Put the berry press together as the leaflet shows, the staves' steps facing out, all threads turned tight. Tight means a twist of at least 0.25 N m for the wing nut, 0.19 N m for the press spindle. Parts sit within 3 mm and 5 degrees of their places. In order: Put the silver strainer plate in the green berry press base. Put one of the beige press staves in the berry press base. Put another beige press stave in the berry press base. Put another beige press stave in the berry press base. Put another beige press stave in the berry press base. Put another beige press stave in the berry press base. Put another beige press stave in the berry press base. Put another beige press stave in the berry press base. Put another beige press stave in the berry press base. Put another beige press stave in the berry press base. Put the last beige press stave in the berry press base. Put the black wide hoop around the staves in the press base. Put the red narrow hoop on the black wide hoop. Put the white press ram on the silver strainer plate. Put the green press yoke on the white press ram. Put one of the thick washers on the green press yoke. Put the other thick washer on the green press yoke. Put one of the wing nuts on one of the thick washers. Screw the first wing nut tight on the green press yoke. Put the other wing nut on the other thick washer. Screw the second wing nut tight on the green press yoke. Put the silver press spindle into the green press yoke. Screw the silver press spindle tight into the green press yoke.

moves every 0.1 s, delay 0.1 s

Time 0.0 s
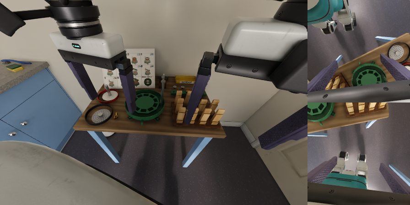C545 R536547277500600500592500462128e602492244 L470554303500600500408500538128e398483282 E522545

hold
B499500504
B497500513
B493500525
B490500538
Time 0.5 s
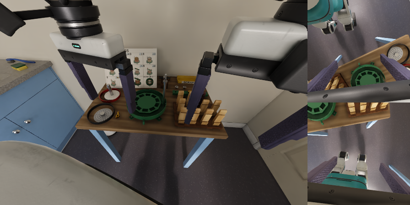C545 R536547277500600500592500462128e602492244 L470554303500600500408500538128e398483282 E522545

B487499549
R499500500 L499500499 B485499558
L499500499 B483499565
R499500500 B482499570
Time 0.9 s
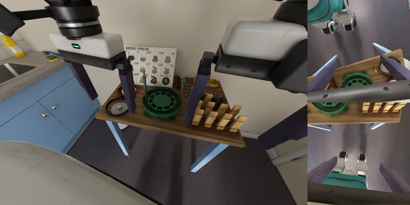C545 R536547277500600500592500462128e602492244 L470554303500600500408500538128e397483282 E522545

B482499573
B481499574
B481498573
B482498569
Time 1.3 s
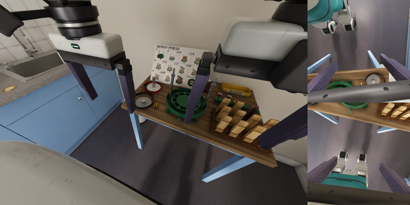C545 R536547277500600500592500462128e602492244 L470554303500600500408500538128e398484282 E522545

B484499563
B486500555
B489500546
B491499535
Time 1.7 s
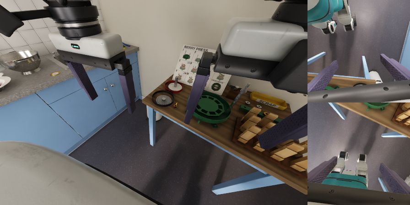C545 R536547277500600500592500462128e602492244 L470554303500600500408500538128e398484282 E522545

R501500500 B494499523
B498500510
R501500500 L501500501 B505501502
B515500501
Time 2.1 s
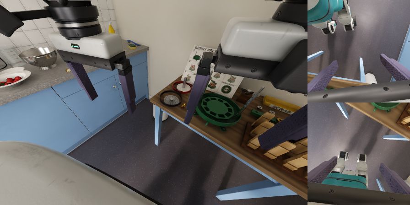C545 R536547277500600500592500462128e602492244 L470554303500600500408500538128e398484282 E522545

B527500504
B539500506
L501501502 B548500507
B555500508
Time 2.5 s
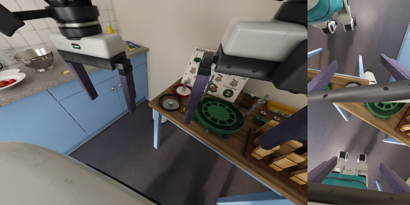C545 R536547277500600500592500462128e602492244 L470554303500600500408500538128e398483282 E522545

B560501509
B563501509
B563501509
B560500509
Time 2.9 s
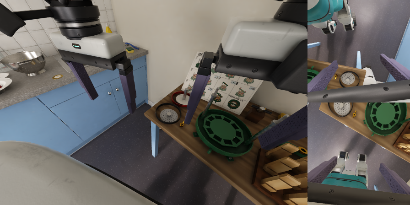C545 R536547277500600500592500462128e602492244 L470554303500600500408500538128e398483282 E522545

B555500508
B547500507
B538501505
B527500504
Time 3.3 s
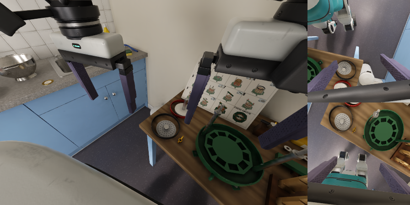C545 R536547277500600500592500462128e602492243 L470554303500600500408500538128e398483282 E522545

B515500502
B505500498
B502500487
B504500471
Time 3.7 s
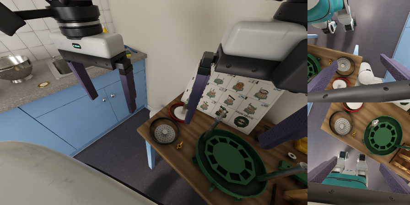C545 R536547277500600500592500462128e602492244 L470554303500600500408500538128e398483282 E522545

B508500455
R502501501 B511499443
L501500501 B513499436
R501500499 B512499434
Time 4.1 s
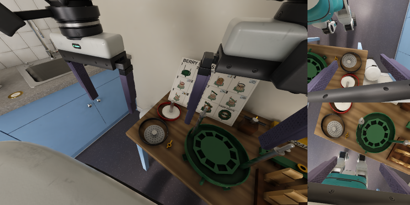C545 R536547277500600500592500462128e602492244 L470554303500600500408500538128e398483282 E522545

L501500500 B511500438
L500500499 B510500447
B508500460
B504500476
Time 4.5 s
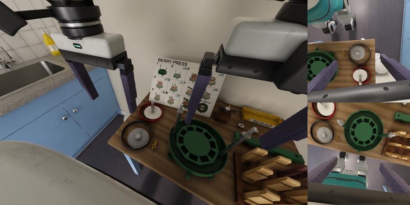C545 R536547277500600500592500462128e602492243 L470554303500600500408500538128e398483282 E522545

B501500491
R498499500 L498500499
hold
hold
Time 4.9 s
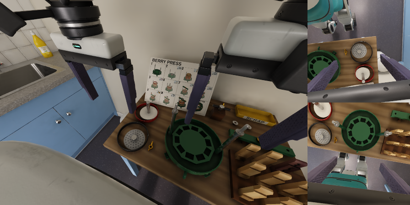C545 R536547277500600500592500462128e602492244 L470554303500600500408500538128e398483282 E522545

hold
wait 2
E496502
E476509
E445521
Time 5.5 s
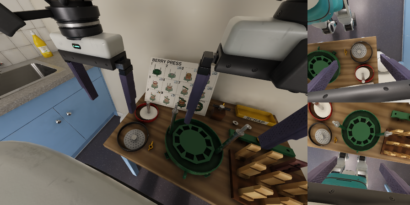C545 R535547277500600500593500463128e602492245 L469554303500600500407500537128e397483281 E522545

E415532
E398538
E402537
E425528
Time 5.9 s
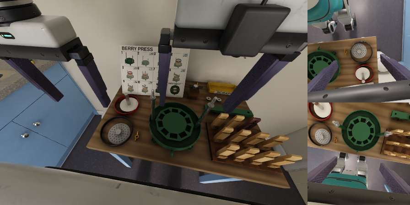C553 R516544288500600500600500498128e590489281 L445551289500600500400500502128e386481243 E501553

hold
hold
hold
hold
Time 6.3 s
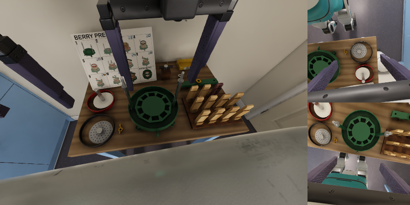C557 R504543291500600500598500518128e578488299 L435550278500600500402500482128e386479222 E490557

hold
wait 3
L499500500500499500500
L496500501501497500500
L493500501501495499500
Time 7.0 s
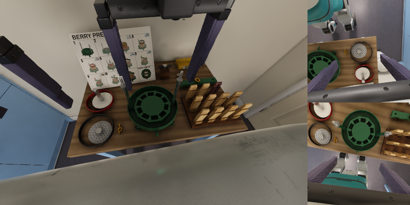C557 R504543291500600500598500518128e578488299 L434550278500600500402500481128e385480221 E490557

L490500501501493499500e496503491
L488501502502491499500e497503489
L486501502502490499500e495506487
L483502502502488498500e493508485
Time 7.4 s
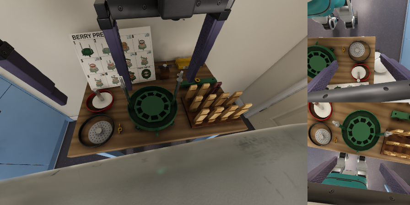C557 R504543291500600500598500518128e578488300 L430550279501600503405502469128e383482216 E490557

L481502502503486498500e492510483
L480504501503485497500e492512482
L479505500503484496500e491515481
L479507500502483496500e491516482
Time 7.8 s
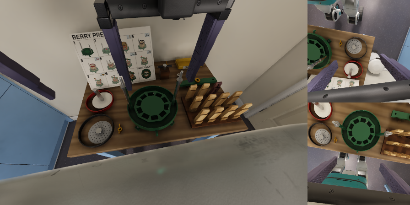C557 R504543291500600500598500518128e578488299 L421552279505600508414508449128e379488208 E490557

L480509500502482495500e491517484
L482511500502482494500e490521484
L483514499501482494500e490523485
L486516499500482493500e490525486
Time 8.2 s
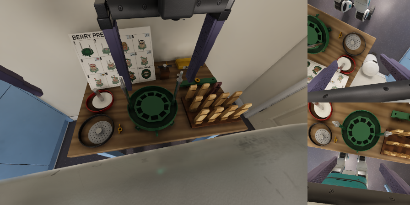C557 R504543291500600500598500518128e578488300 L413556279512598513432518428128e375498201 E490557

L489518501500482492500
L493521502499484491500e490529493
L497523502499485491500e491530496
L502524503498486492500e491531500
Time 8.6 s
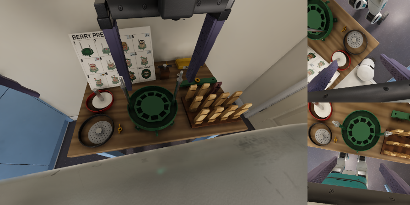C557 R504543291500600500598500518128e578488300 L409565280522596517456525413128e370511197 E490557

L507525504497487492500e491532504
L511525506496489491500e492530509
L515525507495491492500e492529514
L519525508495492493500e493527517
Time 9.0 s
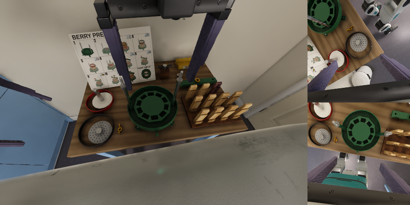C557 R504543291500600500598500518128e578488300 L412576282531593517477525406128e367524201 E490557

L522523508495493495500e495524521
L524521508495494496500e496523522
Re501500500 L525521507495496497500e497518525
L525520506494497498500e498514527
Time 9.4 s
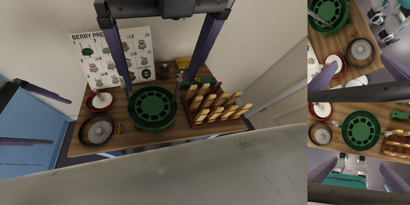C557 R504543291500600500598500518128e578488299 L422586285537592513489518402128e365534211 E490557

L526519506494498500500e499510532
L523519505495499502500e501506531
L520517503496499504500e502502529
L517515501496499505500e502496527
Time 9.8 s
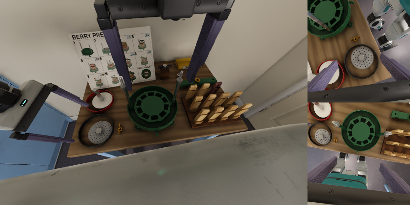C557 R504543291500600500598500518128e578487299 L433594288536593506491510401128e365537225 E490557

L514514501496499505500e504495527
L510514501497499506500e504494524
L506513500497499507500e505490524
L503511500498499508500e505489522
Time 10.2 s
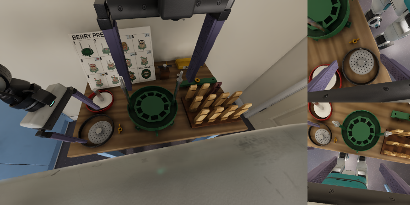C557 R504543291500600500598500518128e578488299 L438601288527596501492504400128e367534236 E490557

Re500501500 L501510500499498508500e506488519
L498509499499498508500e507487518
L496508500499499508500e506487516
L495507501500499507500e506488513
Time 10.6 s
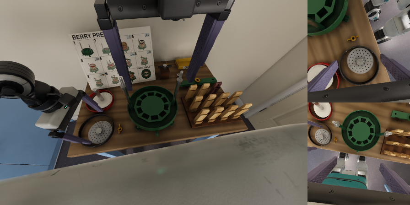C557 R504543291500600500598500518128e578488300 L438606288514599499494500400128e370529244 E490557

L494505501500499507500e504489510
L493503500500499506500e505489509
L494503500500499505500e503490506
L495503500500499504500e504494506
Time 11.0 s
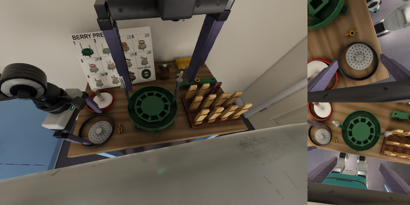C557 R504543291500600500598500518128e578488300 L435608289505600500496500400128e372524248 E490557

L496502501500499504500e502495505
L497501501e502495503
hold
hold
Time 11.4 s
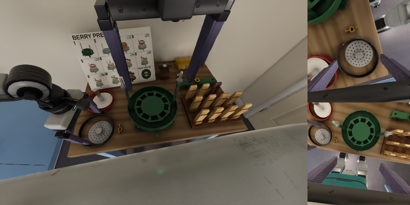C557 R504543291500600500598500518128e578488300 L434608289500600500497500400128e373522249 E490557

hold
hold
L500509499501499501460
L499518499501499501460
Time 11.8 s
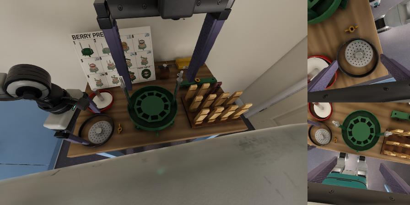C557 R504543291500600500598500518128e578488300 L434610289500600500498500400128e373522250 E490557

L500527499500500500460
L500533500
L500529500
L500520501500500500460
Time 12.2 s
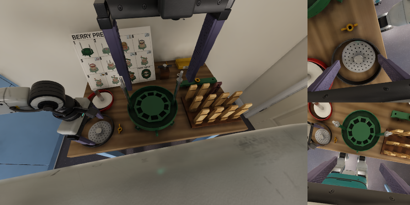C557 R504543291500600500598500518128e578488299 L434622289500600500498500400092e374528253 E490557

L500512500500500500460
L500506500501500500460
L500502500501500500460
L500500500500500500467
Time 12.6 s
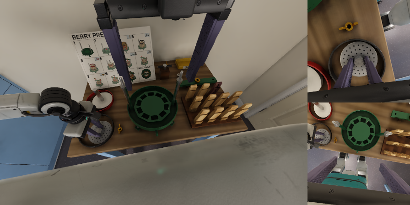C557 R504543291500600500598500518128e578488300 L434626289499600501498501400027e374530253 E490557

hold
R502502500500501500500 L500498500
R510509502500509500500 L500488500
R520518504500518500460 L501474500e497486494
R533530507500529500460 L507458500e499479496
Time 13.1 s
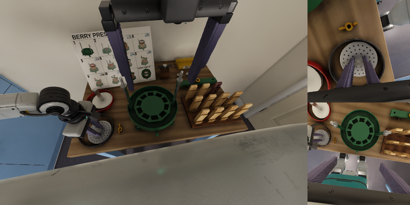C557 R507546292500600500600500508128e583489299 L434622289500600500498500400027e374527252 E490557

R543539509500538500460 L515448500e505476503
R547542509500541500500 L529451500e512476516
R547543510500541500460 L543461500e523477531
R547543510500542500460 L553478499e535480543
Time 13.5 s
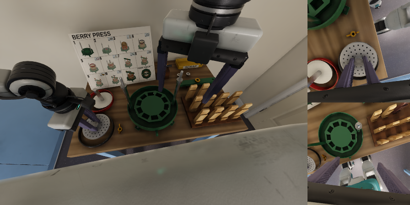C557 R526563296500600500588500453092e604498293 L443601289499600501498501400027e379516259 E490557

R547543510500542500460 L559492500e544486547
R546542509500542499460 L562500500e550493546
R545541509500540499474 L562503501e552496541
R536533507500532499500 L560504509
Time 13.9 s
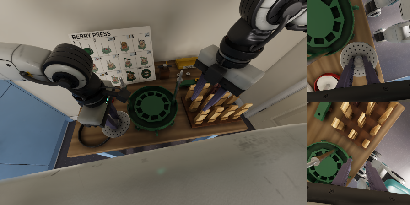C557 R547582300500600499542500409028e622512282 L469598288498600500498500400027e401512279 E490557

R525523505501522499500 L556504519
R513511503501511499500 L545504534
L534503548
R500500501500500500500 L524503554
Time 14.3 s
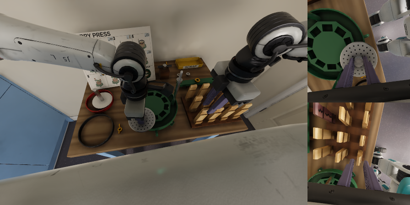C557 R556591302500600500515500401028e627518277 L492600300499600499498499400027e422515290 E490557

R499500501500500500500 L517505551
L509512536
R500499500 L503517521
L500512510
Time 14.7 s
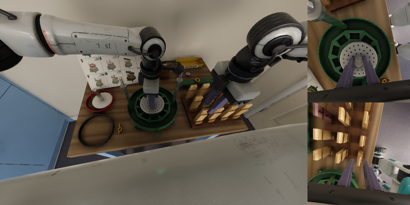C557 R556591302500600500515500401028e626518277 L499604317499600499498499400027e430521293 E490557

L499504503
hold
hold
hold
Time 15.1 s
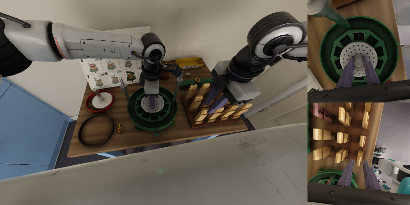C557 R556591302500600500515500401028e627518277 L499606319499600500498500400027e431522293 E490557

hold
L500504500
L500509500
L500511500
L500509500
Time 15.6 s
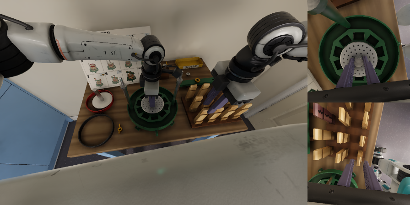C557 R556591302500600500515500401028e627518277 L499608319499600500498500400027e431523293 E490557

hold
hold
R499519500
R499535499500501500500
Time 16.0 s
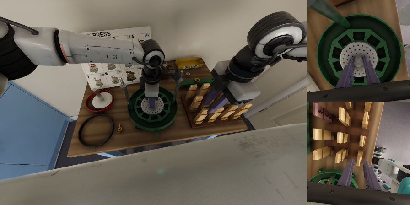C557 R556592302500600500515500401028e626519278 L499610319499600500498500400027e431524293 E490557

R500526499
R500510500500500500472 L500501500500500500519
hold
hold
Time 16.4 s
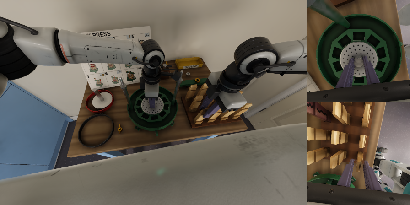C557 R556601302500600500514499401028e626521279 L499610319499600500498500400027e431524293 E490557

hold
R500500500
hold
R500498500 L500498500
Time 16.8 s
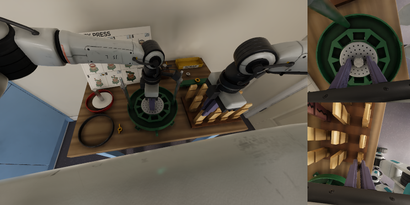C557 R556601302500600500514500401009e626521279 L499610319499600500498500400046e431524293 E490557

R500489500 L500488500
R500477500e501491496 L499475498
R500462500e502488494 L495462490500500498500
R498453499500501500500e500485495 L490457479500500497540
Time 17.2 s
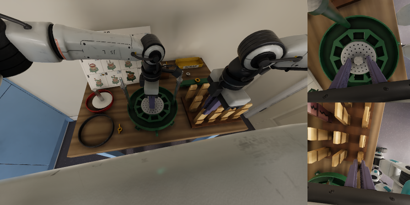C557 R556594302500600500514500401009e626518277 L498603318500600500498500400046e428519292 E490557

R487459493500507500500e492479505 L483470464500500496540e466478486
R473471489500514500500e481473517 L477488452499500495540
R459483494500522500500e466468529 L473503449499500493540
R448491503499529500500e454465536 L470512451499500492519
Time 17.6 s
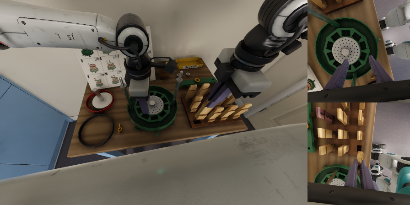C557 R547578299500600501498501400009e618507284 L490592301507600501498501400082e409513285 E490557

R444494512499532500500e447468535 L463516458499500492500
R444494518500532501500e446474529 L457517466498500492500
R445494520501532501500e446479523 L451518478498500491500
R445494521501532501500e446483519 L447518491499500491500
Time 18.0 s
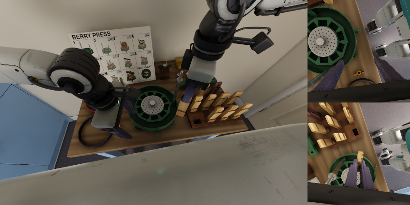C557 R523575305501600499452500412009e593494298 L473599284520598500498501400090e383521266 E490557

R444495521501532501500e445487515 L445517500499500492500
R445497519501531501500e445490511 L445516506499500492500
R447507512501526501500e446496508 L444516509499500492500
R450517504500519501500e450503507 L444516510500500492500
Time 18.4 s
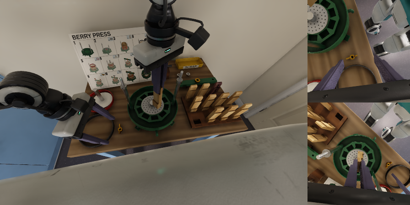C557 R499574313501600500418501443009e568490303 L449607284534594499498500400090e367530236 E490557

R463520498500511501500 L444516510500501492500
R478517496 L445516510500501493500
R491510497 L446515509500500493500
L448514509500500493500
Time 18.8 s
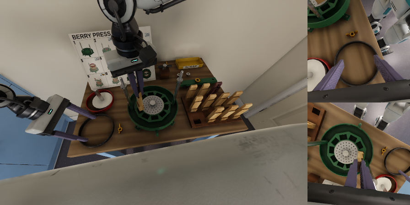C557 R485581311500600500410500455009e556492305 L424613289546589499498500400090e365533222 E490557

L458512507500501494500
R500500501 L471508505500501496500
L486504503501500499500
hold
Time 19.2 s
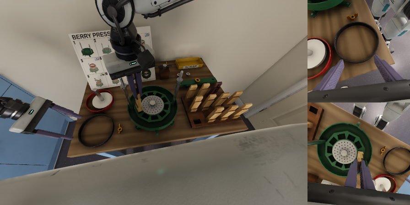C557 R485581311500600500411500455009e556492305 L407618291554584499497500400090e365535222 E490557

hold
L500500500
R500501500
R500507500
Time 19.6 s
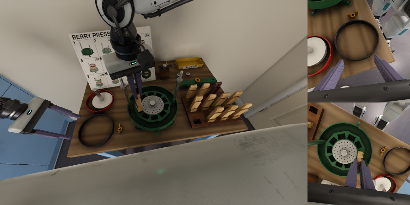C557 R485581311500600500411500455009e556492305 L407618291553585499498501400090e365535222 E490557

R500513500500501500500
R500514500
R500512500
R500510500
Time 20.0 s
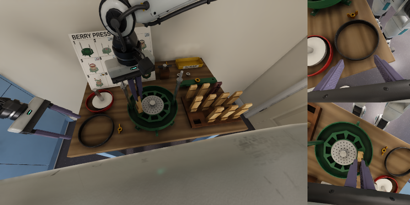C557 R484587311500600500410500456009e555495306 L407618291553585499498501400090e365535222 E490557

R500509500
hold
hold
R500502500500500500519
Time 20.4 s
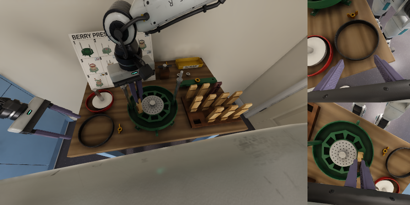C557 R484589312500600500410500456009e555495307 L407618291553585499498501400090e365535222 E490557

hold
hold
hold
hold
hold
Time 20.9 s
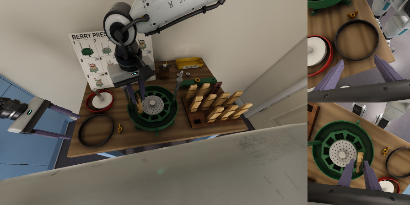C557 R484590311500600500410500456028e555496307 L407618291553585499498501400090e365535222 E490557

R500497500
R500488500
R501476500
R502461499500499500500
R505452495500497500500
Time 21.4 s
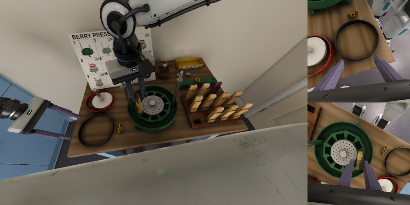C557 R485582311500600500410500456028e557491304 L407618291553585499498501400090e365535222 E490557

R517463481500492500500
R531482470500486499500
R544498477500479499500e543497494
R553508491500473500500e552508496
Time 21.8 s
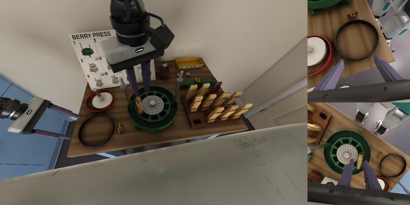C557 R494569303500600501419500442028e571487300 L407618291553585499498501400090e365535222 E490557

R556512506499471500500e556519497
R556513516499470499500e555526496
R556513521499470499500e553528491
R556512521500470499500
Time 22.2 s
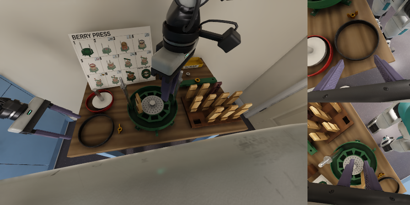C557 R519574306499600500452500412028e596497297 L407618291553585499498501400090e365535222 E490557

R556512521500470499500
R555513521500470499500
R551520520500472499500e535526479
R545526517501476499500e527522480
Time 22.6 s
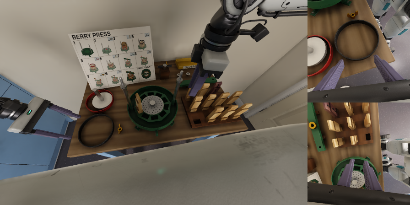C557 R543579316499600500496500400028e616510288 L407618291553585499498501400090e365535222 E490557

R528528511501485499500
R511525505500494499500
R502515502
R500505500
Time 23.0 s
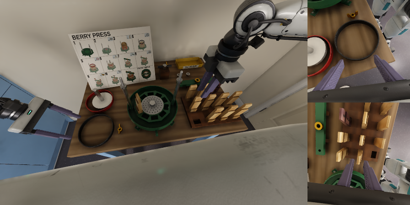C557 R553590319499600499515499401028e620515286 L407618291553585499498501400090e365535222 E490557

hold
hold
R500518501
R500534500
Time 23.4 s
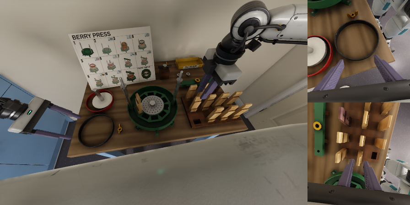C557 R553592320500600500514500401028e620516286 L407618291553585499498501400090e365535222 E490557

R500527500
R500511500501501500472
hold
hold
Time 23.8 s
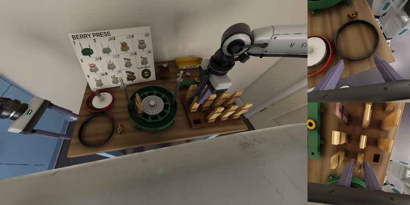C557 R553601319500600500514500401026e620519287 L407618291553585499498501400090e365535222 E490557

hold
hold
hold
R500498500
R500489500
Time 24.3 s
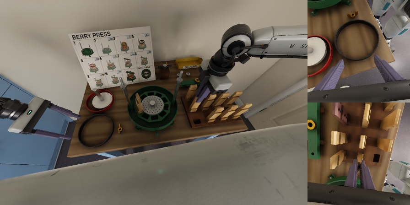C557 R553601319500600500514500401009e620519287 L407618291553585499498501400090e365535222 E490557

R500477500
R500461500
R499449501e498481495
R493445504500505500500e491476501
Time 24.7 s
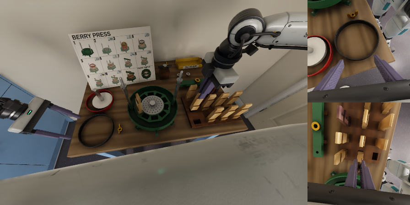C557 R553588320500600501513501401009e620514285 L407618291553585499498501400090e365535222 E490557

R485448510500511500500e482474509
R473461519499521500500
R462476527499530500500
R455492531500535500500
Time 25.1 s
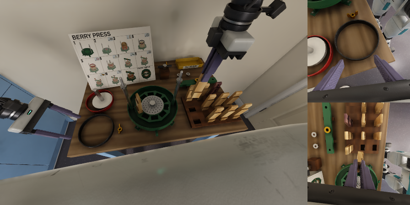C557 R544568326500600500489500401009e608503293 L407618291553585499498501400090e365535222 E490557

R451504530501537500500
R449509523501540500500e450488523
R446511514501542501500e450489518
R444511502502542501500e452490513
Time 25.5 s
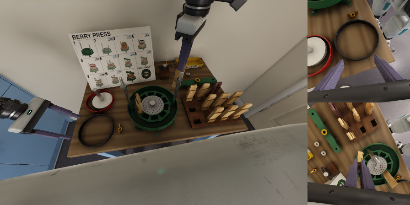C557 R522569337501600499435500424009e585497303 L407618291553585499498501400090e365535222 E490557

R445511490501542500500e454491508
R448510480501540501500e457490503
R451510473501538501500
R454509471500535501500
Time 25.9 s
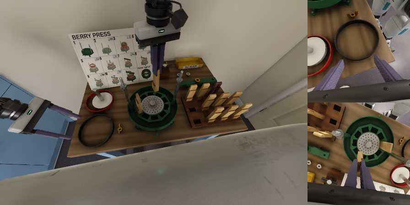C557 R498574331500600500403501476009e565493305 L407618291553585499498500400090e365535222 E490557

R460510474500531501500
R473515484500521501500
R487518492500511500500
R496512498
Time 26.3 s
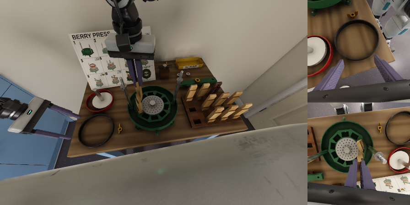C557 R484579322500600501401500515009e553492304 L407618291553585499498501400090e365535222 E490557

hold
hold
hold
R500507499
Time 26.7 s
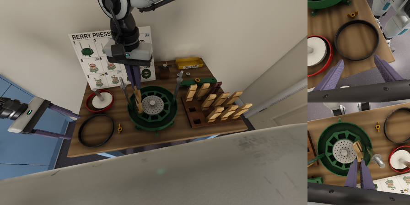C557 R483581322500600501401500517009e553492305 L407618291553585499498501400090e365535222 E490557

R500514498
R500515499
R500512500500501500500
R500510500
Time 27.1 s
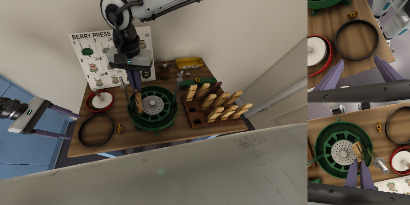C557 R483587321500600500401500517009e552495306 L407618291553585499498501400090e365535222 E490557

R500509500
R500505500
hold
hold
R500501500500499500519
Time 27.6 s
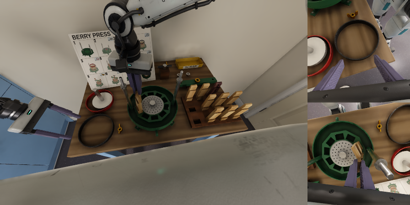C557 R483589321500600500402500517009e552496306 L407618291553585499498501400090e365535222 E490557

hold
hold
hold
hold
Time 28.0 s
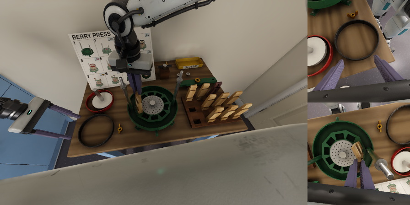C557 R483590321500600500401500517028e552496306 L407618291553585499498501400090e365535222 E490557

hold
R500494500
R500484500
R500470501
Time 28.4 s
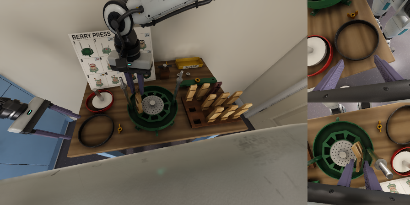C557 R483586321500600501401500517028e552494306 L407618291553585499498501400090e365535222 E490557

R500456502
R505458512500494500500
R512473529500486500500
R523492537499476500500e516510507
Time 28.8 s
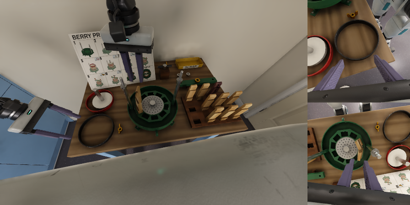C557 R485570328500600501400500506028e556491304 L407618292553585499498501400090e365535222 E490557

R535508535499468500500e526514509
R545516524500462500500
R552518510501459500500
R555518501501458500500
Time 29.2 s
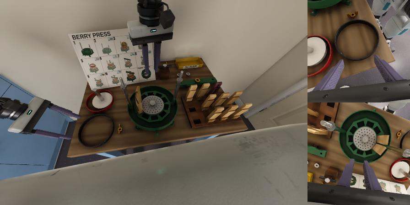C557 R504576338500600500412500453028e572498307 L407618291553585499498501400090e365535222 E490557

R555518498500458499500
R554518498500458499500
R554518499500458499500
R554518499500459499500e544516483
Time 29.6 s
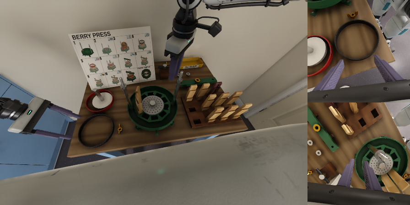C557 R529584337500600501458500409028e595506303 L407618291553585499498501400090e365535222 E490557

R554517499500459499500e541515480
R546514499500464500500e534515481
R534511499499474500500
R520507499499484499500
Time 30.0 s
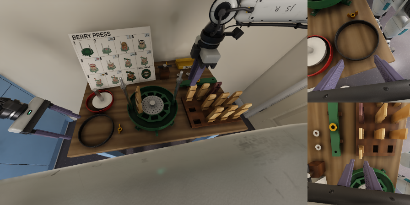C557 R549590337499600500509500400028e610512295 L407618291553585499498501400090e365535222 E490557

R508503500
hold
hold
hold
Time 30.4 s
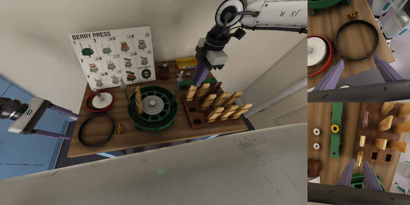C557 R551591337500600500515500401028e612513294 L407618291553585499498501400090e365535222 E490557

R499518499
R500534499
R500527500
R500511500501500500472
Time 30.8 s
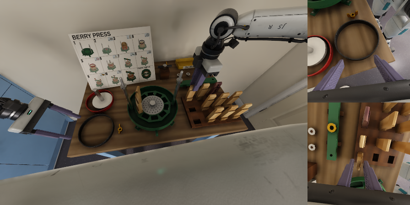C557 R551601337500600499514499401028e611517295 L407618291553585499498501400090e365535222 E490557

hold
hold
hold
hold
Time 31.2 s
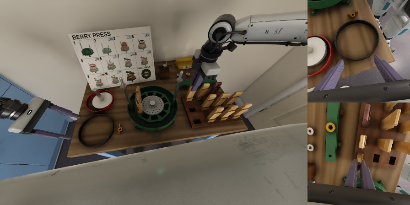C557 R551601337500600500514500401009e611517295 L407618291553585499498501400090e365535222 E490557

hold
R500497500
R500486500
R499473500
R498456500e499482495
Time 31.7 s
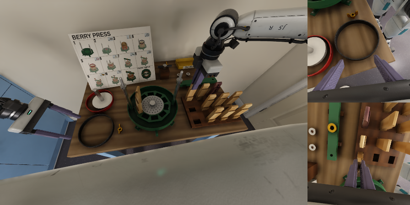C557 R551595337500600501514501401009e612515294 L407618291553585499498501400090e365535222 E490557

R494444501499497500500e494477497
R477449502499486500500e481477507
R458463504500474500500
R445482504500466499500
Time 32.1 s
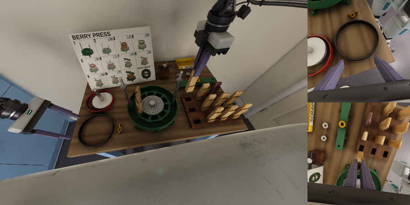C557 R540574338500600500535500406009e604505297 L407618291553585499498501400090e365535222 E490557

R439498499500461500500
R442506484500457501500
R449508469501455501500e470499513
R463510457501457501500e481499507
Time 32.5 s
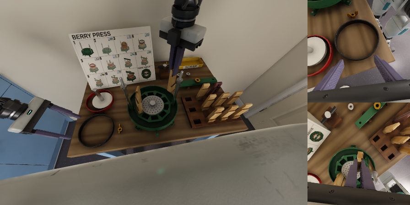C557 R515575331501600500584500446009e586504306 L407618291553585499498501400090e365535222 E490557

R480513453500462501500e493502503
R501515466499475501500
R517514483499489500500
R515509494
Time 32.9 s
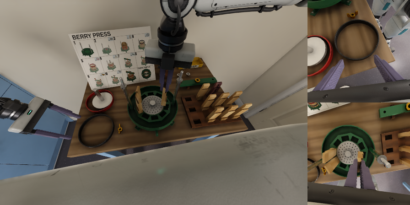C557 R514581317500600501599500484009e588506306 L407618291553585499498501400090e365535222 E490557

hold
hold
hold
R501507500
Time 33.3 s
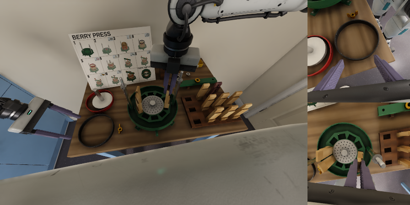C557 R515582316500600500599500483009e589507306 L407618291553585499498501400090e365535222 E490557

R502513500
R501514500
R500511500
R500510500
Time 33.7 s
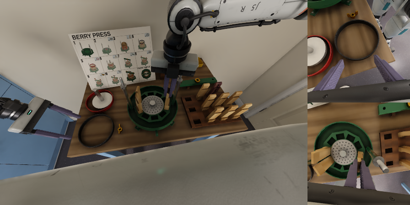C557 R515587316500600500599500483009e589509307 L407618291553585499498501400090e365535222 E490557

R500509501
R500505500
hold
hold
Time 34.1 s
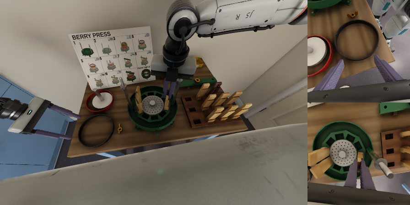C557 R515589316500600501599500483009e589510307 L407618291553585499498501400090e365535222 E490557

R501501500500500500519
hold
hold
hold
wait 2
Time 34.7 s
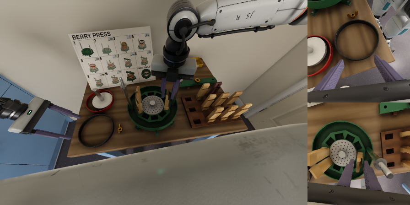C557 R515590316500600500599500483028e589510307 L407618291553585499498501400090e365535222 E490557

R499494500
R499483500
R500470500
R500457500e503479491
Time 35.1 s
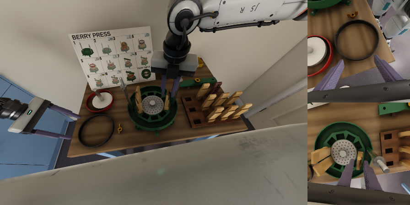C557 R515582316500600501599500483028e589508306 L407618291553585499498501400090e365535222 E490557

R505459494499504500500
R513473483499510500500
R526493478500518500500
R540509480500526500500
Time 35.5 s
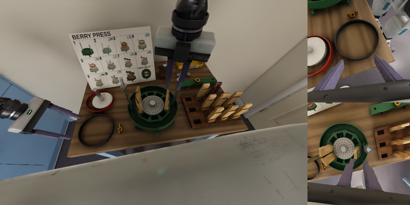C557 R521570310500600501595500468028e596502300 L407618291553585499498501400090e365535222 E490557

R549519486500531500500
R553522492499533500500e547518469
R554522496499534500500e545520464
R554522497499533499500e541527463
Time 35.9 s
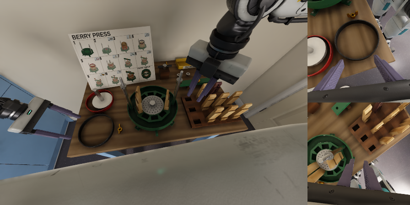C557 R544579306499600500568501426028e618510286 L407618291553585499498501400090e365535222 E490557

R554522497500533499500e538532459
R554522498500533499500
R547519498500528499500
R535514498500521499500
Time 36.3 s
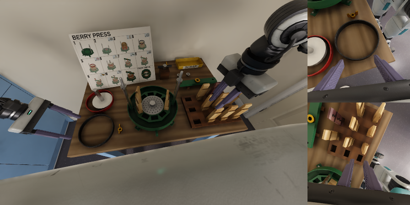C557 R567589305499600500526501403028e632525267 L407618291553585499498501400090e365535222 E490557

R521508499500513499500
hold
hold
hold
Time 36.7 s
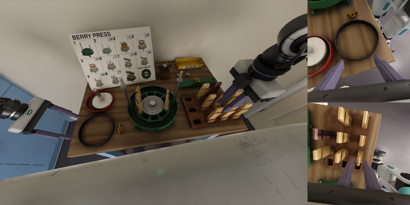C557 R572591304499600500514500401028e635528262 L407618291553585499498501400090e365535222 E490557

hold
R500518500
R500534500
R501527500
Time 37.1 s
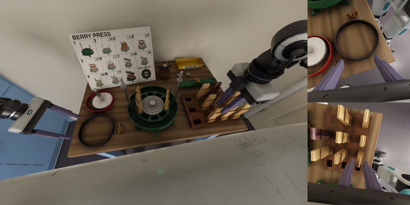C557 R572599304500600500515500401028e635529262 L407618291553585499498501400090e365535222 E490557

R500511500500501500472
hold
hold
hold
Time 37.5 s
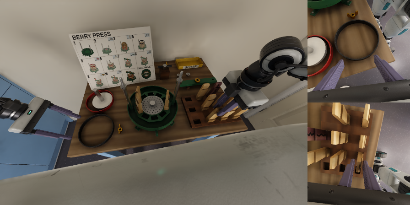C557 R572601304500600500514500401009e635530263 L407618291553585499498501400090e365535222 E490557

hold
hold
R500498501
R500488500
R500475500
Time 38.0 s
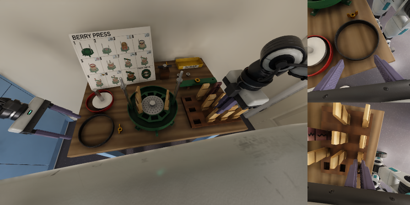C557 R572599304500600500514500401009e635530262 L407618291553585499498501400090e365535222 E490557

R500458500
R500446501
R497441503500497500500
R493442507499491499500e491472517
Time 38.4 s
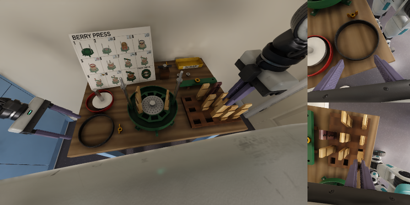C557 R572577305499600501516501401009e634525265 L407618291553585499498501400090e365535222 E490557

R482451517499479499500e482463528
R470464528500468499500
R461485537500459500500
R458503541500454501500
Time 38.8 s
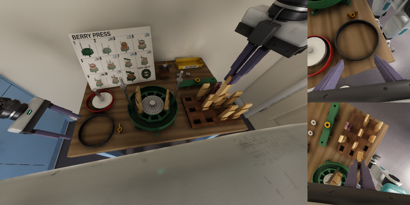C557 R560561316501600499558499418009e623510280 L407618291553585499498501400090e365535222 E490557

R458514542501453501500e464489539
R457519541501453501500e462494537
R457520540501452501500e460500536
R456519536501453501500e459505533
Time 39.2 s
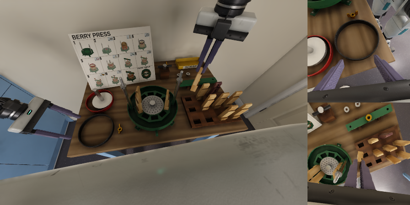C557 R541569334500600499597499478009e605507297 L407618291553585499498501400090e365535222 E490557

R453518518502456501500e462504526
R451517495502461500500
R456512476501471500500
R465510466500481501500
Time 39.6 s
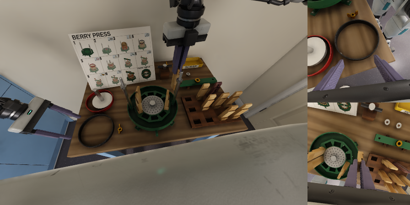C557 R520575334501600500594499535009e590509306 L407618291553585499498501400090e365535222 E490557

R478514473500489501500
R489518486500495501500
R496513495
R499504498499500500500
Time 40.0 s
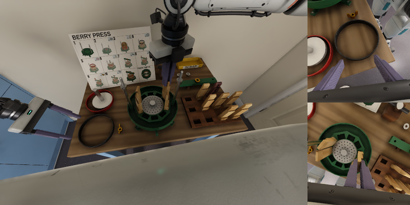C557 R514582326500600500590500544009e587511308 L407618291553585499498501400090e365535222 E490557

hold
hold
R500507501
R501514502
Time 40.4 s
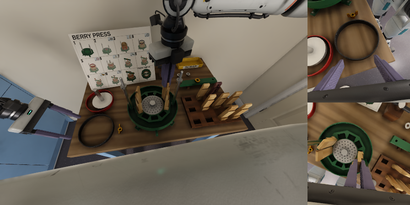C557 R514583326500600500590500544009e586511309 L407618291553585499498501400090e365535222 E490557

R501514501
R500511500
R500510500
R500509500
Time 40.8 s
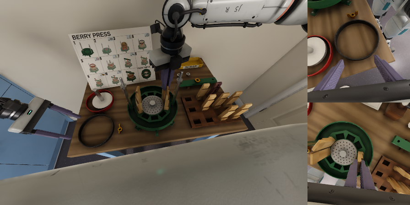C557 R514588326500600500590500544009e587514309 L407618291553585499498501400090e365535222 E490557

R500506500
hold
hold
R500500500
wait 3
R500500500500500500519
hold
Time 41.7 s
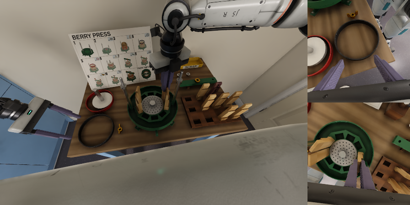C557 R514589326500600500590500544009e587514309 L407618291553585499498501400090e365535222 E490557

hold
hold
R500496500
R500486500
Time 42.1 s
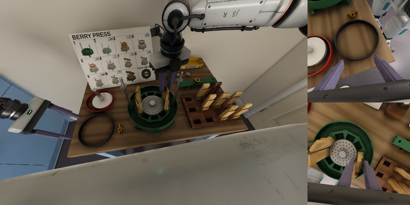C557 R514589326500600500590500544028e587514309 L407618291553585499498501400090e365535222 E490557

R500472501
R502457503500501500500
R507455509500506500500
R518472524500516500500
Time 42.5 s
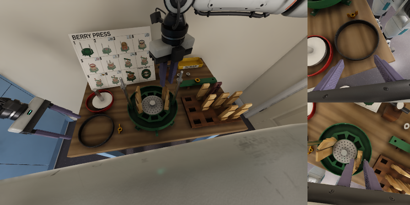C557 R514575327500600500590500543028e587508307 L407618291553585499498501400090e365535222 E490557

R530494531500527500500e515497493
R542511521500537500500e528503488
R548518505500545500500e537507483
R550520490500548500500
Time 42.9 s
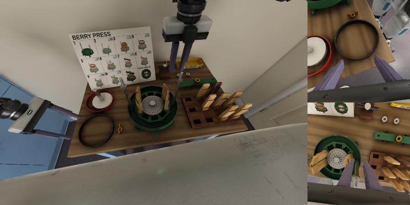C557 R529574337500600500600500497028e599509302 L407618291553585499498501400090e365535222 E490557

R549521482500549500500
R549522480500549499500
R549521480500549499500
R548521480500549500500e536517463
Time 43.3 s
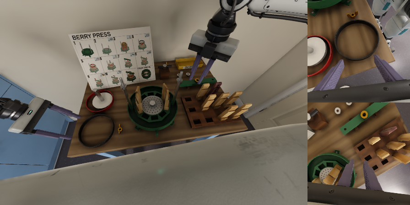C557 R551583329500600501571500430028e618516288 L407618291553585499498501400090e365535222 E490557

R544519482499544500500e530515464
R533514487499533500500
R521509492500522499500
R510504496500510499500
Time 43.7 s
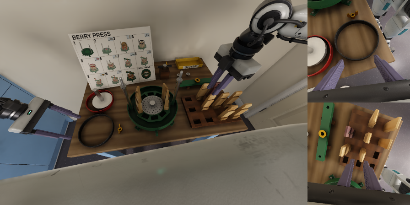C557 R568590323499600500520501402028e628522275 L407618291553585499498501400090e365535222 E490557

hold
hold
R499500500
hold
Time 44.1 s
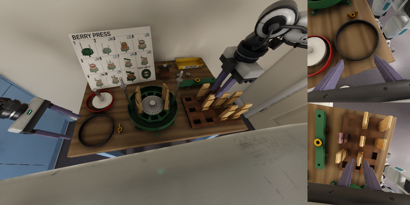C557 R570591322500600501515501401028e629522275 L407618291553585499498501400090e365535222 E490557

R500507500
R500524500
R500532500499501500500
R500521499
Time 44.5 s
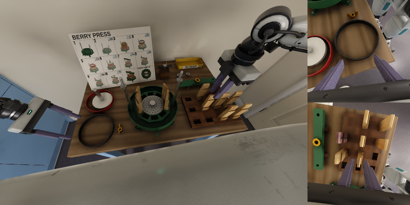C557 R570598322500600500515500401028e628524276 L407618291553585499498501400090e365535222 E490557

R499507500500500500472
hold
hold
hold
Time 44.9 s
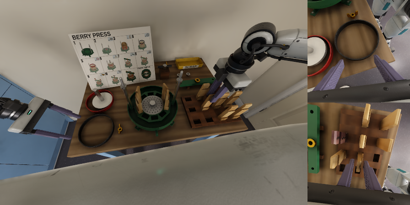C557 R569601322500600500514499401010e628525276 L407618291553585499498501400090e365535222 E490557

hold
R500500500
R500496500
R500484500
R500468500
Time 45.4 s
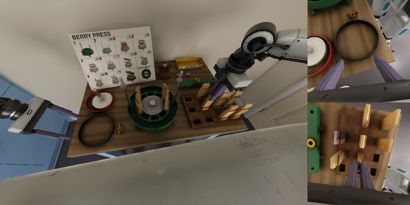C557 R570600322500600500514500401009e628524276 L407618291553585499498501400090e365535222 E490557

R499452501500501500500
R492445506500507500500e492480508
R478451517500518500500e481471522
R465465527500529500500e469470534
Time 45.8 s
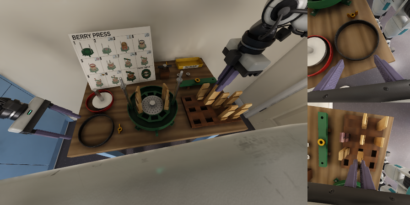C557 R567579324500600500506500400009e624516280 L407618291553585499498501400090e365535222 E490557

R455484533500538500500e461475539
R449498532500543500500e456479538
R444503526501546500500e452482535
R440504518501549500500e451485530
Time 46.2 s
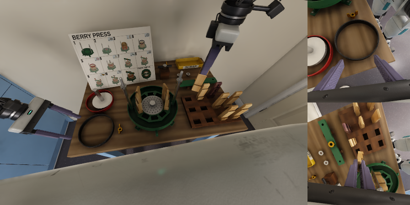C557 R546573337501600499449499414009e605506297 L407618291553585499498501400090e365535222 E490557

R438505508501550501500e451487524
R437505502501550501500e450488519
R437505498501550501500e448488515
R437504497501550500500
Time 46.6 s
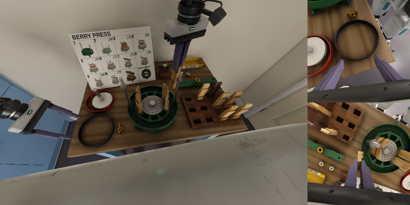C557 R518574340500600499404500473009e581500306 L407618291553585499498501400090e365535222 E490557

R437504497501550500500
R440506494500549501500
R448509488500548501500
R465512483501540501500
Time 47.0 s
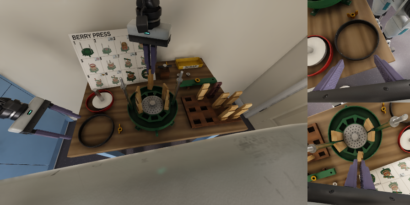C557 R492577338501600499412501547009e557498308 L407618291553585499498501400090e365535222 E490557

R490513480501523501500
R507510483500509501500
R509505491
hold
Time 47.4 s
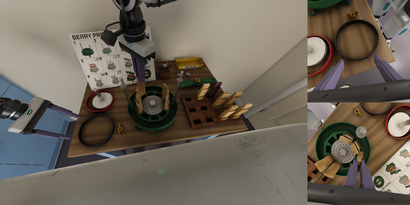C557 R487582330499600500430499571009e557496307 L407618291553585499498501400090e365535222 E490557

hold
hold
R500507501
R500514501500501500500
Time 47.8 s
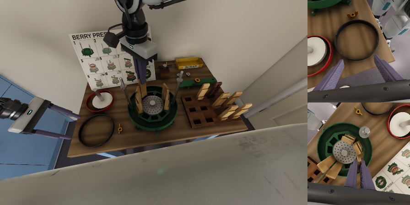C557 R488582330500600500430500571009e557497307 L407618291553585499498501400090e365535222 E490557

R500515501
R500511500
R500510500
R500509500
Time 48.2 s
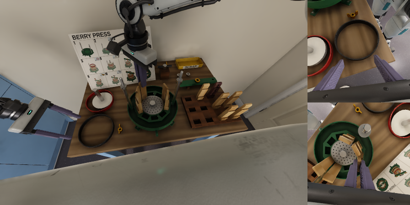C557 R488588330500600500431500572009e557499309 L407618291553585499498501400090e365535222 E490557

R500505500
R500502500
hold
hold
R500500500
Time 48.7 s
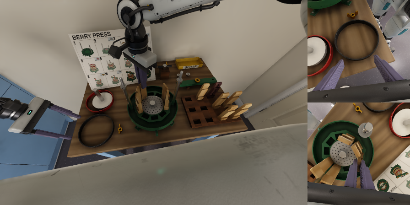C557 R488589331500600500430500572009e556500309 L407618291553585499498501400090e365535222 E490557

hold
hold
hold
R500500500500500500519
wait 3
R500496500
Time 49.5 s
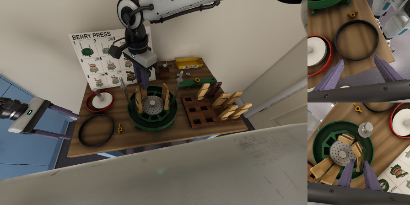C557 R488589330500600500430500572028e556500309 L407618291553585499498501400090e365535222 E490557

R500486500
R502473501500498500500
R508458503500493500500
R518457508500483500500
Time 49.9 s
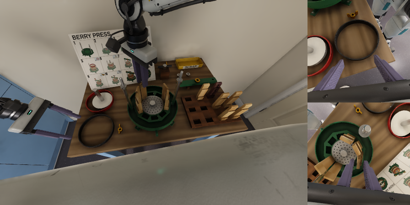C557 R489581331500600500428500570028e559495307 L407618291553585499498501400090e365535222 E490557

R534477515500467499500
R547498519500456499500
R553510518500452500500
R553515513500451500500
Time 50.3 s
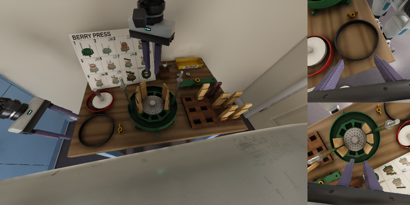C557 R505573337500600500403500524028e576499307 L407618291553585499498501400090e365535222 E490557

R553516507500450499500e544517494
R553516503500450499500e544515489
R554516500500451499500e545517486
R554516499500451500500e543519483
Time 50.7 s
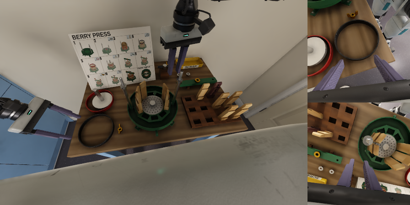C557 R529580340500600500413500451028e597507302 L407618291553585499498501400090e365535222 E490557

R554516499500451500500e541520480
R554516499500451499500e537518478
R553515499500451499500e534518476
R548514498500456499500e528516477
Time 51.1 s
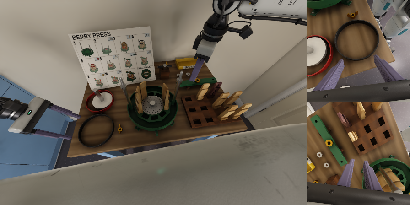C557 R553587340499600500470500405028e614515292 L407618291553585499498501400090e365535222 E490557

R537511499500466499500e520512482
R523507500500478499500e511506489
R510503500500490499500
hold
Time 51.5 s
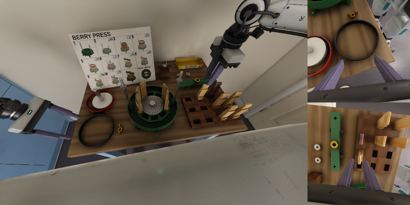C557 R567591339500600500514500401028e620519286 L407618291553585499498501400090e365535222 E490557

hold
hold
R500519499
R500534499
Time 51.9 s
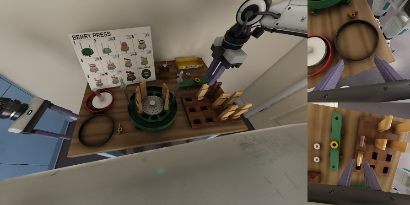C557 R567592340500600501514501401028e620520287 L407618291553585499498501400090e365535222 E490557

R500527499
R500511500500500500472
R500502500
hold
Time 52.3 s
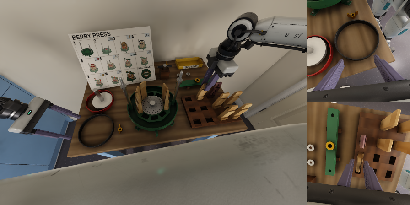C557 R567601339500600500514500401028e620522287 L407618291553585499498501400090e365535222 E490557

hold
R500500500
hold
R500498500
R500489500
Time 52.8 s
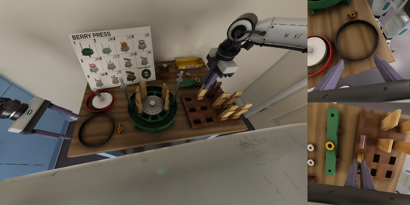C557 R567601339500600500514500401009e620522287 L407618291553585499498501400090e365535222 E490557

R499477500
R498462498500501500500
R494450495500502500500e498484498
R484450488499504500500e495480500
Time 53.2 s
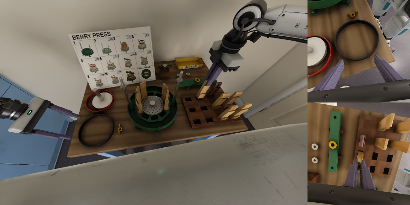C557 R566589338500600501513500401009e620518286 L407618291553585499498501400090e365535222 E490557

R474458479499507500500e492481503
R464474471500510500500e490483505
R458489466500511500500
R455499464499512500500
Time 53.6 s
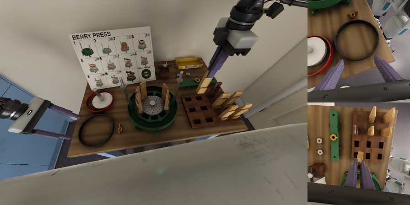C557 R553573328501600501501501400009e616510288 L407618291553585499498501400090e365535222 E490557

R454503464499512501500
R454504463499512501500e474484516
R454504464500512501500e469481516
R451504469500513501500e461482519
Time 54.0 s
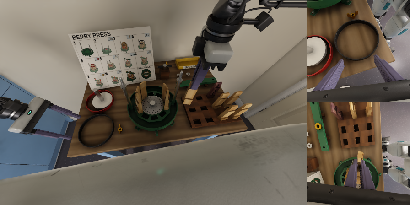C557 R533574312501600500483500401009e604502296 L407618291553585499498501400090e365535222 E490557

R447504476499513501500e453482520
R444504486499512501500
R442504496500511501500
R444504502500510502500
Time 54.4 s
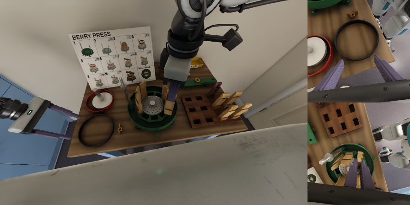C557 R510576303502600500465501406009e580496304 L407618291553585499498501400090e365535222 E490557

R450506505500509502500
R467512504500506501500
R483517503500503501500
R493512503
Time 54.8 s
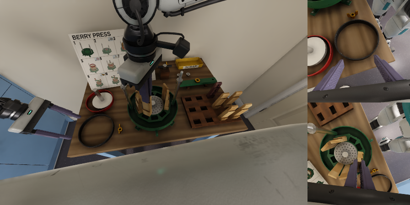C557 R493580304501600500454500411009e565497308 L407618291553585499498501400090e365535222 E490557

R498504501
hold
hold
R500507501
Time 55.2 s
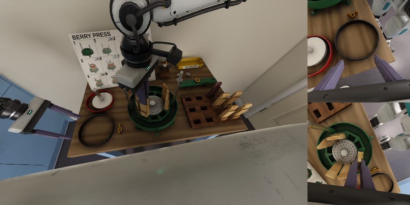C557 R492582304500600500454500411009e565498308 L407618291553585499498501400090e365535222 E490557

R500513500
R500513499
R500511500e498502501
R500510500e498500500
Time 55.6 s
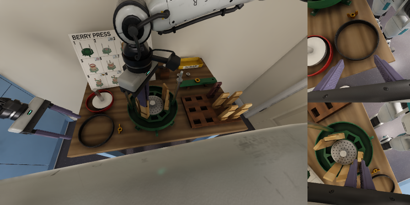C557 R491586304500600500454500411009e564500309 L407618291553585499498501400090e365535222 E490557

R500508500e498501501
R500505500e499502501
hold
hold
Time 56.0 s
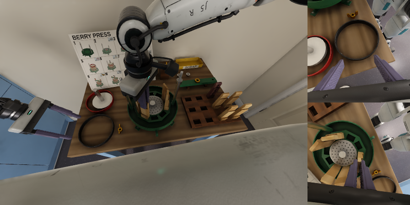C557 R491589304500600500454500411009e563500309 L407618291553585499498501400090e365535222 E490557

hold
R500500500500501500519
hold
hold
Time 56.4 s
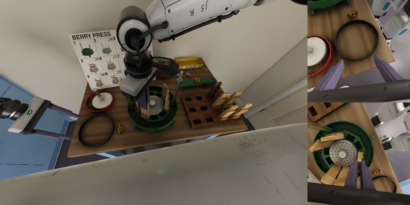C557 R491589304500600500453500412009e563500309 L407618291553585499498501400090e365535222 E490557

hold
hold
hold
R500494500
R500484501
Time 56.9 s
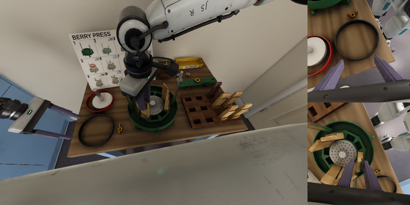C557 R492589304500600500453500412028e563500309 L407618291553585499498501400090e365535222 E490557

R503470501500499500500
R508456500500498500500
R522459500500496500500
R541478501500492500500
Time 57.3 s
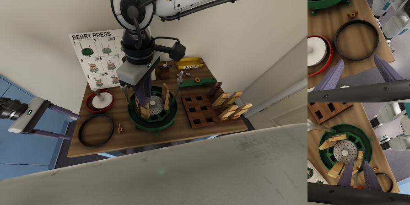C557 R494574305500600500455500411028e571494305 L407618291553585499498501400090e365535222 E490557

R554497502500490500500
R558508502500490499500e556512487
R558514501500489499500e554516483
R557515501500489499500e553521480
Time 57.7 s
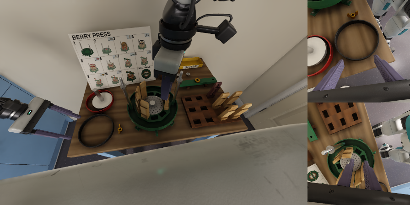C557 R517573305499600500469500405028e596499299 L407618291553585499498501400090e365535222 E490557

R557515501499489499500e552524475
R558515501499489499500e550526469
R558514502500490499500e547529464
R557514502500490499500e543531460
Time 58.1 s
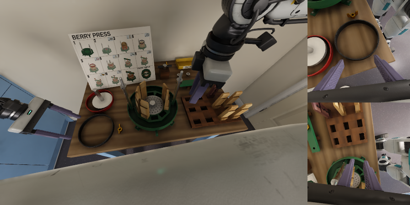C557 R543579306499600500486500401028e619511285 L407618291553585499498501400090e365535222 E490557

R557515501500489499500e538533456
R557515502500489499500e532534454
R558514502500490499500
R557514502500490498500
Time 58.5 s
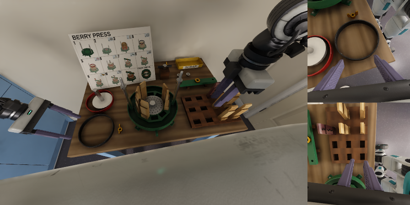C557 R568586307499600500502500400028e634527264 L407618291553585499498501400090e365535222 E490557

R549512502500491498500
R537509502500493499500
R523506501500496499500
R509502501
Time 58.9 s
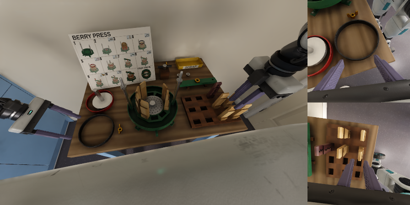C557 R587591307499600500514500401028e637535251 L407618291553585499498501400090e365535222 E490557

R502500501
hold
hold
R500518500
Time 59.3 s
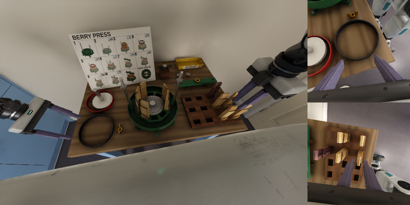C557 R588591307500600500515500401028e637535251 L407618291553585499498501400090e365535222 E490557

R500534500
R500527499e499505497
R500511500501500500472
hold
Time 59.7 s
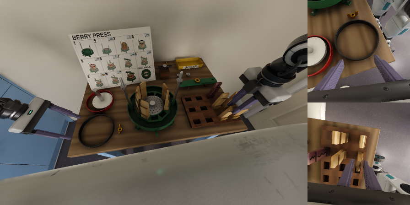C557 R588601307500600500515500401028e637536250 L407618291553585499498501400090e365535222 E490557

hold
hold
hold
hold
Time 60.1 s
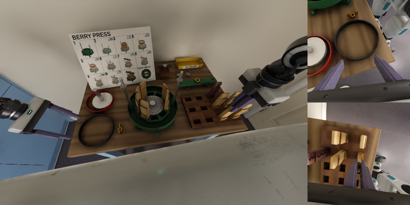C557 R588601307500600500514500401009e638536250 L407618291553585499498501400090e365535222 E490557

R500498500
R500488500
R499475500
R497460501499498500500
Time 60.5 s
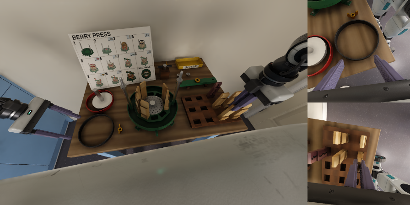C557 R588596307500600501514501401009e637536250 L407618291553585499498501400090e365535222 E490557

R493448504499493500500
R482448511500483500500
R470455518500471500500
R460469525500461499500e481462546
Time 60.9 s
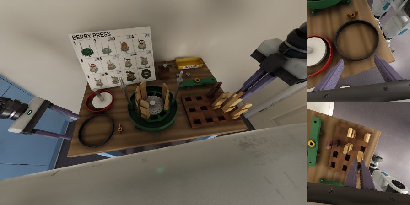C557 R581574312500600500540500408009e634527263 L407618291553585499498501400090e365535222 E490557

R453483528500455500500
R451491530500452500500
R450496530500451501500
R449497531500451501500e464481540
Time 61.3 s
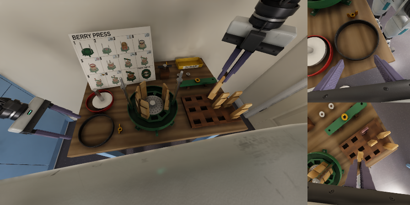C557 R559569324501600499590499457009e621513284 L407618291553585499498501400090e365535222 E490557

R450497531501451501500e459484538
R450497530501451501500e458490535
R450497530501452501500e455495533
R450497529501452501500e453497529
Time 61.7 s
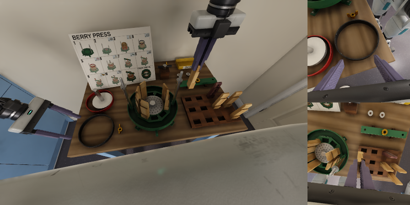C557 R537567337501600499595500531009e601508300 L407618291553585499498501400090e365535222 E490557

R449497525501452501500e452499525
R448500512501455501500e455501520
R451506497501461500500e463508516
R463521484501475500500e479514511
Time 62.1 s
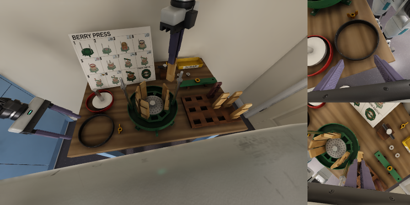C557 R515567342501600500555500584009e581508309 L407618291553585499498501400090e365535222 E490557

R476535477500489501500e493517507
R486534479500497501500
R492525485
R496513492
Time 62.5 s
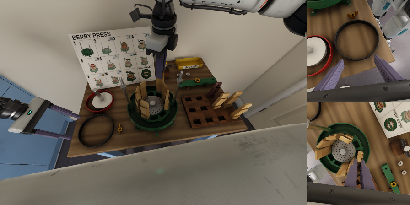C557 R507581334500600500546500589009e578514312 L407618291553585499498501400090e365535222 E490557

R499504498
hold
hold
R501506500
R501513500
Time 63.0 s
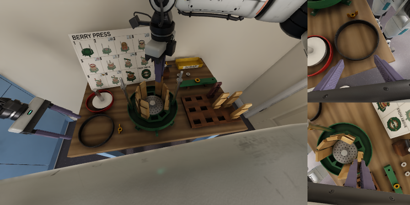C557 R506582333500600500546500589009e579515312 L407618291553585499498501400090e365535222 E490557

R501514500
R500511500
R500510500
R500509500
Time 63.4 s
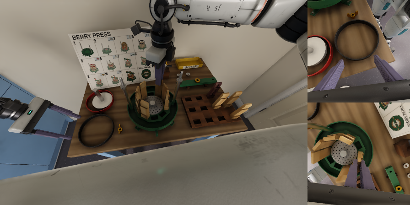C557 R507588333500600500546500589009e579518313 L407618291553585499498501400090e365535222 E490557

R500505500
hold
hold
R500501500500500500519
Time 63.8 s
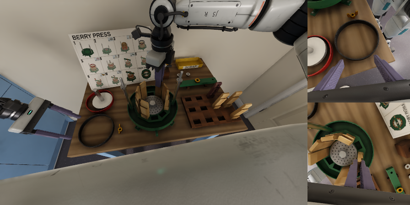C557 R507590333500600500546500589009e579519313 L407618291553585499498501400090e365535222 E490557

hold
hold
hold
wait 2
R500492500
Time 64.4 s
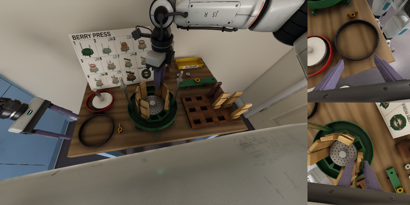C557 R507590333500600500546500589028e579519313 L407618291553585499498501400090e365535222 E490557

R500480500
R501466501500501500500
R503453501500502500500
R514458505500512500500e508479492
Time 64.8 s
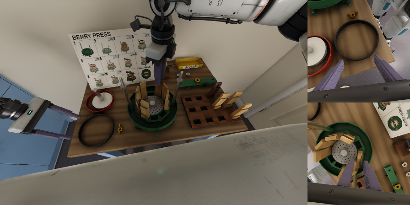C557 R507579333500600500547500588028e579513311 L407618291553585499498501400090e365535222 E490557

R532480513500527500500e522488490
R547500513499540500500e535499488
R554512504499548500500e544505483
R556517495500551500500e548507478
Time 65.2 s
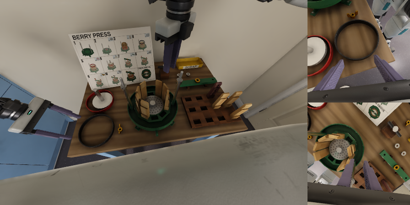C557 R522572337500600500582500557028e594511305 L407618291553585499498501400090e365535222 E490557

R556517490500551499500
R555516488500551499500
R556517487500552500500
R556517487499552500500
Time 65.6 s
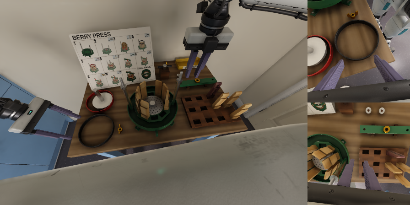C557 R547579333500600501598500482028e615516292 L407618291553585499498501400090e365535222 E490557

R555517487499551500500
R555517488499551499500
R555517488499551499500
R548515489500545499500
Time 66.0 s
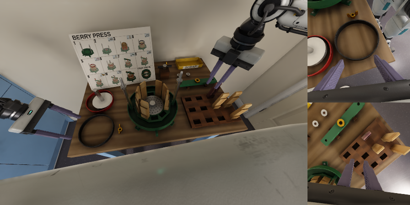C557 R572587328500600500556500417028e629525274 L407618291553585499498501400090e365535222 E490557

R537511491500534499500
R522506495500521500500
R509502498
R502500500500501499500
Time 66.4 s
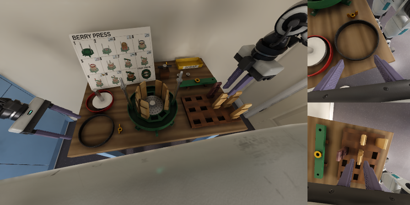C557 R586591324499600500515500401028e633529265 L407618291553585499498501400090e365535222 E490557

hold
hold
R499519500500500500500
R499535500
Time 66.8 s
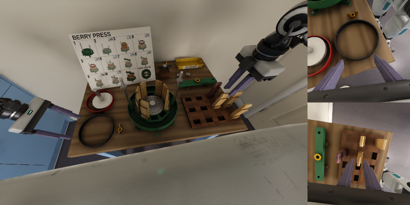C557 R586592325500600501515501401028e633529266 L407618291553585499498501400090e365535222 E490557

R499527500
R499510500500500500472
hold
R500500500
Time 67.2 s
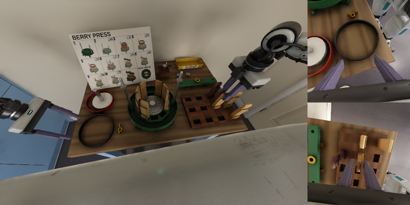C557 R586602324500600500514500401028e633530266 L407618291553585499498501400090e365535222 E490557

hold
R500500500
hold
R500498500
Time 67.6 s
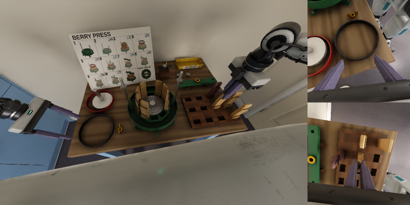C557 R586602324500600500514500401009e633530266 L407618291553585499498501400090e365535222 E490557

R500489500
R500477500
R498462498
R492452494500498500500e498489502
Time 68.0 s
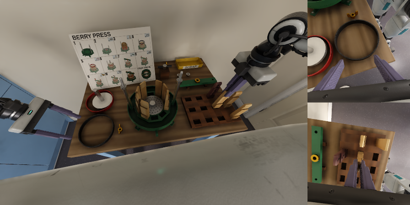C557 R585592324500600500514500401009e633529266 L407618291553585499498501400090e365535222 E490557

R478459483500494500500e497488505
R465473473499490500500e496489508
R456487470499487500500e493488514
R451496471499486500500
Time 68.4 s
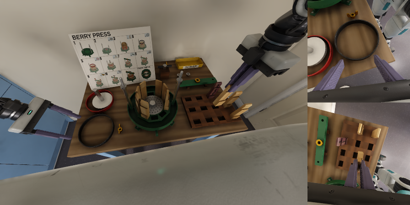C557 R572578314500600501528501404009e631523270 L407618291553585499498501400090e365535222 E490557

R447499476499486500500
R443499482499485501500
R441499486499485501500e467475540
R441499488499485501500e460475540
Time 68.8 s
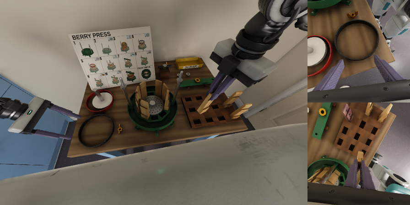C557 R548577305501600500549500413009e619514286 L407618291553585499498501400090e365535222 E490557

R441499488500485501500e453479539
R441500490500485502500e450484535
R442505499499488502500e447490532
R446510508499491502500e450496527
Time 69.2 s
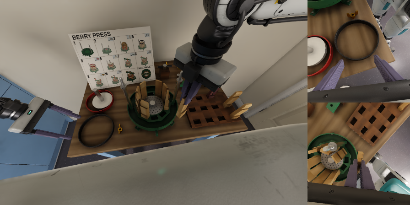C557 R523578302501600500566499425009e597506302 L407618291553585499498501400090e365535222 E490557

R460511514500494501500
R476510515
R488507509
R496503503
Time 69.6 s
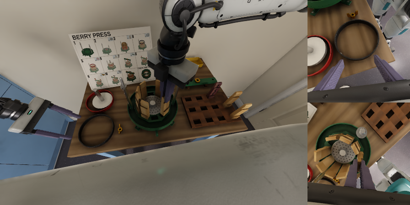C557 R511582307501600500570499428009e585506307 L407618291553585499498501400090e365535222 E490557

hold
hold
R499507500
R499513500
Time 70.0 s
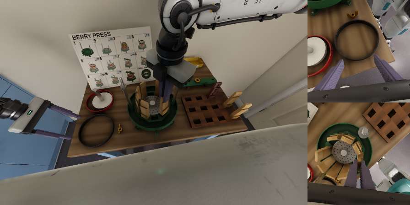C557 R510583307500600500570500428009e585507308 L407618291553585499498501400090e365535222 E490557

R499514500
R500511500
R500510500
R500509500
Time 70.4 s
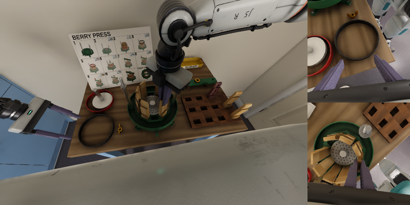C557 R510588307500600500570500428009e584510309 L407618291553585499498501400090e365535222 E490557

R500505500
hold
R500501500
hold
R500501500500500500519
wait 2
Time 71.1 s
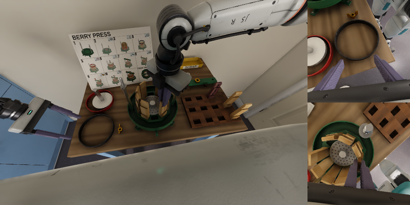C557 R510589307500600500570500428009e584510309 L407618291553585499498501400090e365535222 E490557

hold
hold
hold
R500498500
R500488500
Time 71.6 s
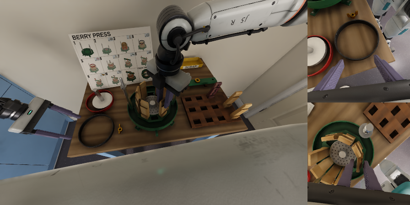C557 R510590307500600500570500428028e584510309 L407618291553585499498501400090e365535222 E490557

R500475500
R501461499
R506453497500501500500e508478488
R521466490500504500500e523484484
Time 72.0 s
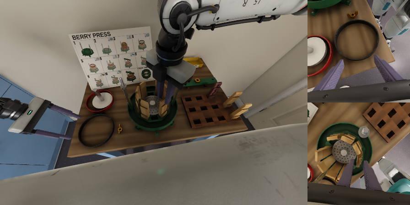C557 R511576307500600500570500428028e587503306 L407618291553585499498501400090e365535222 E490557

R538487484500507500500e538497481
R551503487499510500500e549509477
R557511493499511500500
R558515500500511499500
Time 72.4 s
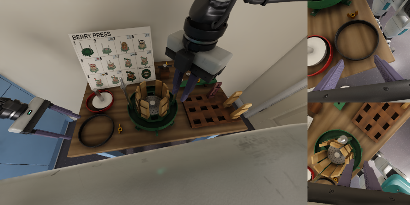C557 R529572302499600500561501420028e607507295 L407618291553585499498501400090e365535222 E490557

R559516504500511499500
R559516507499511499500
R560516507499511499500
R560516507500511499500
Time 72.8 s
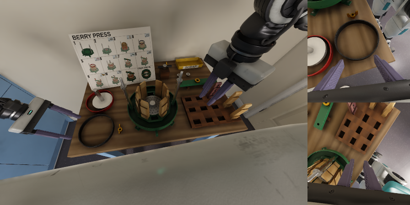C557 R554578304499600500546500411028e628520276 L407618291553585499498501400090e365535222 E490557

R560516507500511499500
R560515508500512498500
R560516507500512498500
R559516507500511499500
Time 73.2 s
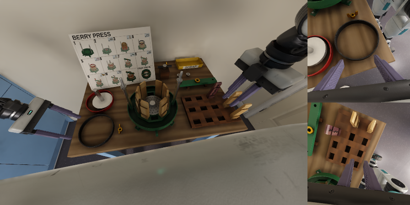C557 R580585307499600500530500405028e637532255 L407618291553585499498501400090e365535222 E490557

R557515507500510499500e504518467
R546511506500509498500e502514479
R532508504500506498500e501509487
R518505503500503499500
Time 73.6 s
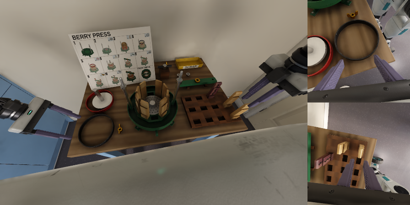C557 R602590309499600500516500401028e638538244 L407618291553585499498501400090e365535222 E490557

hold
hold
hold
hold
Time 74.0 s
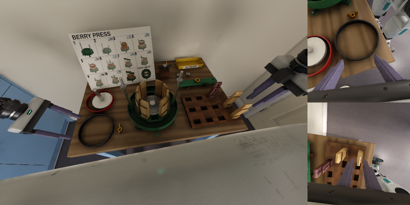C557 R605591309499600500515500401028e638538244 L407618291553585499498501400090e365535222 E490557

R500518500
R500534499
R500527499
R500511500501501500472
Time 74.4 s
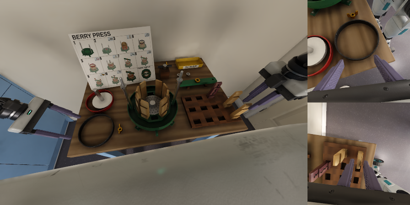C557 R605600309500600499515499401028e638538242 L407618291553585499498501400090e365535222 E490557

hold
R500500500500500500500
hold
hold
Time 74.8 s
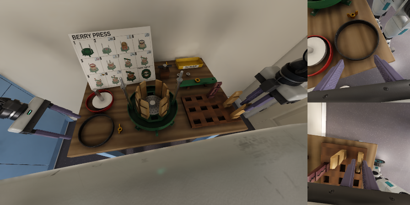C557 R605601309500600500514500401009e638538242 L407618291553585499498501400090e365535222 E490557

hold
R500498500
R500488500
R499475500
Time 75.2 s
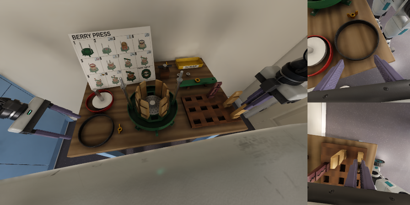C557 R605599309500600500514500401009e638538242 L407618291553585499498501400090e365535222 E490557

R497460501500502500500
R493449503500506500500
R481449508499516500500
R468456513499527500500
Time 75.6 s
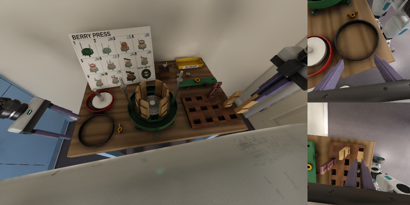C557 R600579311500600500502500400009e638534250 L407618291553585499498501400090e365535222 E490557

R456470519499536500500
R448484522500542500500e485473546
R446492523500546500500e481470544
R445495523501547500500
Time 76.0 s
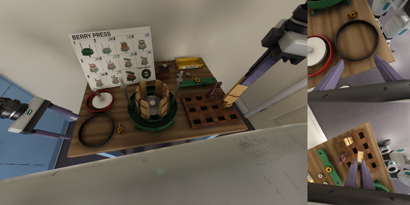C557 R579570320501600499444500417009e631522270 L407618291553585499498501400090e365535222 E490557

R444498523501547501500
R444499524501547501500
R445498524501547501500
R445497524501547501500e459478535
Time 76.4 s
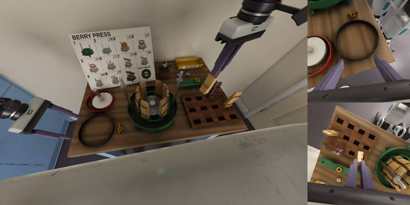C557 R554568330501600499403501474009e616512289 L407618291553585499498501400090e365535222 E490557

R444497524501547501500e456479531
R444497524501547501500e451482529
R445498524501547500500
R445497524501548500500
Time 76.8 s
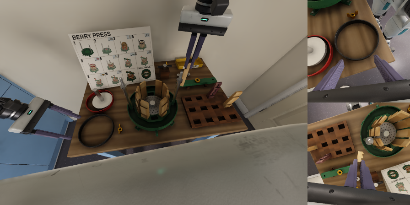C557 R530567340501600499410501544009e594504303 L407618291553585499498501400090e365535222 E490557

R444497521501548501500
R444498517501547501500
R445501506501544500500
R450507494501539500500
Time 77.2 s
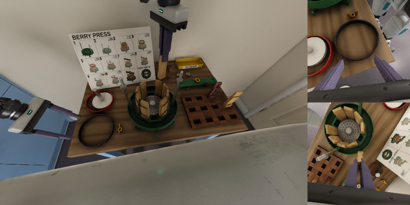C557 R505566346501600499461501592009e569500309 L407618291553585499498501400090e365535222 E490557

R469521481501526501500
R488534474500513501500e502502501
R499533477500505501500
R502524483
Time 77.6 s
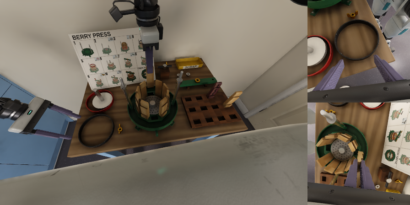C557 R496578337500600500485500599009e565501309 L407618291553585499498501400090e365535222 E490557

R502513491
R501504497
hold
hold
R500507500
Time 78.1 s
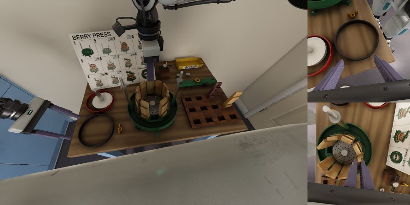C557 R497582335500600500485500599009e566502310 L407618291553585499498501400090e365535222 E490557

R501513501
R501513501
R500511500
R500510499
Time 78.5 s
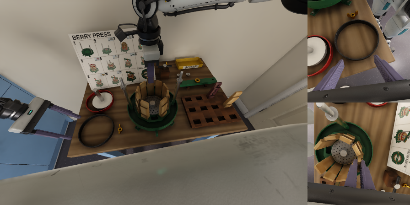C557 R497586335500600500485500599009e566504311 L407618291553585499498501400090e365535222 E490557

R500509500
R500505500
hold
hold
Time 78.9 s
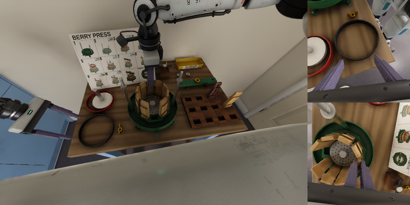C557 R497590335500600500485500599009e566505311 L407618291553585499498501400090e365535222 E490557

R500500500500500500519
hold
hold
hold
hold
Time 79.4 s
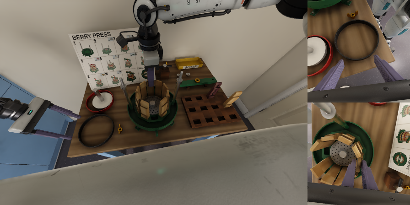C557 R497590335500600500485500599028e566505311 L407618291553585499498501400090e365535222 E490557

hold
R500494500
R500483500
R501468501500499500500
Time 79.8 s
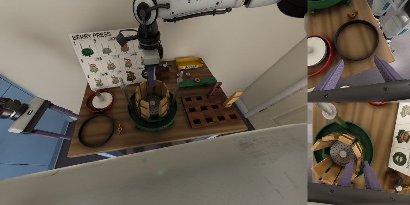C557 R497586335500600500485500599028e567504310 L407618291553585499498501400090e365535222 E490557

R503454501500498500500
R515457505500488500500
R533476512500473500500
R548496514499461500500
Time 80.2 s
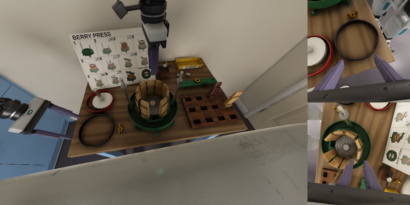C557 R504570338500600501465499594028e574499308 L407618292553585499498501400090e365535222 E490557

R555508509500454499500
R557512501500451499500
R556513494500451500500
R556513491500451500500e549516479
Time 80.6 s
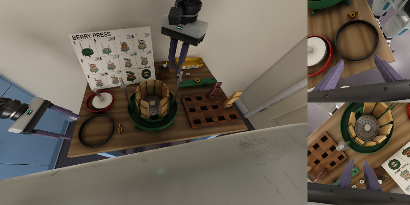C557 R529574339499600500412499547028e596507303 L407618291553585499498501400090e365535222 E490557

R557513491500451499500e546517476
R556512491500451499500e543518473
R556513491500451499500e540518470
R556513491500451499500e537519467
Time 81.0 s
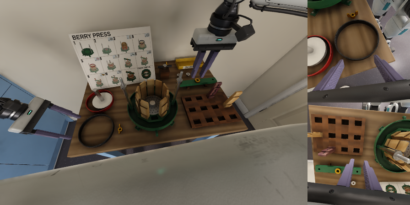C557 R554580335500600500403500474028e616515291 L407618291553585499498501400090e365535222 E490557

R556513491500450499500e533521466
R556513491500450499500e529519464
R556513491499451499500
R556513491499451499500
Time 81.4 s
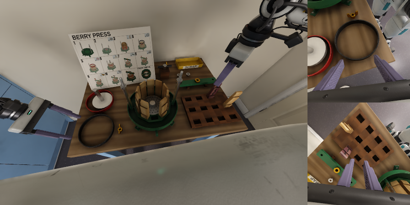C557 R579586331500600500447500415028e629524274 L407618291553585499498501400090e365535222 E490557

R556512491500451500500
R548511492500457500500
R536508494500468499500
R522505497500480499500
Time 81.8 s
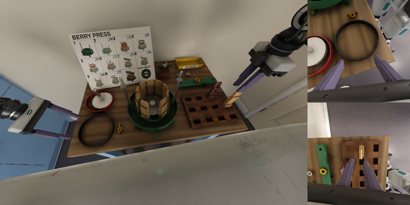C557 R600590327499600500507500400028e635530261 L407618291553585499498501400090e365535222 E490557

hold
R501500500500498499500
hold
hold
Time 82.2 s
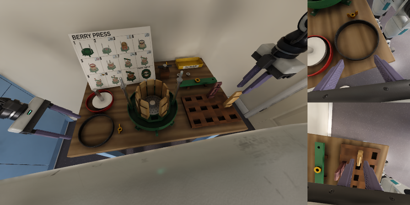C557 R602591327500600500515500401028e636531260 L407618291553585499498501400090e365535222 E490557

hold
R500518500
R500534500500501500500
R500527499
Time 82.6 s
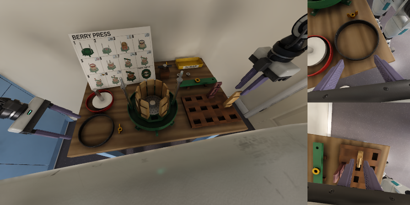C557 R602598327500600500514500401028e636531259 L407618291553585499498501400090e365535222 E490557

R500511500500500500472
R499502500
hold
hold
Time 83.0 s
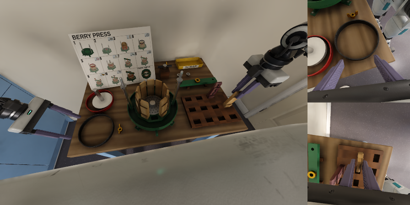C557 R602601327500600500514500401009e636532259 L407618291553585499498501400090e365535222 E490557

hold
hold
R500498500
R500488500
R499475500
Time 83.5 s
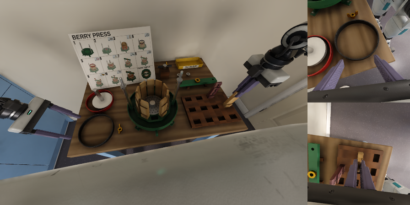C557 R602599327500600500514500401009e636532259 L407618291553585499498501400090e365535222 E490557

R497459499
R492447496
R479448491
R466456485
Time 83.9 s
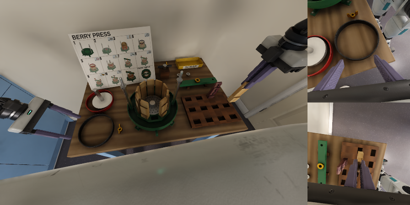C557 R597578325500600500514500401009e635529262 L407618291553585499498501400090e365535222 E490557

R455471480e494485513
R448485477
R445492475
R443497475
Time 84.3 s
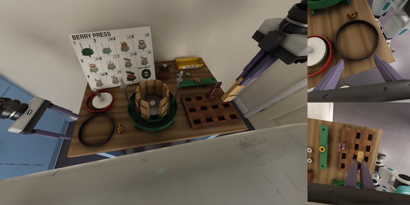C557 R576569315501600500514500401009e631522269 L407618291553585499498501400090e365535222 E490557

R442498475
R443497475e479477529
R443497475e473473531
R442497474e466472533
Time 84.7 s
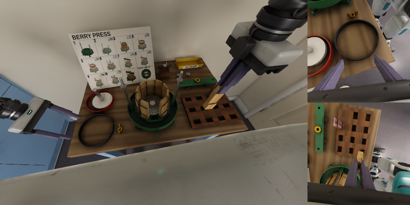C557 R551568304501600500514500401009e621512283 L407618291553585499498501400090e365535222 E490557

R442498474e460472533
R442498475e453472531
R441497477e447473529
R441497481e443476525
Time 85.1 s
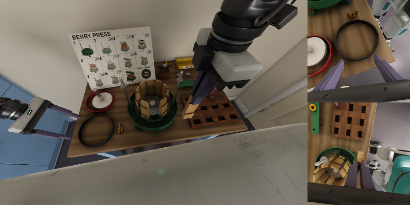C557 R526566293502600500514500401009e600499297 L407618291553585499498501400090e365535222 E490557

R441500493e442483521
R445506506e447493518
R460521519e464508517
R477535527e481518515
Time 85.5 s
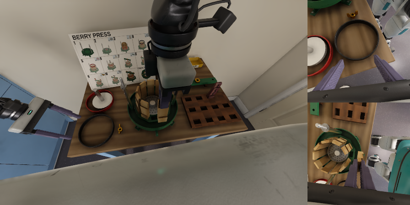C557 R505570294502600500514500401009e578496305 L407618291553585499498501400090e365535222 E490557

R490535526
R496527520
R498515511
hold
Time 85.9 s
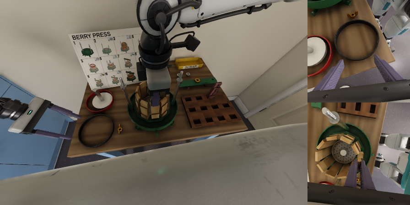C557 R502582303500600500514500401009e575502308 L407618291553585499498501400090e365535222 E490557

hold
hold
R499507500
R499513499
R500514499
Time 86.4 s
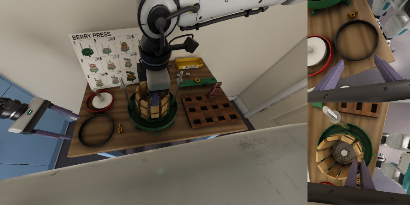C557 R501584303500600500514500401009e575504309 L407618291553585499498501400090e365535222 E490557

R500511500
R500510499
R500509500
R500505500
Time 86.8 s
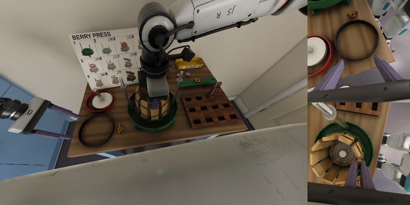C557 R501589303500600500514500401009e574506310 L407618291553585499498501400090e365535222 E490557

hold
hold
R500501500500500500519
hold
hold
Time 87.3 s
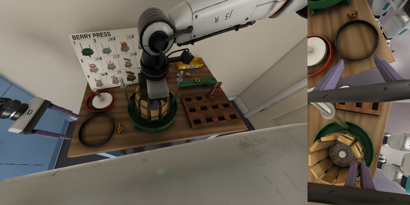C557 R501589303500600500514500401009e574506310 L407618291553585499498501400090e365535222 E490557

hold
hold
hold
R500494500
R500483500
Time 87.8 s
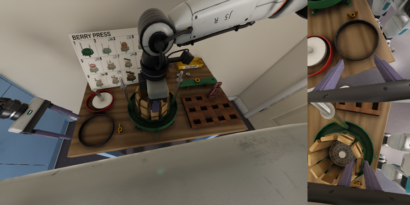C557 R501589303500600500514500401028e574506310 L407618291553585499498501400090e365535222 E490557

R500468500
R500455500e505479490
R496459493500500502500e503480490
R488475481500501505500e500487493
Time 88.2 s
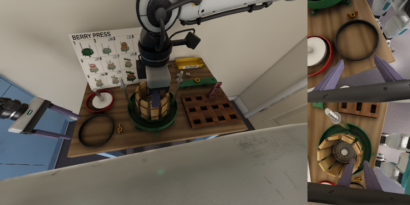C557 R501574302499600500514500401028e576498306 L407618291553585499498501400090e365535222 E490557

R475495477500503509540e495496499
R460513480500505514540e488505505
R449522486499505517540e483511509
R443525492498505518540
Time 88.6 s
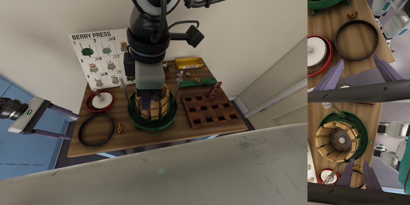C557 R488574293483599501509503400028e571499308 L407618291553585499498501400090e365535222 E490557

R442527495499505519540
R445531496499505518535
R452538496498505516500
R460546497498504514500
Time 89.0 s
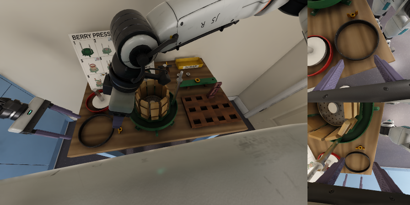C557 R463587291459591501500502400090e560509313 L407618291553585499498501400090e365535222 E490557

R472552498499502510500
R484556499500501506500e484541506
R493551500e490538504
R498540500500500502500e496531502
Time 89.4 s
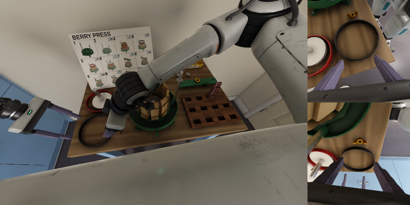C557 R453610290448585501497500400090e552526315 L407618291553585499498501400090e365535222 E490557

R500525500e499517501
R501510500e500508500
Re500501500
hold
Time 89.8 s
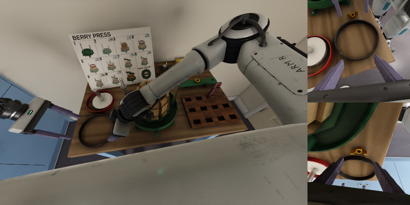C557 R452618290447585501497500400090e552531316 L407618291553585499498501400090e365535222 E490557

R500500501
R499506501 L501505500
R498513501 L502513500
R496517500 L504517500
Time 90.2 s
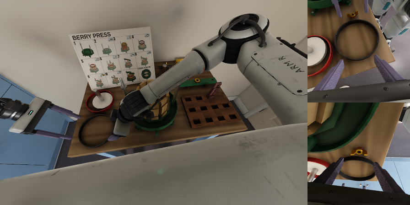C557 R452620290447585501497500400090e551533315 L408620291553585499498501400090e365535223 E490557

R494515501 L505515500
R494510500 L507510500
R492504500 L508504500
R493500500 L507500500
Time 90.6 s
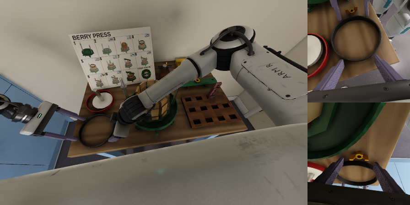C557 R450626290447585501497499400091e549537315 L410626291553585499497500400090e365536225 E490557

hold
R495496500 L506497500
R495491500 L506492500
R495478500e500484501 L505479500
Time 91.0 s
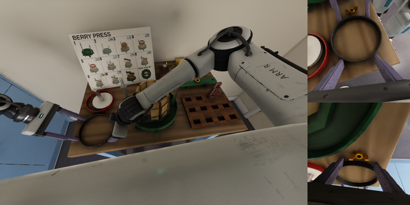C557 R450626290448586501497500400091e548536315 L410625291552586499498501400091e365536224 E490557

R495461500e502471500 L506462500e500498495
R495446500 L506448499499501498500e498492489
R495437500 L505439499e498490489
R495433500501500502500 L505435499e501491492
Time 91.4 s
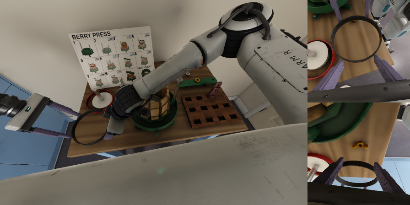C557 R450608290448586501497500400091e550520314 L410607292552586499497500400091e365533219 E490557

R495433500 L506434499e501492496
R497433501 L508434500500500498500e501491501
R502434502500499502500 L513435501e501489506
R513437505500498502500 L523439503500499498500
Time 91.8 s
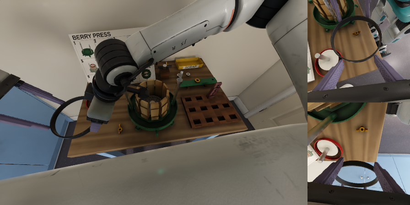C557 R450580291449586502497501400091e556505311 L411579292551586499498501400091e365529219 E490557

R525443510500497503500 L536445506499498498500
R537453513500497503500 L548454509499498497500
R546464516500497502500 L557465511500497497500
R552473518500496502500 L562474512500497498500e509480532
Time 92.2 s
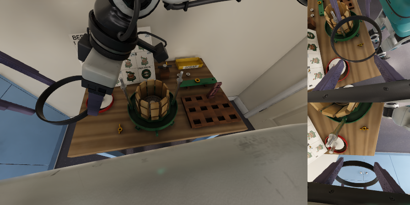C557 R465558295449586500501500400091e577502308 L426557295551586501502500400091e366522230 E490557

R555479518500496502500 L566480513500497498500e512478535
R556483519500496502500 L567483513500496497500e515479536
R556484519500496502500 L567484513500496497500e519479538
R555484520500496502500 L566483515500497497500e524477540
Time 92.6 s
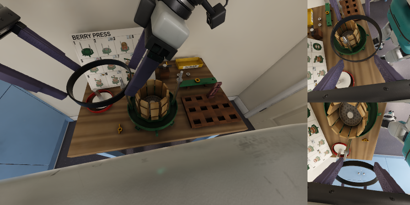C557 R491549304448585496507499400091e602509300 L452549301551586504508500400091e373512245 E490557

R554484523501496501500 L565483519500497497500e529477541
R546490528501496501500 L557489524500497497500e530482538
R532499533 L543499530501498497500
R517517528500498501500 L527516527501499497500
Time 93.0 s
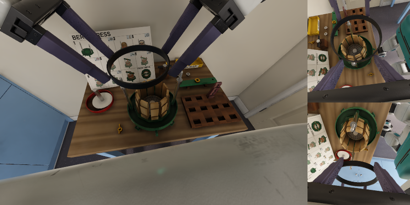C557 R514544316448585493514500401091e613515293 L475544311550586507514500401091e385504262 E490557

R504540515 L515539515
R497555504 L508554504
R495560499 L506560500e493524503
R495555498 L505554499
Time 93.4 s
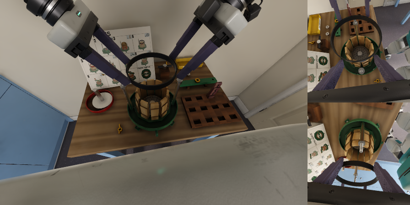C557 R518563322449586492515499401091e617525292 L479563316551586508515500401091e385512265 E490557

R495542498 L505541499
R495525498 L505525499
R495509498 L505510499
hold
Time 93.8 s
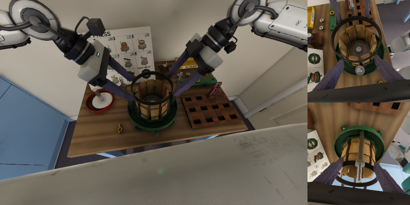C557 R518579322449586492515499401091e618529291 L479579316551585508515500401091e384518266 E490557

hold
R495503499e501497499 L506503500
R496507498e501500499 L506507499
R495508498e500503500 L506509499
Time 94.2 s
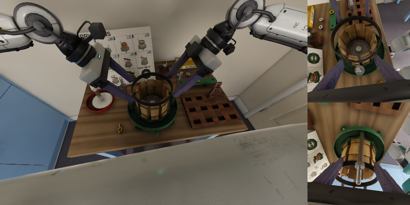C557 R518580322449586492515499401091e618529290 L479580316551586508515500401091e384518266 E490557

R495510498 L505509500
R495513499 L505513500
R495515499 L505516500
R495513499 L505514500
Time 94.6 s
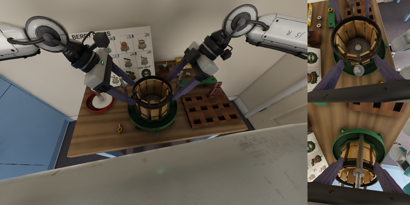C557 R518586322449586492515499401091e618531290 L479586316551586508515500401091e384521267 E490557

R495511499 L505510500
R495515498 L505514499
R495520498 L505520499e501507503
R495522499 L506523500
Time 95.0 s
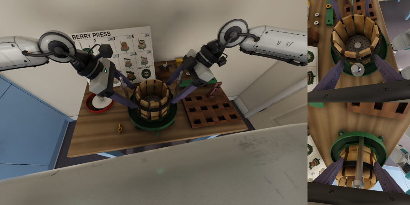C557 R518593321449586492515499401091e619533290 L479593316551585508515500401091e384524268 E490557

R495522499 L506522500
R495518499 L505518500
R495512499 L505513500
R494506499 L505507500
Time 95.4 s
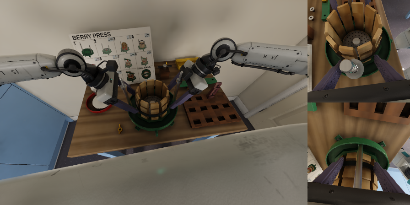C557 R519603321449586492515499401091e618536290 L480603316551585508515500401091e385528269 E490557

hold
hold
hold
hold
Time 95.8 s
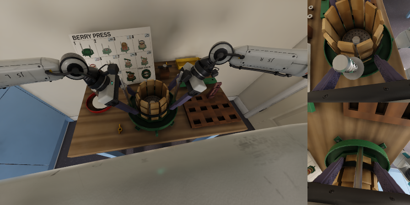C557 R519604321449586492515499401091e618537291 L479604316551585508515500401091e385528269 E490557

hold
hold
hold
hold
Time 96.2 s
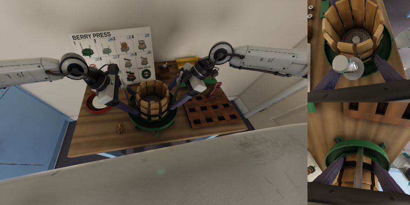C557 R519604321449586492515499401091e618537291 L479604316551586508515500401091e385528269 E490557

hold
hold
hold
hold
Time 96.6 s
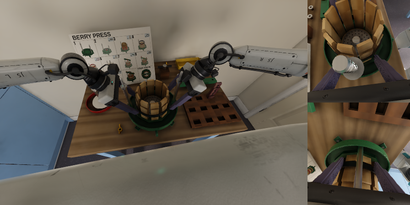C557 R519604321449586492515499401091e618537291 L479604316551586508515500401091e385528269 E490557

hold
hold
hold
hold
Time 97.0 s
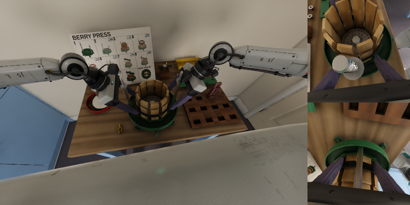C557 R519604321449586492515499401091e618537291 L479604316551586508515500401091e385528269 E490557

hold
hold
hold
hold
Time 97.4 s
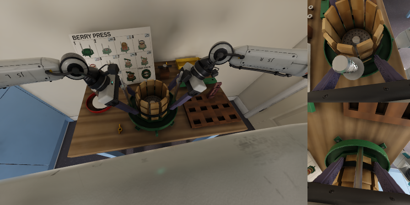C557 R519604321449586492515499401091e618537291 L479604316551586508515500401091e385528269 E490557

hold
R495500499 L505501500
R495503499 L505503500
hold
hold
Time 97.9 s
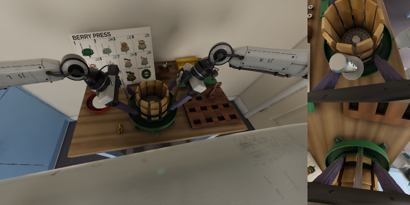C557 R519605322449586492515500401091e618537291 L479605316551585508515500401091e385529269 E490557

hold
Re499494502
Re499486503
R494499499e497482504 Le501501501
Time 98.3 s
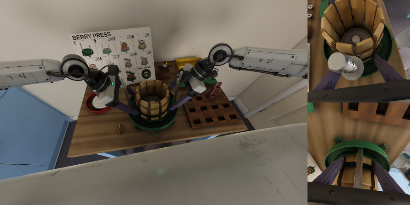C557 R519605322449586492515500401091e618534291 L479604316551585508515500401091e385529269 E490557

Re496479504
Re494477505
Re494477504
Re493478504
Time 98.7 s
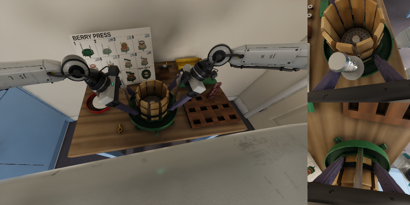C557 R518605322449586492515500401091e616525293 L479605316551585508515500401091e385529269 E490557

Re490476505
Re490475504
Re488476504
Re487475504
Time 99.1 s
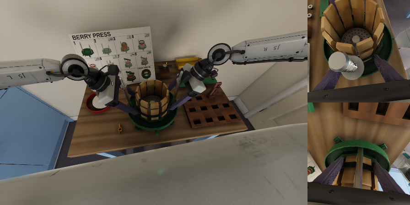C557 R518605322449586492515500401091e612514294 L479605316551586508515500401091e385529269 E490557

Re485476504
Re488482503
R495499499
hold
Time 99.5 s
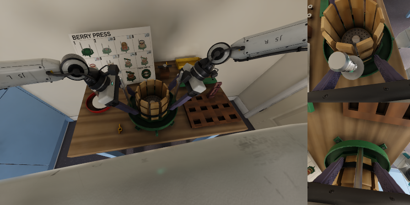C557 R518605322449586492515500401091e608507295 L479605316551586508515500401091e385529269 E490557

hold
R506495500500500502505e513507492 L495497499500500498505
R516488502e526515483 L483495499
R517473502e528516479 L468499508
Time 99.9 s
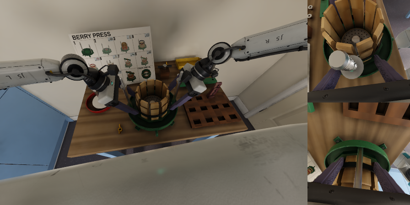C557 R521603322448585492515500401090e613510291 L477604315552585508515500401090e382529266 E490557

R510457501e522511480 L459503519500500500500
R503445501e515508485 L454508527
R496441502e506501493 L453510530500500500494
R481447508 L452512528
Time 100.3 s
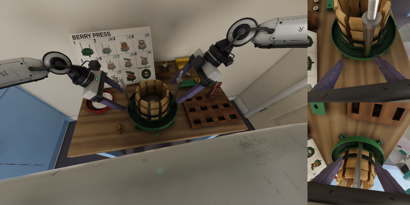C557 R524583323447585492515500401096e620513285 L459606325553585508515500401096e379533261 E490557

R464458513500500500494 L449512525
R450478518 L446512519
R443497520 L445512512e496504493
R440508519 L444512504
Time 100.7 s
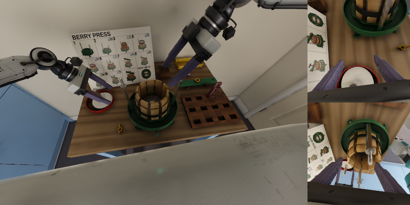C557 R507569329448585492515500401096e603504297 L436611334553584507515499401090e377537259 E490557

R439512517 L443512498
R438513514e443500525 L444512494
R437513511e442502520 L448511492
R437513508e442506516 L459508493
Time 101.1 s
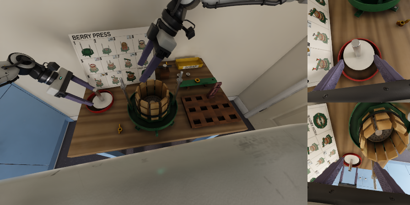C557 R480573335448585492515499401090e578504309 L411616333553584508515500401090e375540255 E490557

R438514504e442509512 L472505495
R440521502e443513508 L487503498
R445531501
R458544501 L500500500
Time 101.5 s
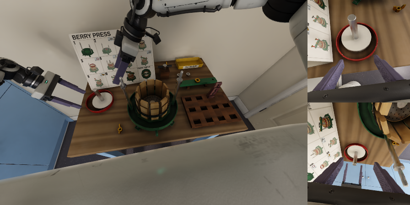C557 R453581337448585492515499401090e553511313 L401618331553584508515500401090e375540254 E490557

R472555501 L500500500
R485561502
R495562502
R500551502
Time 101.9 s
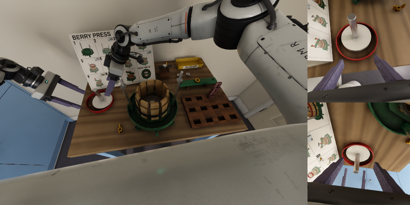C557 R442605337448585492515500401090e543527314 L401618331553585508515500401090e375540254 E490557

R501536501
R501519500
R501506500500500500500
hold
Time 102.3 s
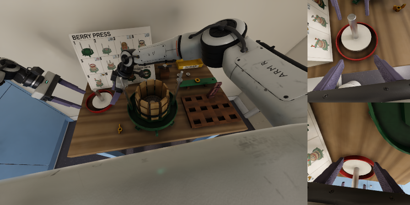C557 R442618337447585492515500401090e541533314 L401618331553585508515500401090e375540254 E490557

hold
Re498496500
Re494491499 Le500501500
Re491488497
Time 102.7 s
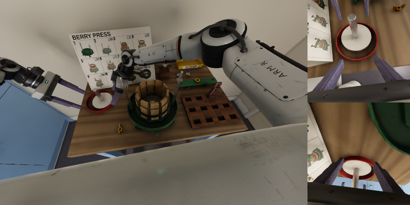C557 R442618337447585492515500401090e540531313 L401618331553585508515500401090e375541254 E490557

Re491486497
Re487482496
Re488485496
hold
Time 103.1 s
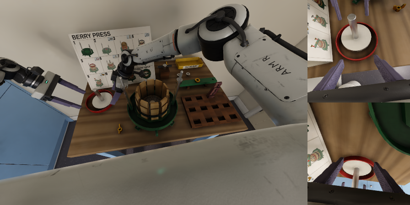C557 R442618337447585492515500401090e536525312 L401618331553585508515500401090e375541254 E490557

hold
hold
R498509500 L502508500
R497517500 L503516501
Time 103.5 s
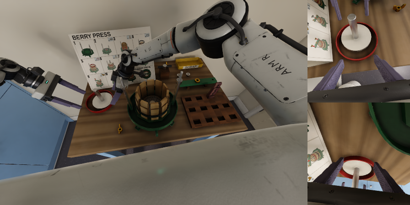C557 R442619337447585492515500401090e536526312 L401619331553585508515500401090e375541254 E490557

R495517500e497517499 L505517502
R494512500e497516500 L506513501
R493506499e495511498 L508507501
R492501499e495507498 L508502501
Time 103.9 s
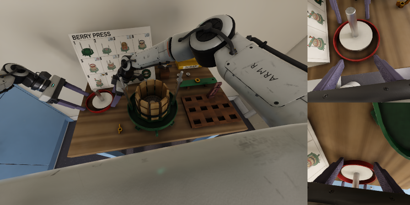C557 R440625337447585492515500401090e534533311 L403625331553585508515500401090e376544256 E490557

R494500499
L506499501
R495495498 L506495501
R495488498 L506487501
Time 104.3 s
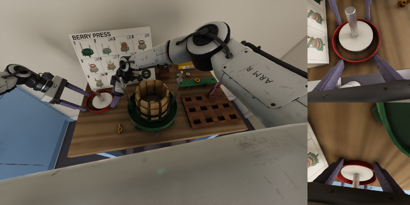C557 R439625337448585492515500401091e533533311 L404625331551585508515500401090e376543255 E490557

R495472499 L506471501
R495456498 L506456501
R495443498 L506445501e495476494
R495438498 L506439500
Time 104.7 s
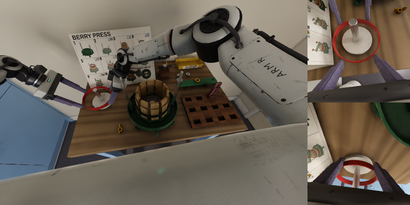C557 R439612337449585493515500401091e536521311 L404612332551586508515500401090e374536253 E490557

R495435498 L506436500
R496435498 L507436500
R499435498 L509435501
R504437497e511469490 L515437500
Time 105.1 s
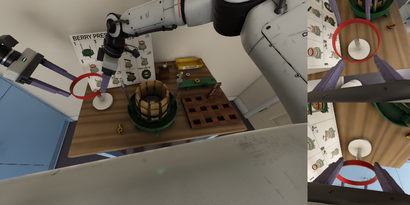C557 R440585337449586493515500401091e540507309 L404585332551586508515500401090e373527251 E490557

R517442496e521468490 L527442498e504478501
R530448494 L540449497e505477502
R542460494 L553460496
R551473493 L561472495
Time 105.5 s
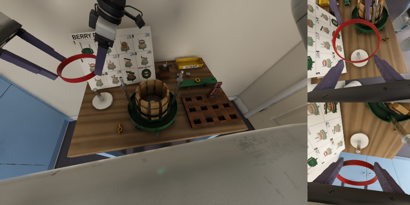C557 R451561336449585493515501401091e554492305 L416561331551586508516500401090e375517252 E490557

R555482492 L565482495
R557487492 L567488495
R558490492e554494485 L568490494e512489514
R558491492 L568490494e515487517
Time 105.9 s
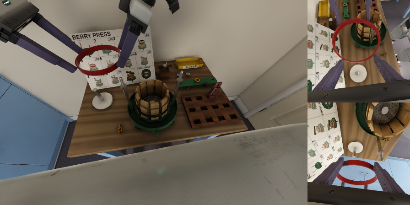C557 R477554334448585493514501401091e580488299 L442554328551586508516500401091e379513257 E490557

R558491491 L568490494e518488520
R557491489 L567490492e520487520
R551492481 L562492483
R543497472 L553496475
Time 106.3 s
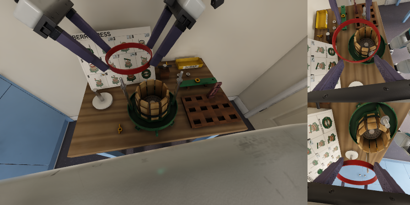C557 R504551330448585493514501401091e602490289 L469551325551586508516500401091e387507264 E490557

R527514474 L538512477
R513534482e522524496 L523532484
R502549491e513528507 L512549493
R497555496e506528512 L507555498
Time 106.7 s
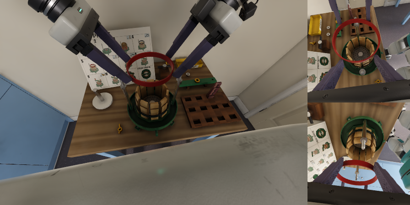C557 R516561322448585493514501401091e614500285 L481561317551586508516500401091e387510266 E490557

R495546497e501521511 L506546499
R495532497e499513508 L505532500
R495516497 L505516500
hold
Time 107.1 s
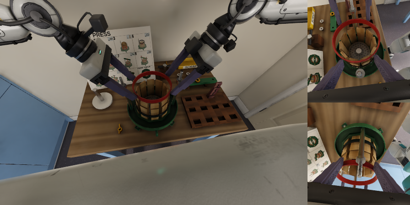C557 R516578322448585492514500401091e614506288 L481578316551586507515499401091e386516267 E490557

hold
hold
R495503498 L506503500
R496508497e501508503 L506507500
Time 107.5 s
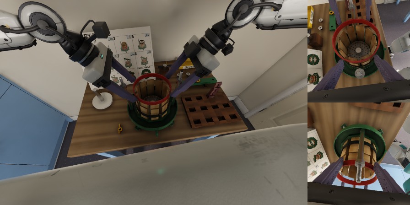C557 R517579321449585493514500401091e614506288 L481579316551586507515499401091e386517268 E490557

R495512497e501513505 L506511500
R495514498e499512506 L505514500
R495515498 L505515500
R495514498 L505513500
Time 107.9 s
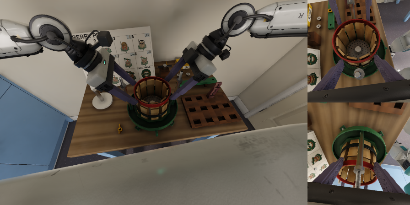C557 R517585321449586493514500401091e615511290 L481585316551586507515499401091e386519268 E490557

R495508498 L506508500
hold
hold
L505499501
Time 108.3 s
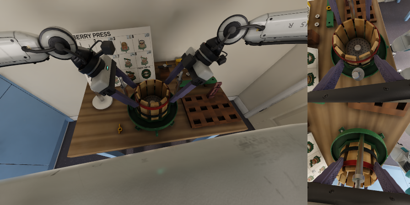C557 R517588321449585493515500401091e615512290 L481588316551586508515500401091e386520268 E490557

R497499498500500501505 L504498501501501498505
R506497500 L496496499
R517496504500499501490 L484495499500500500490e490497488
R529503515500500497466 L466500505499500505460e491495488
R537512526501500492500e504509499 L453505512499500510460
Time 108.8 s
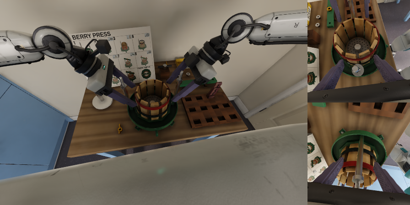C557 R522587323449586493515500401096e618513287 L476587316551586508515500401090e383519265 E490557

R540519534501500488500 L447509517498500514460
R541523539502500486500 L446512521497500517460
R541524541502500486500 L446513522497500518478
R541524541502500486500e486506516 L445512522498500518500
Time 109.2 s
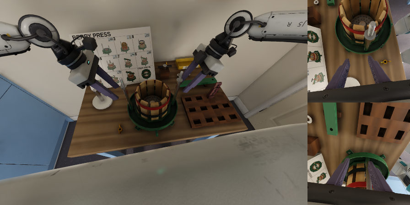C557 R540596339465593495515500401056e615516292 L453591324531595504515500401044e383518265 E490557

R541524540503500485500e484507517 L446511522498500518500
R540524540503500485500 L449510520498500517500
R540523541503500486500 L460508516498500514500
R539522539503501486500 L473505511499500510500
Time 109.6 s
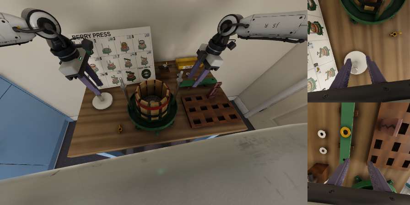C557 R558607356485599497515499401056e607519299 L430596333507600501515500401044e388516269 E490557

R531517530503501489500 L486503506
R521511520502500492500 L496501502500500502500
R510505511
hold
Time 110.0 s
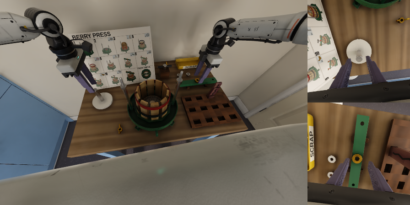C557 R570613368499600499514499401056e601522304 L425597335500600500515500401044e389516271 E490557

hold
R500500500
L500503500
L500519500
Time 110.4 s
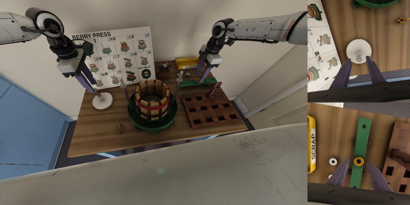C557 R570613368500600500514500401056e601522304 L425597335500600500515500401044e389517271 E490557

L500533499e501511504
L501526500
L501510500501500500460
L500502500501500500460
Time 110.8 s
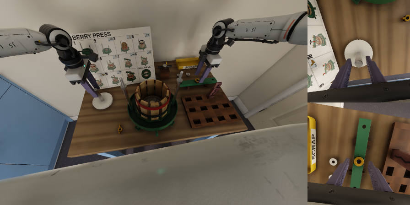C557 R570614368500600500514500401056e601522304 L425607335500600500515500401044e389520272 E490557

L499501500500500500460
L500500500500500500462
hold
hold
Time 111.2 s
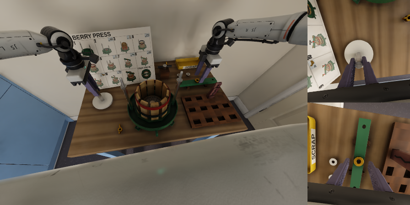C557 R570614368500600500514500401056e601522304 L425608335500600500515500401021e389520272 E490557

L500498500
L500488500
L500473500
L502455501
L504442500
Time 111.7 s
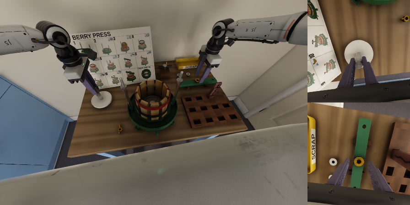C557 R570614368500600500514500401056e601522304 L425600334500600500515500401021e389516270 E490557

L512438500500500500500
L522442500e515473503
L534450501e522474508
L545458501e527478512
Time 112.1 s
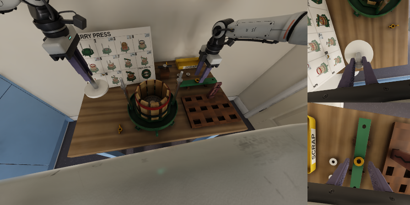C557 R570613368500600500514500401056e601522304 L432574335500600500515500401021e395504271 E490557

L553469501e532482515
L557477501e536485516
L559481501e539488516
L560482501e542490515
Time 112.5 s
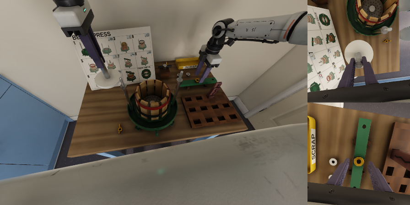C557 R570613368500600500514500401056e601522304 L456561335500600500515500401021e411498278 E490557

L560482501e545491513
L559483499e547492511
L557483491e543491505
L552485482
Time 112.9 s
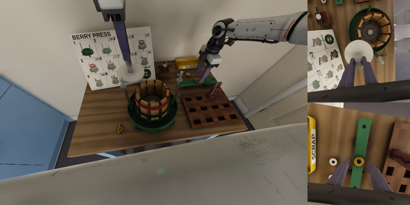C557 R570613368500600500514500401056e601522304 L483554335499600500515500401021e431494283 E490557

L540493468
L525503459
L512514470
L504521487
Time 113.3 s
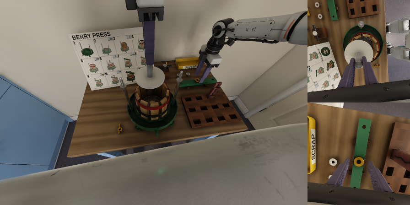C557 R570613368500600500514500401056e601522304 L498553321500600501515501401021e434491282 E490557

L500516497
hold
hold
hold
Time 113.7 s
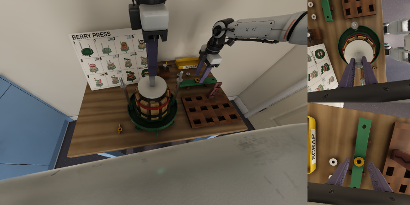C557 R570613368500600500514500401056e601522304 L499558319500600500515500401021e433492282 E490557

L500506500
L500513499
L499513499
L499510500
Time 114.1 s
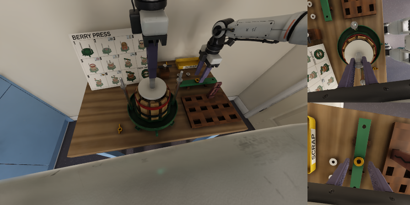C557 R570613368500600500514500401056e601522304 L499562319500600500515500401021e432494283 E490557

L500515499
L500523499e499507504
L500528500e500509505
L500529500e500510505
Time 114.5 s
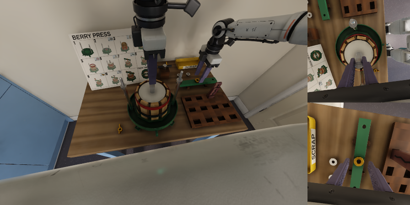C557 R570613368500600500514500401056e601522304 L499571319500600500515500401021e432497285 E490557

L500530500
L500528500
L500522499
L500514499
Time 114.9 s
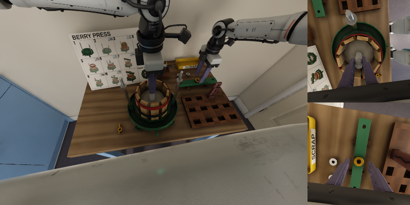C557 R570613368500600500514500401056e601522304 L499584319500600500515500401021e432502287 E490557

L500506499
L500501500
hold
hold
R500512500
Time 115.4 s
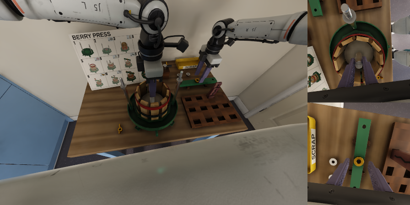C557 R570613368500600500514500401056e601522304 L499587319500600500515500401021e432503288 E490557

R500524500e498514503
R500528500e498517503
R500525500e498514502
R500516500
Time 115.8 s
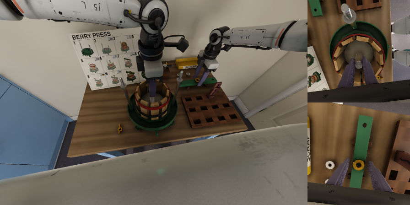C557 R570623368500600500514500401056e600528305 L499587318500600500515500401021e432503288 E490557

R500508500500500500460 L500501500500500500523
R500502500500500500460
R499500500500500500460
hold
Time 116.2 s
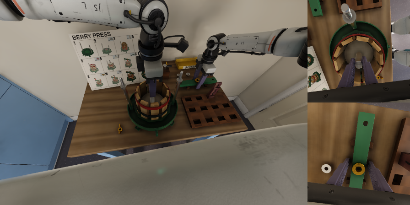C557 R570626368500600500514500401056e599529306 L499587319500600500515500401034e432503288 E490557

R500500500500500500460 L500500500
R500500500500500500490
R500498500500500500490 L500497500
R500487500500500500490 L500488500
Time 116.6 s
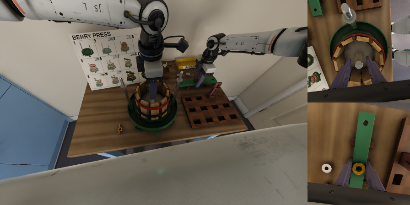C557 R570626368500600500514500401036e599529306 L499587319500600500515500401044e432503288 E490557

R498473499 L499475500
R488453495 L496459499
R479441490 L490448498
R468443484 L476450497
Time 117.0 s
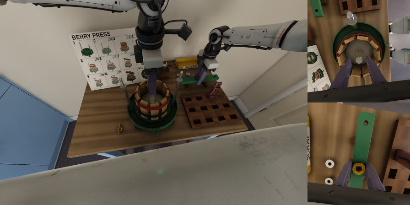C557 R567613366500600500514500401036e602521303 L497573318500600500515500401044e430496284 E490557

R459453479 L461461495e469482482
R454459476500499500500 L449478494e458490480
R452459475e487476501 L442492493e452499480
R453460475e483476502 L440500492e451505478
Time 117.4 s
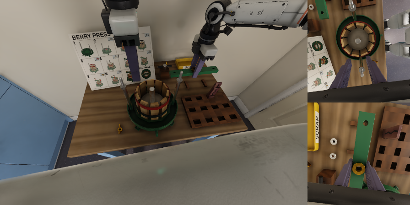C557 R549594357500600500515500401036e598511303 L479559317500600501515500401044e412492276 E490557

R453461476e480478502 L440504489e453507474
R454461475e478479502 L441505485e454509471
R454461474e476478501 L442504482e456511468
R455461472e475477500 L443504479e459513464
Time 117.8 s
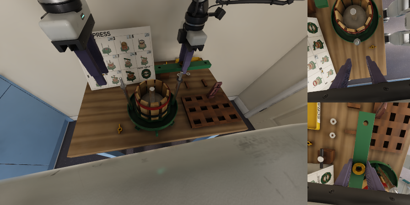C557 R529577346500600500515500401036e589501304 L453561311501600500515500401044e391496262 E490557

R458461470e476478498 L444504477e462516461
R461461466e477477495 L445504475e466518459
R463462463e478477493 L448504475e471519459
R466468461e479479492 L459503479
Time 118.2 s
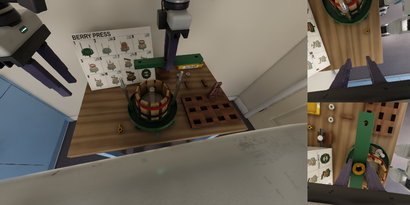C557 R510561332500600500515500401036e578491302 L428563301501600501515501401044e375504244 E490557

R470477463e481483493 L472502486
R481498476e488493498 L486501493
R492515490e495503503
R499514498e500505503
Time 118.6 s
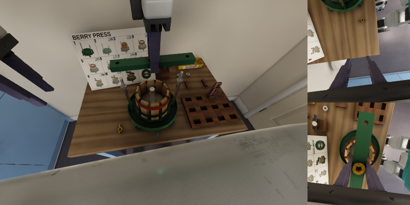C557 R499557319500600500515500401036e572488301 L418564296500600500515500401044e372508237 E490557

Re501502501
R500497500
hold
R500499501
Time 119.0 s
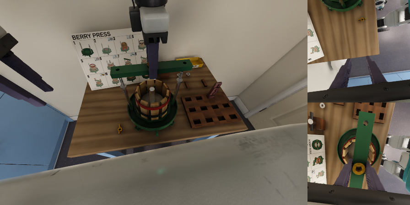C557 R499559318500600500515500401036e572488301 L418563296500600500515500401044e372508237 E490557

R500504501
R499509500
R499509500
R500507500
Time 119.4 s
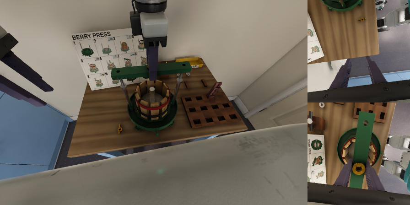C557 R499563319500600500515500401036e572490302 L418563296500600500515500401044e372508237 E490557

R500506499
R500509499
R500512500
R500513500
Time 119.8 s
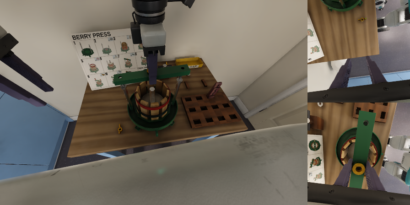C557 R499568319500600500515500401036e572492304 L418563296500600500515500401044e372508237 E490557

R500513500e499503502
R500512500e498502501
R500505500e499501501
R501501500e498500501
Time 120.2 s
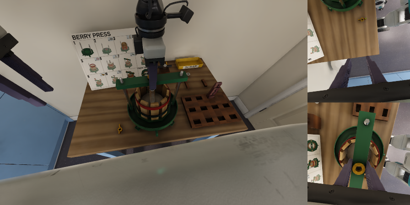C557 R499574319499600500515500401036e572493305 L418563296500600500515500401044e372507238 E490557

Re498500500
hold
R500497500500500500500
hold
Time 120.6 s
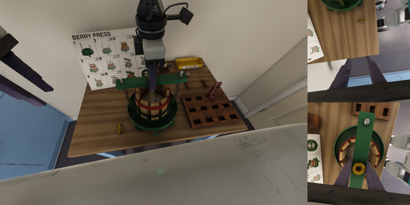C557 R499573319499600500515500401036e572493304 L418563296500600500515500401044e372508238 E490557

hold
hold
R500500500500500500520
hold
hold
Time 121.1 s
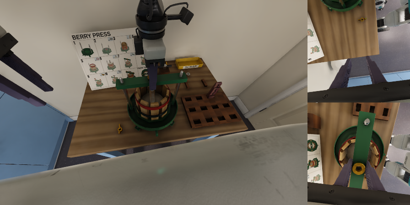C557 R499573319499600500514500401046e572493305 L418563296500600500515500401044e372508238 E490557

hold
R500500500
R500491500500500499500
R501479499
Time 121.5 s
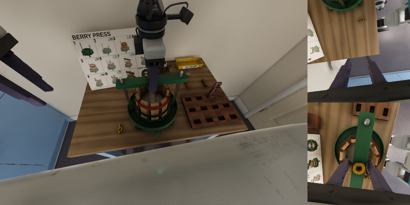C557 R499572319500600500515500401056e572493304 L418563296500600500515500401044e372508238 E490557

R501464500
R501453503
R504466517
R508490534500499500488e498502503
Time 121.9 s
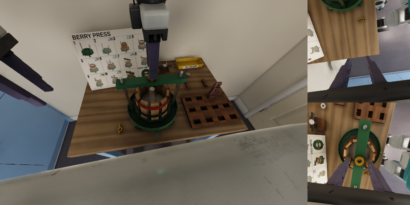C557 R500556322500600500515500401056e572489302 L418563296500600500515500401044e372508238 E490557

R521511542
R535523540
R544527536501499500500
R547527534
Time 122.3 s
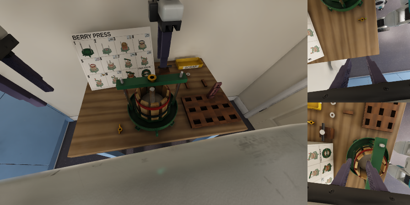C557 R513564339499600500516500401044e580496304 L418564296500600500515500401044e371508238 E490557

R546528533e526518500
R546530533500499499500e521517500
R543535530
R538542526
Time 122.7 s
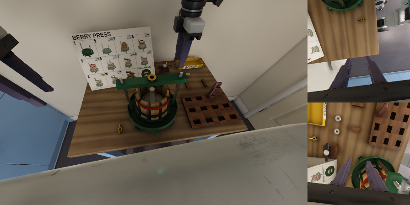C557 R533578354500600499517500402044e590505305 L418564296500600500515500401044e372508238 E490557

R530550521
R522556516
R513560510
R505561504501499500500e496523507
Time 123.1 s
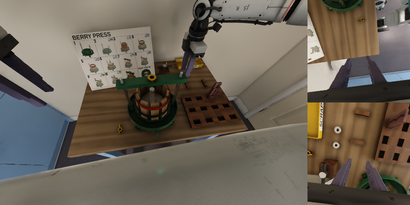C557 R544602361500600499517499402044e593517307 L418564296500600500515500401044e372508238 E490557

R501551501e495520506
R500536500e497517504
R500519500e497509503
R500506500
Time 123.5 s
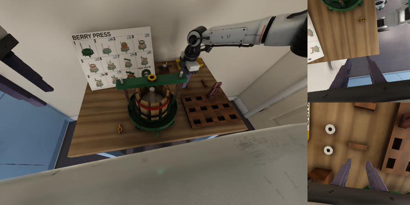C557 R544619361500600500518500402044e591524309 L418564296500600500515500401044e371508238 E490557

hold
hold
hold
B507500499
B521500497
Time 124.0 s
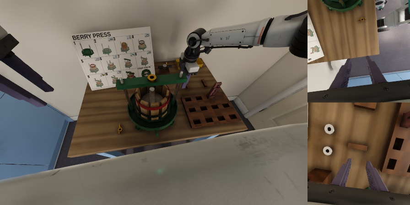C557 R544619361500600500518500402044e591524310 L418564296500600500515500401044e371508239 E490557

B536500494
B546500492
B549500492
B544499493
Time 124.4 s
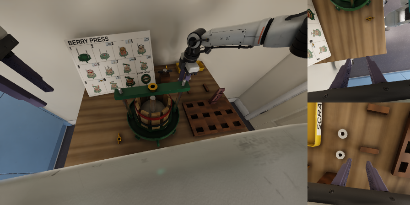C557 R544619361500600500518500402044e591524312 L418564296500600500515500401044e371508240 E490557

B532499495
B516500497
hold
hold
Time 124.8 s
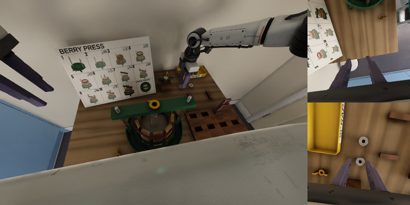C557 R544620361500600500518500402044e591524309 L418564296500600500515500401044e372508237 E490557

hold
R500501501
hold
hold
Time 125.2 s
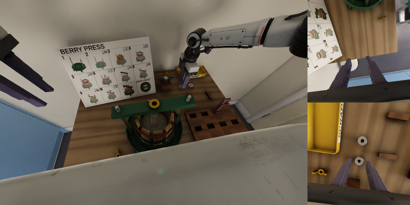C557 R544619361500600500518500402044e591524309 L418564296500600500515500401044e372508238 E490557

hold
hold
R501500499
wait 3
R500500501500501500500
hold
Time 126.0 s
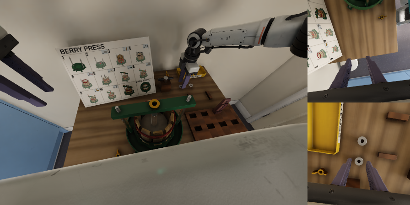C557 R544619361500600500518500402044e591524309 L418564296500600500515500401044e372508238 E490557

R499500500
hold
hold
hold
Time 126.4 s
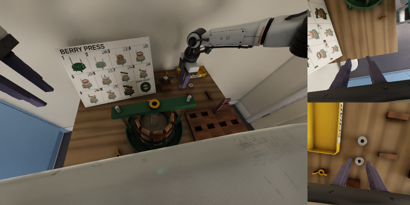C557 R544619361500600500517500402044e591524309 L418564296500600500515500401044e372508238 E490557

R500509499
R501517499
R501514499
R500506500500500500460
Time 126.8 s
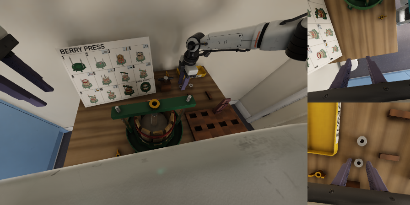C557 R545624361500600500517500402044e591526310 L418564296500600500515500401044e372508237 E490557

R500502500500500500460
R500501500500500500460
hold
R500500500500500500473
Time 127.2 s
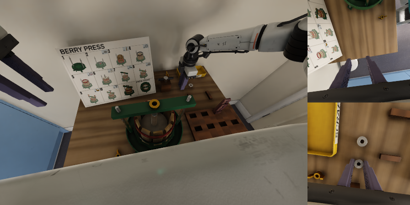C557 R545625361500600500517500402027e591527310 L418564296500600500515500401044e372508238 E490557

hold
R500498500
R499489500
R498476499
R493462492
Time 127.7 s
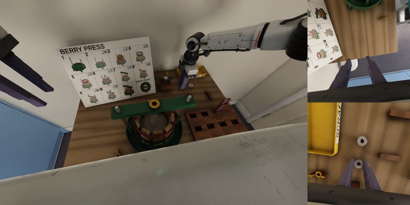C557 R544620361500600500517500402027e592524309 L418564296500600500515500401044e372508238 E490557

R486453485
R478455476
R470463468e496475496
R466468463e492476497
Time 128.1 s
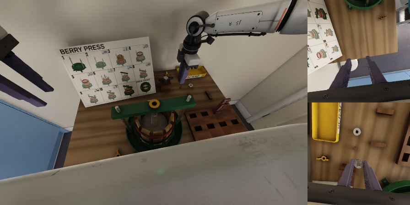C557 R535601351500600501517501402027e593513307 L418564296500600500515500401044e372508238 E490557

R465470462e489479498
R465471462e487481499
R465472462e484480499
R464472462
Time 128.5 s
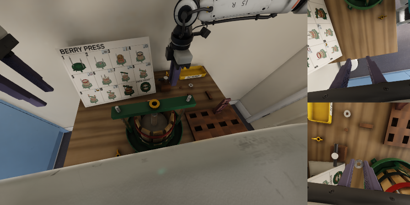C557 R519588334500600501517501402027e587504306 L418564296500600500515500401044e372508238 E490557

R464471462
R465471462
R465471462
R465471462e472479494
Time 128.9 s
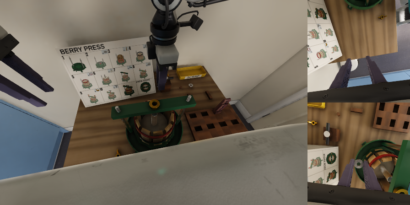C557 R503574317500600501517500401027e576495305 L418564296500600500515500401044e372508238 E490557

R465471463e470478492
R464471463e468480491
R465472463e468482490
R467474464e469484488
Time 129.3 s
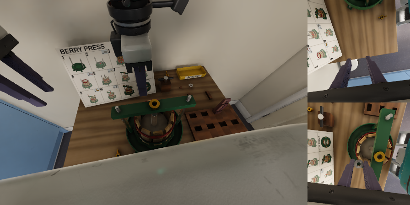C557 R488562300501600500517500401027e562486300 L418564296500600500515500401044e372508238 E490557

R470478468e472486488
R479492478
R489506488
R496509495
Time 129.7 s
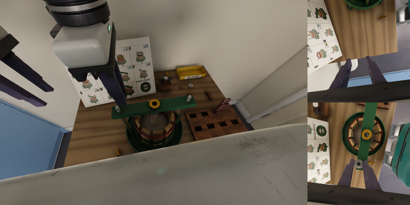C557 R478558289500600500517500401027e552482297 L418564296500600500515500401044e372508238 E490557

R499504499
hold
hold
R494504495
R489509490
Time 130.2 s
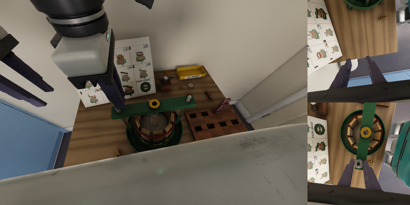C557 R478559289500600500517500401027e551483297 L418564296500600500515500401044e372508238 E490557

R491510492
R497511497
R500513500
R500515500
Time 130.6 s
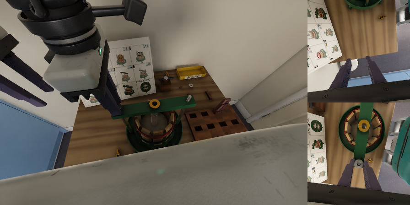C557 R475564286500600500517500401027e548484298 L418564296500600500515500401044e372508238 E490557

R500510500
hold
hold
hold
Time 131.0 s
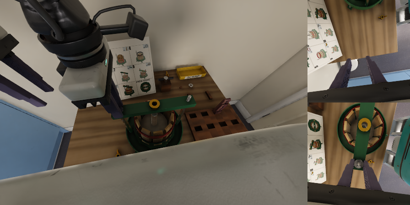C557 R475567286500600500517500402027e547485298 L418564296500600500515500401044e372508238 E490557

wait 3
R500500500500499500517
hold
R500500500500500500500
hold
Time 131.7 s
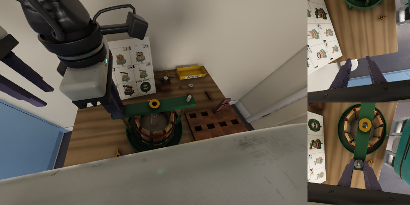C557 R475567286500600500518500402029e547485298 L418564296500600500515500401044e372508238 E490557

hold
hold
R500499500
R500490500
R501478501
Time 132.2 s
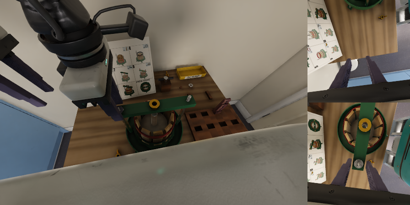C557 R475566286500600500518500402044e548484298 L418564296500600500515500401044e372508238 E490557

R509467508
R519462517e524490495
R530481527e533498501
R538508534e538510510
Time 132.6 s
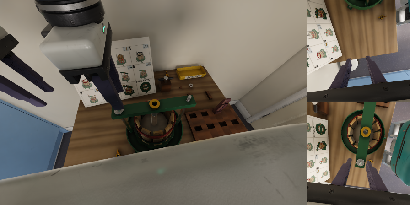C557 R480552292499600500518500402044e558481297 L418564296500600500515500401044e372508238 E490557

R541526537e539518513
R540532537e537520511
R539532535
R539532535
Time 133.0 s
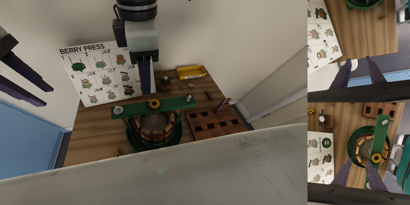C557 R498563308500600500518500402044e575490302 L418564296500600500515500401044e372508237 E490557

R540532536
R539532536
R539532535e527520500
R539532535e525518498
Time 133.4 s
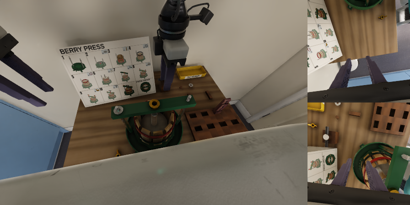C557 R516578323500600499518499402044e589501304 L418564296500600500515500401044e371508237 E490557

R539531536
R539531536
R539532536
R539532535
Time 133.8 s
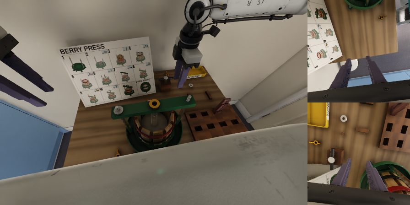C557 R533592339500600499518499402044e598511303 L418564296500600500515500401044e372508238 E490557

R539531535
R539531536
R538532535e502515502
R536531533
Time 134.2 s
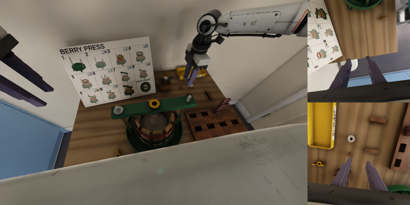C557 R551606355500600499518499402044e601519304 L418564296500600500515500401044e372508238 E490557

R526528524
R513526512
R504516505
R500506501
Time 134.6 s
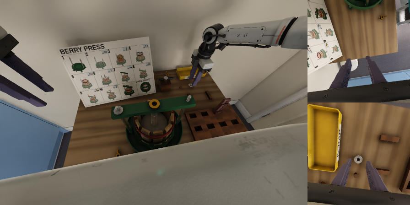C557 R561619364500600499518499402044e600525305 L418564296500600500515500401044e371508237 E490557

hold
hold
R500508500
R500516500
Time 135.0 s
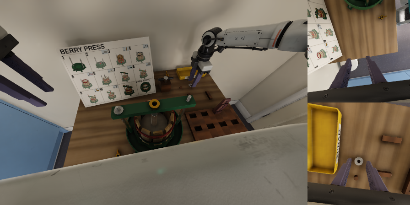C557 R561620364500600500518500402044e599526306 L418564296500600500515500401044e372508238 E490557

R500514500
R500506500500500500460
R500502500500500500460
R500500500500500500460
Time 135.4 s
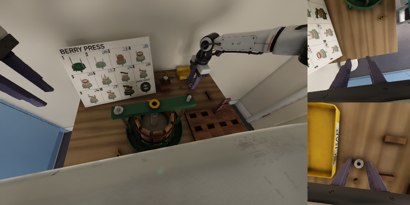C557 R561625364500600500518500402044e599528306 L418564296500600500515500401044e372508238 E490557

hold
R500500500500500500464
hold
R499498500
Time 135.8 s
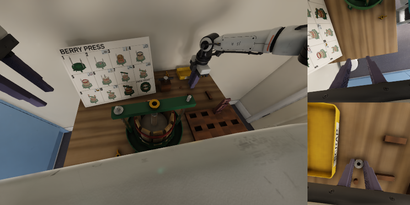C557 R561625364500600500518500402027e599528306 L418564296500600500515500401044e372508238 E490557

R499488498
R497477493
R493468479
R490462466
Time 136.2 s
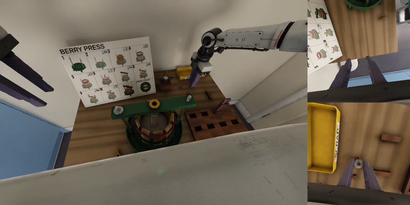C557 R559616359500600500518500402027e603523303 L418564296500600500515500401044e372508238 E490557

R488459459
R486458457e517478482
R486458456e513478483
R486458456
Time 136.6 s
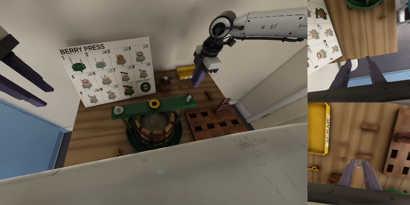C557 R553597341500600501518501402027e611514295 L418564296500600500515500401044e372508238 E490557

R486458456
R486458455
R486458455
R486458456e502481488
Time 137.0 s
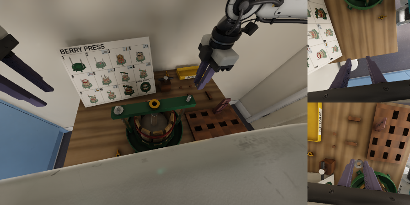C557 R547578322500600501518501402027e615507288 L418564296500600500515500401044e372508238 E490557

R485458457e498478490
R482459458e493477493
R475462465e484474499
R470468473e477473504
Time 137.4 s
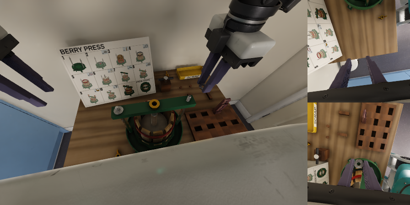C557 R539561304500600501518501402027e611497285 L418564296500600500515500401044e371508238 E490557

R474485483
R483503491
R492507496
hold
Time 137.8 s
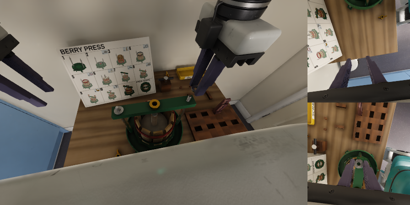C557 R531559299501600500518500402027e605492288 L418564296500600500515500401044e372508238 E490557

hold
hold
R494505494
R489509489
R491510492
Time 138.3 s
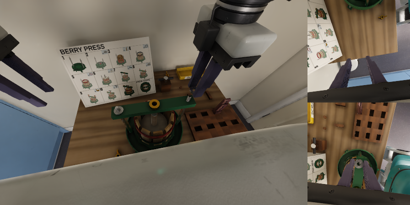C557 R529560297500600500518500402027e603491289 L418564296500600500515500401044e371508238 E490557

R496511497
R500514499
R500515500
R500509500
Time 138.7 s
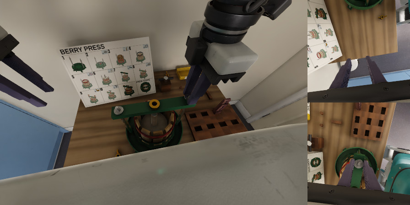C557 R528566296500600500518500402027e602492291 L418564296500600500515500401044e371508238 E490557

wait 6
R500500500500500500517
hold
hold
hold
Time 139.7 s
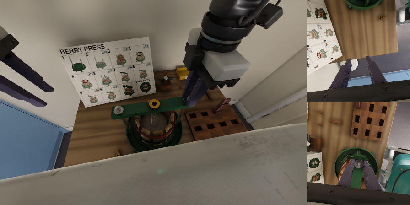C557 R528567296500600500518500402027e602493291 L418564296500600500515500401044e372508238 E490557

hold
hold
R500498500
R500487500e500494494
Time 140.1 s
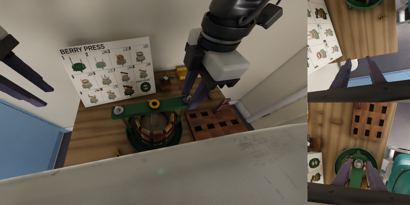C557 R528567296500600500518500402044e602493291 L418564296500600500515500401044e372508238 E490557

R501476503500499500500e502492492
R505470511501495500500e505496493
R510475522501489500494e507502496
R514497536501483500500e509513503
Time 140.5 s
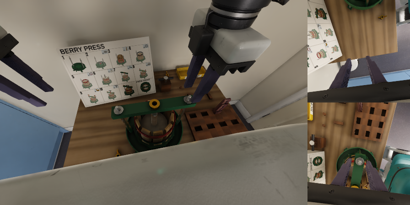C557 R529556299500600501524501403044e604491288 L418564296500600500515500401044e372508238 E490557

R513518547502478500500e507521510
R506528552503475500500e499521516
R498530554504474499500e491518519
R494530554504473499500e487517520
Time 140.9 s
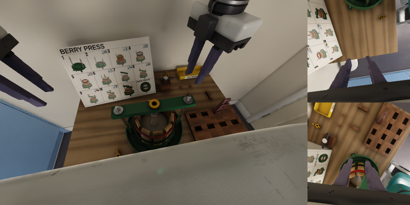C557 R533564320499600503555503416038e604500294 L418564296500600500515500401044e371508238 E490557

R493530554504473499500e484517520
R493531555504473499500e481516520
R492531555504473499500
R491530554505474499500
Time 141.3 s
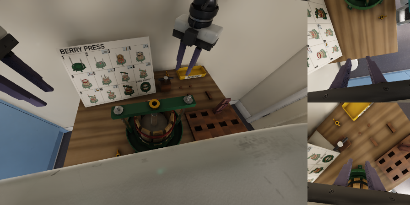C557 R531577344499600506584505446038e596507303 L418564296500600500515500401044e372508238 E490557

R491530554505474498500
R492530555505473498500
R492531554505473498500
R492533553505474498500
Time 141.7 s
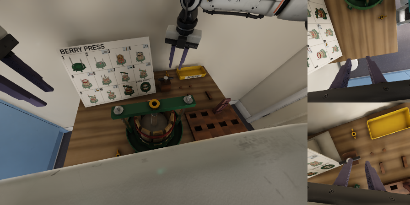C557 R528590367498599511599504483038e583517311 L418564296500600500515500401044e372508238 E490557

R491536549504476498500
R493543540504481498500
R495548528504487498500
R496542515503493499500
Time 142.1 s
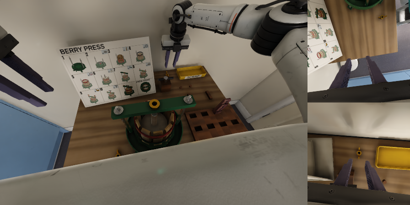C557 R525607386497599514599501516038e568531316 L418564296500600500515500401044e372508238 E490557

R497530506
R498515502
hold
hold
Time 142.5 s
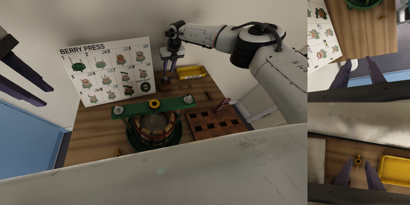C557 R524618389497599515598500520038e565536316 L418564296500600500515500401044e372508238 E490557

hold
R500515500500499500500
R499528500
R499522500
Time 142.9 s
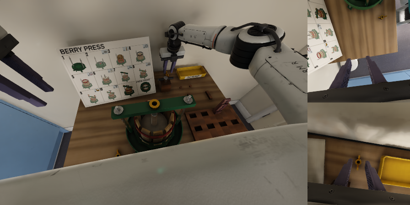C557 R524623389497599515598500520038e563540316 L418564296500600500515500401044e372508238 E490557

R499509501500500500462
hold
hold
hold
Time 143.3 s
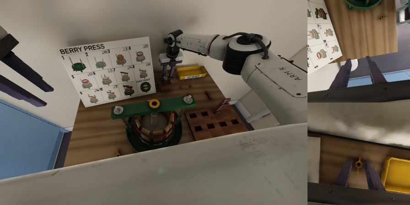C557 R524627389497599515598500520036e562541316 L418564296500600500515500401044e372508238 E490557

hold
hold
R500497500
R500487499
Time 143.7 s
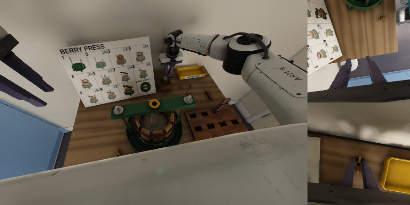C557 R524626389497599515598500520020e562541315 L418564296500600500515500401044e372508238 E490557

R500474497
R500459488e523469500
R500450477e532461496
R500452464
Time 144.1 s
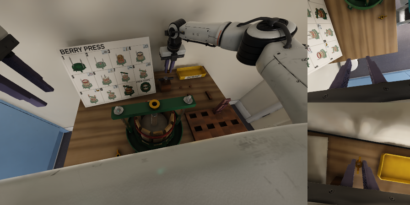C557 R524610384497599516598500520020e572529315 L418564296500600500515500401044e372508238 E490557

R500459453
R500463448
R501465446
R500466445
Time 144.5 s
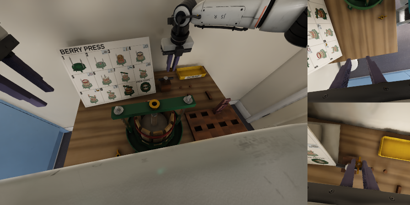C557 R524593362497599516598500520020e588516309 L418564296500600500515500401044e372508238 E490557

R500466446e521477484
R500466446e518477484
R499466446e515480485
R499466446e513481485
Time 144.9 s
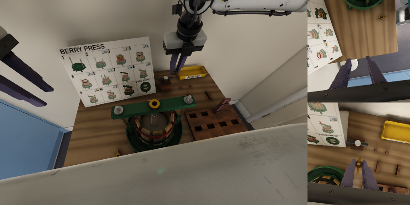C557 R524578338497599516598500520020e597506302 L418564296500600500515500401044e372508238 E490557

R500466446e510481485
R500466446e508481485
R500466446e505480485
R499467449
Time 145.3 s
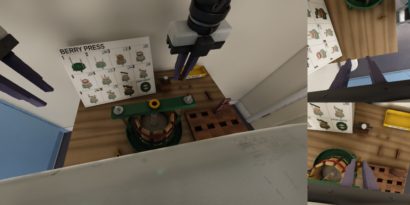C557 R524562315497599516598500520020e601498295 L418564296500600500515500401044e372508238 E490557

R499472454
R500489466
R500504479
R499506491
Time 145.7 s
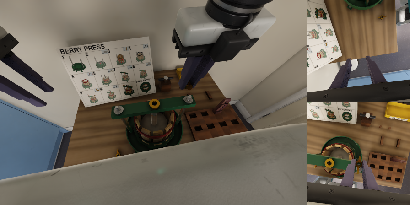C557 R524557300497599516598500520020e601493292 L418564296500600500515500401044e372508238 E490557

R499503498
hold
hold
R506503494
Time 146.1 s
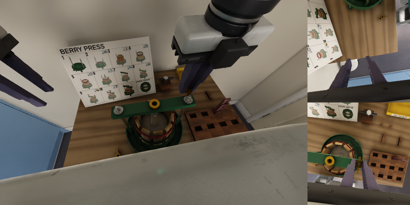C557 R524558299497599515598500520020e601493292 L418564296500600500515500401044e372508238 E490557

R511507490
R509509492e508502495
R504509496
R501509499
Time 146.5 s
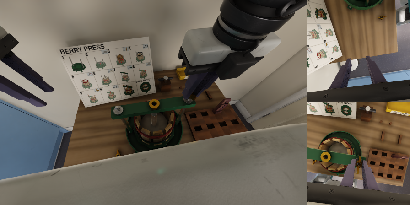C557 R528561296497599515598500520020e605495290 L418564296500600500515500401044e371508238 E490557

R500509500
R500505500
hold
hold
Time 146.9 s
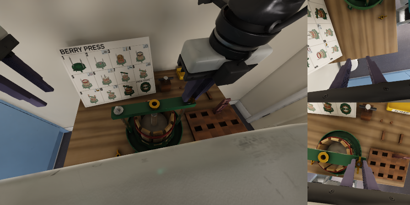C557 R528564296497599515598500520020e605496291 L418564296500600500515500401044e372508238 E490557

hold
R500500499500500500528
hold
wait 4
R500500501
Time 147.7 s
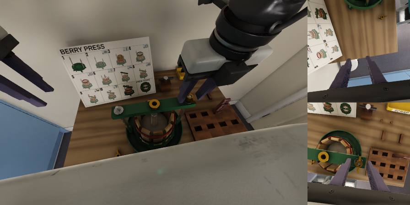C557 R528564296497599515598500520048e605496291 L418564296500600500515500401044e372508238 E490557

R501499501498500500500
R502497500496500499500
R503495500493500498500
R504494501491500498500
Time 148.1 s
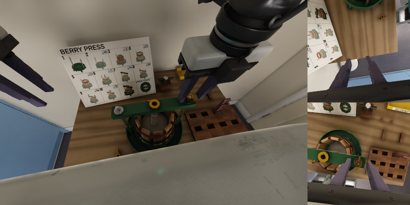C557 R528563296498599511598500520048e605497292 L418564296500600500515500401044e371508238 E490557

R504495501492500499500
R503497503495500499500
R504498513497498499500
R506500523499497499500
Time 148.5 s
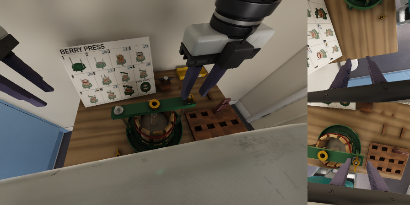C557 R530561297500600500598500521048e605499293 L418564296500600500515500401044e371508238 E490557

R512501520500496500500e508506496
R518500509501495500500
R521499496501496500500
R519500483501496500500
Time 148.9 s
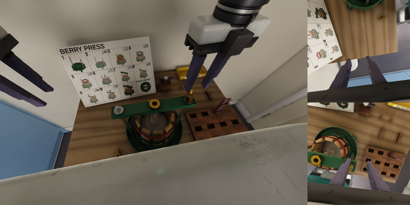C557 R536561303500600500596500527048e611502290 L418564296500600500515500401044e372508238 E490557

R511501475500495499500
R503501472499495498500
R491500478500495499500
R482500489500495500500e485488508
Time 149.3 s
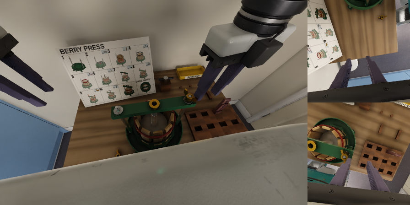C557 R539561294500600501594500533048e612502288 L418563296500600500515500401044e371508238 E490557

R477500503499495501500e480489512
R477500516499495501500
R484500526499495501500
R494500531500496500500
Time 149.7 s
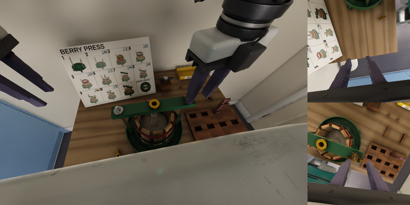C557 R530561296500600499591500541048e604499294 L418564296500600500515500401044e372508238 E490557

R506501525501496500500
R516501515501496500500
R522500501501496500500
R523500489501495500500e521505484
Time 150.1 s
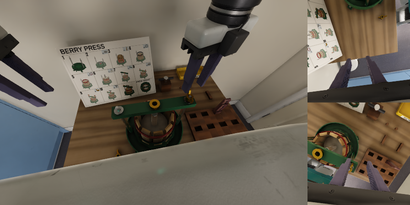C557 R534561305500600500589500546048e609503292 L418564296500600500515500401044e372508238 E490557

R517500479500495500500e517502485
R509500473499495499500e509500491
R497500476500495499500
R485500485500496500500
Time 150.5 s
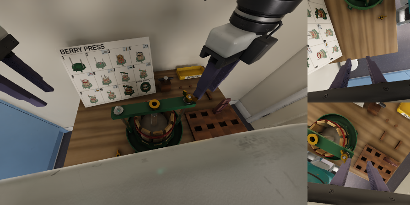C557 R539561296500600500585500553048e613503288 L418564296500600500515500401044e371508238 E490557

R477501497499495500500
R475501509499495500500
R479500521499496500500
R486500529500496501500e487500510
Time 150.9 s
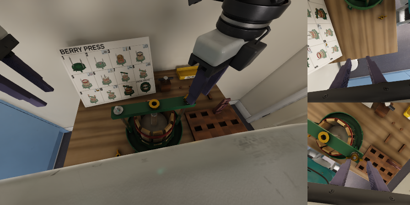C557 R530561297501600500581499559048e604500295 L418564296500600500515500401044e372508238 E490557

R499501526500495501500e499503502
R512500518500495500500
R520500507501496500500
R524500495501496500500
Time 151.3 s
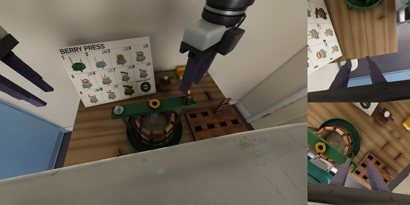C557 R531561306500600499577500564048e606503294 L418564296500600500515500401044e372508238 E490557

R522501483501496500500
R515500476500495499500
R502500476500495499500
R489500482500495500500
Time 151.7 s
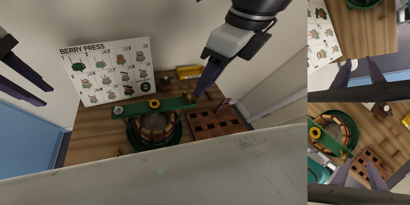C557 R539561299500600501572500569048e612505290 L418563296500600500515500401044e371508238 E490557

R479500492499495500500e482488510
R474500503499495500500
R474500515499496500500
R479500525500496501500
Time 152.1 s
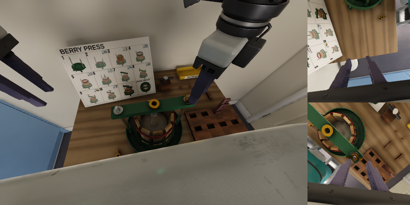C557 R530562297501600500567499574048e603501296 L418564296500600500515500401044e371508238 E490557

R493501526500496501500
R507501521500496500500
R518500512501496501500
R524500501501495500500e522505486
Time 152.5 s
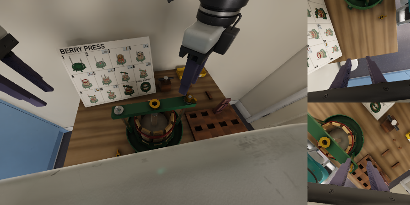C557 R529562306500600499562500578048e604504296 L418564296500600500515500401044e372508238 E490557

R525500489501495500500
R520500480500495499500
R509501477500495499500
R495501479500496500500
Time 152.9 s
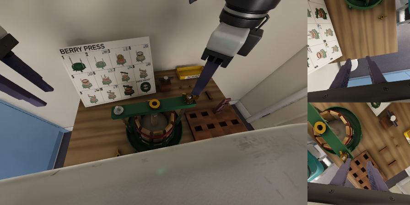C557 R538562301500600500556500583048e611505291 L418564296500600500515500401044e371508238 E490557

R482500487499496500500
R473500497499495500500
R471500509499495500500
R475500515500496500479e478494514
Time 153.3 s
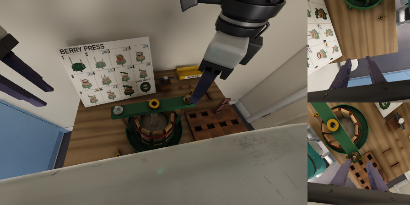C557 R530562298501600500550500587048e603502297 L418564296500600500515500401044e371508238 E490557

R490502502e492496504
R505504484e507499495
R509503485
hold
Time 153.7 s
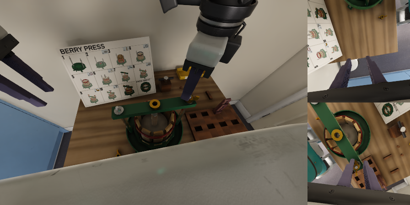C557 R527563296501600500548499588027e602501296 L418564296500600500515500401044e372508238 E490557

hold
hold
hold
hold
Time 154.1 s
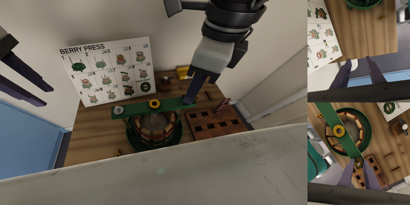C557 R528563296500600500548500588027e602502296 L418564296500600500515500401044e372508238 E490557

hold
R500500500500520500500
R500500499500541500500e501490494
R500500499500549500500
R500499500500549500500
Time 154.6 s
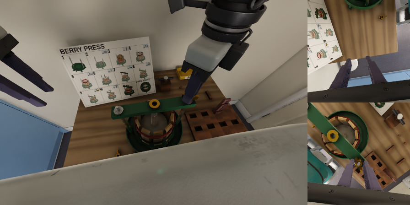C557 R528563296500600500578500562027e603498294 L418564296500600500515500401044e372508238 E490557

R500500500500549501500e501489492
R500500500500549501500
R500500500500549500500
R500500500500548500500e498488492
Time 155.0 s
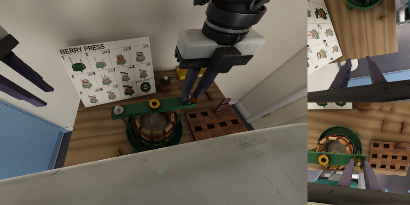C557 R528563296500600500600500492027e603494292 L418564296500600500515500401044e372508238 E490557

R500499500500541500500
R500499500500533500500
R500500500500530500500
R500500500500528500500e499492494
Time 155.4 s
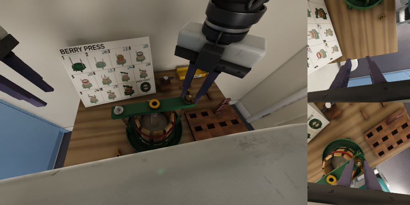C557 R528563296500600500578500438028e602491289 L418564296500600500515500401044e372508238 E490557

R500500500500518500500
hold
hold
R500497500500494500510 L507508494499492500500
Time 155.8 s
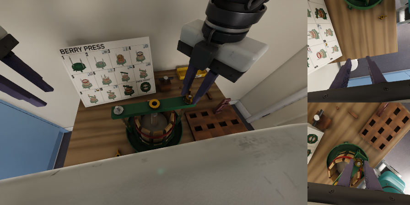C557 R528563296500600500564500423029e602489288 L418564296500600500515500401044e372508238 E490557

R500491500500488500500 L516516487498483500494
R500476500500491500500 L526526480497473500500
R501465503500498500500 L534534474497465500500
R508476515500504500500e504496493 L537538471497462501500e506496513
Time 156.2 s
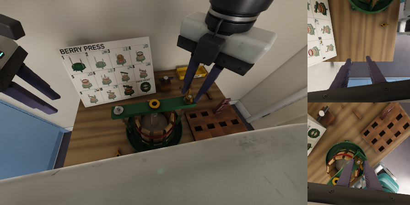C557 R528556296500600500573500432039e602488287 L426573289500600497545497411038e372508240 E490557

R513495528500507500505e507504498 L538538471496460501500e509494519
R510517540500510500500e502511508 L539537472496459501500e512495525
R502533546500513500500e494513516 L538538471496460502500e517496531
R494540548500514500500e485512521 L537538471495460502500e523497536
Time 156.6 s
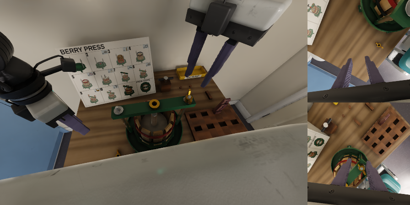C557 R531557310500600500564500423044e603492290 L443590276500600491588496452038e378506252 E490557

R488541547501514500500 L537539472495461502500
R486541547501514500500 L534542475496465503500
R486541548501514500500 L528544479497470503500
R486542548501514500500 L517538487498482501500
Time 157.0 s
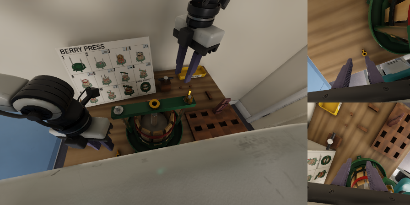C557 R527575330500600499546499411044e592498301 L459608264501599485600499506038e392509271 E490557

R485541547501514500500e469520523 L507528495500493500500
R484541547502513500500e467521521 L502515499
R485539546502513500500e466524519 L500505501500499500500
R489532536501511501500e473522514
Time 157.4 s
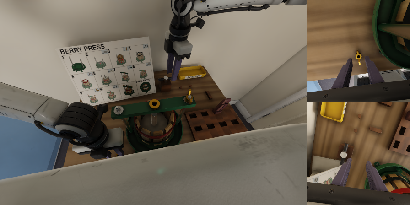C557 R521593351501600499527499404044e578508310 L462618262502599485599500517038e395514276 E490557

R491522525501507501500
R495511513502504500500
R498504504
hold
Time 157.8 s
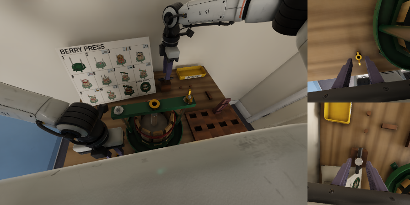C557 R518601360501600500517499401044e572513313 L462618262502599484598500518038e395514276 E490557

hold
L500514500
L500527499500500499500
L501522499
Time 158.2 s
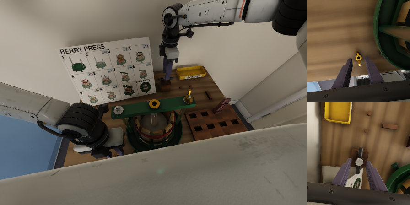C557 R518601360500600500517500401044e572513313 L462623262502599484598500518038e396519277 E490557

L500509500500500500462
L500502500e499505500
hold
hold
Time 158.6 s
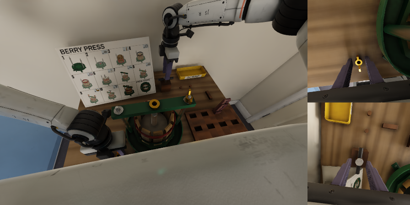C557 R518601360500600500517500401044e572513313 L462627262503599484598500518020e395521278 E490557

hold
hold
L500498500
L500489500
L500478500
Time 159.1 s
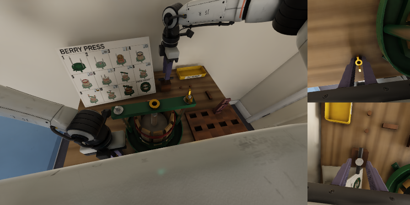C557 R518601360500600500517500401044e572513313 L462624262503599484598500518020e395520277 E490557

L500462500
L500450500
L500444500e491465478
L500443500e491466476
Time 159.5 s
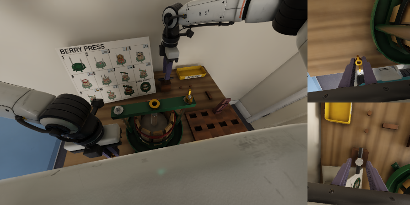C557 R518601360500600500517500401044e572513313 L462604262503599485598500518020e391507269 E490557

L500443500
L501443501
L504444506
L507446513
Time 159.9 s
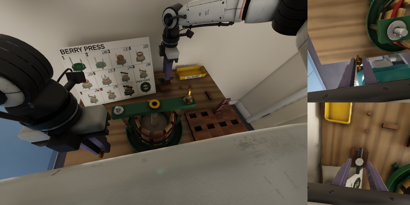C557 R518601360500600500517500401044e572513313 L462579263503599485598500518020e388496259 E490557

L512450523
L516455530e520482506
L518462533500500500500
L518470532
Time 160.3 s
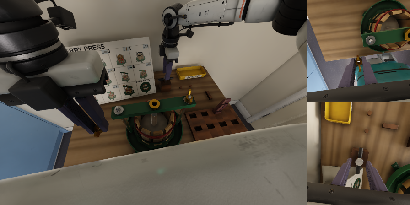C557 R518601360500600500517500401044e572513313 L468559275503599484598500518020e396489261 E490557

L513488524
L507505515
L503508507
hold
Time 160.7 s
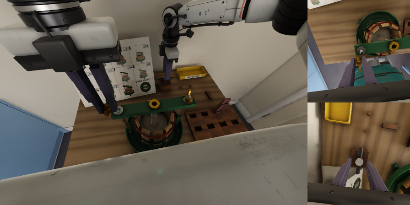C557 R518601360500600500517500401044e572513313 L472557282503599484598500517020e401488265 E490557

L500500500
hold
L500500501
L503504507
L507508512
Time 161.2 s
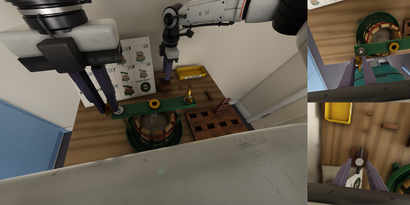C557 R518601360500600500517500401044e572513313 L473557283503599485598500518020e401489266 E490557

L506509510
L502509505
L500509501
L500509500
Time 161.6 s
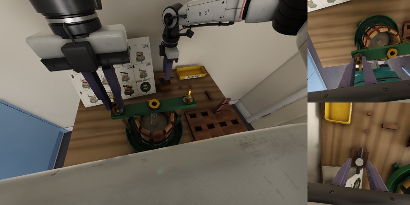C557 R518601360500600500517500401044e572513313 L474562286503599485598500518020e403490269 E490557

L500505500
hold
hold
L500500500500500500528
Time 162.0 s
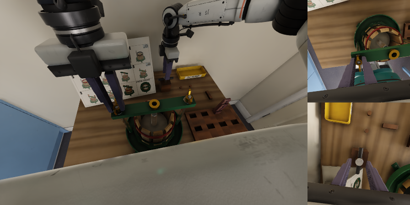C557 R518601360500600500517500401044e572513313 L474563286503599484598500518020e403491269 E490557

hold
hold
hold
hold
hold
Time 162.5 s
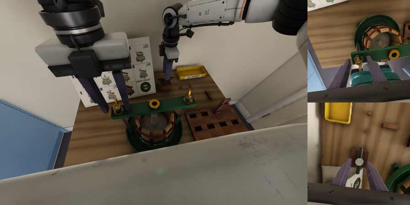C557 R518601360500600500517500401044e572513313 L474563286503599485598500518048e403491269 E490557

L500499500501500500500
L501498500503500501500
L503496501506500501500
L505495501509500501500
L505494500509500501500
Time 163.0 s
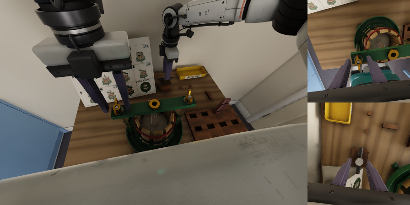C557 R518601360500600500517500401044e572513313 L475562286502600491598500518048e403488267 E490557

L503495500507500501500
L503497508504499501500
L504499520501497501500
L509501523500496500500
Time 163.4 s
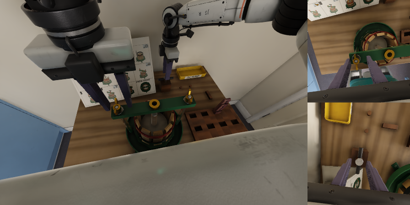C557 R518601360500600500517500401044e572513313 L477560289500600500598500519048e406486267 E490557

L516501515500496500500
L520500501500496500500e519493505
L521499488500495499500
L515500478500495499500
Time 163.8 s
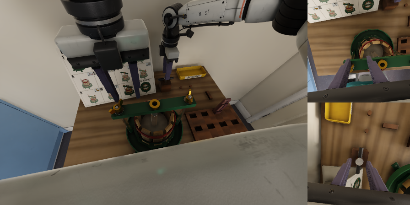C557 R518601360501600500517500401044e572513313 L484561293500600500597500525048e414484270 E490557

R500499500 L506500472500496500500
L496500474500495500500
L485500484500495500500
L479500497499495500500
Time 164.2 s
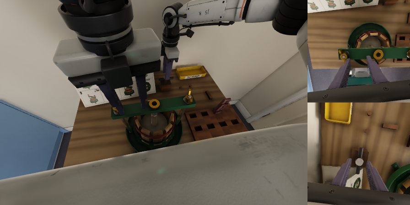C557 R518601360500600500517500401044e572513313 L485561283500600501595500532047e411481266 E490557

L476501510499495500500
L480501521499496500500
L489501530500496501500
L500500530500495501500
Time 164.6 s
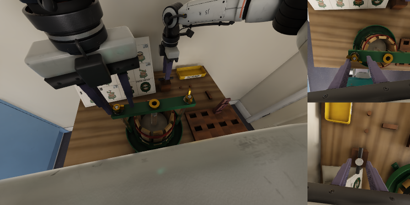C557 R518600360500600500517500401044e572513313 L477561288501600500592499538048e406484266 E490557

L512500521500495501500
L519500507500496500500
L523500494501496500500
L520500483501496500500
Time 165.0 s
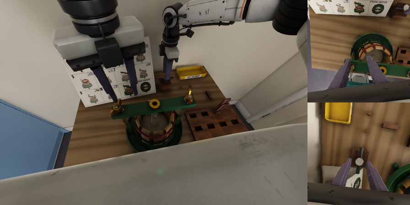C557 R518601360501600500517500401044e572513313 L482561295500600499589500545048e413483269 E490557

L513500475500495499500e506488492
L502500474500495499500e497490489
L489500480500495500500
L480500492499495500500
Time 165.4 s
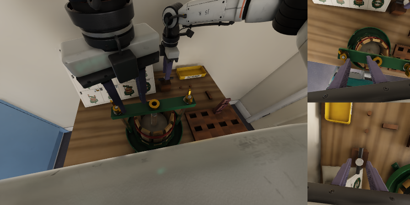C557 R518601360500600500517500401044e572513313 L485561286500600501586500551047e413479265 E490557

L475501504499496500500
L476501516500496500500
L482501526500495501500
L494500528500495501500
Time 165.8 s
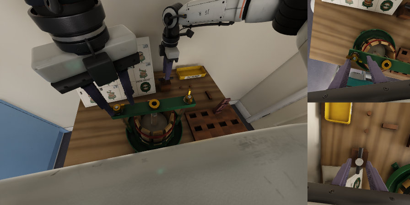C557 R518601360500600500517500401044e572513313 L476561289501600500582499557048e406482264 E490557

L506500523500496500500
L516500512500496500500
L523500501501495500500
L524500488501495500500
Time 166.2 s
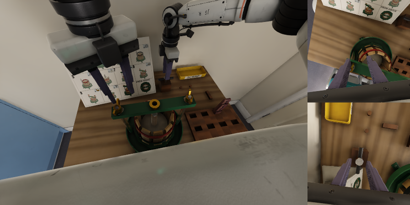C557 R518601360501600500517500401044e572513313 L479561296500600500578500563048e412482268 E490557

L519500478500496500500
L509500475500496499500
L495500478500495499500
L484500487499495499500
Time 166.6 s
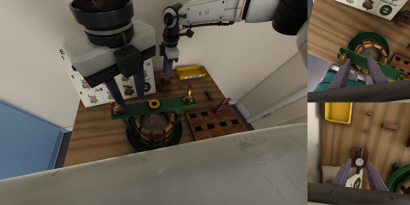C557 R518601360500600500517500401044e572513313 L485561288500600501574499568047e413479265 E490557

L475500497499495500500
L473501510499495501500
L476501520499496501500e488505497
L487501527500496500500
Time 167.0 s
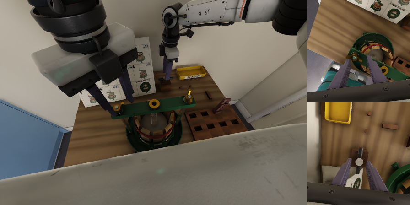C557 R518601360500600500517500401044e572513313 L476562289501600500568500573048e406481262 E490557

L500500525500495501500
L513500516500495501500
L523500506501496500500
L526500494501496500500
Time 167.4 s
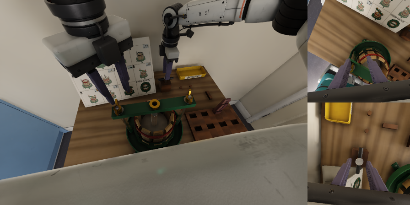C557 R518601360500600500517500401044e572513313 L477562297500600499563501578048e412481266 E490557

L522500484501495500500
L514500478500495499500
L501500476500496499500
L488500483500496500500
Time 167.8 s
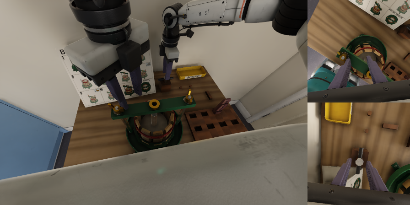C557 R518601360500600500517500401044e572513313 L484562290500600500558500582047e415477264 E490557

L477500492499495500500
L472500503499495500500
L472501514499495500500
L482502511500497501479
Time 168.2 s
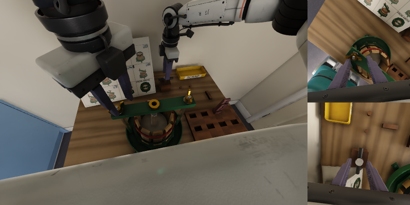C557 R518601360500600500517500401044e572513313 L476562289501600500552499586048e406479260 E490557

L498503492500499501500
L507503483
L505502489
hold
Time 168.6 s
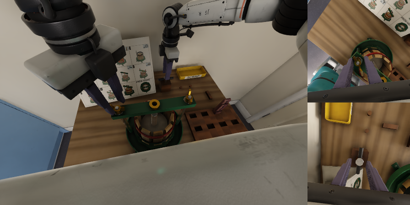C557 R518601360500600500517500401044e572513313 L474563286500600501550500587027e406478259 E490557

hold
hold
hold
hold
L500500500500521500500
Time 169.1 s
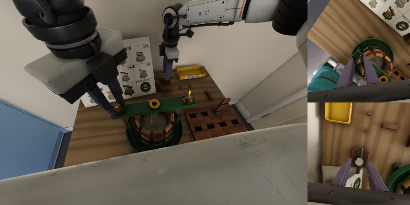C557 R518601360500600500517500401044e572513313 L474563286500600500550500587027e406478259 E490557

L500500500500542500500
L500500501500548500500e494515511
L500500501500549500500
L500500500500549500500
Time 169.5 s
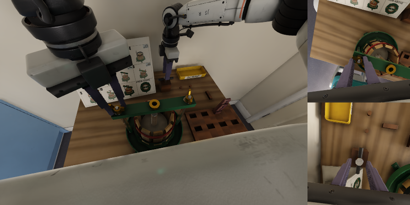C557 R518601360500600500517500401044e572513313 L474563286500600500590500544027e403485264 E490557

L500500500500549500500
L500500500500549500500e496514509
L500500500500548500500
L500500500500541500500
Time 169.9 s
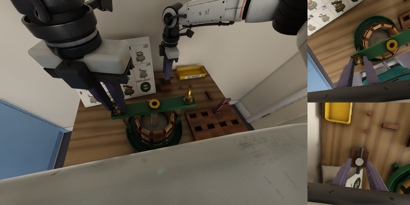C557 R518601360500600500517500401044e572513313 L474563286500600500596500470027e401491269 E490557

L500500500500533500500
L500500500500530500500
L500500500500528500500
L500500499500518500500
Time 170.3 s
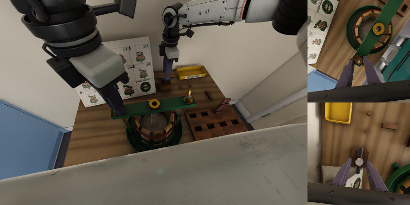C557 R518601360500600500517500401044e572513313 L474563286500600500569500428028e401496271 E490557

hold
hold
R500517499
R500531498500499501500
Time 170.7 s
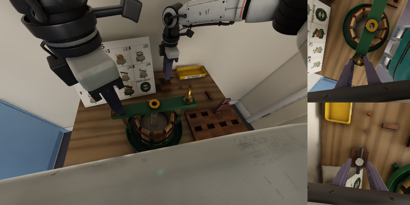C557 R518601361500600501517500401044e572514313 L474563286500600500562500422029e401496272 E490557

R500525498
R500509500500500500460
R499502500500500500460
R500500500500500500460
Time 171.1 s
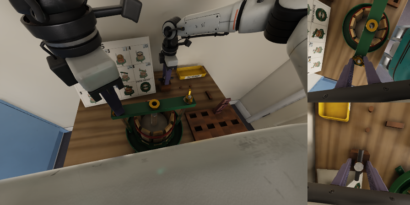C557 R518610360500600500518500402044e572518314 L474563286500600500562500422029e401496272 E490557

hold
R500499500500500500475
hold
R499498500 L500500499500500500510
R499488500 L500497499500494500500e500494497
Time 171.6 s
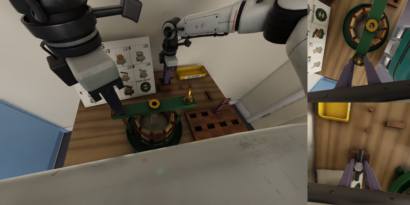C557 R518610360500600500518500402025e572518314 L474563286500600500562500422029e401496271 E490557

R500475500 L499492500499488500500
R501459500 L496478500500491500500
R500447499 L489470501500498500500
R499441498 L471481503500502500500
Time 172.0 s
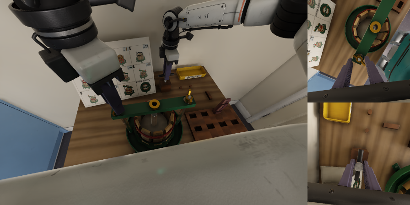C557 R518597360500600500518500402025e573510312 L473556286500600500571500430039e399493268 E490557

R497442495e498472490 L452497506500504500500
R489447485500502500500 L441505508500504500500e458522470
R482454474500503499500 L437507508500504500500e460524466
R478463463500503499500 L436507507500505501500e465525465
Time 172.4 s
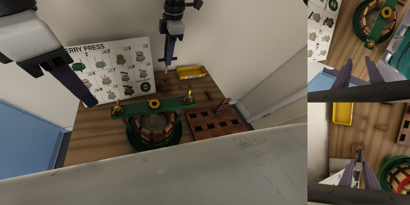C557 R515573355500600500516500401025e573498307 L452555289501600500568500427039e382502255 E490557

R476471456499503500500 L436507508500505501500e471525465
R481474451499504500500 L438507508500504501500e477523468
R487474449499504500500 L443509507500503501500e483520472
R492474448500504501500 L461514505500503501500
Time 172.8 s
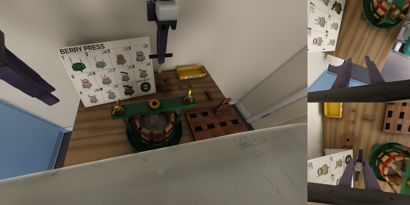C557 R506559335501600501511500401025e573487300 L424558292501600500563499422039e371512240 E490557

R495474447499504501500 L479519503
R496474447499504500500 L492513502
R495474448499504500500e503479480
R495476450499504500500e502480480
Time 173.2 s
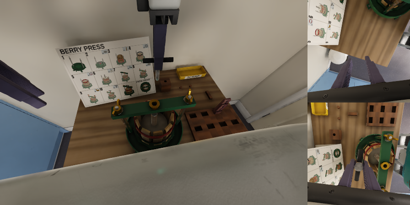C557 R503548312500600501505501400025e576478292 L415564293501600500561499421039e369516237 E490557

R496480456499503500500e501484482
R497494470499502500500
R498508483
R499509493499501500500
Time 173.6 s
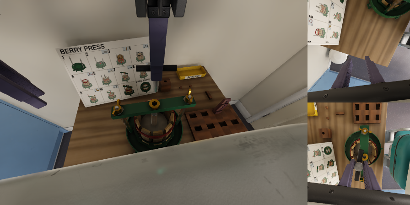C557 R502543296500600500501500400025e576474287 L416563293500600500561500421039e369516238 E490557

hold
hold
R500499500
R500500499
R499506494
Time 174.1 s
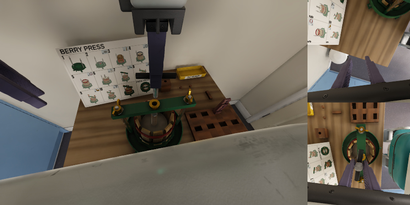C557 R502544294500600500500500400025e576474287 L416563293500600500561500421039e369516237 E490557

R497511489
R498512491
R499512497
R500519500
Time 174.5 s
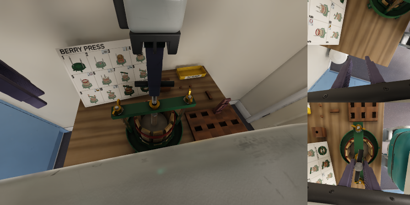C557 R501549291500600500500500400025e575474288 L416563293500600500561500421039e369516237 E490557

R500526500
R500524500e498503505
R500517500
R500508500
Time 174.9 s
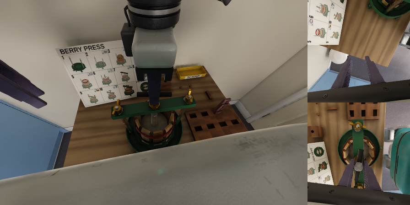C557 R501559291500600500500500400025e574476290 L416564293500600500561500421039e369516237 E490557

R500502500
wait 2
R499500500500500500540
R499500500500500500540
R499500500500500501540
R500500500500500500540
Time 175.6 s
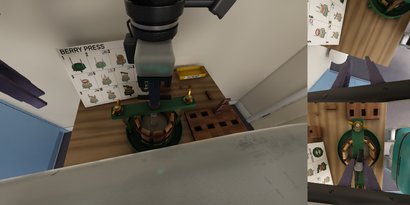C557 R501561291500600500500500400031e574476291 L416564293500600500561500421039e369516237 E490557

R501500500500500500538
R500500500
hold
hold
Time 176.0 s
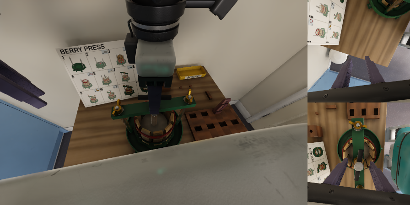C557 R501561291500600500500500400080e574476291 L416564293500600500561500421039e369516237 E490557

hold
hold
R500497503
R500490508
R490489513500499500500
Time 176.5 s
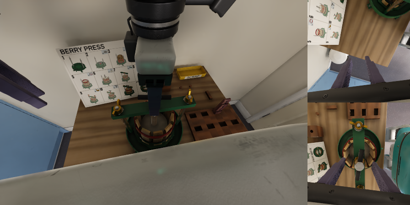C557 R501559293500600500500500400080e575476291 L416564293500600500561500421039e369516237 E490557

R473495516500497500500
R469500522500496499500
R482501530500495500500
R503501532500495501500e502508507
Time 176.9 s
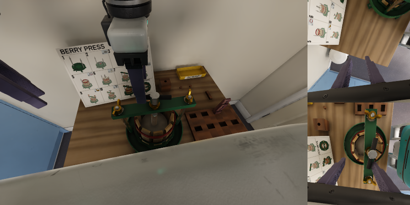C557 R491557302500600499506499400080e565480295 L416564293500600500561500421039e370516238 E490557

R523500528501496501500
R535500516501496500500 L500500500
R540501500501495500500
R534501485501495500500
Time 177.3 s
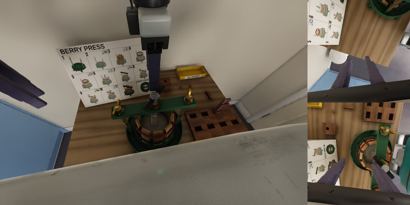C557 R504558309500600500513500401080e578482295 L416564293501600500561500421039e369516237 E490557

R519500471500496500500
R498500466500496499500e499491492
R478500468499495499500e477488497
R463500479499495499500e463491503
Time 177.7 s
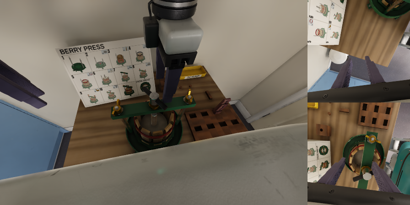C557 R504558297500600501520501402080e578479292 L415564293500600500561500421039e369516237 E490557

R456500494499496500500e456497507
R461501510500496500500e463503509
R474501525500495501500e476508510
R494501532500495501500
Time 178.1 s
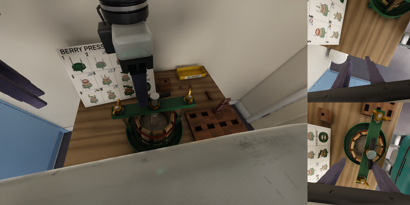C557 R489558300500600500527500404080e563480296 L416564293500600500561500421039e369516238 E490557

R515501533500496501500
R530501524500496500500
R540500511501496500500
R537500493501495500500
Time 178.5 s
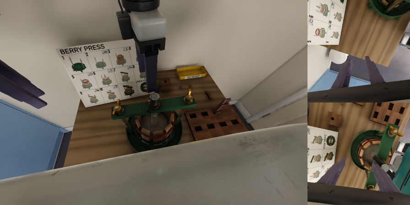C557 R500558310500600500533500405080e574484297 L416564293500600500561500421039e369516237 E490557

R526500477500495500500e526497489
R506500468500496500500e507492490
R486501465500496499500e486490496
R470501471499495499500e468491501
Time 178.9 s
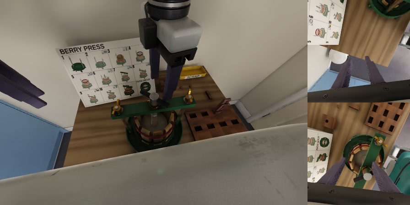C557 R503558298500600501539501408079e578481294 L415563293500600500561500421039e369516237 E490557

R459501483499495500500e458494503
R459500500500496500500
R468500517500496500500
R486501529499496501500
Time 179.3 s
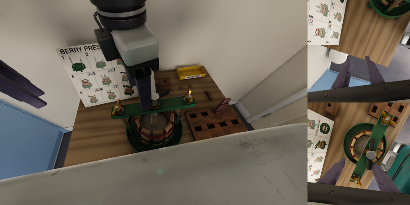C557 R487559297501600500546500411080e561481296 L416564293500600500561500421039e369516238 E490557

R506501536500495501500
R524500531501495501500
R536500519500496500500e535505500
R538501502500496500500e536501495
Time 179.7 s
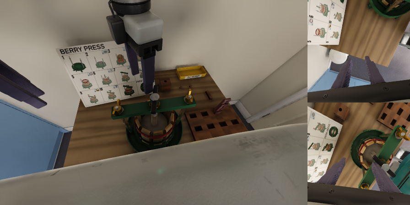C557 R496559309500600500552500414080e570485299 L416564293500600500561500421039e369516237 E490557

R531501485501495500500
R515500471501495499500
R495500463500495499500
R477500465499495499500
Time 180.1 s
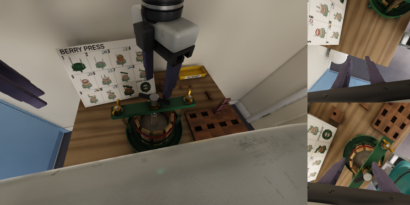C557 R502559298500600501558501419079e577483296 L415563293500600500561500421039e369516237 E490557

R464501474499496500500e462491500
R460501490499496500500e460495501
R464500508500496500500
R479500525500496501500
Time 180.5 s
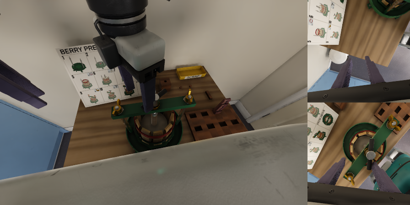C557 R487559293501600500563500423080e561481297 L416564293500600500561500421039e369516238 E490557

R497500536500495501500
R516501535500495500500
R530501527500496500500
R536501512501496500500
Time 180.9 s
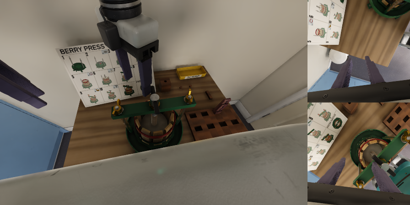C557 R492559307500600500568500427080e566486301 L416564293500600500561500421039e369516237 E490557

R534501493500495500500e534499494
R522500476500495500500
R505500463500495500500
R487500461500495499500
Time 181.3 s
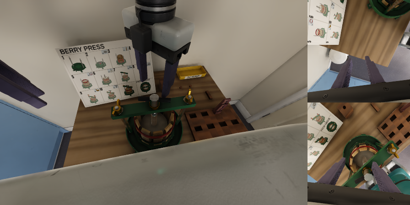C557 R501560299499600500574501432080e576485298 L415563293500600500561500421039e369516237 E490557

R471500467500496499500
R481503480499497500460
R513507497499499500460e513501499
R528507506500500500460
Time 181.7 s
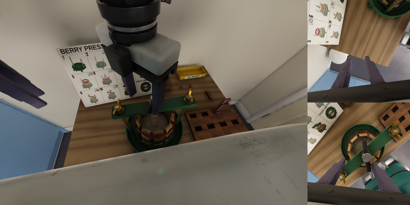C557 R497561290500600500577500436076e571483298 L416564293501600500561499421039e370516237 E490557

R518504504500500500460
R504501501500500500478
hold
hold
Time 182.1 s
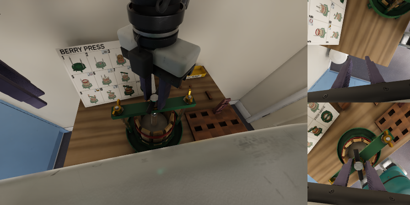C557 R501562291500600500577500436032e576484298 L416564293500600500561500421039e369516237 E490557

hold
hold
hold
R500500500499520500500
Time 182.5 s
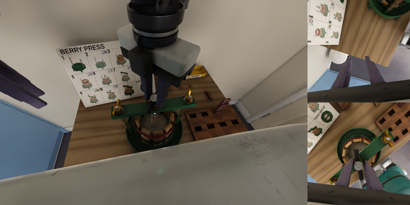C557 R501562291500600500577500436032e575484297 L416564293500600500561500421039e369516237 E490557

R500500500499541500500e498487489
R500500500500548500500
R499500500500548500500
R499500500500548500500e496482483
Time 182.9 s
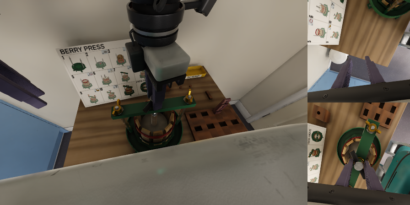C557 R501562291500600500519500402033e574478292 L416564293500600500561500421039e369516237 E490557

R500500500500547500497
R500499501501539500500
R500499500500531500509
R500499500500528500500
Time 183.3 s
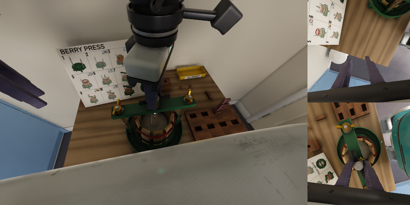C557 R501562291500600500461500408031e573472286 L416564293500600500561500421039e369516237 E490557

R500499500500526500500e495489487
R500499500500517500500
hold
hold
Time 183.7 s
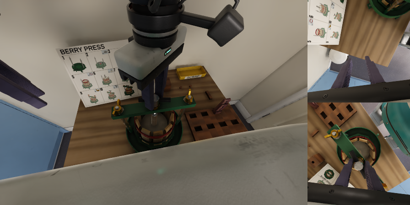C557 R501563291500600500440500420035e571469283 L416564293500600500561500421039e369516237 E490557

hold
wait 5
R500496500500494500509
R500490499500487500500
R500474499500491500500
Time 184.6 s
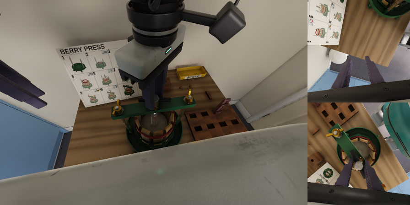C557 R501561291500600500449500414032e572470284 L416564293500600500561500421039e369516237 E490557

R504461498
R518463489
R534473481500500500526e539502484
R550484485e553517494
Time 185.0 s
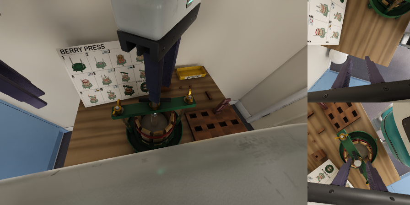C557 R509545286499600500451500413065e584469278 L416564293501600500561499421039e369516237 E490557

R560492494500501499500e560527495
R563497504e559537496
R561497509e554541494
R550498509499501499500e540533491
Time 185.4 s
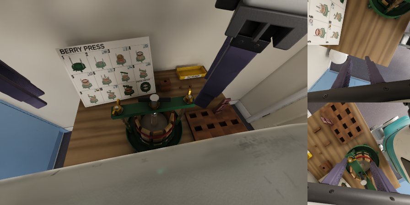C557 R535542287499600501450500413070e610485275 L416563293501600500561500421039e369516237 E490557

R535499507
R518500504
hold
hold
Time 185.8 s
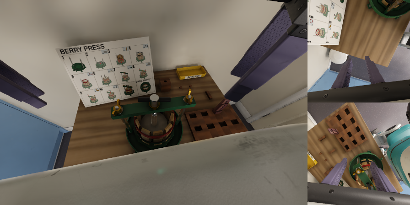C557 R545542289499600500449499414070e617491273 L416563293500600500561500421039e369516237 E490557

hold
R500500500
hold
hold
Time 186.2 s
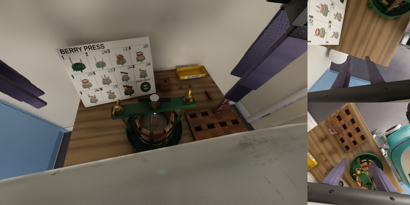C557 R545542289500600500449500414070e617491273 L416564293500600500561500421039e369516237 E490557

hold
hold
hold
hold
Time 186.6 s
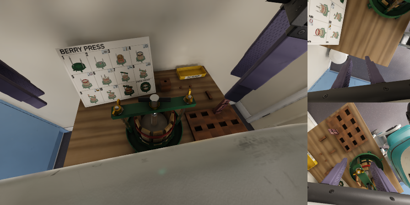C557 R545542289500600500449500414070e617491273 L416563293500600500561500421039e369516237 E490557

hold
hold
hold
hold
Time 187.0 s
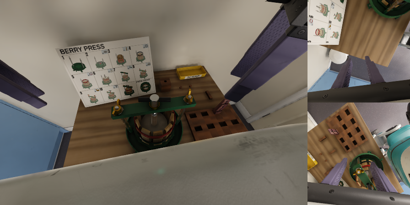C557 R545542289500600500449500414070e617491273 L416563293500600500561500421039e369516237 E490557

done
